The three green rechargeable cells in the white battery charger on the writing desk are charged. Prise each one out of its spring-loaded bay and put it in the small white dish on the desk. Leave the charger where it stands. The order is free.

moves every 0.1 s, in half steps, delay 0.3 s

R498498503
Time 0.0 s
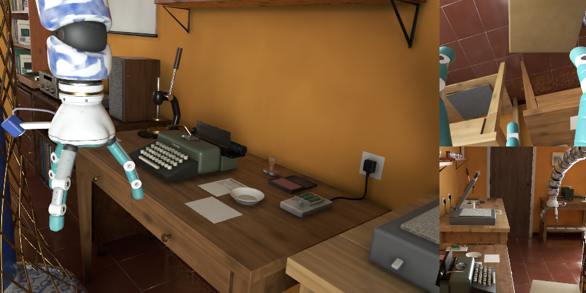C516 R450560390500600500512500599142t500418647i571541647m429541647e411445421

hold
R500496504
R504496505500502500500
R511494509498504499500
R516492512498506499500
R524492515498508499500e510502506
R529490518499510497500e511504505
R534490521499510497500e516506505
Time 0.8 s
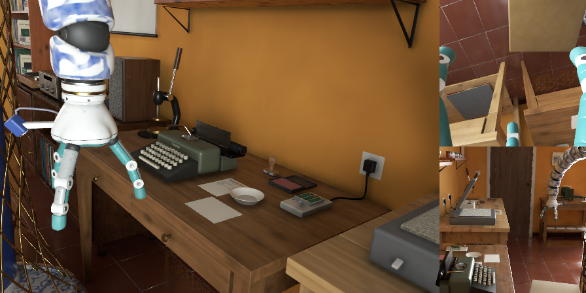C516 R452560391500600500513500599142t500418647i571541647m429541647e412445421

R540486522499512497500e519504507
R545484525499516497500e523502509
R549484528499518497500e523500512
R553482532498520496500e530502516
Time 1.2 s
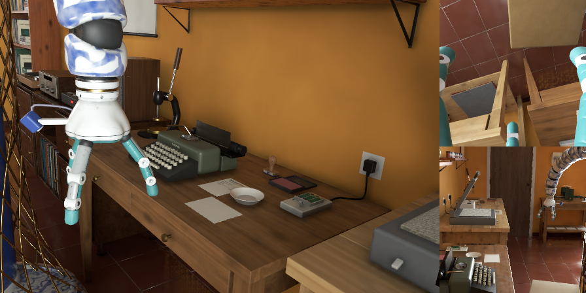C516 R456559392500600500517500598142t500418647i571541647m429541647e414445423

R558482536498520496500e528502519
R561480538498522496500e532504520
R567478541499524494500e534502521
R570476543499528494500e536504522
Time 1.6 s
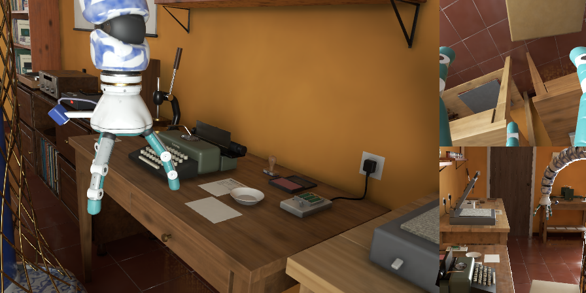C516 R465557397502600499528500596142t500418647i571541647m429541647e418445425

R575472546499530494500e536502525
R576472551499532494500e539504528
R577472554500532493500e541502530
R577472559498534492500e542504535
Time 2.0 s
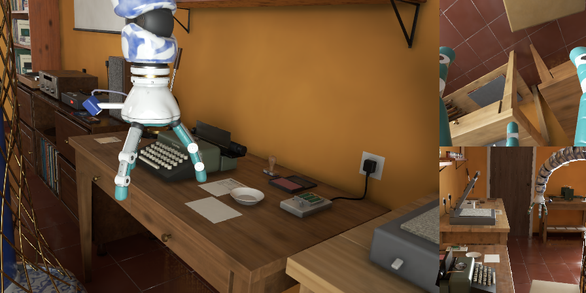C516 R476554403504600498540501591142t500418647i571541647m429541647e423445429

R580468561498536492500e538504537
R582466562499538490500e538504537
R583462563499540490500e541502539
R582462565499542490500e545504542
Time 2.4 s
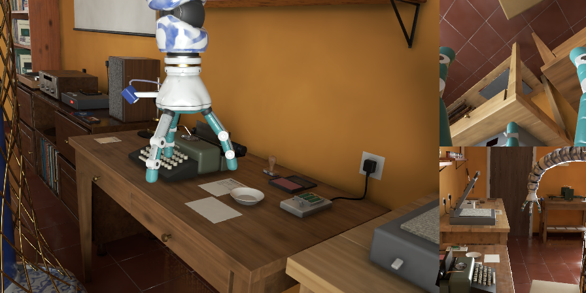C516 R488550411507600496556500583142t500418647i571541647m429541647e429444434

R580462568500544488500e541502544
R581460571500544488500e540506546
R581458571501546487500e540506546
R579458574501548487500e540504550
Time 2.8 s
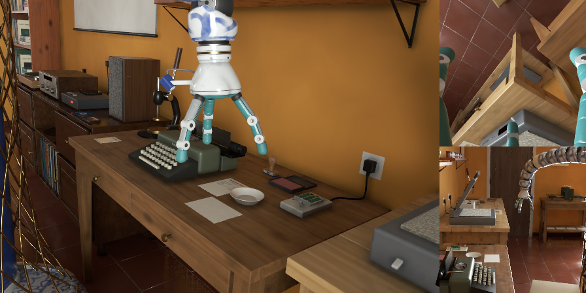C516 R502544421510599493573497568142t500418647i571541647m429541647e436445441

R576460575504550486500e541508548
R576456575502550485500e536504552
R573454575505552484500e537504551
R571454576505552484500e538506554
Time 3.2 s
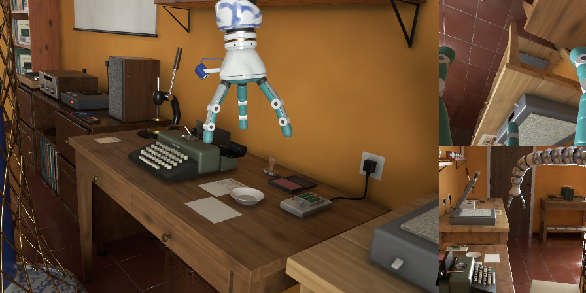C516 R515538431515598491588491547142t500418647i571541647m429541647e442445449

R566454576506554483500
R564454575507554481500
R562454575509556482500
R557454575509556482500
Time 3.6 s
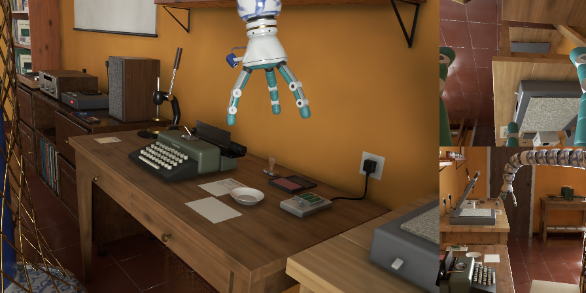C516 R528531443520597488596483520142t500418647i571541647m429541647e448445457

R555456576511556481500
R553456575510556480500
R548456571513556480500
R543456571513556480500
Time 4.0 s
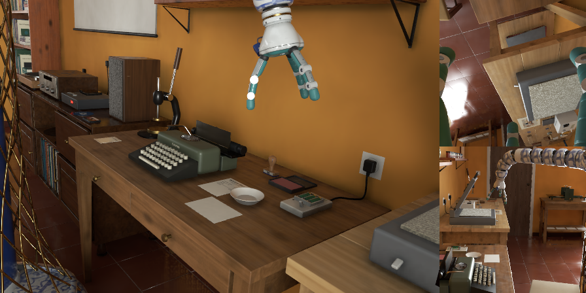C516 R537525453525596486596474493142t500418647i571541647m429541647e454444466

R541456567514556481500
R538456568514556481500
R534458563514556481500
R530462563514554481500
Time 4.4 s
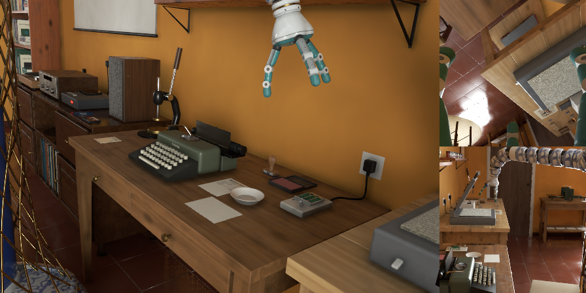C516 R546518465530594483584465459142t500418647i571541647m429541647e458442475

R526464558516552482500
R524464557517552480500
R523464554517550480500
R520466552516550482500
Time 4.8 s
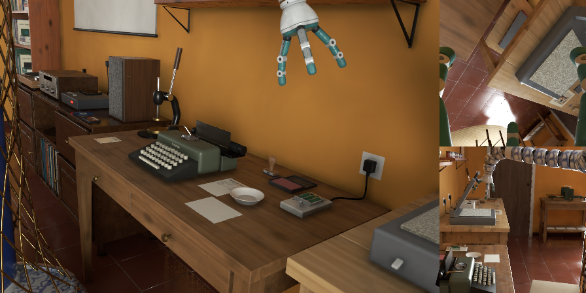C516 R552512475535592481564462433142t500418647i571541647m429541647e461442483

R515472552516546482500e510554560
R513472548515546483500e513548559
R511472544515544483500e509540557
R508474540517544484500e510520546
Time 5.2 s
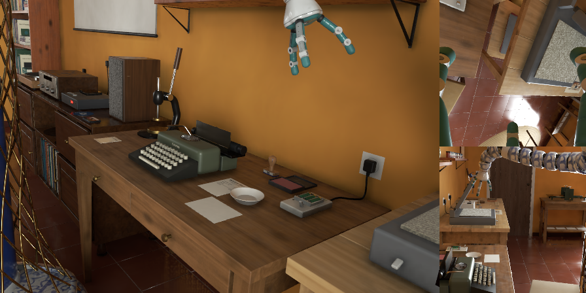C516 R556507482538590479542463417142t500418647i571541647m429541647e463444490

R506476536516540486500e507512542
R504478535514538485500e503508537
R504480535513534487500e505506534
R503482533513532487500e503506530
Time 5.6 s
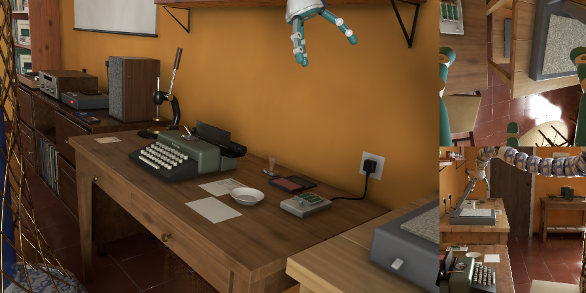C516 R559503489541589478517469407142t500418647i571541647m429541647e464450499

R503484530512530488500e506506529
R501486524511528490500e504506528
R500488523510524492500e504504524
R499490521510522492500e503504518
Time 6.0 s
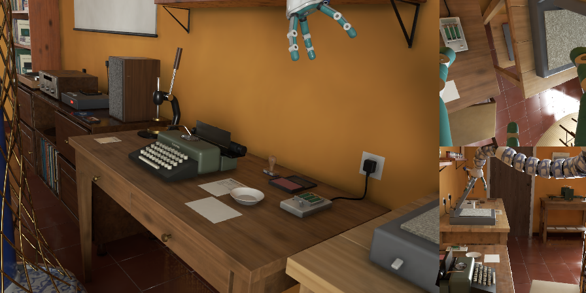C516 R560499494543587476494477403142t500418647i571541647m429541647e464452505

R497490517509518494500
R498490515506516494500
R497490512505512496500
R498492511502510497500
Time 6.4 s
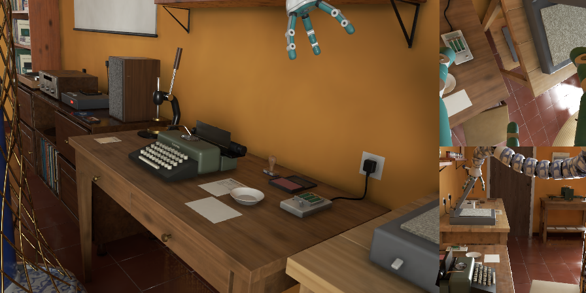C516 R560498497544586475481482403142t500418647i571541647m429541647e465452509

R499494506502506497500
R497496505501504498500
R498496503
hold
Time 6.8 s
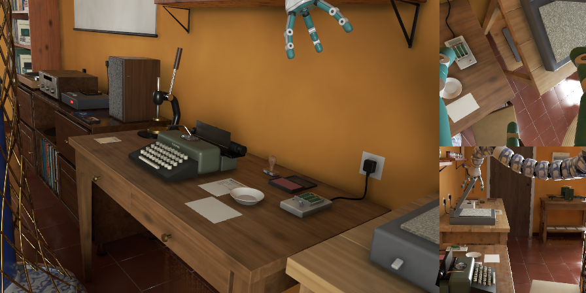C516 R560497499544586475473486405142t500418647i571541647m429541647e465453511

hold
hold
hold
R495496504
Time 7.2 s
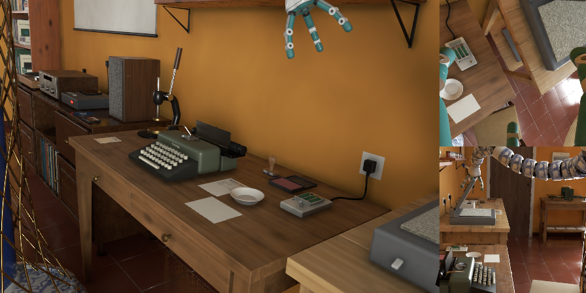C516 R560497499544586475471487405142t500418647i571541647m429541647e465453512

R495494504
hold
R497496505
hold
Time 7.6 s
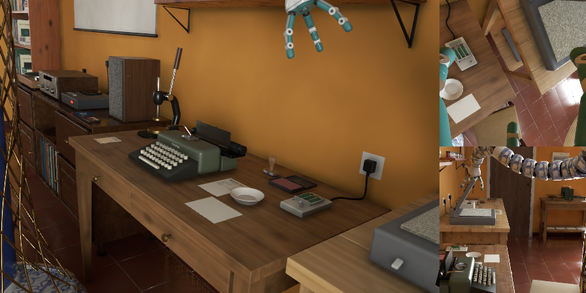C516 R560497499544586475471487405142t500418647i571541647m429541647e465453512

hold
hold
hold
R496500502
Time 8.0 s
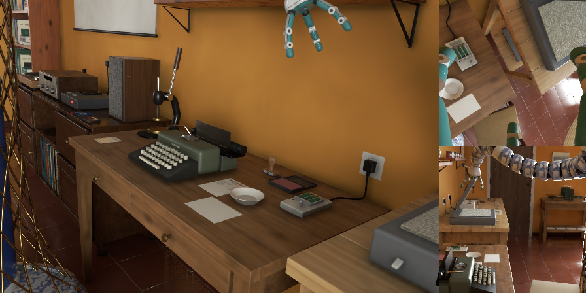C516 R560496500544586475471487405142t500418647i571541647m429541647e465453512

R496506502e500506496
R497516501e501514494
R499524502e503524495
R498532503e503534499
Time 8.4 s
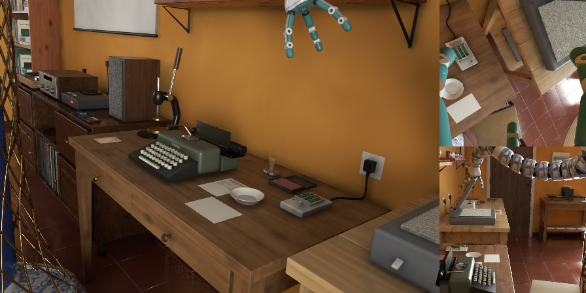C516 R560496500544586475471487405142t500418647i571541647m429541647e465453512

R498540503e501544498
R498548503e501552498
R498558503e501558498
R498564503e501564498
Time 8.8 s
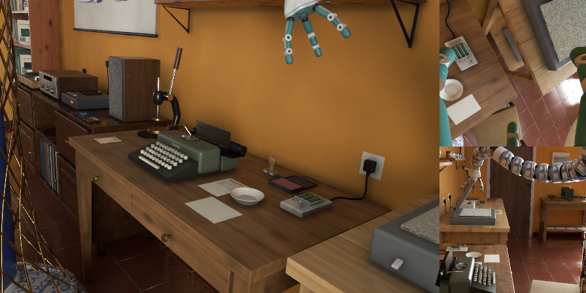C516 R560500499544586475471487405142t500418647i571541647m429541647e465457512

R496572502e500570500
R496566502e500566500
R497562501e501564498
R499556502e501560498
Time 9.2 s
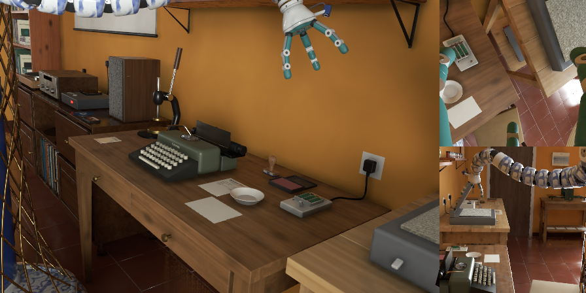C516 R560509500544586475471487405142t500418647i571541647m429541647e465466512

R498558503e503562499
R498558503e503562499
R498560503e501562498
R498560503e501562498
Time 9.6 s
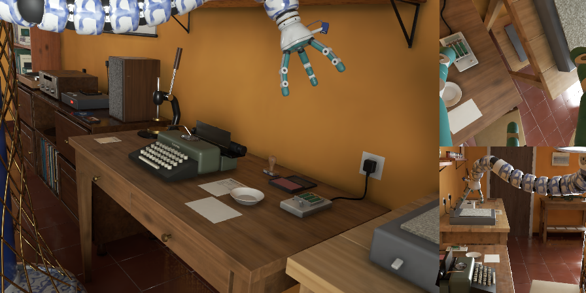C516 R560521499544586475471487405142t500418647i571541647m429541647e465476512

R498560503e501562498
R496560502e501562498
R497560501e501562498
R497558501e501560498
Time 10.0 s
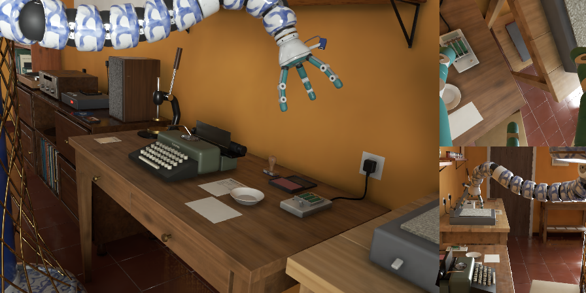C516 R560531500544586475471487405142t500418647i571541647m429541647e465486512

R499554502e503558499
R498556503e503558499
R498554503e501558498
R498558503e501560498
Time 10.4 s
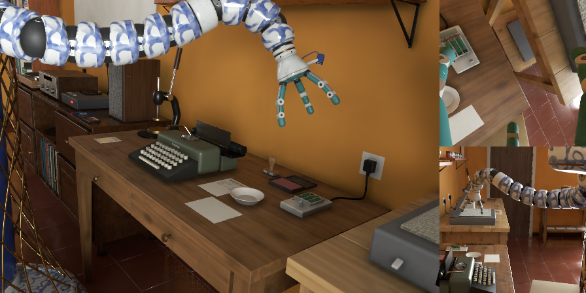C516 R560540499544586475471487405142t500418647i571541647m429541647e465496512

R499560502e501562498
R499562502e501564498
R499562502e501564498
R498560503e501562498
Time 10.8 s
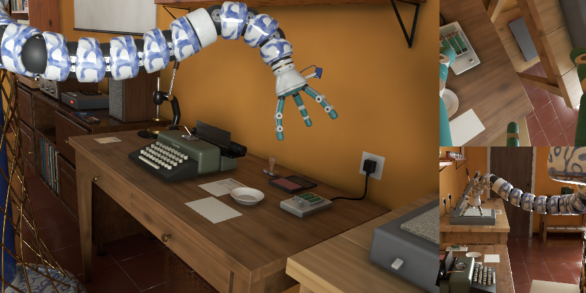C516 R560549500544586475471487405142t500418647i571541647m429541647e465505512

R496560502e501562498
R496558502e501562498
R497558501e501562498
R499560502e503562499
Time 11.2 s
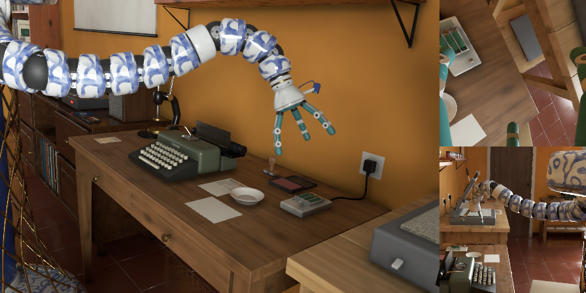C516 R560560500544586475471487405142t500418647i571541647m429541647e465515512

R499558502e503560499
R498556503e503558499
R498554503e501558498
R498556503e501560498
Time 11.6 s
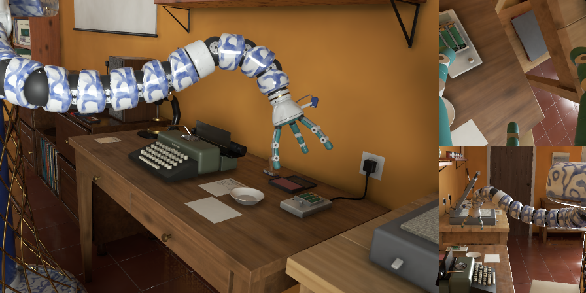C516 R560570499544586475471487405142t500418647i571541647m429541647e465525512

R499558502e501562498
R499560502e501562498
R499560502e501562498
R499558502e501560498
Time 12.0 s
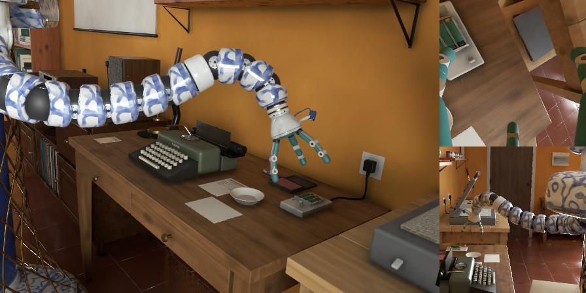C516 R560579500544586475471487405142t500418647i571541647m429541647e465534512

R497552501e501558498
R497544501e501552498
R499536502
R499528502e504530498
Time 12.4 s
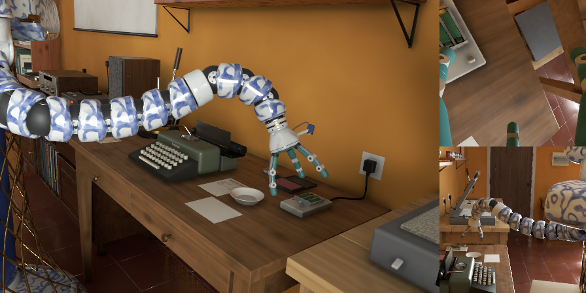C516 R560589500544586475471487405142t500418647i571541647m429541647e465544512

R498520503
hold
hold
hold
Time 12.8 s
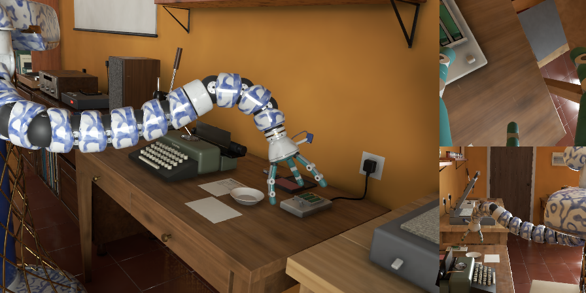C516 R560595500544586475471487405142t500418647i571541647m429541647e465551511

hold
R504500512t500504500i496498500m504498500
R512502522t500512500i490494500m510494500
R519502535i490494500m510494500
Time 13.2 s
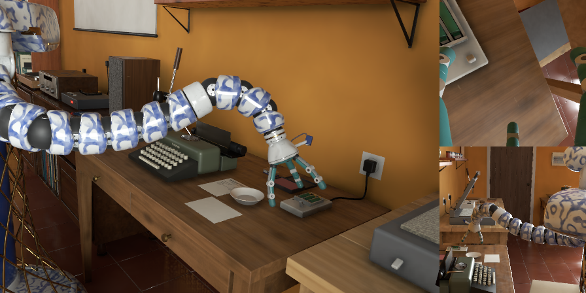C516 R560596500544586475471487405142t500418647i571541647m429541647e465553512

R523502542t500509499i491495499m509495499
R527504552t500506500i491495500m509495500
R529504555t500506500i490495500m510494500
R532502559501498498500t500506500i490494500m510494500
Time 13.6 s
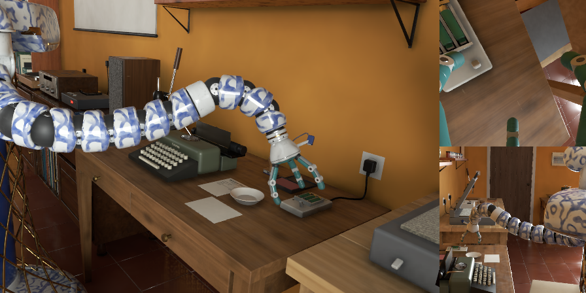C516 R562596503544586474471487405124t500430647i561535647m439535647e466552513

R535498561t500507500i490494500m510494500
R533500560t500507500i490494500m510494500
R532506559t500508500i490494500m510494500
R531502557t500508500i491495500m509495500
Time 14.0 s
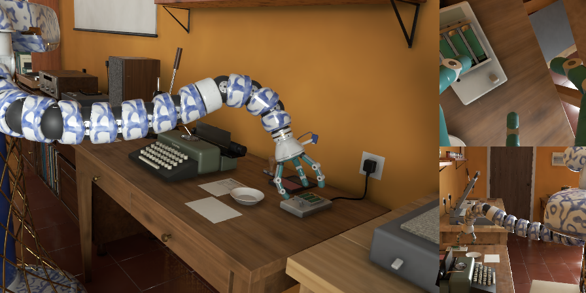C516 R567597511544586475472487405101t500438647i549528647m451528647e471548518

R528508550t500509500i496497500m504498500
R522514541t500509500i497498500m503498500
R515518533i499500500m501500500
R508510521t500505499i490494498m510494498
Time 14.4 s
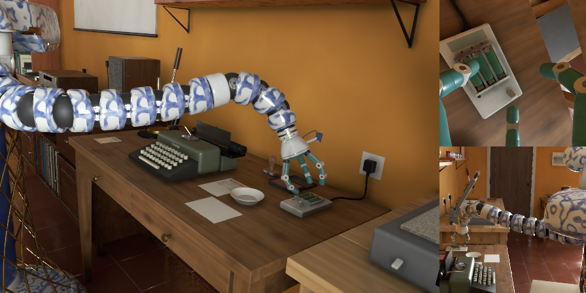C516 R573598520545586475472487405077t500447647i538522647m462522647e475541525

R503508511t500504500i499499500m501499500
Rt500507499i493496498m507496498
Rt500502501i504502501m496502501
hold
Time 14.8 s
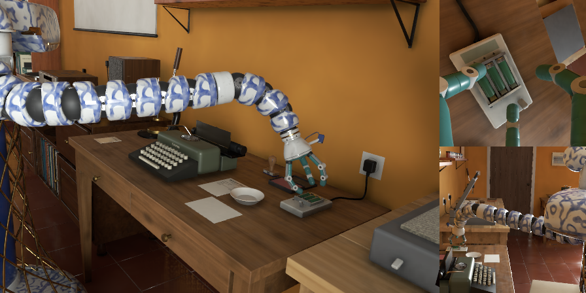C516 R576601525545586475472487405063t500456646i533519646m468519646e478537530

hold
hold
hold
hold
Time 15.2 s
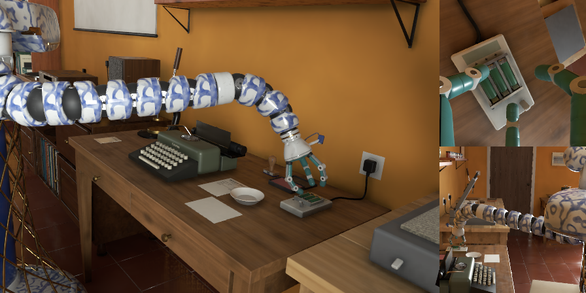C516 R576601525545586475472487405063t500459647i534519647m466519647e478537531

hold
R497498498
hold
hold
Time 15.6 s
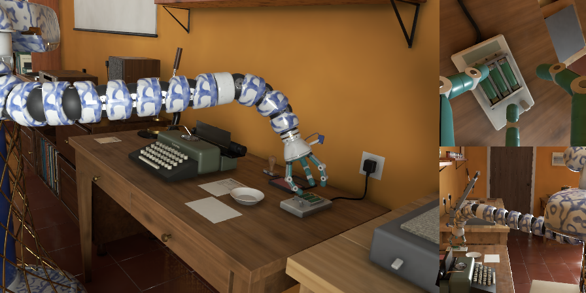C516 R576601525545586475472487405066t500458647i536520647m464520647e478537531

hold
hold
R498510503
R497520505
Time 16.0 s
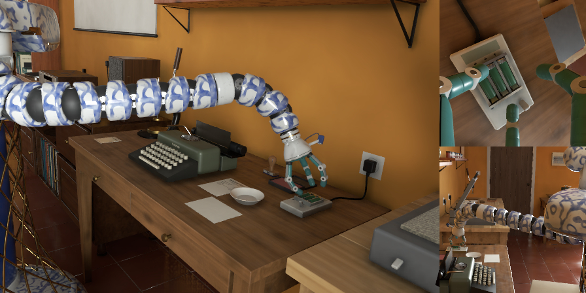C516 R576601525545586475472487405066t500458647i536520647m464520647e478538531

R494530506
R495530504498500499500
R496524502e500508504
R498518503
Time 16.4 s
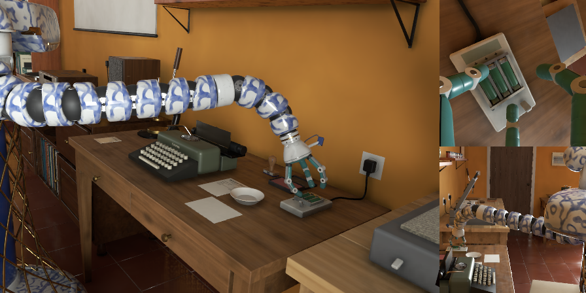C516 R576603525545586475472487405066t500458647i536520647m464520647e478539531

R497510501
R496508500
Rt500499500
R494508499499500502500
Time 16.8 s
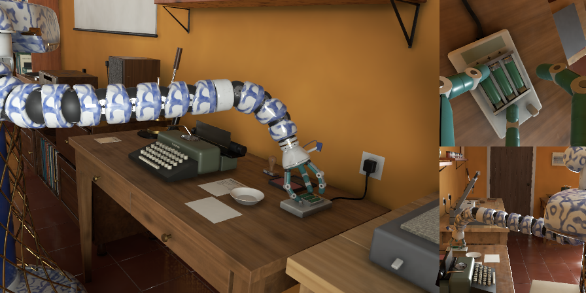C516 R576607525545586475472487405065t500460647i536520647m464520647e478542531

Rt500499500
R492508498t500499500
Rt500499500
hold
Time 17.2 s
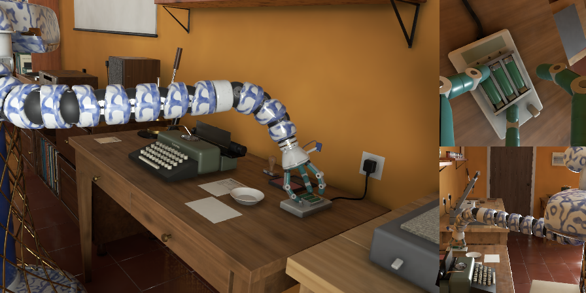C516 R575608525546585475472487405066t500460647i536520647m464520647e478542530

hold
hold
R494506501t500503500i495498499m504498499
R494504501t500509499i487493497m513493497
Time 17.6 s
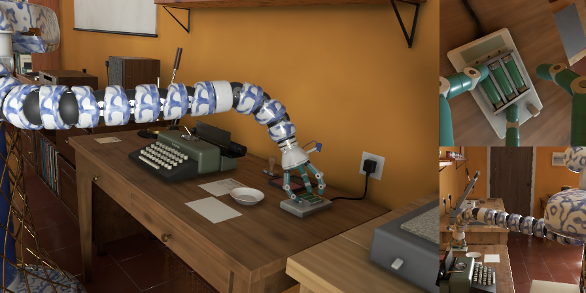C516 R575608525546586475472488405066t500458646i536520647m464520647e478543530

R494504501499500502500t500516496i480489493m520489493
R494504501t500516496i482489493m520488493
Rt500513497i491495496m516489494
Rt500501501i513508505m498498501
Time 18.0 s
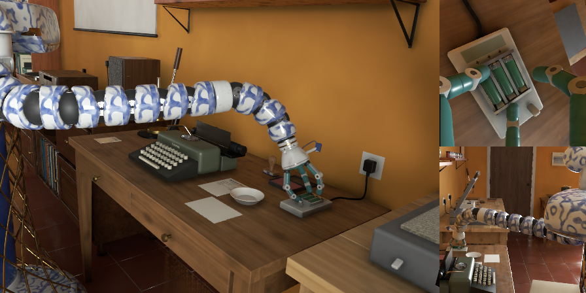C516 R575608525545586475472488405055t500461646i528516645m469519646e478543530

Rm497497501
Rt500501502m497496501
Rm498496500
Rt500502501m499496500
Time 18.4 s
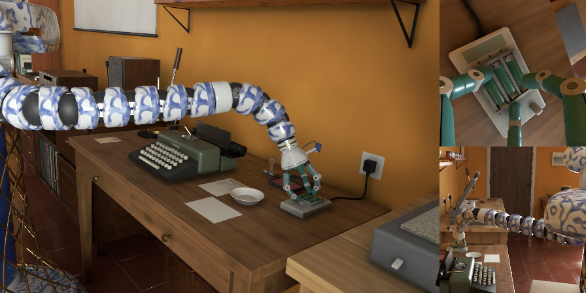C516 R575608525545586476471488405050t500463646i522513644m470521646e477544529

Rt500502500m500496500
Rm500496500
Rm501495499
hold
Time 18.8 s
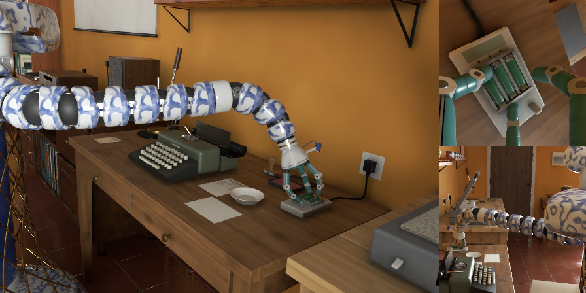C516 R575608525545586476472488405057t500463647i530518646m467519647e477543529

R496506502500500500500t500502499m502495499
R496506502501500498500
R496504502503500495500m503495499
R496502500506500494500
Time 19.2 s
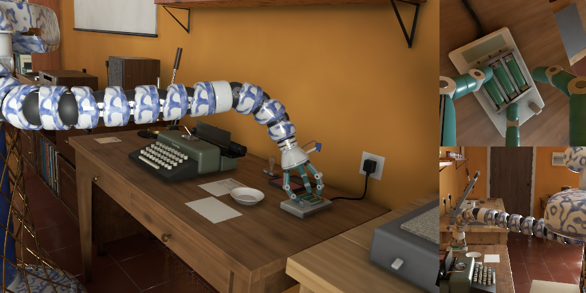C516 R575608525545586476472488405057t500463647i531518646m467519647e477543529

R496500500507500493500t500503499
R494500499510498492500e481538474
R494498499511500490500t500504499
R494496499512500488500t500505499m502494500
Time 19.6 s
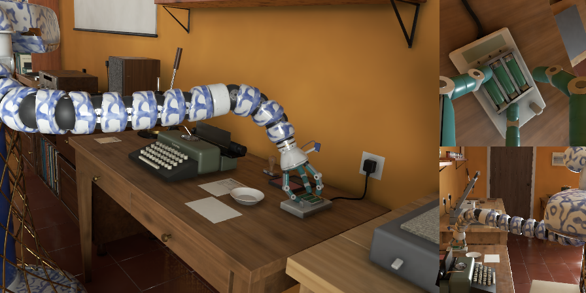C516 R575608525547585477471490405057t500463647i531518646m468519647e476547528

R494496499512500488500
R492496498512500488500t500506499
R494494499512500488500m502495500
R493498496513500489500t500506499
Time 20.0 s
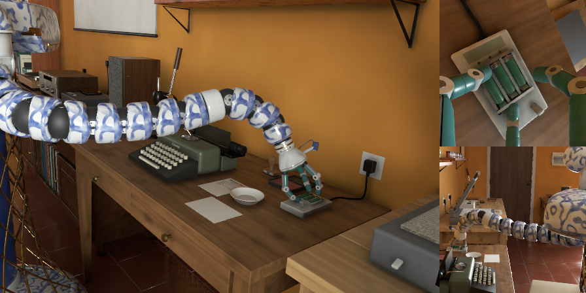C516 R574608525552584482471498404057t500462647i531518646m469518646e473553524

R493496496512500488500
hold
Rt500507499
Rt500507498
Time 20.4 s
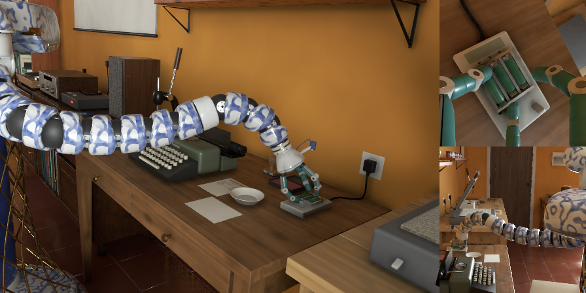C516 R574607524557581488471506404056t500463647i531518646m469518647e469561522

Rm503495498
hold
Rt500507498
hold
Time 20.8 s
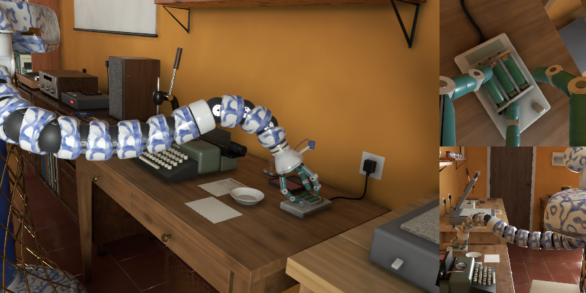C516 R573607524559580490472509405056t500463647i531518646m469518647e467564521

Rt500500499i506503500m497497499
Rt500499499m496498499
R499496502499500502500t500498499m495498499
R502496501498500503500t500500499m496499500
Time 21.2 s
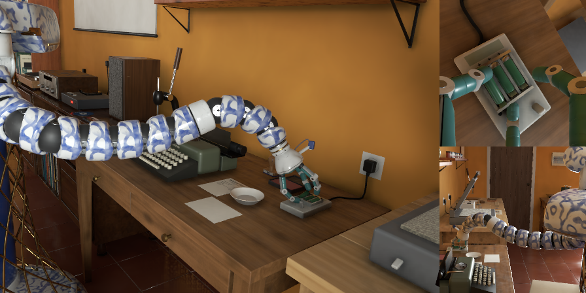C516 R573607524559580490471509405056t500464647i531518646m468519646e467564521

Rt500500499m496500500
Rm497500501
R501496503m498501501
R501492503497500501500t500500501e507484497
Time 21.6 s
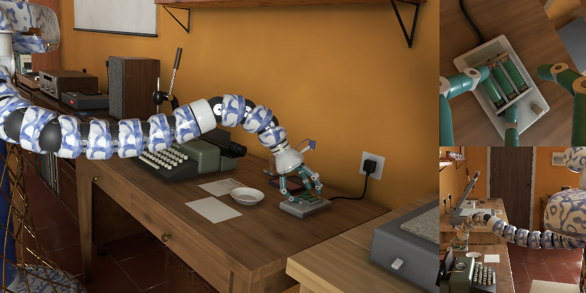C516 R573607524559580490471509405066t500459646i536521646m464518646e467563521

R499486502t500499501m499502501e503480495
R498478503e505478496
R497472501m501502500
hold
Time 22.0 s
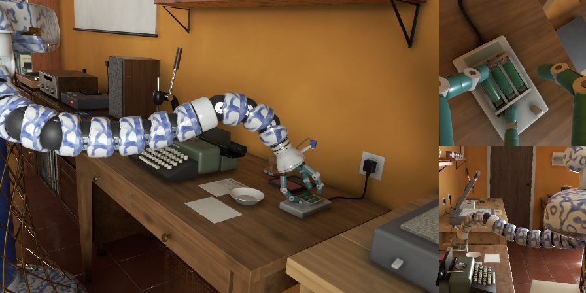C516 R574606524558581489471508405068t500459646i536521646m462519646e468562521

R500486500t500499500
Rm501500500
hold
hold
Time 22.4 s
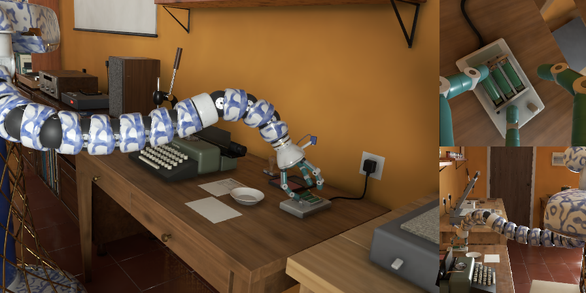C516 R574603524558581488471507404069t500458646i536521646m462521647e468559521

hold
hold
R498496503
hold
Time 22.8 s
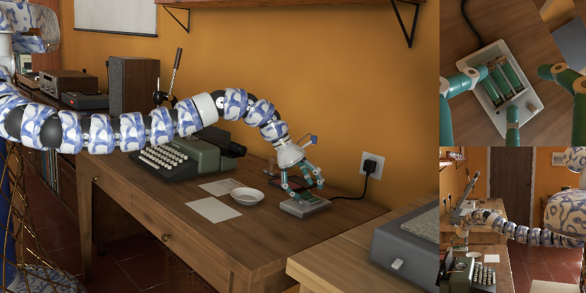C516 R574602524558581488471507404069t500457646i536521646m463521647e469558521

hold
hold
R500496504504502500500t500508500i493496500m507496500
R500492504511504502500t500512500i490494500m511494500
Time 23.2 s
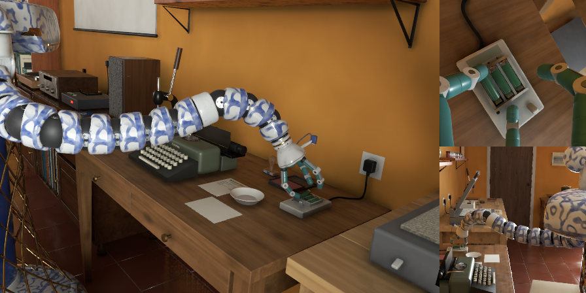C516 R574602524558581488471507404069t500457646i536521646m463521647e469558521

R500490507515506502500t500512500i490494500m511494500
R501488510520508503500t500512500i490494500m511494500
R502490515521510504500t500511500i490494500m510494500
R505492515523512505500t500503499i496498499m505497498
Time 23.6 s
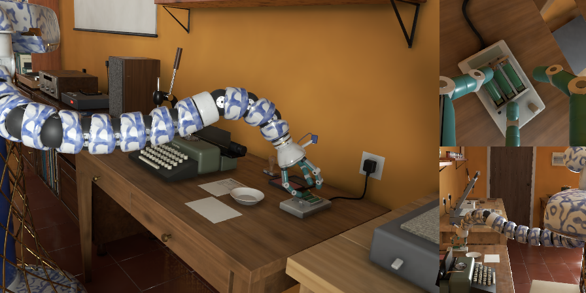C516 R574602524557581490470510405052t500467646i529517646m470517647e469558520

R505494515525512506500t500503500i497499500m504498499
R505496519527512505500t500502499i497499499m504498498
R504498517529514506500t500507498i492495497m508495497
R504498521529514506500t500501500i499499500m500500501
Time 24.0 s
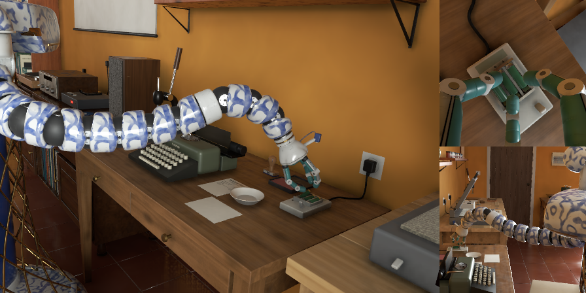C516 R575601526556583496465519408031t500477646i520512646m480512647e471556518

R505498519528514508500t500503499i496497499m503498499
R505498519530514509500t500499501i501500501m499501501
R506498520529514511500t500503499i495497498m505497498
R507500516527516510500t500499501i501501501m499500501
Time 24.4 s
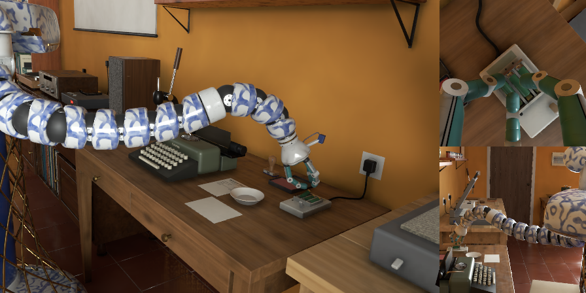C516 R576601529553585506457533416022t500480645i516509645m484509645e473554516

R504504517524514510500t500498501i503502502m497502502
R502508515524514510500
R503508514523512509500m497502501
R503508511520512510500
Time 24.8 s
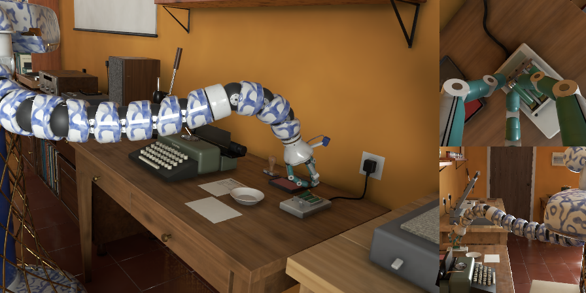C516 R577601532549586515448542425019t500481645i515508645m486508645e476549513

R502508508518510509500
R500506504515510507500
R496514502511506505500
R498514503
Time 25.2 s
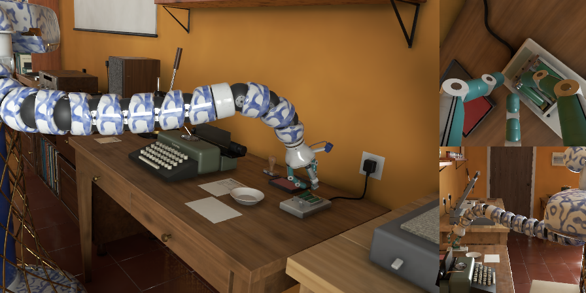C516 R578603534546586522441548435025t500479646i518510647m482511646e479545511

R498514503
R498514503
R497512501
R497510501
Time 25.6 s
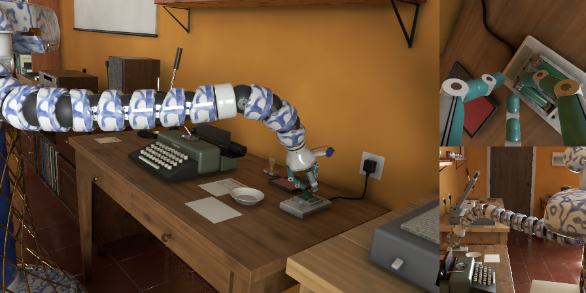C516 R578605534544586526438550440025t500479646i518510647m482511646e480543510

R497508501
hold
R498502503
hold
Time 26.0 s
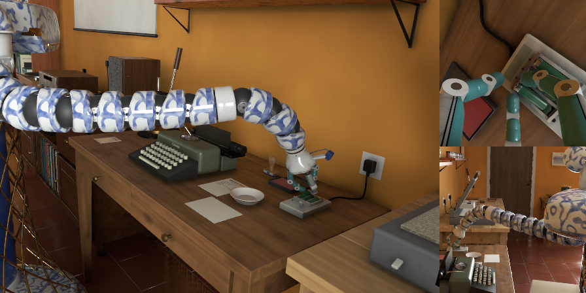C516 R578607534544586526438550440025t500479646i518510647m482511646e480545510

hold
hold
Ri502502501
Rt500504500i497499500m504498500
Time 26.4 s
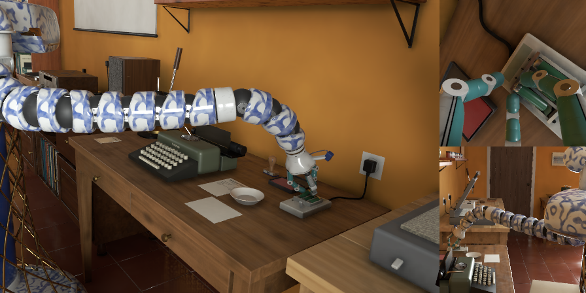C516 R578608535544586526438550440025t500479646i517509646m482511646e480545510

hold
Rt500504500i497499500m504498500
R497498501t500504501i497498501m499500500
Rt500504501i497498501
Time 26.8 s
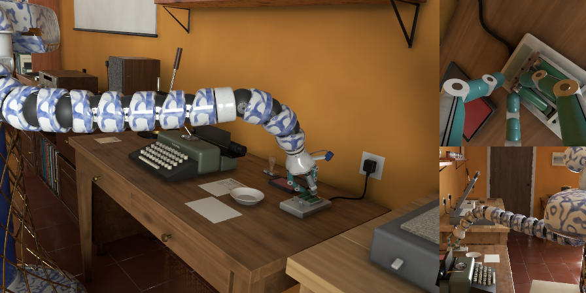C516 R578608535544586526438550440022t500481646i516509646m483510647e480545510

Rt500505500i496498500
Rt500502499i498499499m502499499
Rt500504498i494497497m508496497
Rt500502500i497499500m505498500
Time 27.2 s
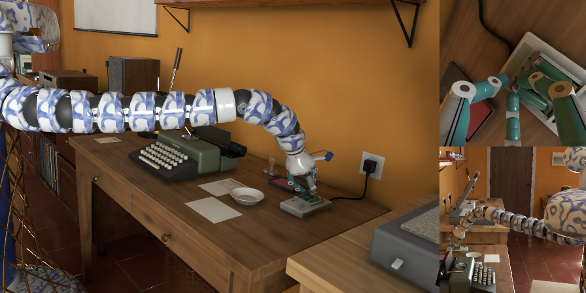C516 R578608535544586526438550440016t500486647i513507647m483509647e480546510

Rt500501500i497499499m502499499
Rt500504498i492497496m507497496
Rt500508495i487494492m512494493
Rt500508495i487494492m513494493
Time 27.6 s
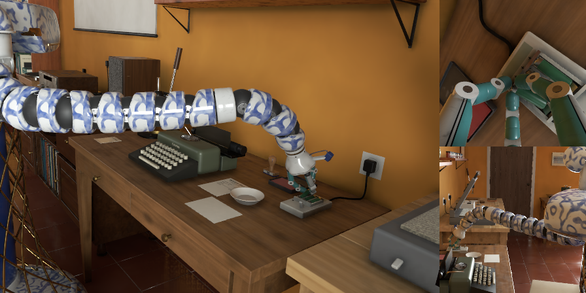C516 R578608535544586526438550440010t500490646i511505647m485508647e480546510

Rt500506497
hold
hold
hold
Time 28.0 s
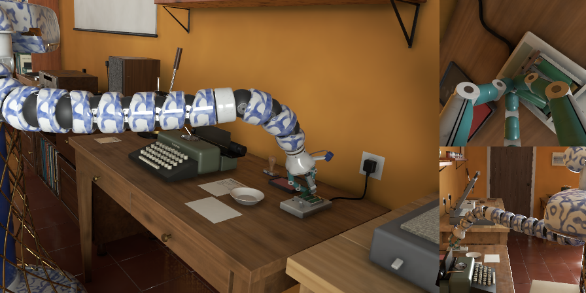C516 R578608535544586526438550440006t500493644i510504645m486507645e480546510

Ri488496494
hold
hold
R499496502
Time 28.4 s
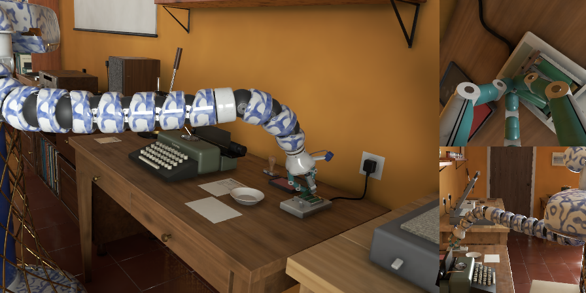C516 R578608535544586526438550440006t500493644i510503645m486507645e480546510

R499494502t500505497
R499488502i488497493
R499484502
R498478503i488497494
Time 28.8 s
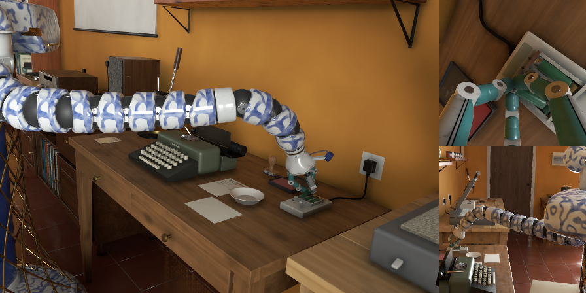C516 R578608535544586526438550440006t500493644i510503645m486507645e480546510

R498472503t500504498m513495493
R498468503t500504498m513495493
R499464502i489496494m511496495
R498466503
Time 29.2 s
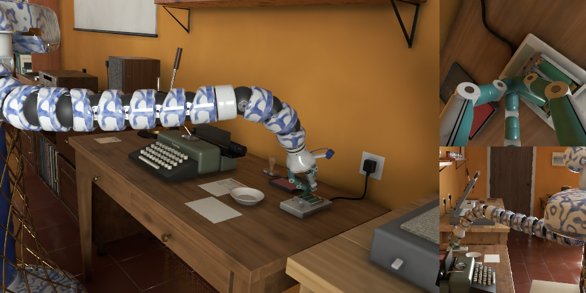C516 R578606535544586526438550440003t500495643i508503644m487506645e480544510

R498474503
Rt500504498
hold
R497496501
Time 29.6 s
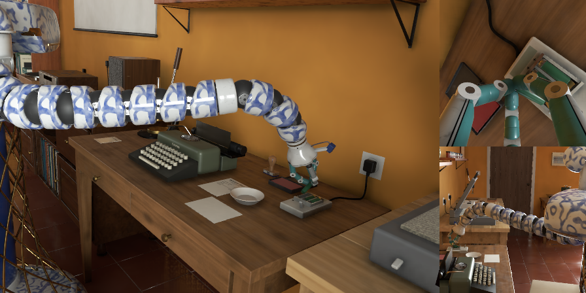C516 R578601535544586526438550440003t500495643i509503645m488505645e480540510

hold
hold
R496498502
hold
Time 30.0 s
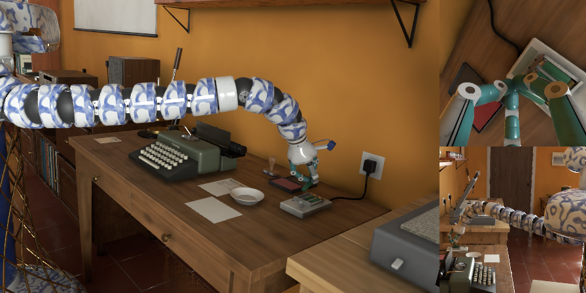C516 R578600535544586526438550440003t500495643i509503645m488505645e480538510

R489494503499502502500e498490499
R477486503496504502500e487494487
R467478501496504502500
R454480502495506504500
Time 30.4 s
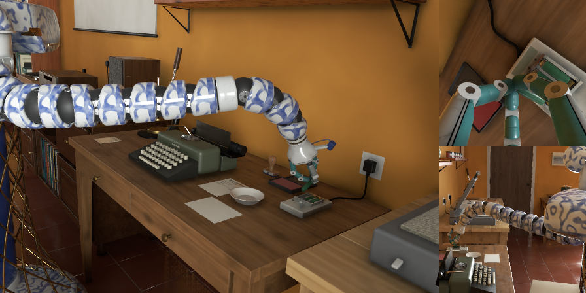C516 R578600535544586526438550440003t500495643i509503645m488505645e480538510

R444480503495506504500
R436484505494508506500e460528492
R421490506493510507500e451534500
R405492505491512506500e436540508
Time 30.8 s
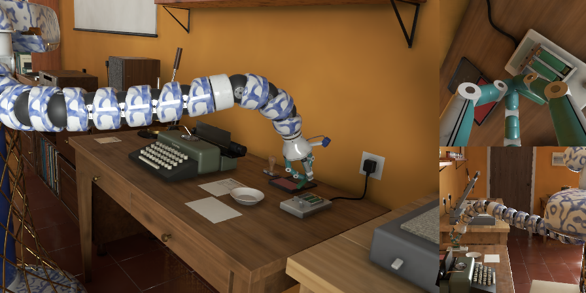C516 R574598535544587523436548440003t500495643i509503645m488505645e477539508

R392494504490512508500
R386498503490514508500
R389502505490514508500
R410504506491512506500e437534546
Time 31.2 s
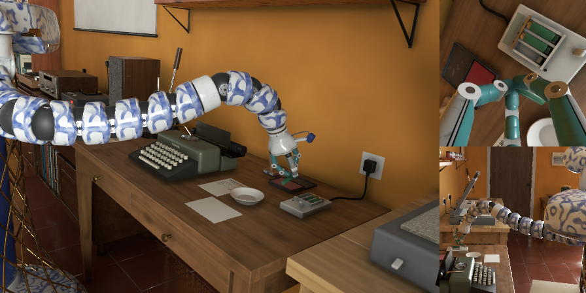C516 R561596535542589517431543442003t500495643i509503645m488505645e469545508

R434502504494508506500e457540558
R450506505494506506500e472548577
R456512503494506506500e478548582
R456514503494506506500e478544585
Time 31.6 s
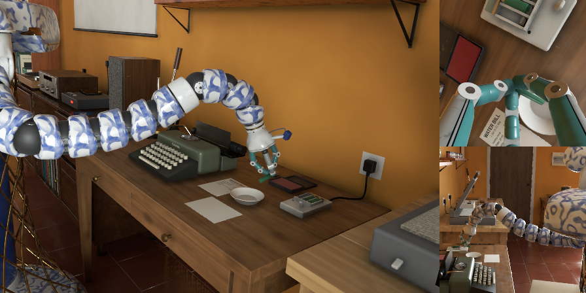C516 R546596536541591510426539445002t500495643i509503645m488505645e456552513

R454520502494506506500e477542584
R450534505492508505500e472544588
R457534504492508505500e474536573
R471526506e484524549
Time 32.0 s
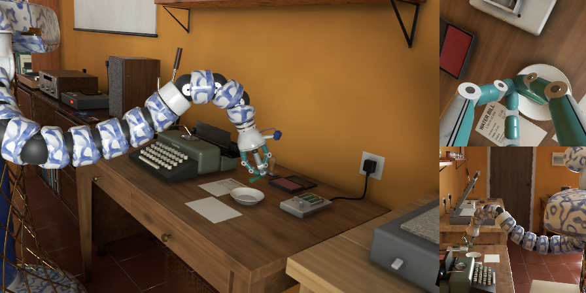C516 R538597535539592507424537447002t500495643i509503645m488505645e451559525

hold
hold
hold
hold
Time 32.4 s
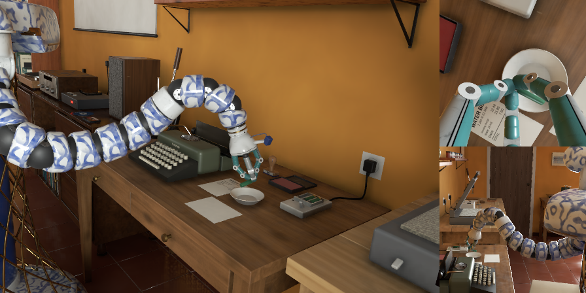C516 R532602535537593503421533449002t500495643i509503645m488505645e446565537

R499502502
R498516503e503518511
R494532506e501534524
R493544507e501548533
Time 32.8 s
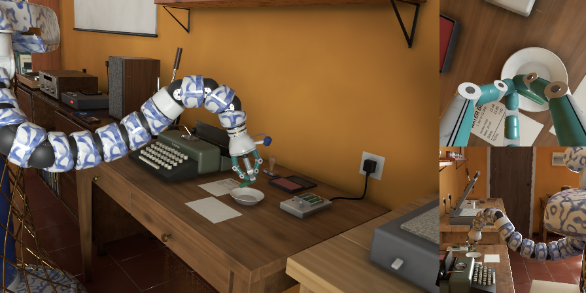C516 R531602536537593502420533449002t500495643i509503645m488505645e446565538

R494548506e503554533
R495540504
R495530504
R497516501
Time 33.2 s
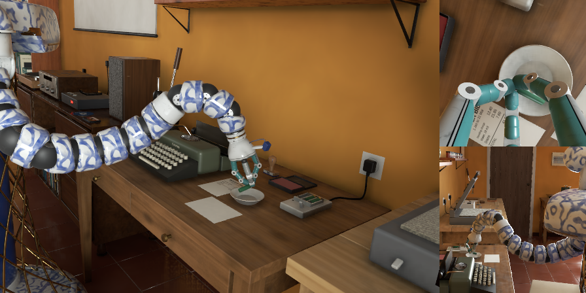C516 R531607536537593502420533449002t500495643i509503645m488505645e446569541

R499506502
R499502502
hold
hold
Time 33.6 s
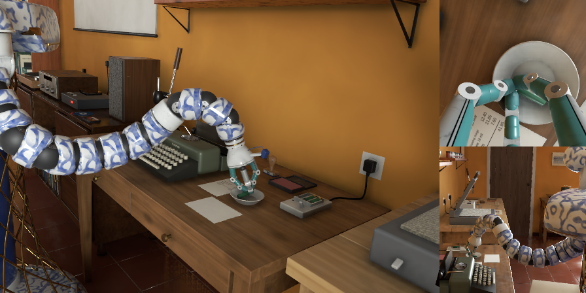C516 R531612536537593502420533449002t500495643i509503645m488505645e446575544

R499498502
hold
hold
Rt500502498i490497494m509497495
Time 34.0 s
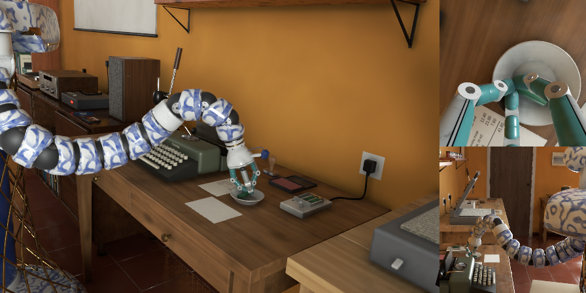C516 R531613537537593502420533449002t500495643i509503645m488505645e446575544

Rt500495501i497501498m503500498
Rt500488503i505506501m497503501
Rt500486503i507507501m495505502
Rt500490502i508507502m494505502
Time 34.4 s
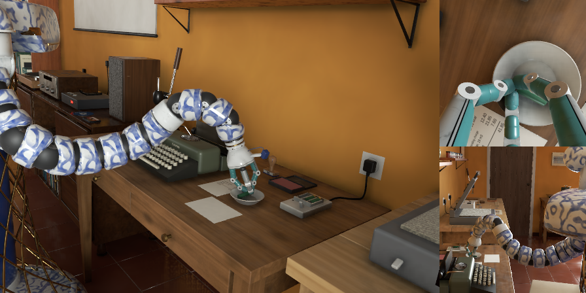C516 R531613537537593502420533449003t500495643i510503645m488505645e446575544

Ri505503501
hold
Rm497501501
Rm497501501
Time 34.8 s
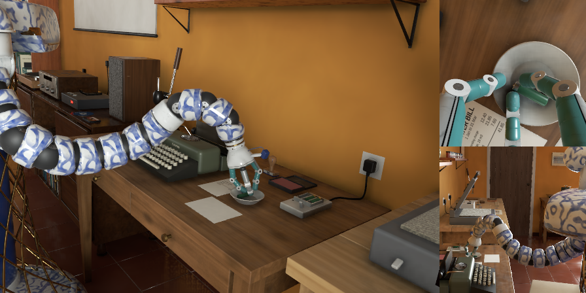C516 R531613537537593502420533449020t500481646i515509646m485509646e446575544

R499496502
R499492502
R499484502m498501501
R499468502
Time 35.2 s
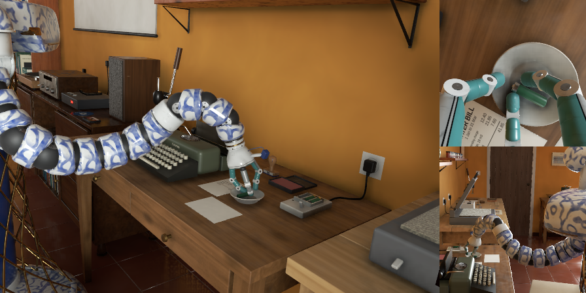C516 R531613536537593502420533449024t500480646i518510646m483510646e446575544

R499448502m501500500
R497444501
R496460502
R496480502
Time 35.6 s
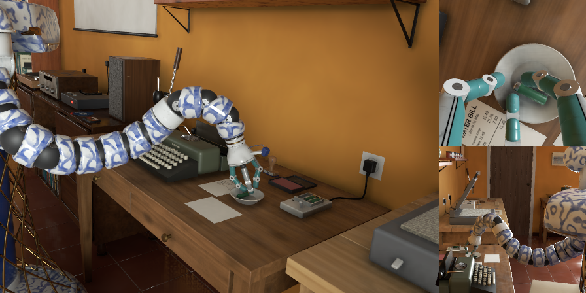C516 R531610537537593502420533449025t500480646i518510646m481511647e447574544

Rm501499500
hold
hold
R504484500496494500500t500494500i505503500m495503500
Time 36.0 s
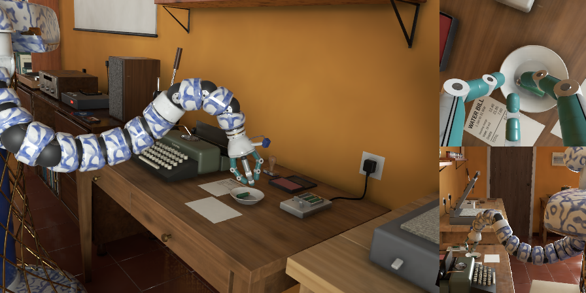C516 R531604537537593502420533449024t500480646i518510646m482511647e448570543

R513470498489488498500t500482500i515509500m484509500
R528462493486480496500t500480500i517510500m482510500
R542460488482476496500
R555466482478472494500
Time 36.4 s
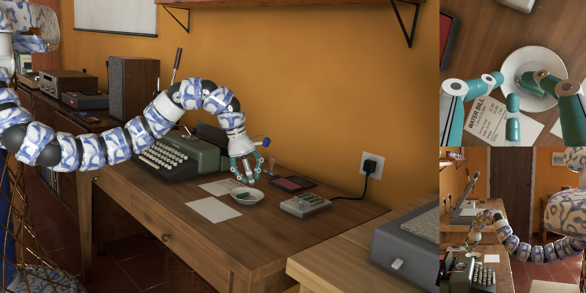C516 R531603537537593502421532448026t500479646i518510646m482510647e448569543

R566474480477470495500e542462439
R575478478474468496500
R580482476473466495500
R586486475473464495500
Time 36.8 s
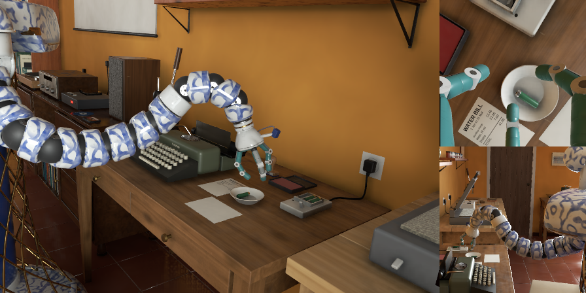C516 R538597534539592497429527435065t500459646i535520647m465520647e452564539

R587490473472464497500
R588496474472464497500
R587500473472466497500e554454477
R586502475472466497500e554464496
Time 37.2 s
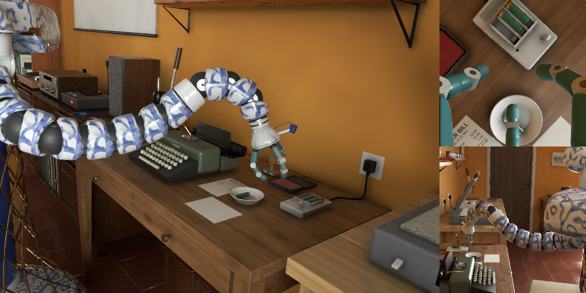C516 R550595531541591491441518421066t500459646i535520647m464521647e461557529

R580508476472468499500e552476511
R576508479473470498500e548472518
R567514482475472499500e542468519
R553518486478476498500e530472523
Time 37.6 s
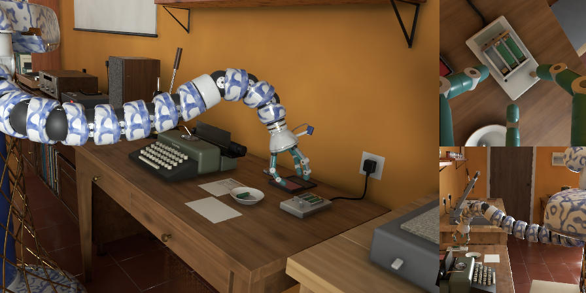C516 R566595525544588484460503409066t500459646i535520647m464521647e470548524

R541524490479478499500e523472519
R524522496e517486515
hold
hold
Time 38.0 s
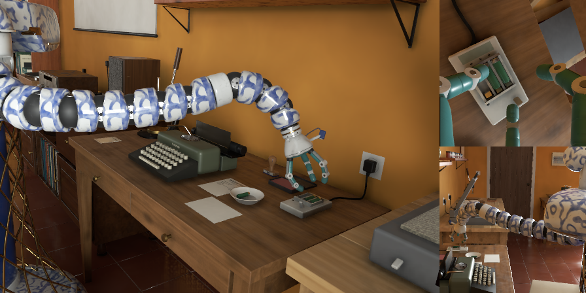C516 R576597521546586479473491404066t500459646i535520647m464521647e477542527

hold
R499500502
hold
R497502501
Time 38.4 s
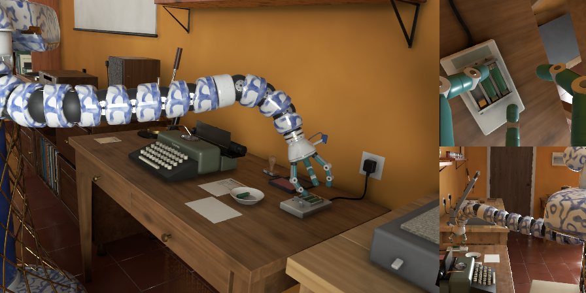C516 R579600521547585477478486403066t500459646i535520647m464521647e479540528

R497510501
R497524501500502500500
R497534501500504500500
R497538501
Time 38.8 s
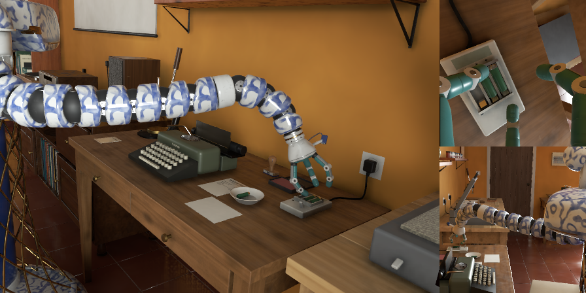C516 R579600521547585477478486403066t500459646i535520647m464521647e479541529

R497530501
R497520501
R497512501
R497508501
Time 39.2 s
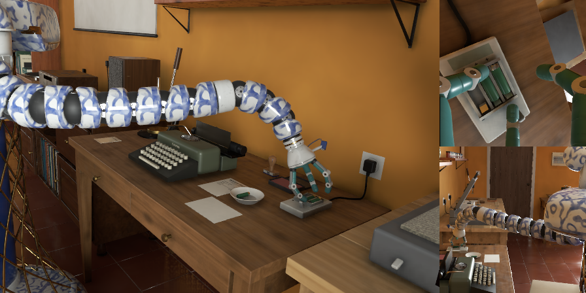C516 R579605521546585477476486404066t500459646i535520647m464521647e479544529

hold
R496506500
R494506499t500499501
hold
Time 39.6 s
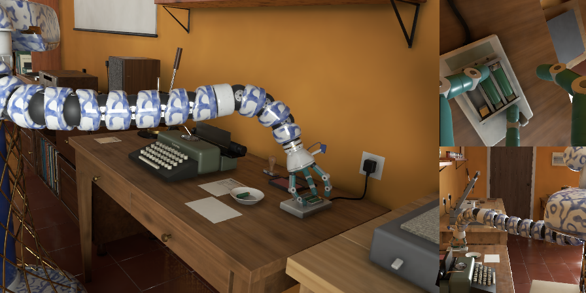C516 R579607521547585477476487404066t500459646i535520647m464521647e479546529

R495506497
hold
hold
R496504500i496498500m505498500
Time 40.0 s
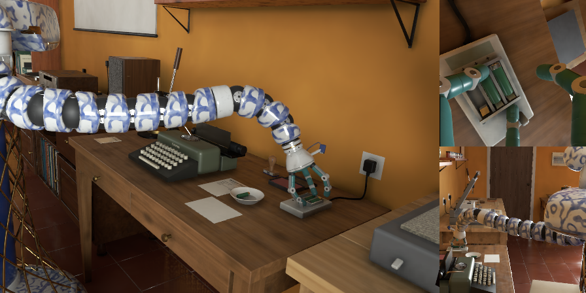C516 R578608521547585477476487404066t500459646i535520647m464521647e479548529

Rt500506499i492495498m509495498
R496504502t500513497i484491496m516491495
R496504502497500501500t500518495i481489493m520488492
Rt500514496i487492495
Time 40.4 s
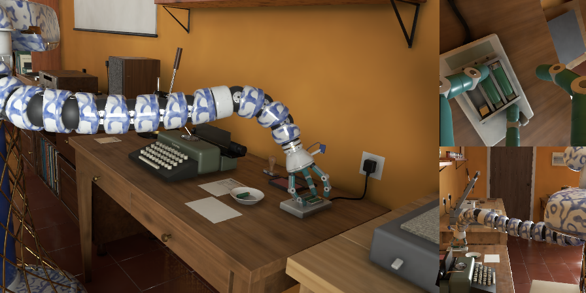C516 R578608520547585477476488404064t500458647i534519647m466520647e478549528

Rt500514497i493496498m517487494
R497502501499500502500t500500502i515509506m498497501
Rt500500502
Rm498495500
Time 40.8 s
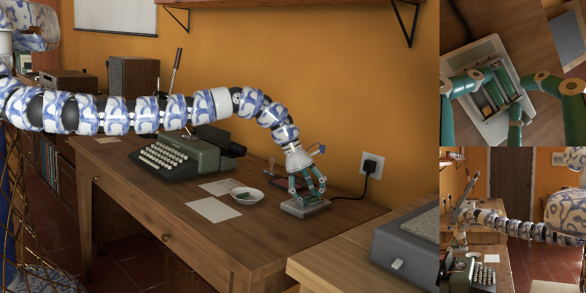C516 R578608521548585477476488404044t500464645i516509640m471521646e478550529

R497504501m499494500
hold
Rm500494500
hold
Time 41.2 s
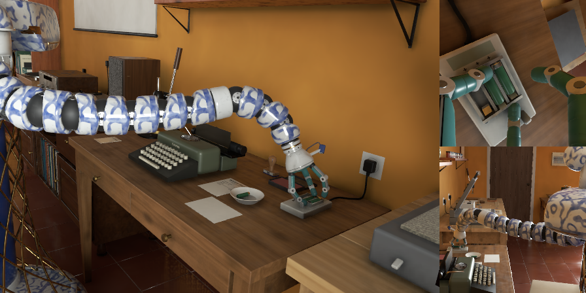C516 R578608521547585478476488404057t500464647i530517647m468520647e478550529

Rt500501500m502495499
Rm502495499
R497504501501500498500m503494499
R496502500503500495500
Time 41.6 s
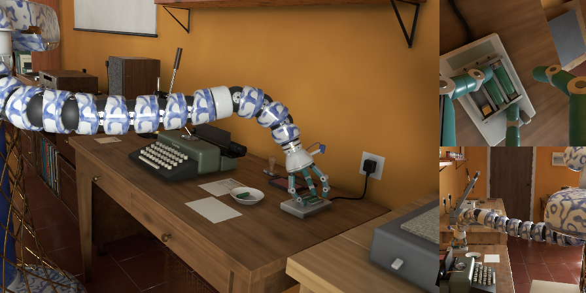C516 R578608521547585478476488404058t500463647i531518647m467519647e478549528

R496502500506500494500t500502500m504494499
R494502499509500494500
R496498500510500492500
R496498500510500492500t500505499
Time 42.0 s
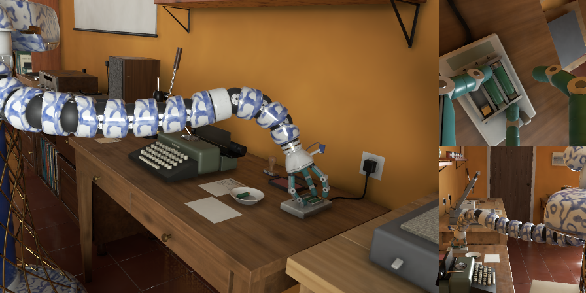C516 R578608520549585479476490404059t500462647i531518647m467519647e478552528

R496496500511500490500m503495499
R494496499512500488500t500506499
R495496497512500488500t500506498
R493494496512500488500t500507498
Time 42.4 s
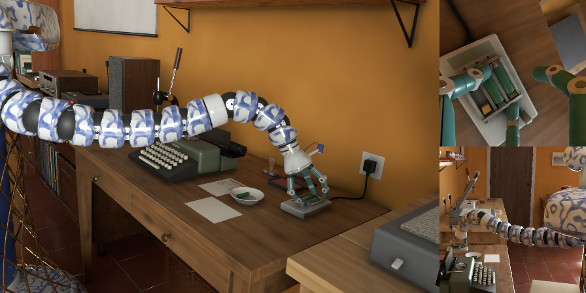C516 R577608520552584483475496403058t500461648i531518647m469518647e475558526

R493494496513500489500
R492496498512500491500
R495494497510500492500t500507498
hold
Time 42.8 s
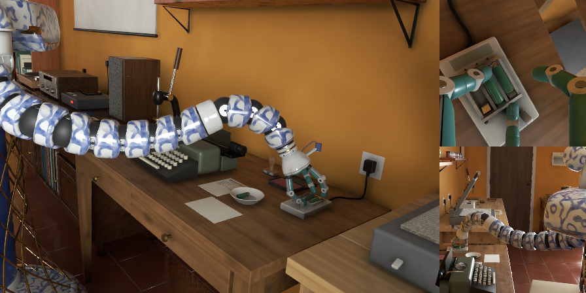C516 R577607520557582488475503403057t500462647i531518647m468518647e472565524

hold
hold
hold
Rt500507499
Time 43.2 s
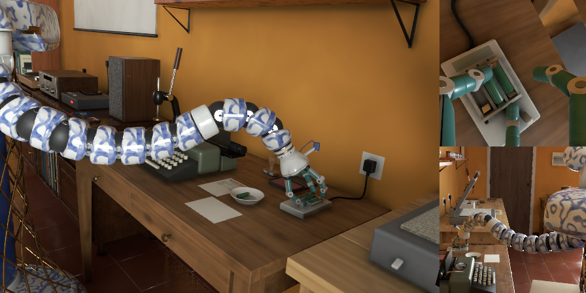C516 R577607519560580492475509404057t500463647i531518647m468518647e470569522

hold
R499502502
Rt500507498m504494499
hold
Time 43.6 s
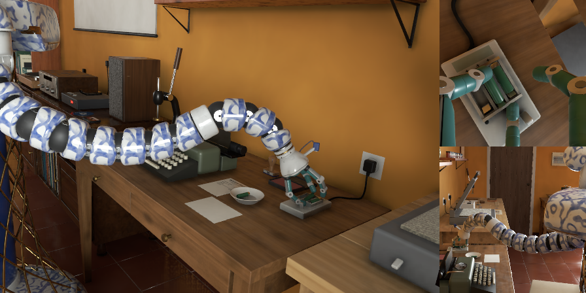C516 R576607519560579493475510404057t500463647i531518647m468518647e470570522

hold
R499500502497500501500t500500499i506503500m498497499
Rt500499499m496497499
R502498501496500502500t500498499m495498499
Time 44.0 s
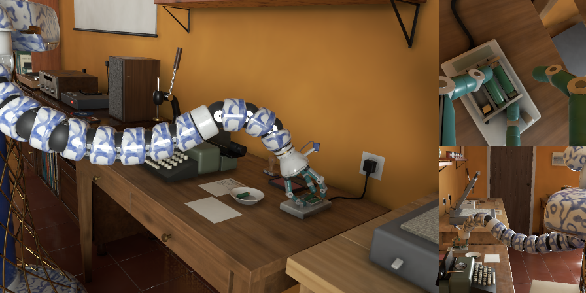C516 R576607519560579493475510404057t500463647i531518647m468519647e470570522

Rt500500499m495499500
R502496501t500500499
R502496501499500502500m495500500
R502490501m495501501
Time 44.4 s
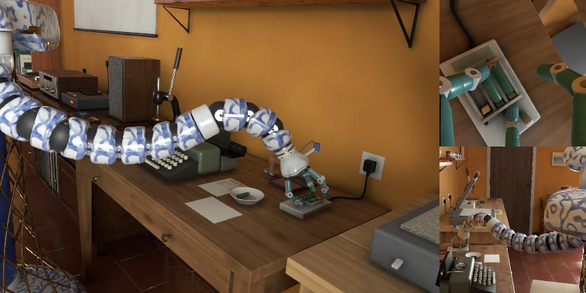C516 R577607519560580492475508403065t500459646i536521647m466518646e470569522

R499486502t500501500m495502501
R499476502m494502501
R499470502m496502501
R499474502t500499501m500502501
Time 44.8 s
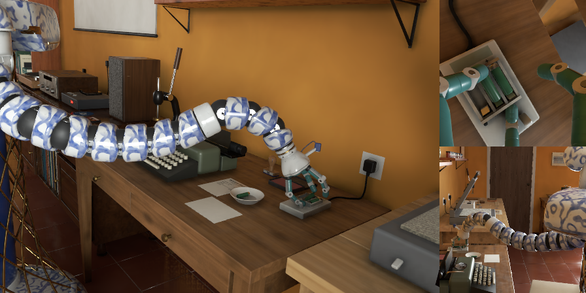C516 R577607519558581491475507403067t500458646i537521647m465519646e471567522

R499482502m502501500
Rm503500500
hold
Rm501500500
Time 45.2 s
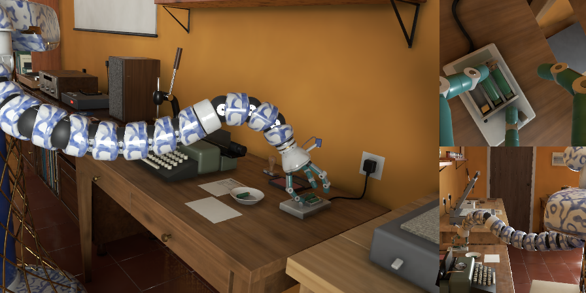C516 R577603519559580491475507403070t500458646i537521647m461521647e472565522

hold
hold
hold
hold
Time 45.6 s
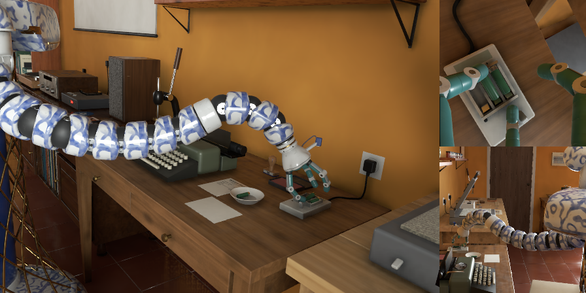C516 R577603519559580491475507403069t500458647i537521647m463521647e472565522

R499496502
hold
hold
R499494502504502500500t500512500i490494500m511494500
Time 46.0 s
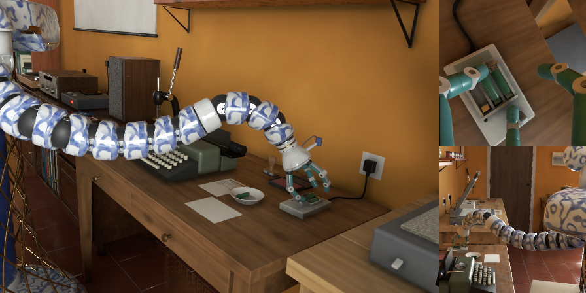C516 R577603519559580491475507403069t500458647i537521647m463521647e472565522

R500492504509504501500
R500488504515508502500t500512500i489494500m511494500
R501488510520508503500t500512500i489494500m511494500
R502490513522510502500t500502499i498499499m503499499
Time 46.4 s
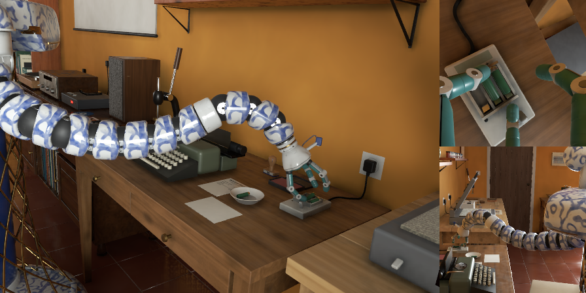C516 R577602519559581491475508403064t500460647i535520647m465520647e472564522

R502492515524510503500t500506498i493496497m508496497
R503494518527512505500t500502499i498499499m502499499
R503494518530512504500t500506499i493496499m506496499
R505496519530514504500t500508498i490494497m509494497
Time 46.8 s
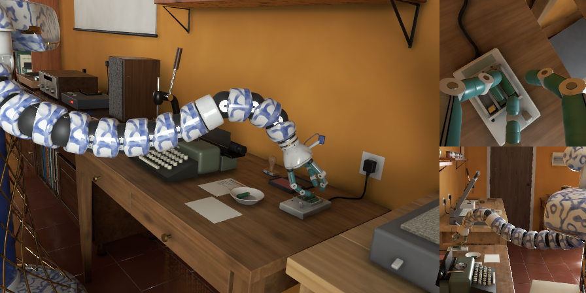C516 R578601520557582497470518406036t500474646i523513646m478513646e473561519

R505498519531514507500t500509497i488493495m511493495
R505498519531514507500t500498501i502501501m498501501
R504498517530514509500t500500501i500500501m500500501
R504500517530514509500t500495503i507504504m493504504
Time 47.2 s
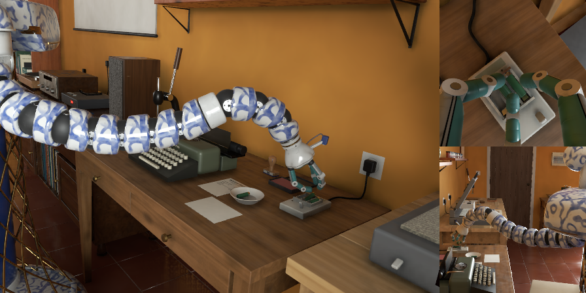C516 R578601523556583505464530412022t500481645i516509644m484509645e474558515

R503504518530514509500
R503504518530514509500
R504502517527512510500
R502506513524512510500
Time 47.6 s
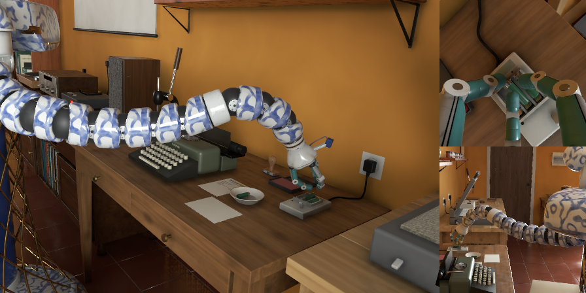C516 R579601526552584516454543422021t500481646i515509645m484509645e476554511

R501508510523510509500
R502508508519510507500
R500508507516508508500
R499508506511506505500
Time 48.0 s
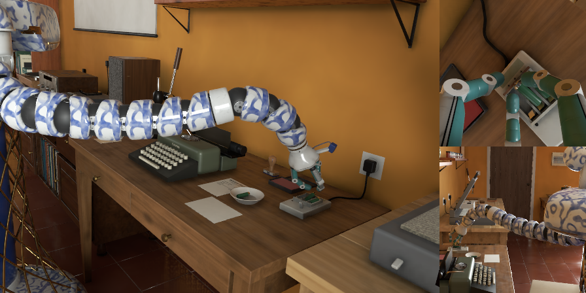C516 R580602529549583525447552433025t500479647i518510646m482510646e478549508

R498514503
R497518501
R499514502
R497512501
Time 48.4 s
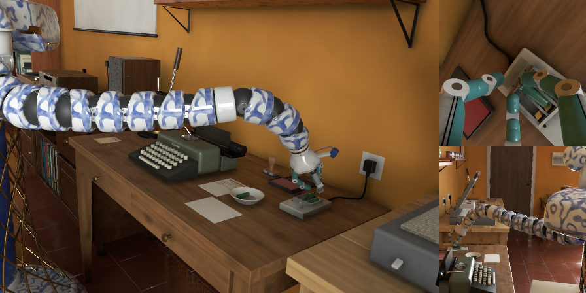C516 R580604530547583530442555440026t500479647i518510646m482510646e480545506

R497510501
hold
R496504502
hold
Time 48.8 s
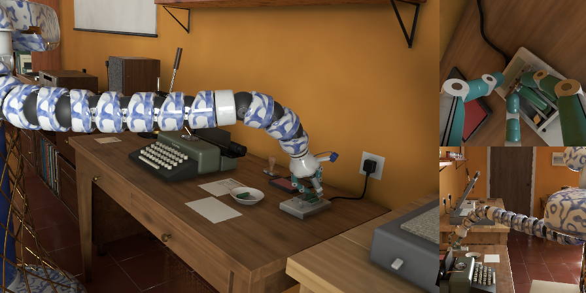C516 R580606530548583530442555440026t500479647i518510646m482510646e480546505

hold
R499498502
Ri500501501
Ri500502501
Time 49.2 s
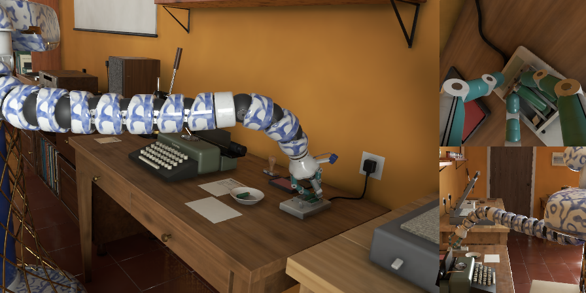C516 R580608530548583530442555440025t500479647i518510646m482510646e480547505

hold
Ri501502501
hold
R496500502
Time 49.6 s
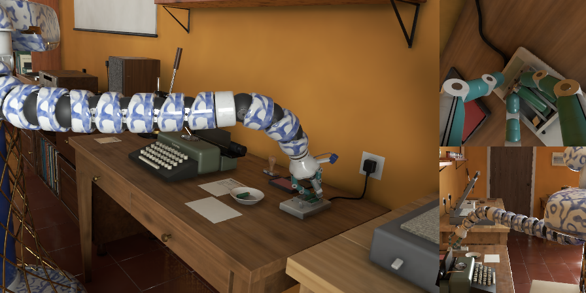C516 R581607530548583530442555440025t500479647i517510646m482510646e480547505

R494502501i502502501
hold
hold
hold
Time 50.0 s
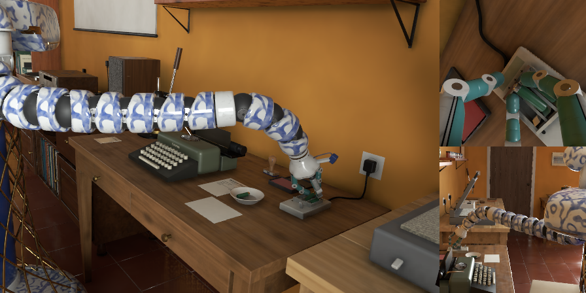C516 R580607530548583530442555440025t500479647i517510646m482510646e480547505

Rt500505500i496501501m504498500
Ri496500500
Rt500505500i496499500m504498500
Rt500505500i496499500m500501500
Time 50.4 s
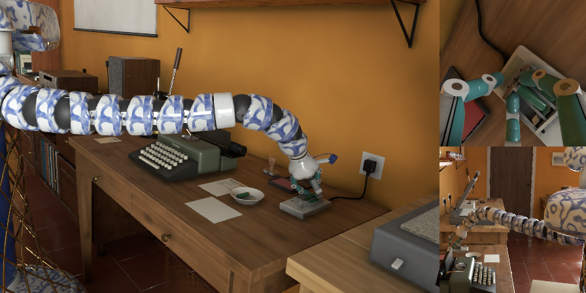C516 R580608530548583530442555440025t500479647i518508646m482510646e480548505

Rt500505500i496499501m499501500
Rt500505500i496498500
Rt500501499i498499499m503498499
Rt500503498i495497497m508495497
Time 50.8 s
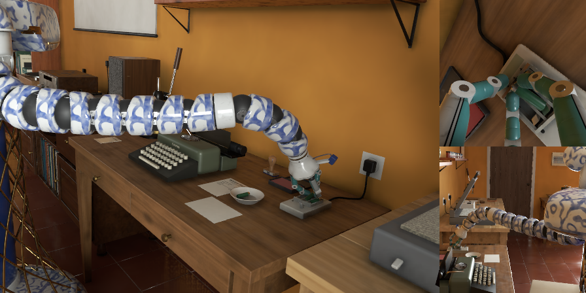C516 R580608530547583530442555440015t500486647i513507646m484509647e480548505

Rt500506496i491495494m513493494
Rt500508495i488494492m514493492
Rt500507496i488495493m513494493
Rt500506497
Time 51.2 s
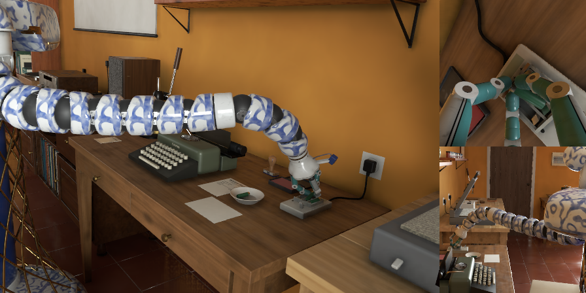C516 R580608530548583530442555440009t500490645i511505646m485508646e480548505

Ri489497494
hold
hold
hold
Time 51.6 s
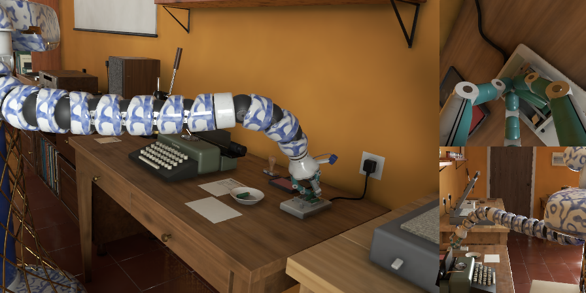C516 R580608530548583530442555440007t500492644i510503645m486507645e480548505

hold
R498494503
R498488503
R498482503
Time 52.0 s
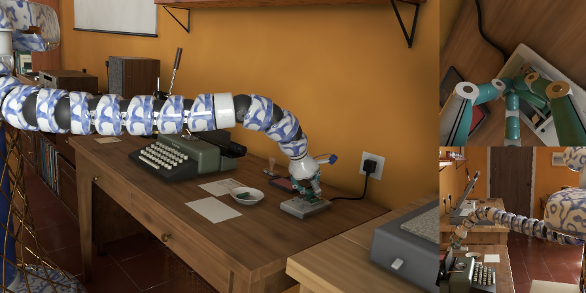C516 R580608530548583530442555440007t500492644i510503645m486507645e480548505

R499478502
R499474502i490496495
R500470504
R500466504
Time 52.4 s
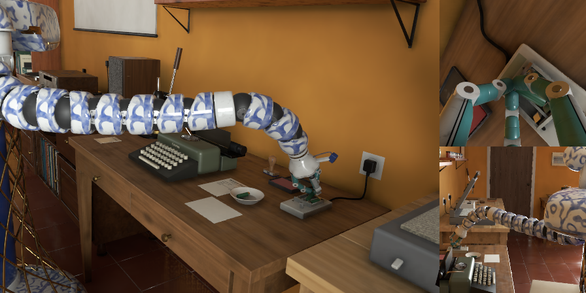C516 R580606530548583530442555440004t500494643i509503644m488505645e480547505

R498466503
R497474501
R497484501
hold
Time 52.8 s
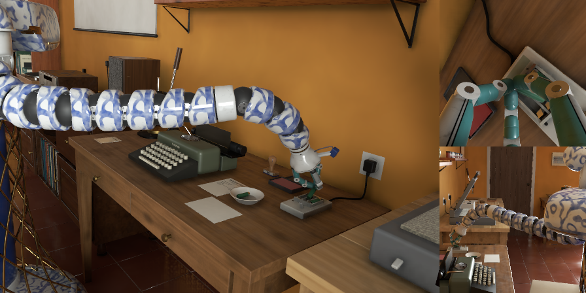C516 R581602530548583530442555440003t500494643i510503645m488504644e480544505

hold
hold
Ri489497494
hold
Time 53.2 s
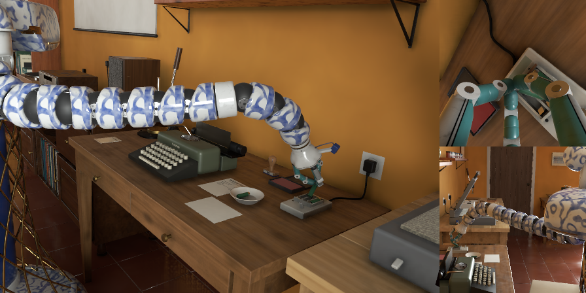C516 R581600530548583530442555440003t500494643i510503645m488504644e480541505

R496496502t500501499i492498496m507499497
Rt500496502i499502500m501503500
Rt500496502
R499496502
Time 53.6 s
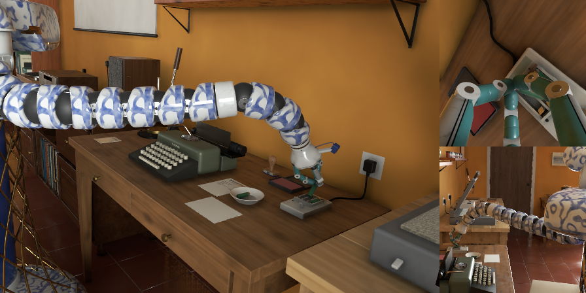C516 R581600530548583530442555440003t500494643i510503645m488504644e480541505

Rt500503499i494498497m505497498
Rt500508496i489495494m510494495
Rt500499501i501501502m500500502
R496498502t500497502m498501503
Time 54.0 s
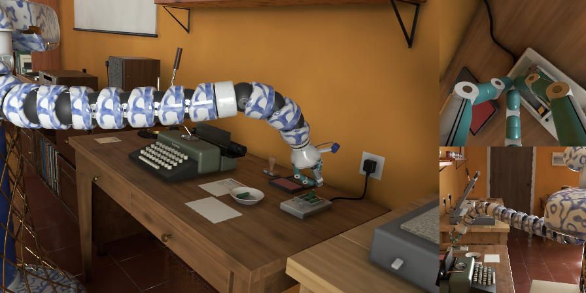C516 R581600530548583530442555440005t500491645i509505645m489507644e480541505

Rt500496502i504502502m497501503
Rt500499500i501500500m498501500
R499504502503500499500t500496500i503502500m497502500
R500508504508498498500t500492501i507504501m493504501
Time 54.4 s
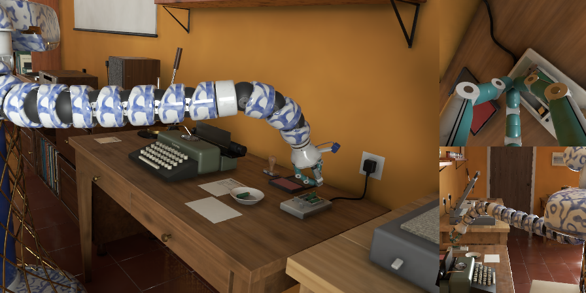C516 R581599530548583530442555440004t500491646i508505646m490506646e480540506

R501514506511498497500t500489501i509505501m492505501
R501518506512498496500
R500518507512498496500
R498518503511498497500i502501500
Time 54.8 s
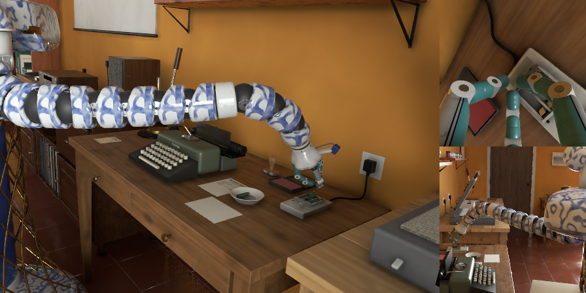C516 R581600530548582533442557441016t500484647i513508646m486508646e480541505

hold
hold
hold
hold
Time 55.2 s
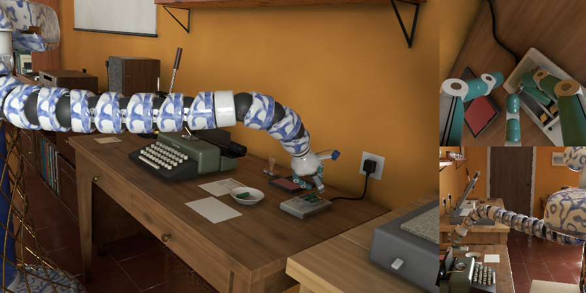C516 R581603531549579538444562445027t500478647i518511647m481511647e480546503

hold
hold
R496502502501498498500
R496508502501496498500
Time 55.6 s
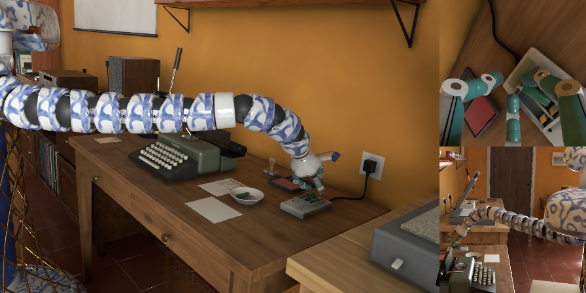C516 R581604531549578539444562445027t500478647i519511647m481511647e480547502

R496510502501496498500
R496510502
R495510504
R496510502
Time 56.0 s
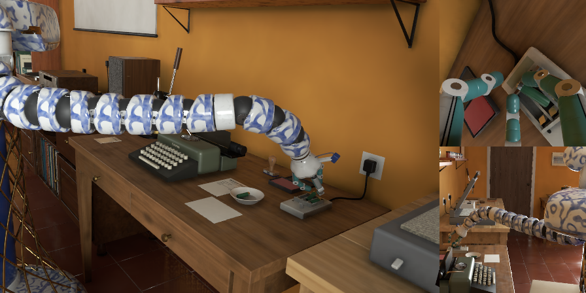C516 R581605531549578540445563445027t500478647i519511647m481511647e480547502

R496506502
hold
hold
hold
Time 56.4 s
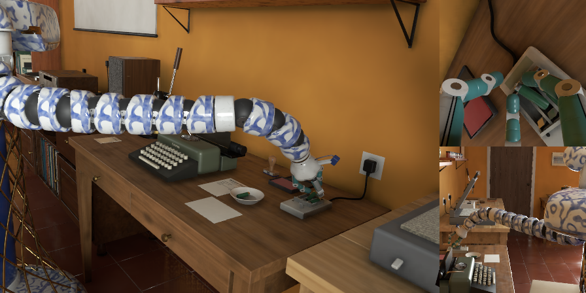C516 R581606531549577541446563444028t500478647i519511647m481511647e480548502

hold
Rt500506500i496497500m505497500
hold
Rt500506500i496497500
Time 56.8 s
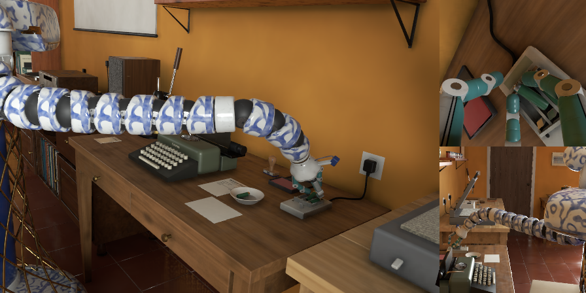C516 R581607531549577541446563444028t500478647i519511647m481511647e480548502

R496498502t500506500i495498500m505497500
Rt500505500i495498500m505497500
Rt500504500i495498500m505497500
Rt500502499i497498498m503498498
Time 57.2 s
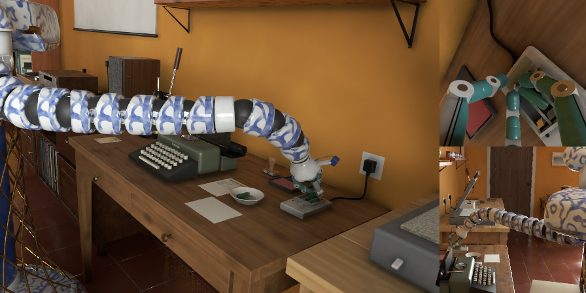C516 R581607531549577541446563444016t500485647i515508647m486508647e480548502

Rt500504497i493496495m507496495
Rt500507496i489494493m511495493
Rt500507496i488495493m512495493
Rt500506497i487495493m513495493
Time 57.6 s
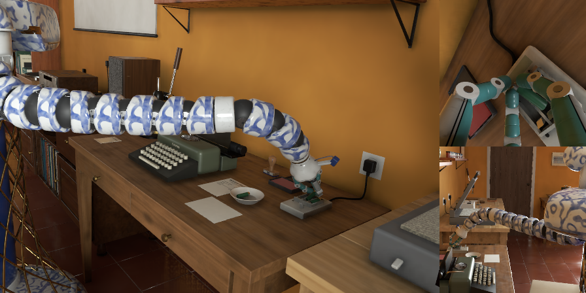C516 R581607531549577541446563444010t500489647i513506647m488506648e480548502

hold
hold
Rt500503498
hold
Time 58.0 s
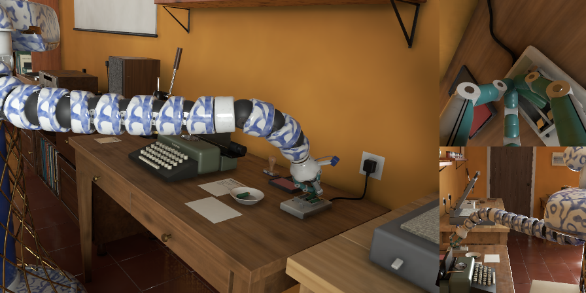C516 R581607531549577541446563444003t500494644i511503645m489503645e480548502

Rt500504498
hold
hold
R496494502
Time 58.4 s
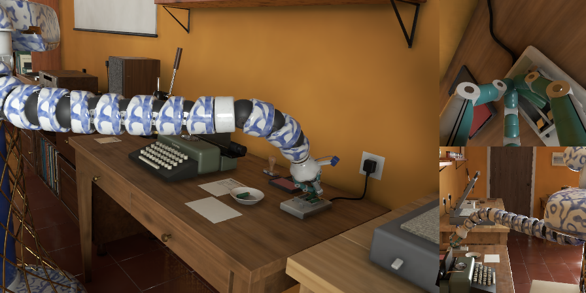C516 R581607531549577541446563444003t500494644i511503645m490503645e480548502

R498492503
R498486503
R498480503
R496474502
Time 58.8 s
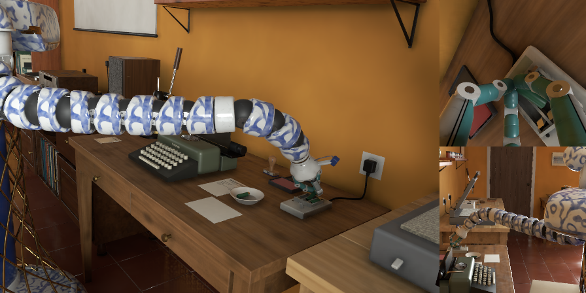C516 R581607531549577541446563444003t500494644i511503645m490503645e480548502

R496470502
R496464502
R498462503
R497470501
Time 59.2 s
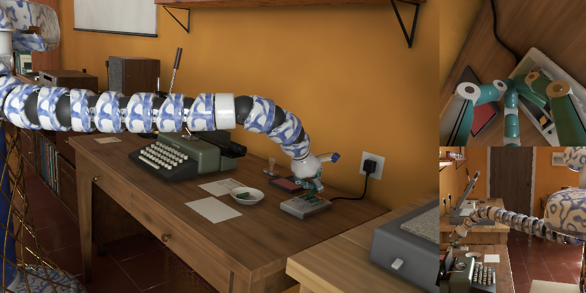C516 R581604531549577541446563444003t500494644i511503645m489503645e480546502

hold
hold
hold
hold
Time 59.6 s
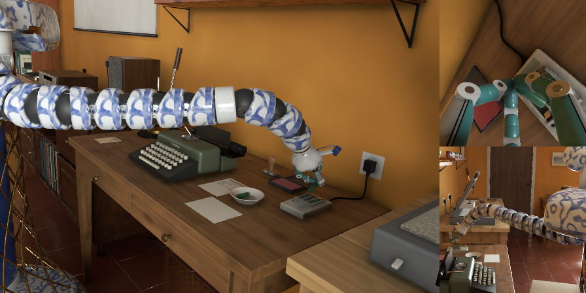C516 R581599531549577541446563444003t500494644i511503645m489503645e480543502

R486490501497500501500
R473482502496504502500e481528489
R460476501495506504500e473536486
R450480505496506507500e471538494
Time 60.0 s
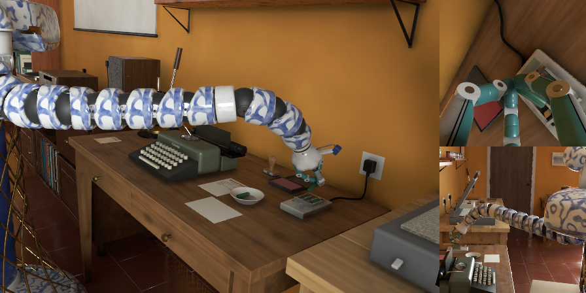C516 R581599531549577541446563444003t500494644i511503645m489503645e480543501

R447480503494506506500e468534499
R441490501496508507500e465536500
R436492501496508507500e458524500
R428490503493508507500e453522511
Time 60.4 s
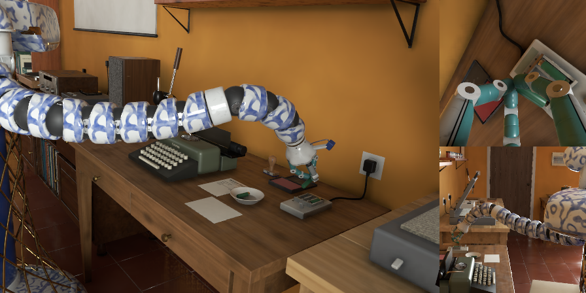C516 R576596531548580537443560444003t500494644i511503645m489503645e476549500

R421496503493510507500e453534523
R416496503492510509500e452544543
R411500500492512509500e451552561
R404506500491512511500e451550576
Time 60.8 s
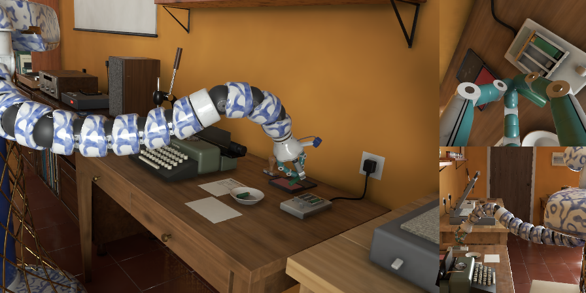C516 R565595531547582532438557445003t500494643i511503645m489503645e470555501

R400512499488514512500e443540589
R396518502488514512500e436532601
R403528502488516512500e439526603
R417538501490514513500e449526591
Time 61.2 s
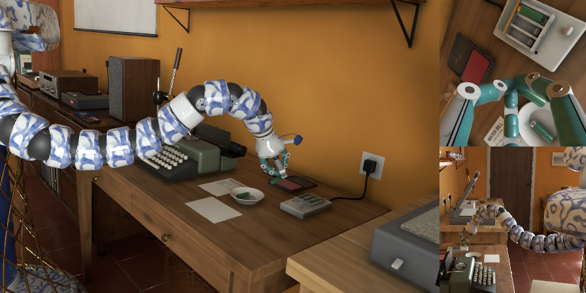C516 R551595531546585526433552447002t500495643i511503645m489503645e461563510

R441536501491510511500e466520566
R467524501
R485512502495502504500
R493504503
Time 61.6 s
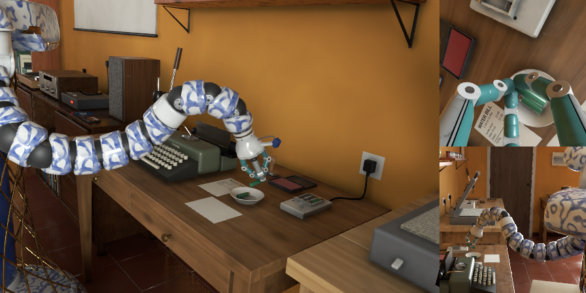C516 R537600530543589518426546451002t500495643i511503645m489503645e451569526

hold
hold
hold
hold
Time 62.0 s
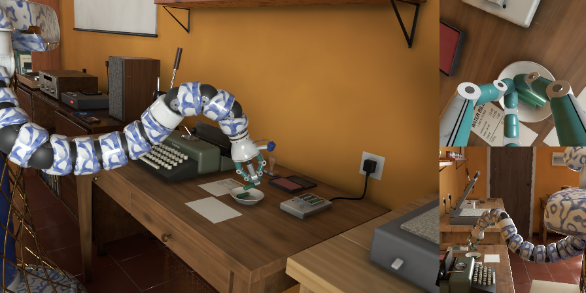C516 R534602530541590515424543451002t500495643i511503645m489503645e449570531

hold
R498500503
hold
hold
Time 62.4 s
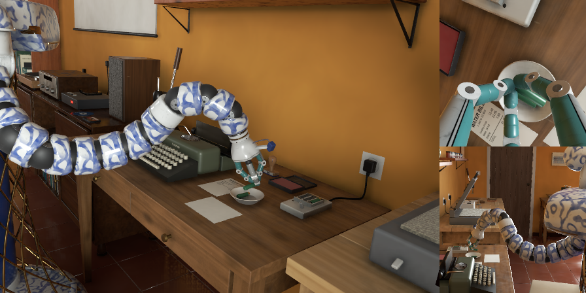C516 R534602530541590515424543451002t500495643i511503645m489503645e449570531

R499498502
hold
hold
R498514503
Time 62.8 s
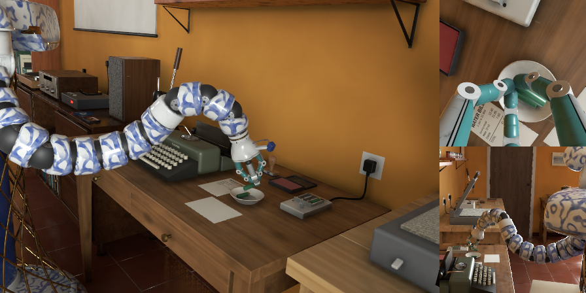C516 R534602530541590515424543451002t500495643i511503645m489503645e449570531

R499530506
R499544509
R500546507
R500536504
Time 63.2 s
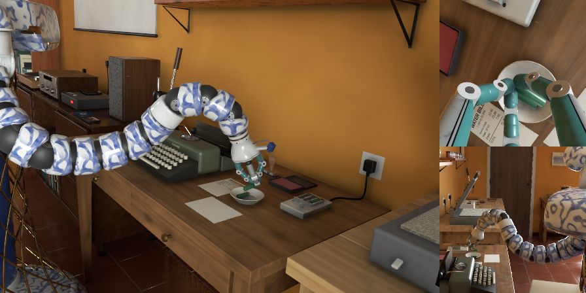C516 R534603530541590515424543451002t500495643i511503645m489503645e449571531

R499524502
R499514502
R499510502
hold
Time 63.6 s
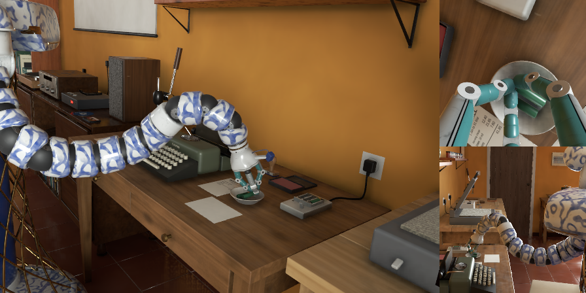C516 R534611531541590515424542451002t500495643i511503645m489503645e448575533

hold
hold
hold
Rt500502499i490497495m510497495
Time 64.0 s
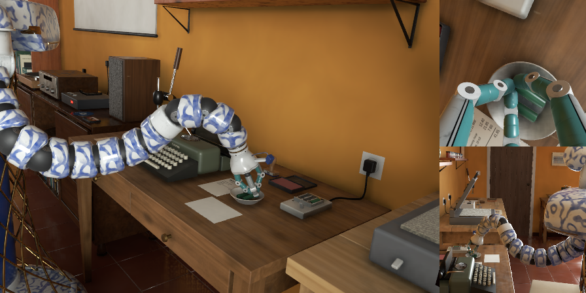C516 R534612531541590515424543451002t500495643i511503645m489503645e447577533

Rt500495501i496501498m504501498
Rt500488503i504505501m496505501
Rt500487503i506507502m493507502
Ri507506502m493506502
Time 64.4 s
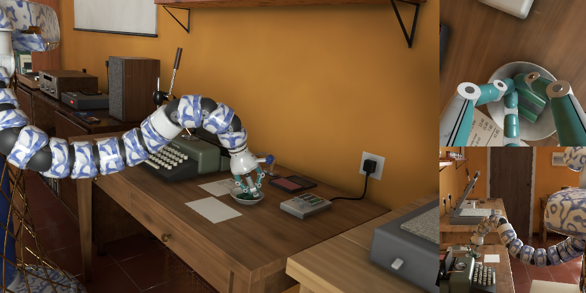C516 R534613531541590515424543451003t500494644i511503645m489503645e447577533

Ri504503501
hold
Rt500499500m497503501
hold
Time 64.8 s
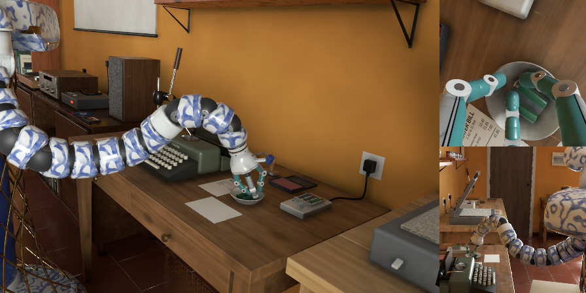C516 R534612531541590515424543451021t500481647i516510647m485508646e447577533

R499498502
R499492502m497504501
R499484502
R499468502
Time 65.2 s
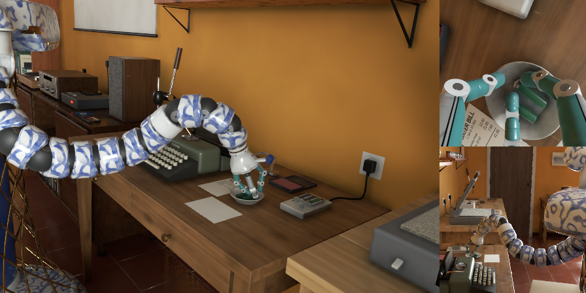C516 R534612531541590515424543451023t500480647i517510647m484508646e447577533

R498448503m499500500
R499444502m501499500
R499458502m501498500
hold
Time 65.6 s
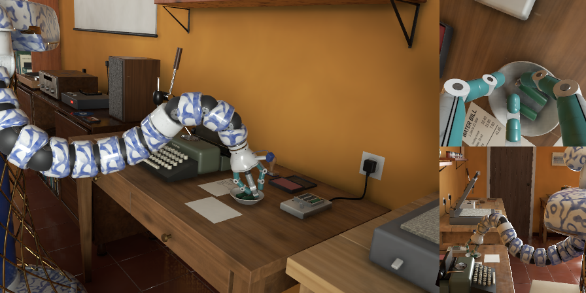C516 R534610531541590515424542451025t500480647i517510647m481512647e448576533

Rm501499500
hold
hold
R504484500494496499500t500488500i510506500m490506500
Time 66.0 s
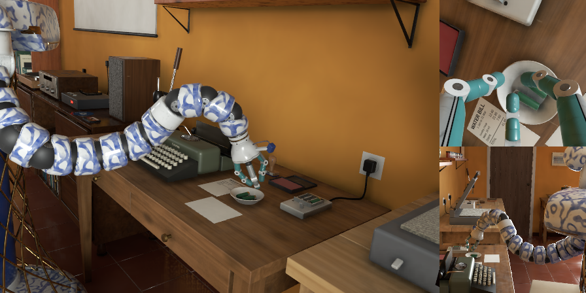C516 R534604531541590515424543451024t500480647i517510647m482510647e449571532

R513468498486492496500t500480500i518510500m482510500
R529460494477486495500
R547458489471484494500
R566462484467480492500e541452464
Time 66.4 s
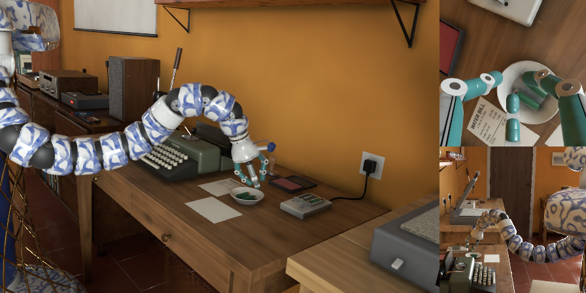C516 R535603531541590514425542450035t500473647i522513647m478513647e449571532

R577468481465478492500t500499500
R584478481462476493500
R588486479461476495500e555452471
R592494476459476494500e564462488
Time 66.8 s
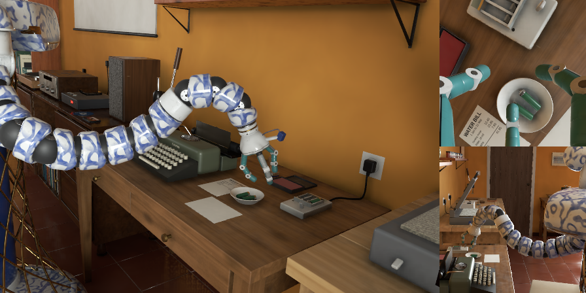C516 R543597529542590504431535437064t500460647i535520647m465520647e454565530

R595496476458476496500e565464505
R595500476459476498500e565466521
R591502478459476498500e564464525
R584506481463478499500e556464532
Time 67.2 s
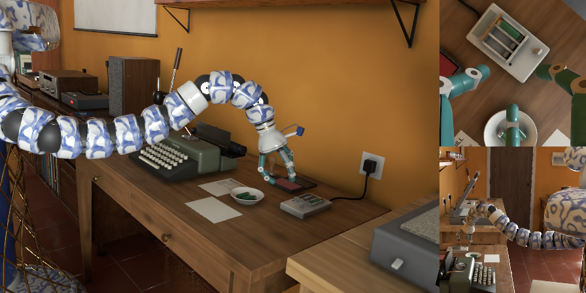C516 R555595525544589491439523424065t500460647i535520647m465520647e463557524

R576510483465480500500e549462542
R561518488469484500500e539462543
R547522492472486499500e533462546
R531524495479488499500e519474535
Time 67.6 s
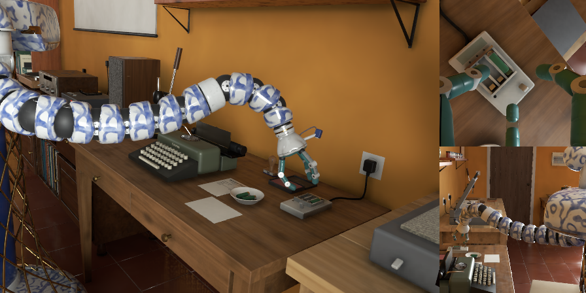C516 R570596520546586478450504414065t500460647i535520647m465520647e473550527

Re513484524
R505506503494496499500e506496513
Re504502505
R500500504e503502502
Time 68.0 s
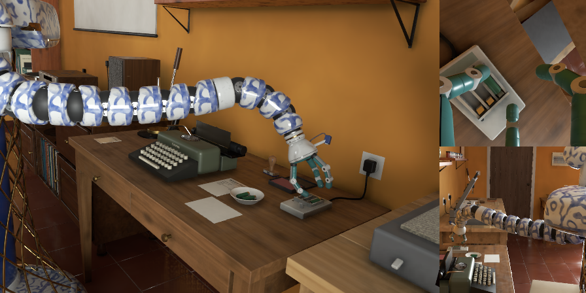C516 R579599517547582468457489410065t500460647i535520647m465520647e479543533

Re503498499
hold
hold
R498498503
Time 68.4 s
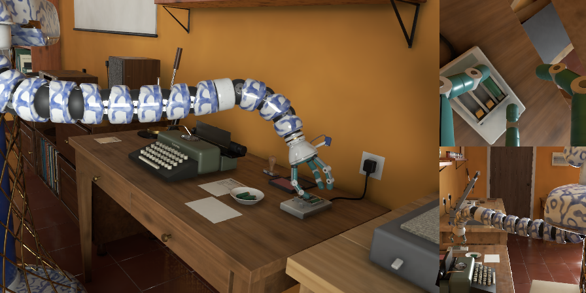C516 R580600517547582467458488410065t500460647i535520647m465520647e480543535

hold
R497502501
R497512501
R498524499499500502500
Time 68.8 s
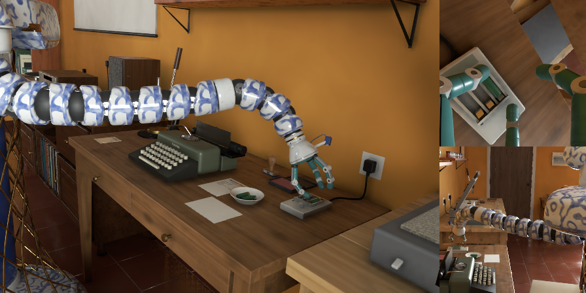C516 R580600517548582467458488410065t500460647i535520647m465520647e480544535

R498534499501500503500
R496534500e504502505
R494528499e501516506
R496520500e501518510
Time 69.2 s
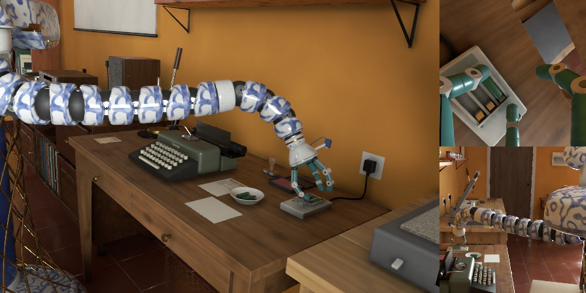C516 R580603517547582467458488410065t500460647i535520647m465520647e480544535

R496512500
R494506501497500501500
hold
hold
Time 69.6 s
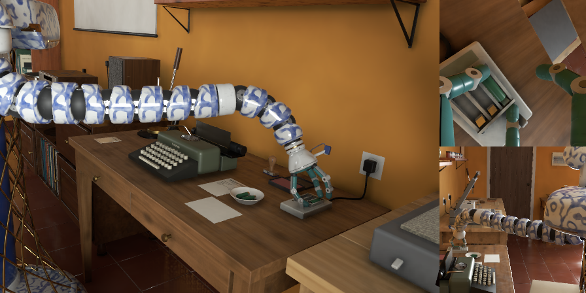C516 R580607517546582468458488410065t500460647i535520647m465520647e480545536

R494502501499500502500
hold
Rt500499500m498500500
hold
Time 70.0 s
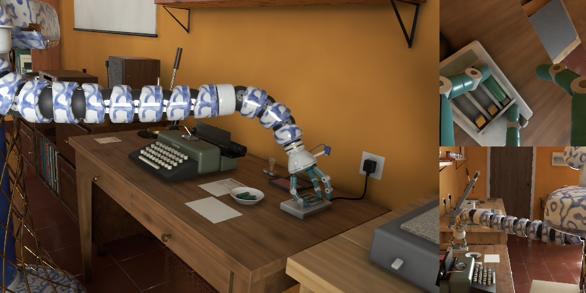C516 R580608517546582467458487410064t500460647i535520647m466520647e480545537

hold
hold
Rt500501500i498499500m501499500
Rt500506499i492496498m507495498
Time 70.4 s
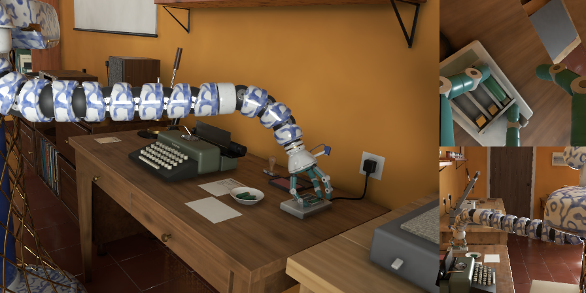C516 R580608517546583467458487410064t500460646i535520647m466520647e481544537

R493502500t500512498i484491496m515491496
Rt500517496i480489493m521487493
Ri486492495m519488493
Rt500500501i510506504m499498501
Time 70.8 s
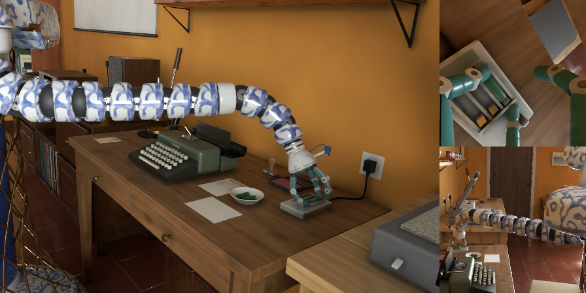C516 R580608517546583467458487410061t500461646i533519646m466520646e481544537

hold
R496500502m498496501
Ri505503501
Rm500496500
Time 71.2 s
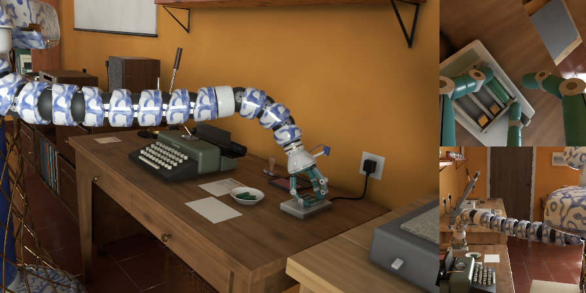C516 R579608517546582467458488410049t500464646i522513644m470520646e480548537

Rt500502500m501495500
hold
Rm501494499
Rt500503500
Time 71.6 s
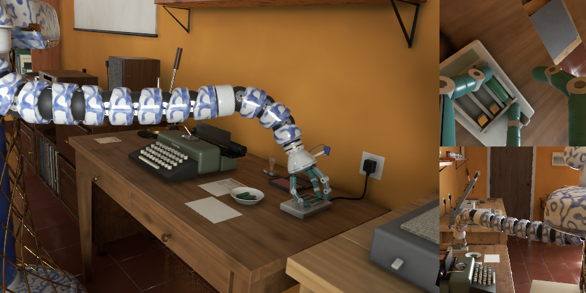C516 R579608517546582467458488410057t500463647i531518647m468520647e480547537

Rm501493499
hold
Rm502493499
Rm502492499
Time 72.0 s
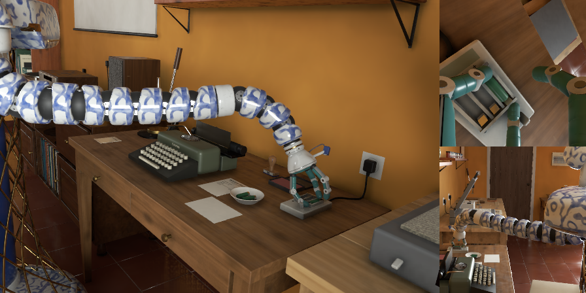C516 R579608517546583467458488410057t500463647i531518647m468520647e480547537

Rt500504499
R496502502500500500500m503492498
R497500501501500498500m503491498
R496500500503500495500
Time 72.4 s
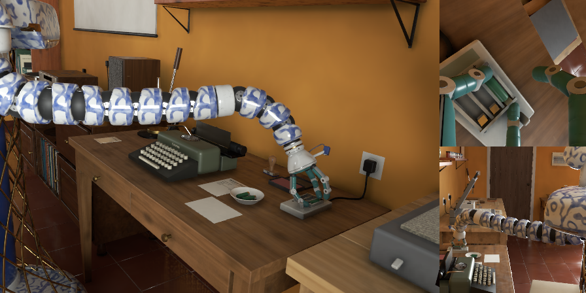C516 R579608517546583467458488410057t500463647i531518647m468520647e480547536

R494498501505500491500t500505499
R494498501506500490500
R494496501508500491500m503492499
R494494499509500489500t500506499
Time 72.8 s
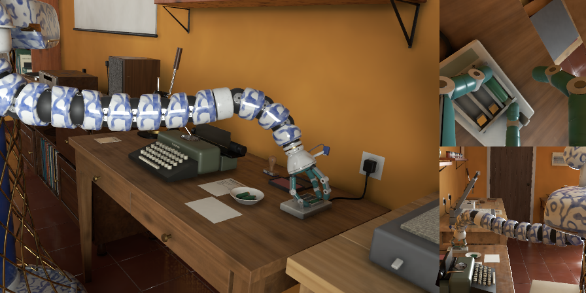C516 R579608517547582468458490410057t500463647i531518647m468518646e479550536

R493496496510500487500
R495494497511500486500t500507498
R495494497511500486500t500508498
R495494497511500486500
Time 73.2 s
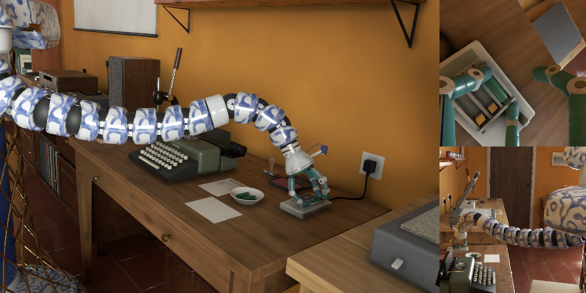C516 R578608517552581472458496409056t500462647i531518647m469517646e476559534

R493496496510500487500t500508498
R495494497509500489500
Rt500509498m503494499
R497498501503500495500m504494499
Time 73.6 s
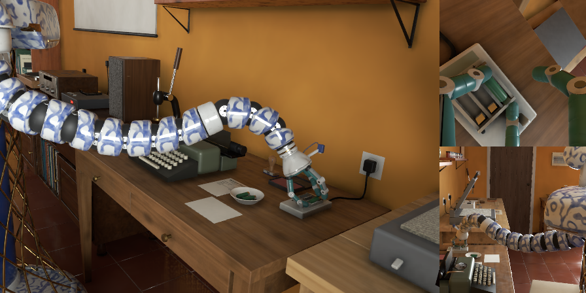C516 R578607517557579476458504409056t500462647i531518647m469517646e473567531

hold
Rt500509498m504494499
hold
hold
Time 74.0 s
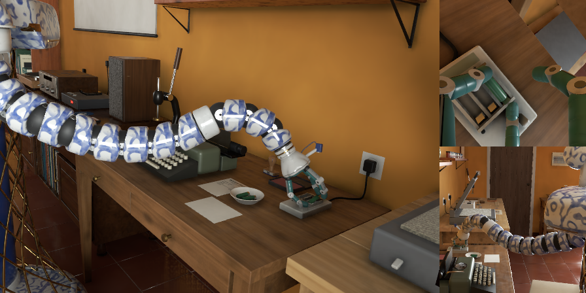C516 R578606516561577480458509410056t500463647i531518647m468518647e471571529

R500496500499500502500t500503498i506503500m499497499
Rt500502498m498497499
R502496501496500502500t500501498m497498499
R503496502496500502500t500501499i502501500m497498500
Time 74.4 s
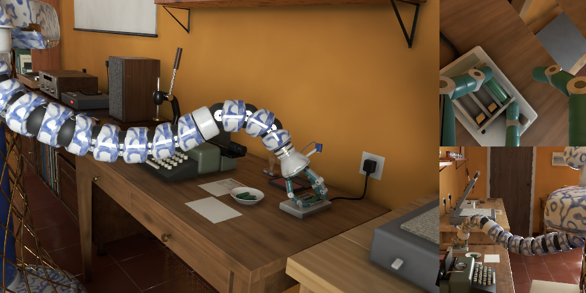C516 R578606516561577480458510410056t500463647i531518647m468518647e471572529

Rt500501499m498499500
R501496503498500503500
R499492502t500501500m499499500
R499486502t500501500m499500500
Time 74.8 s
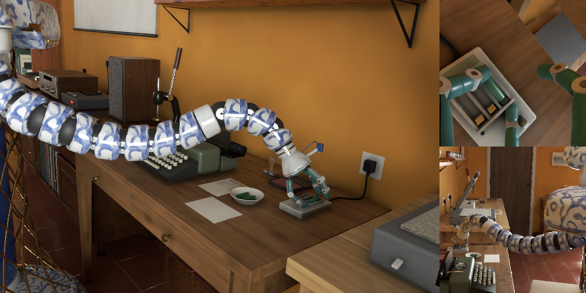C516 R578606516560577479458508410064t500461646i536521647m465518646e471570530

R499478502t500500501
R499472502
R499476502t500498501m501501500
hold
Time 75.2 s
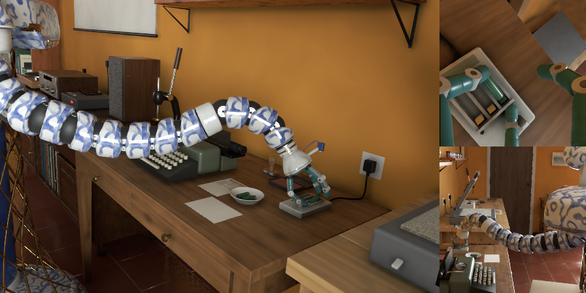C516 R578605516559578478458507410066t500461646i536521647m463519647e472568530

Rt500498500m501502500
hold
hold
hold
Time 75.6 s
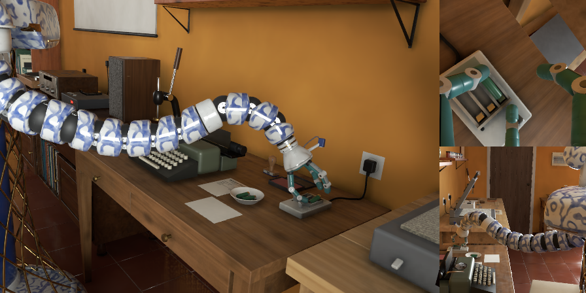C516 R578602516559578478458507410066t500459647i536521647m464520647e473566530

hold
R499494502506500499500t500506500i495497500m505497500
R498490503510502499500t500512500i489494500m510494500
R500490504517502499500t500512500i489494500m510494500
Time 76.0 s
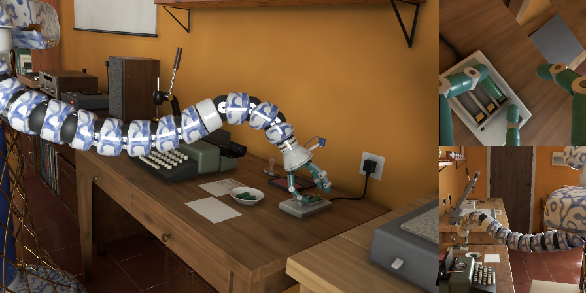C516 R578602516559578478458507410067t500458647i536521647m464521647e473566530

R501490506519504500500t500512500i489494500m510494500
R503490507523504500500t500505500i496498500m505497500
R504490509526504500500t500504499i494497498m505497498
R504492512529504502500t500505500i495497500m504498500
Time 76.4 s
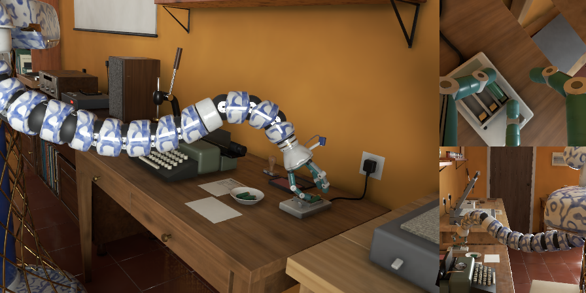C516 R578601516559579482457512411045t500470647i526515647m473516647e473565529

R505494515529504502500m503498500
R505494515531504503500m502498501
R507496516534506502500t500503499i496498498m504498499
R506496513534506502500t500499500i500500499m501499500
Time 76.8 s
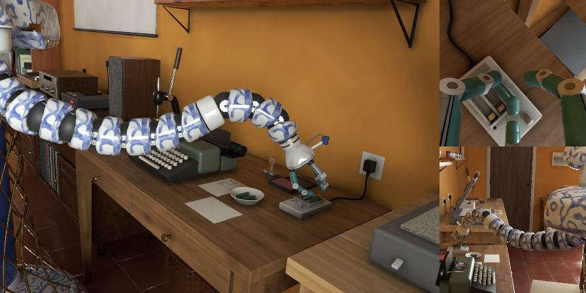C516 R579600518559581492455524414031t500477646i520512646m479512646e474563523

R507498516535506505500t500499500i501500500
R505500515534506506500
R507500516534506506500
R508498514532506505500
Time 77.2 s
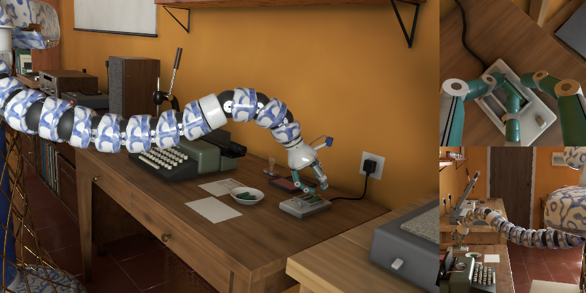C516 R581600520557582505452539421025t500479646i517510646m482511646e475559517

R507500511532506505500
R503508511531504507500
R503506511530504509500
R504506509526504507500
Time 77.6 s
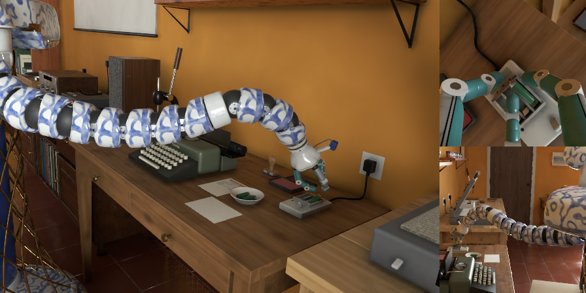C516 R582600523555582516448549430027t500478646i519510646m481511646e477555511

R502504508524504507500
R500510504521504508500e517446487
R497508501517504506500e514448499
R496508502e506466506
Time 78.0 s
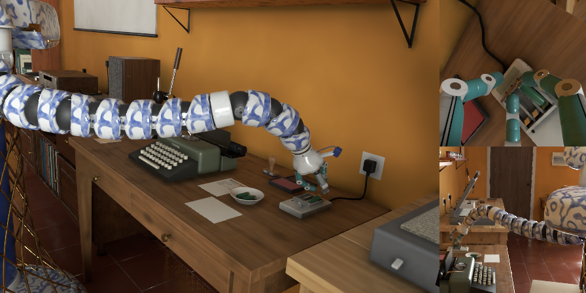C516 R583602525552580529444558441027t500478646i519510646m481511646e479549505

R493512503506502501500e503484502
R492520502e503498499
R493518503e503502499
Re503500499
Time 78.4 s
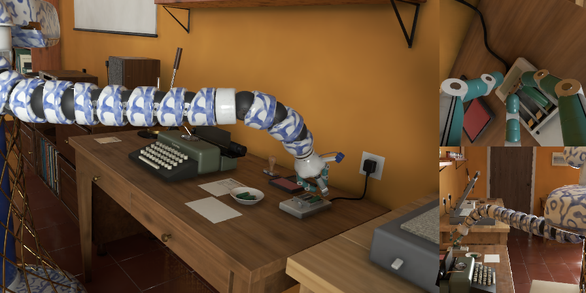C516 R583603525551579535441561447027t500478646i519510646m481511646e481543503

Re502498501
R496498502e503496499
Re503496499
Re503496499
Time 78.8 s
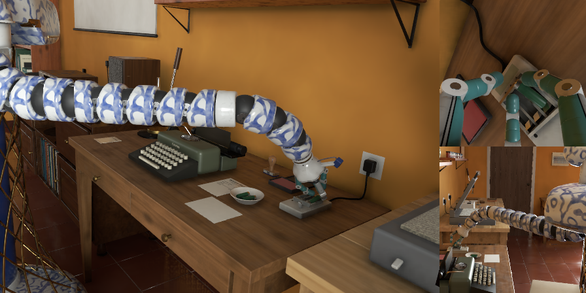C516 R583606525550579536441562448027t500478646i519510646m481511646e481543503

R496498502e503498499
Re503498499
Re503496499
Re503496499
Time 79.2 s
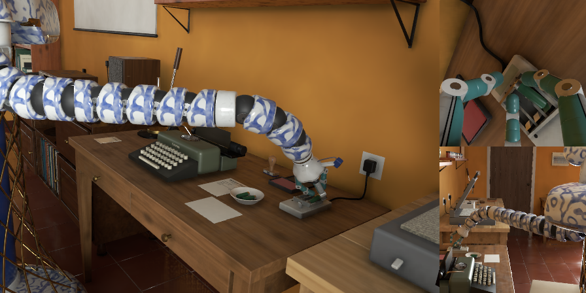C516 R583606525550579536441562448027t500478646i519510646m481511646e481543503

Re503496499
Re503498499
Re503498499
Re503498499
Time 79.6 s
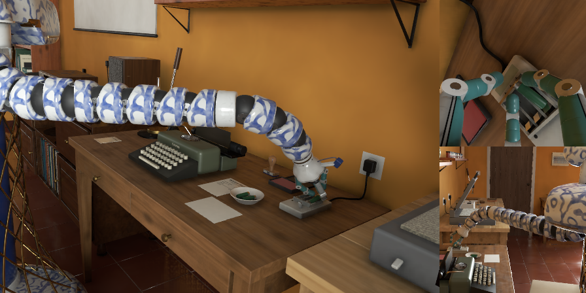C516 R583606525550579536441562448027t500478646i519510646m481511646e481543503

Re503498499
Re503498499
Re503498499
Re503498499
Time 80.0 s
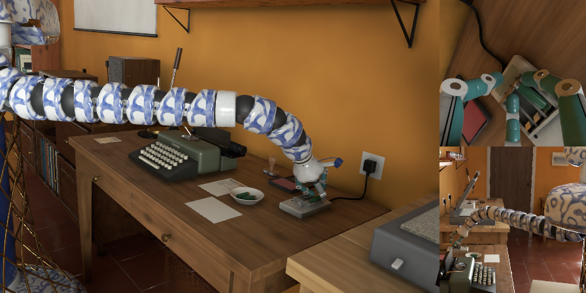C516 R583606525550579536441562448027t500478646i519510646m481511646e481543503

Re503496499
Re503502499
R494496501e498526499
R493496500e495532497
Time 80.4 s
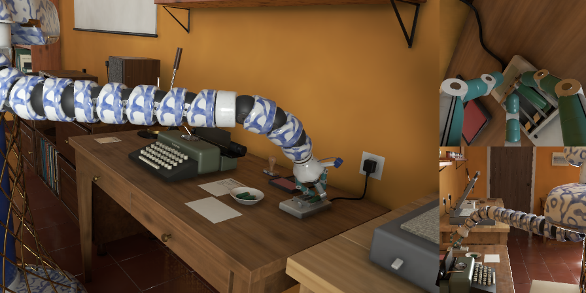C516 R583606525550579536441562448027t500478646i519510646m481511646e481543503

Re497524501
Re499504497
hold
hold
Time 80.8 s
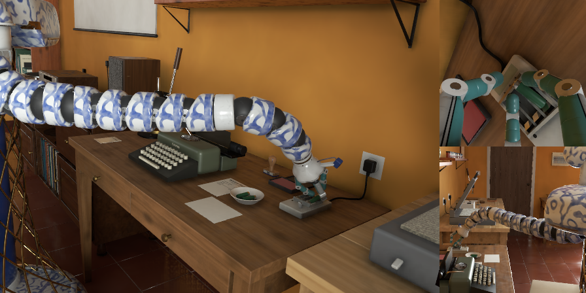C516 R583607525550579536441562448027t500478646i519510646m481511646e480547503

hold
R500500500505500496500
R502502501509498489500
R499506502
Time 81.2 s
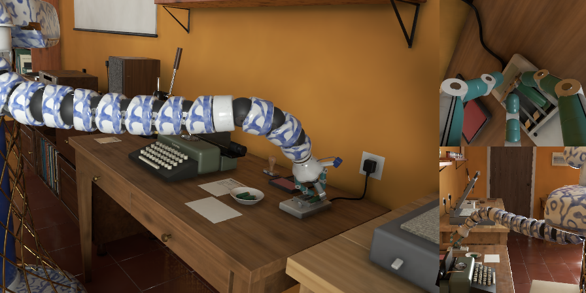C516 R582606525550579536441562448027t500478646i519510646m481511646e480549503

R498508503
hold
R500500504
hold
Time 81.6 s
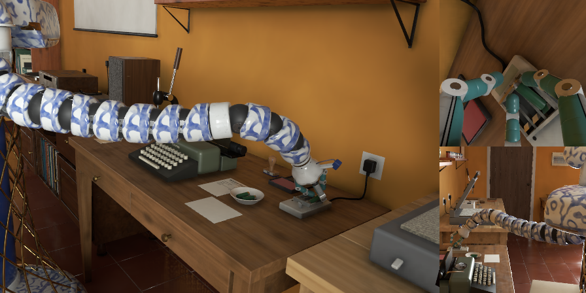C516 R583607525553575539443565450027t500478646i519510646m481511646e479554501

hold
hold
hold
hold
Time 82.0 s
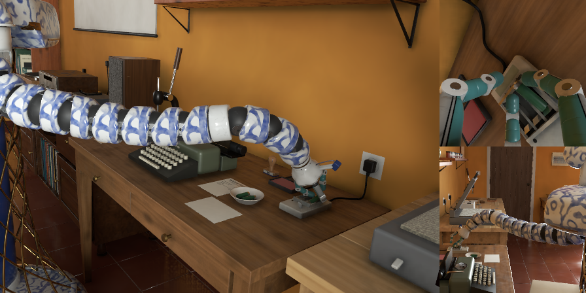C516 R583607525553575539444566450027t500478646i519510646m481511646e478556501

hold
R499496502
R502496501
hold
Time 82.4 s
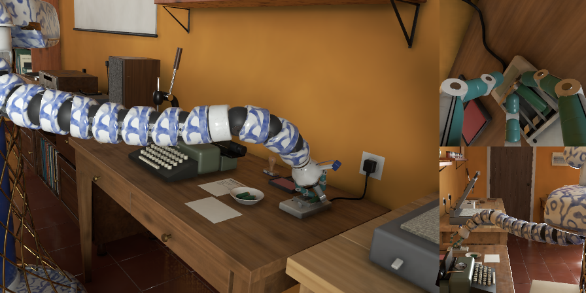C516 R583608525554575539444566450027t500478646i519510646m481511646e478556501

hold
hold
R496498502
hold
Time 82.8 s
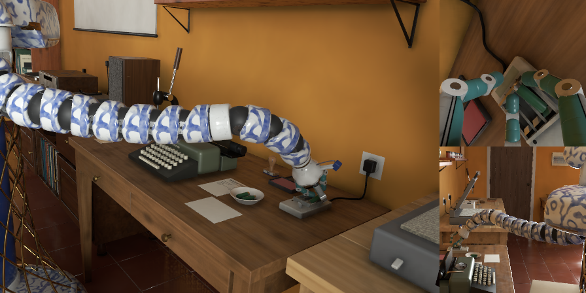C516 R583608525553575539444566450027t500478646i519510646m481511646e479555501

Rt500504500i496498500m504498500
hold
Rt500504500i496498500m504498500
Rt500504500i496498500m504498500
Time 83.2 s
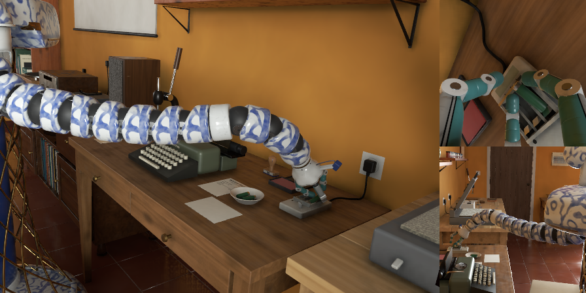C516 R583608525553575539444566450027t500478646i519510646m481510646e478555501

Rt500504500i496498500m504498500
Rt500504500i496498500m504498500
Rt500504500i499500500m502499500
Rt500501500i498499499m502499499
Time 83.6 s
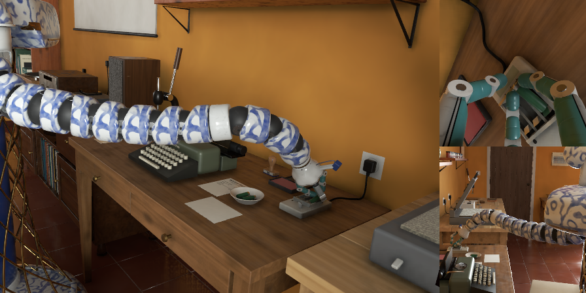C516 R583607525554575539444566450016t500484646i514508647m486508647e478555501

Rt500502499i494497497m506497497
Rt500505496i489494494m511494494
Rt500508495i486493492m514493492
Rt500506497i489495494m511495494
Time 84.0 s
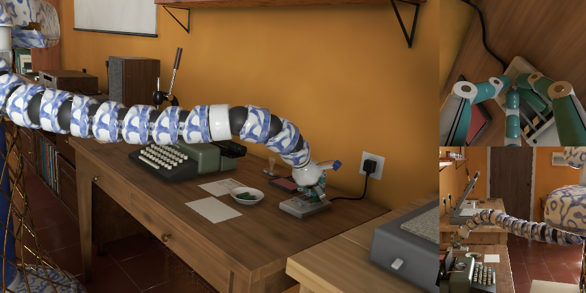C516 R583607525554575539444566450012t500488646i513507647m487507647e478555501

Ri488496493m512496493
hold
hold
hold
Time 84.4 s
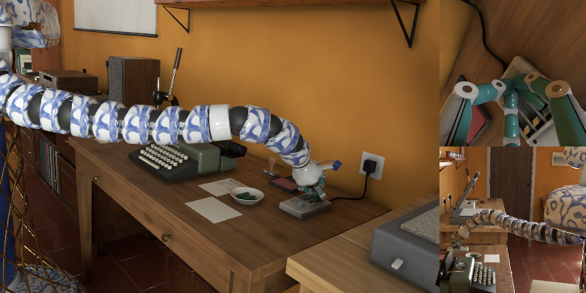C516 R583607525554575539444566450003t500493643i511503645m489503645e478555501

hold
hold
hold
hold
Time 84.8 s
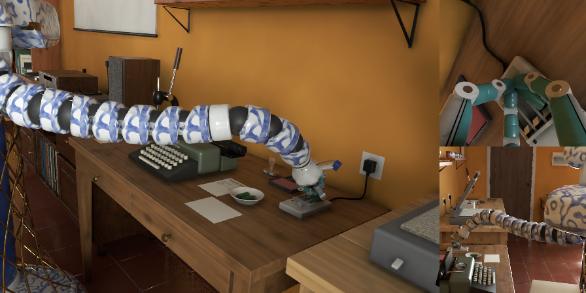C516 R583607525554575539444566450003t500493643i511503645m489503645e478555501

hold
R499494502
R501490503
R501484503
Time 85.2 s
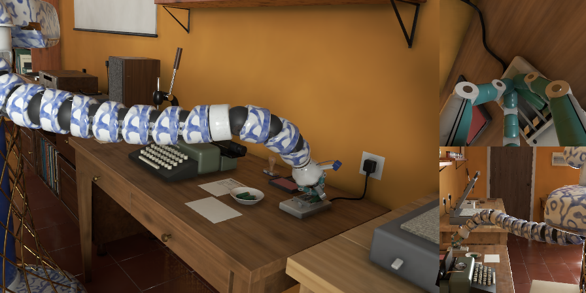C516 R583607525554575539444566450003t500493643i511503645m489503645e478555501

R498480503
R498474503
R498470503
R501462503
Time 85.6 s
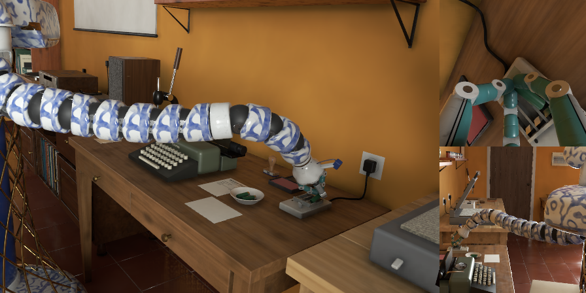C516 R583606525554575539444566450003t500493643i511503645m489503645e479554501

R499462502
R499470502
hold
R498494503502500501500
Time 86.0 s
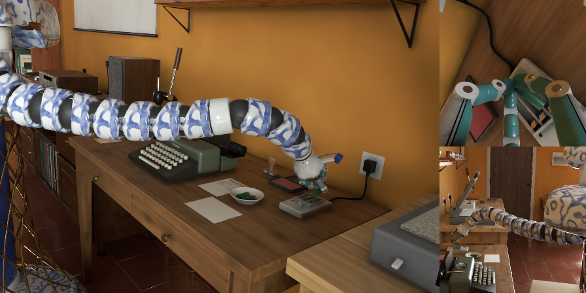C516 R584601526554575539444566450003t500493643i511503645m489503645e479552501

hold
hold
hold
R485488505
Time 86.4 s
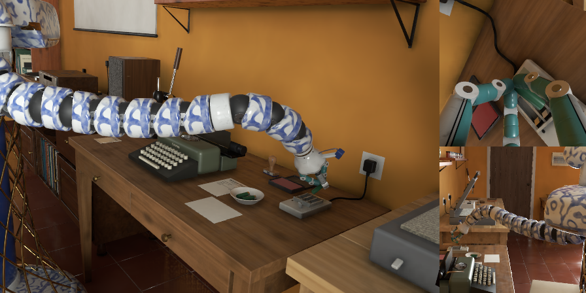C516 R584599526554575539444566450003t500493643i511503645m489503645e479549501

R472482507496502502500
R460480508e479546522
R449478511495504504500e472544530
R431482514495504509500e465544526
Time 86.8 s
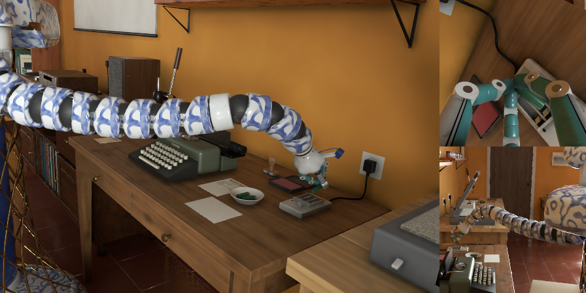C516 R583598526554575540444567451003t500493643i511503645m489503645e479549501

R419486514494506510500e458546519
R406486515492506509500e449546514
R394494520491506511500e444546508
R385496523491508511500
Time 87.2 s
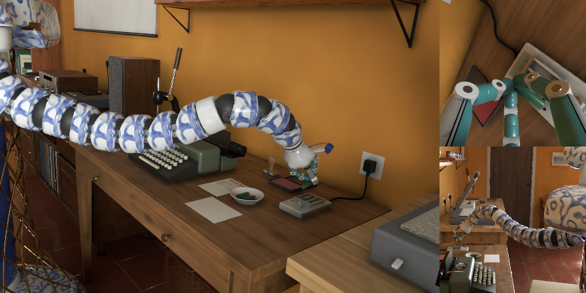C516 R576596527552577537441564451003t500493643i511503645m489503645e474558504

R375504524490508513500
R373510523491508515500
R376520523491508515500e435530479
R390526519492506514500
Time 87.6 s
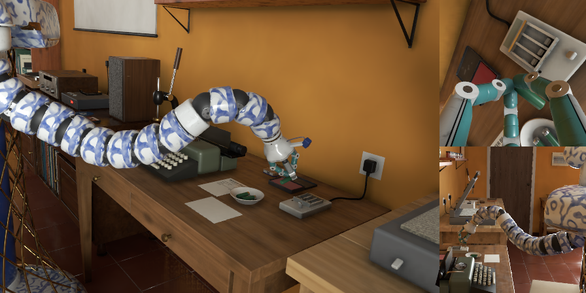C516 R558595529550581531436559451003t500493643i511502645m489503645e465567506

R405536517493506512500e442512476
R431534514494504510500m512497494e452504482
R459522510
hold
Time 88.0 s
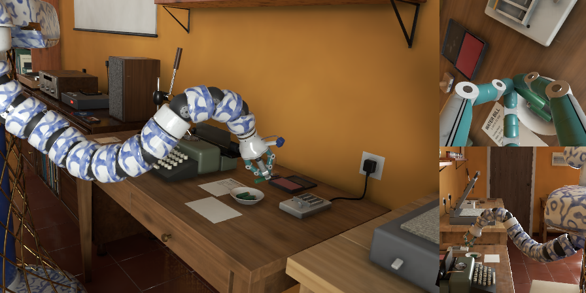C516 R540598532546585525430552451003t500493643i511502645m489503645e455574503

hold
hold
hold
hold
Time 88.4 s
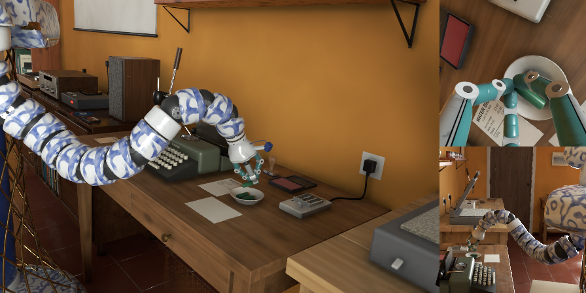C516 R533602533544587522428549451003t500493643i511502645m489503645e449575500

hold
R498514503
R497528505e485508502
R497542505
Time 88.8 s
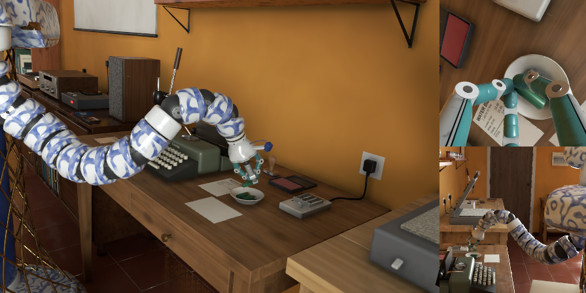C516 R533602533543587522427548451003t500493643i511502645m489503645e449574500

R498542503
R499534502
R497526501
R497518501
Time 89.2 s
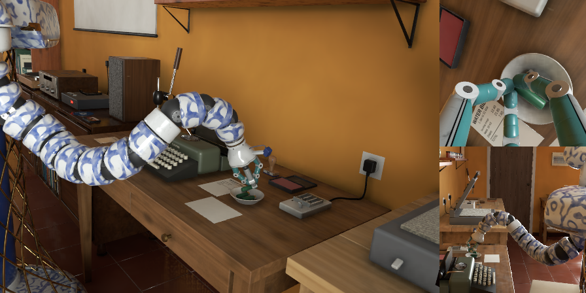C516 R532606534543588522427548451003t500493643i511502645m489503645e447576500

R497512501
hold
hold
hold
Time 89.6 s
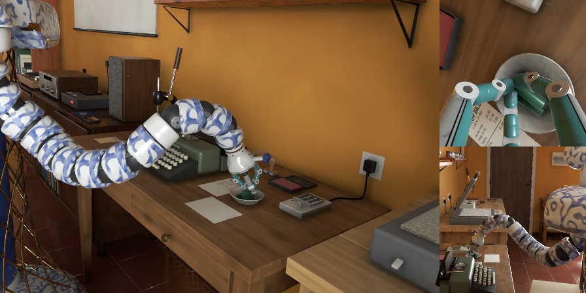C516 R533611534543587522428548451003t500493643i511502645m489503645e446579500

R499498502
hold
hold
hold
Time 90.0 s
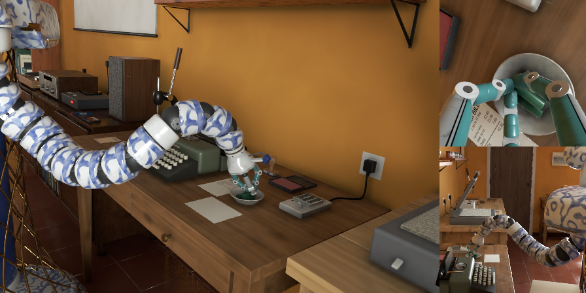C516 R533612534543587522428548451003t500493643i511502645m489503645e446579500

Rt500500499i490498495m509498495
Rt500494502i498502499m502502499
Rt500488503i505506501m495506501
Rt500488504i507507502m493507502
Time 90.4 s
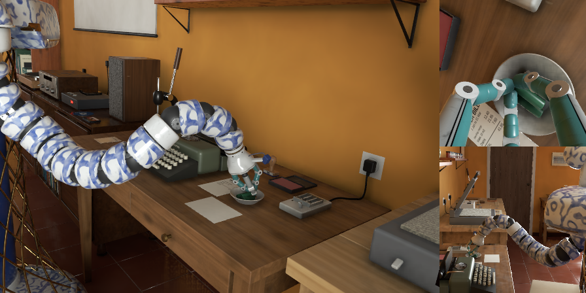C516 R533612534543587522428548451003t500493643i511502645m489503645e446579500

Ri507506502m492507502
Rt500497501m493507502
Ri503504501m494507502
Ri503504501
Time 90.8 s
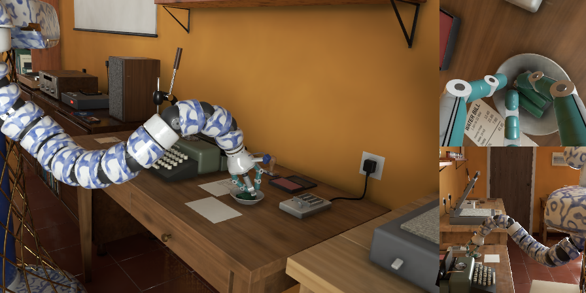C516 R533611534543587522428548451017t500482646i515507646m486506645e446579500

Rm495507503
R497502501m495507503
R497496501m495507503
R497486501m495508503
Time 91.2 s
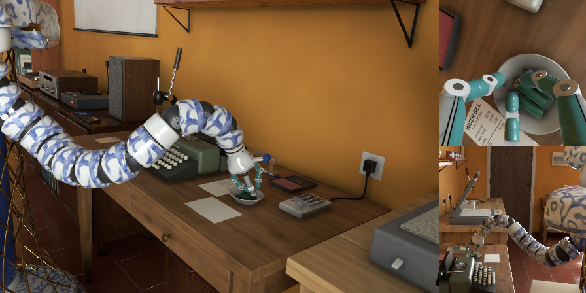C516 R533611534543587522428548451022t500480647i517509646m483508645e446579500

R499470502
R499450502i500499500
R499450502i499499500m501499500e504460505
Rm503496499
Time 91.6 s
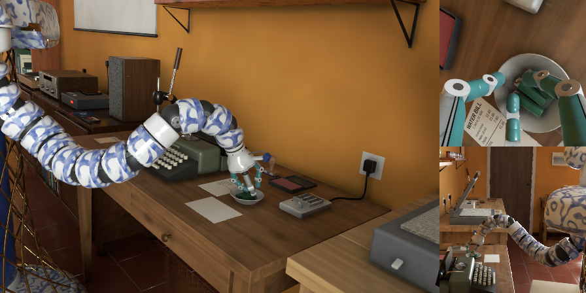C516 R533610534543587522427548451026t500480647i518511647m482511647e446578500

R498482503i499499500m504495499
Rm503497499
hold
R499496502m501499499
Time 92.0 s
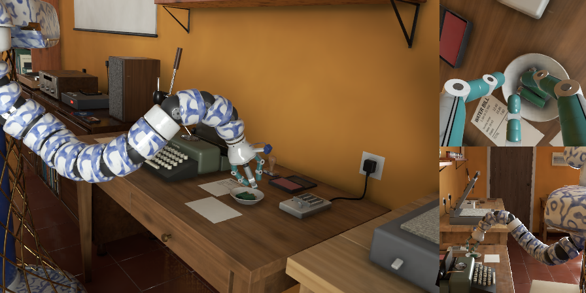C516 R532604534543587522427548451027t500480647i518511647m480514648e447573500

hold
hold
R499452502504500493500t500493500i506503500m494503500
R497406501508500486500t500481500i516509500m483509500
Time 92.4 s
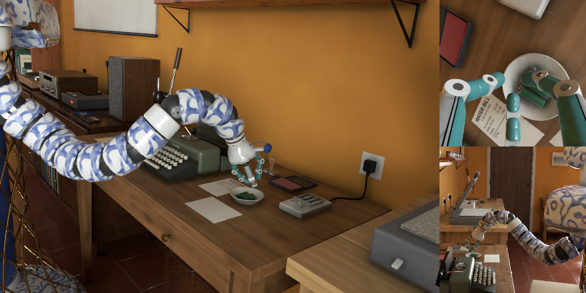C516 R532603534543587522427548451024t500480647i518510647m483510647e447573500

R497368501511500481500t500478500i519511500m481511500
R497362501511498481500
R496398502509498485500
R496442502
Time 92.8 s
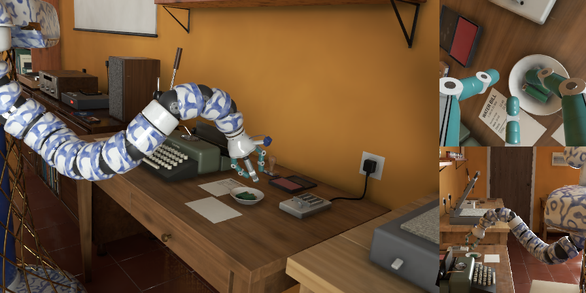C516 R533595534547585524429552452046t500468647i527515647m474515647e447570499

hold
R499492502
hold
hold
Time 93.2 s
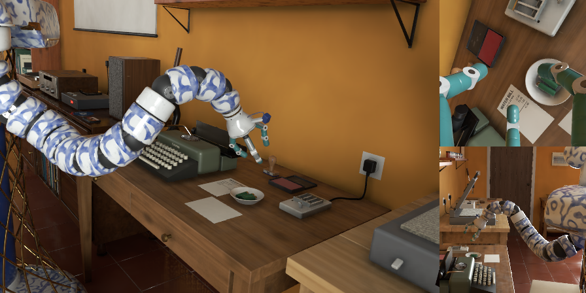C516 R532580534553580528434560454070t500457647i537521647m463521647e446563494

hold
hold
hold
hold
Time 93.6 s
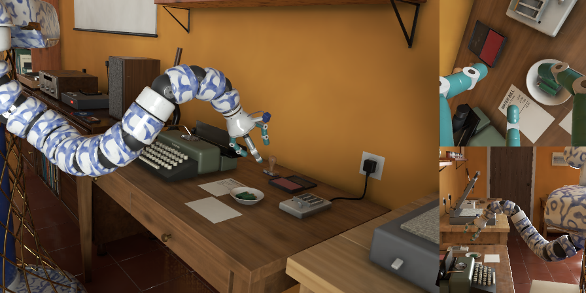C516 R533580534553580529434560454070t500457647i538522647m463521647e446562494

hold
hold
hold
hold
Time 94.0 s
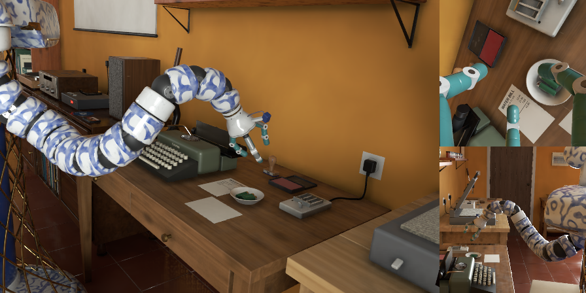C516 R533580534553580529434560454070t500457647i538522647m463521647e446563494

hold
hold
hold
hold
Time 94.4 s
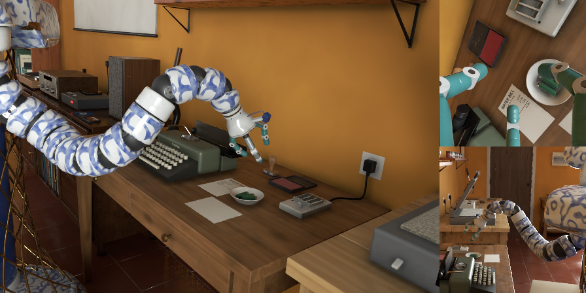C516 R533580534553580529434560454070t500457647i538522647m463521647e446563494

hold
hold
hold
hold
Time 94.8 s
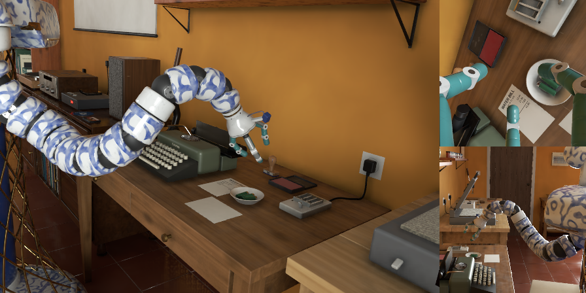C516 R533580534553580529434560454070t500457647i538522647m463521647e446563494

hold
hold
hold
hold
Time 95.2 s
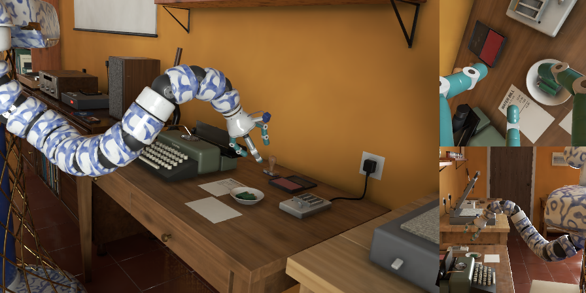C516 R533580534553580529434560454070t500457647i538522647m463521647e446563494

hold
hold
hold
hold
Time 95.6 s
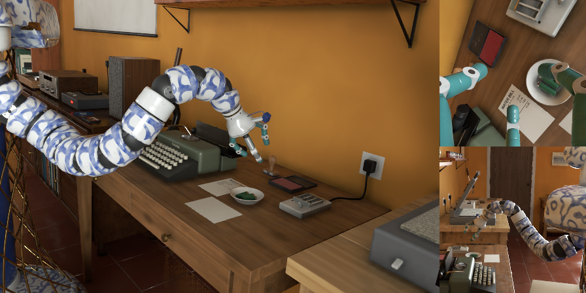C516 R533580534553580529434560454070t500457647i538522647m463521647e446563494

hold
hold
hold
hold
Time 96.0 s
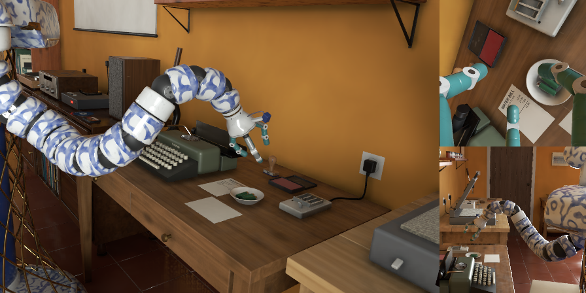C516 R533580534553580529434560454070t500457647i538522647m463521647e446563494

hold
hold
hold
hold
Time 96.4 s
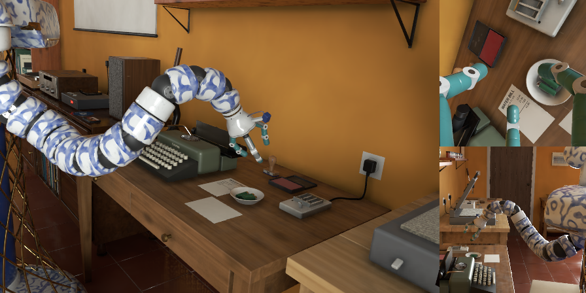C516 R533580534553580529434560454070t500457647i538522647m463521647e446563494

hold
hold
hold
hold
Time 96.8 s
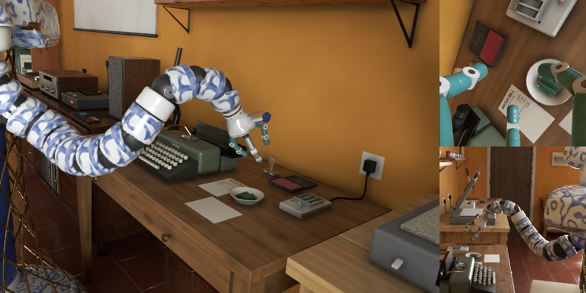C516 R533580534553580529434560454070t500457647i538522647m463521647e446563494

hold
hold
hold
hold
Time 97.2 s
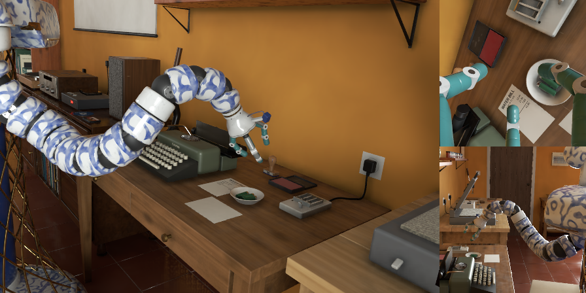C516 R533580534553580529434560454070t500457647i538522647m463521647e446563494

hold
hold
Rt500492500i507504500m492504500
Rt500480500i517510500m482510500
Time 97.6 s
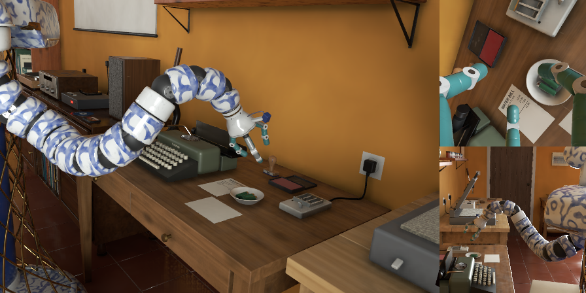C516 R533580534553580529434560454070t500457647i538522647m463521647e446563494

Rt500474500i522513500m477513500
hold
hold
hold
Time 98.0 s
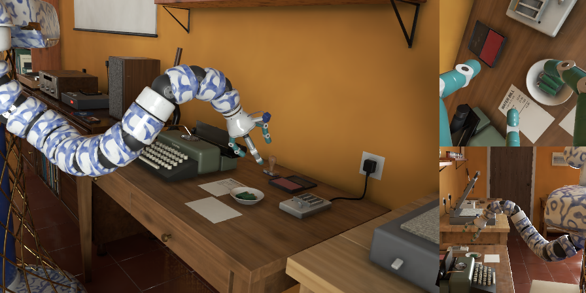C516 R533580534553580529434560454096t500443647i548528648m452528647e446563494

hold
hold
hold
hold
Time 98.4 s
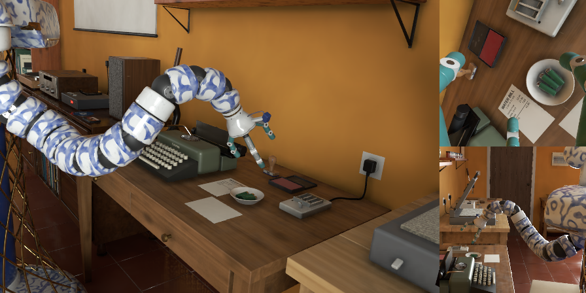C516 R533580534553580529434560454124t500429647i560535647m439535647e446563494

Rt500501500
hold
hold
hold
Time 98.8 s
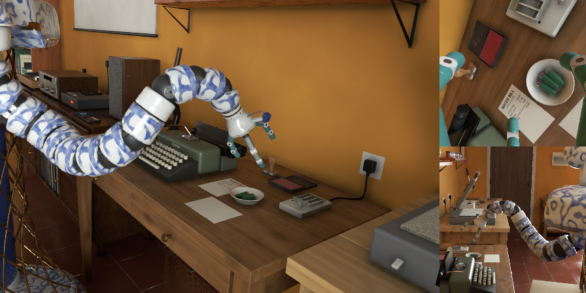C516 R533580534553580529434560454125t500429647i560535647m439535647e446563494

hold
hold
hold
hold
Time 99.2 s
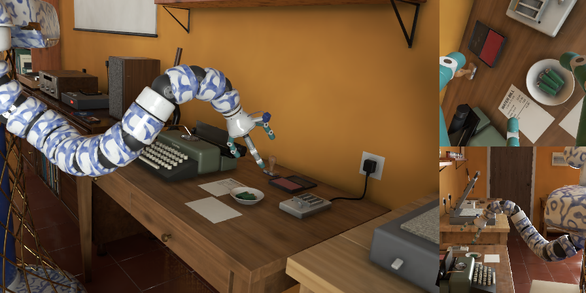C516 R533580534553580529434560454124t500430647i560535647m439535647e446563494

hold
hold
hold
hold
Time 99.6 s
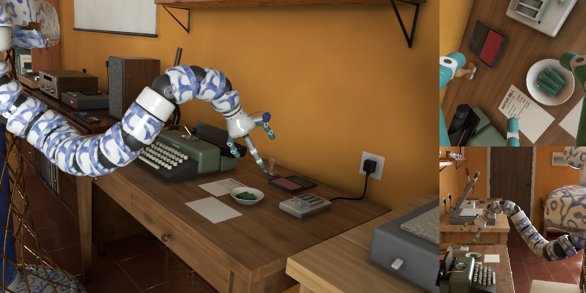C516 R533580534553580529434560454124t500430647i560535647m439535647e446563494

hold
hold
hold
hold
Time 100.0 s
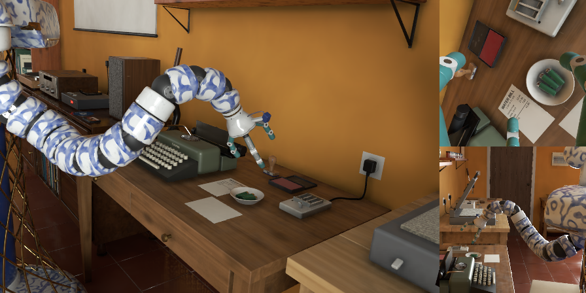C516 R533580534553580529434560454124t500430647i560535647m439535647e446563494

hold
hold
hold
hold
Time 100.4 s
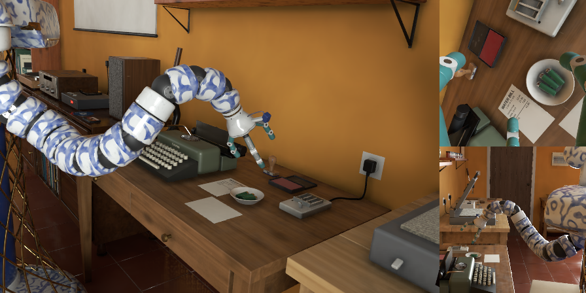C516 R533580534553580529434560454124t500430647i560535647m439535647e446563494

hold
hold
hold
hold
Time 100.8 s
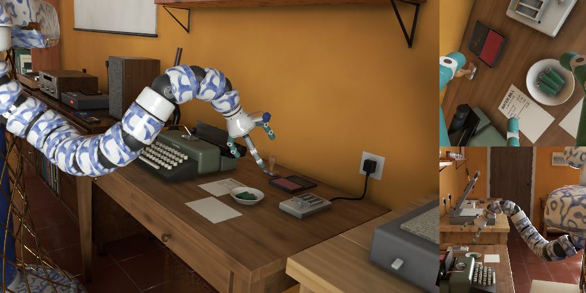C516 R533580534553580529434560454124t500430647i560535647m439535647e446563494

done
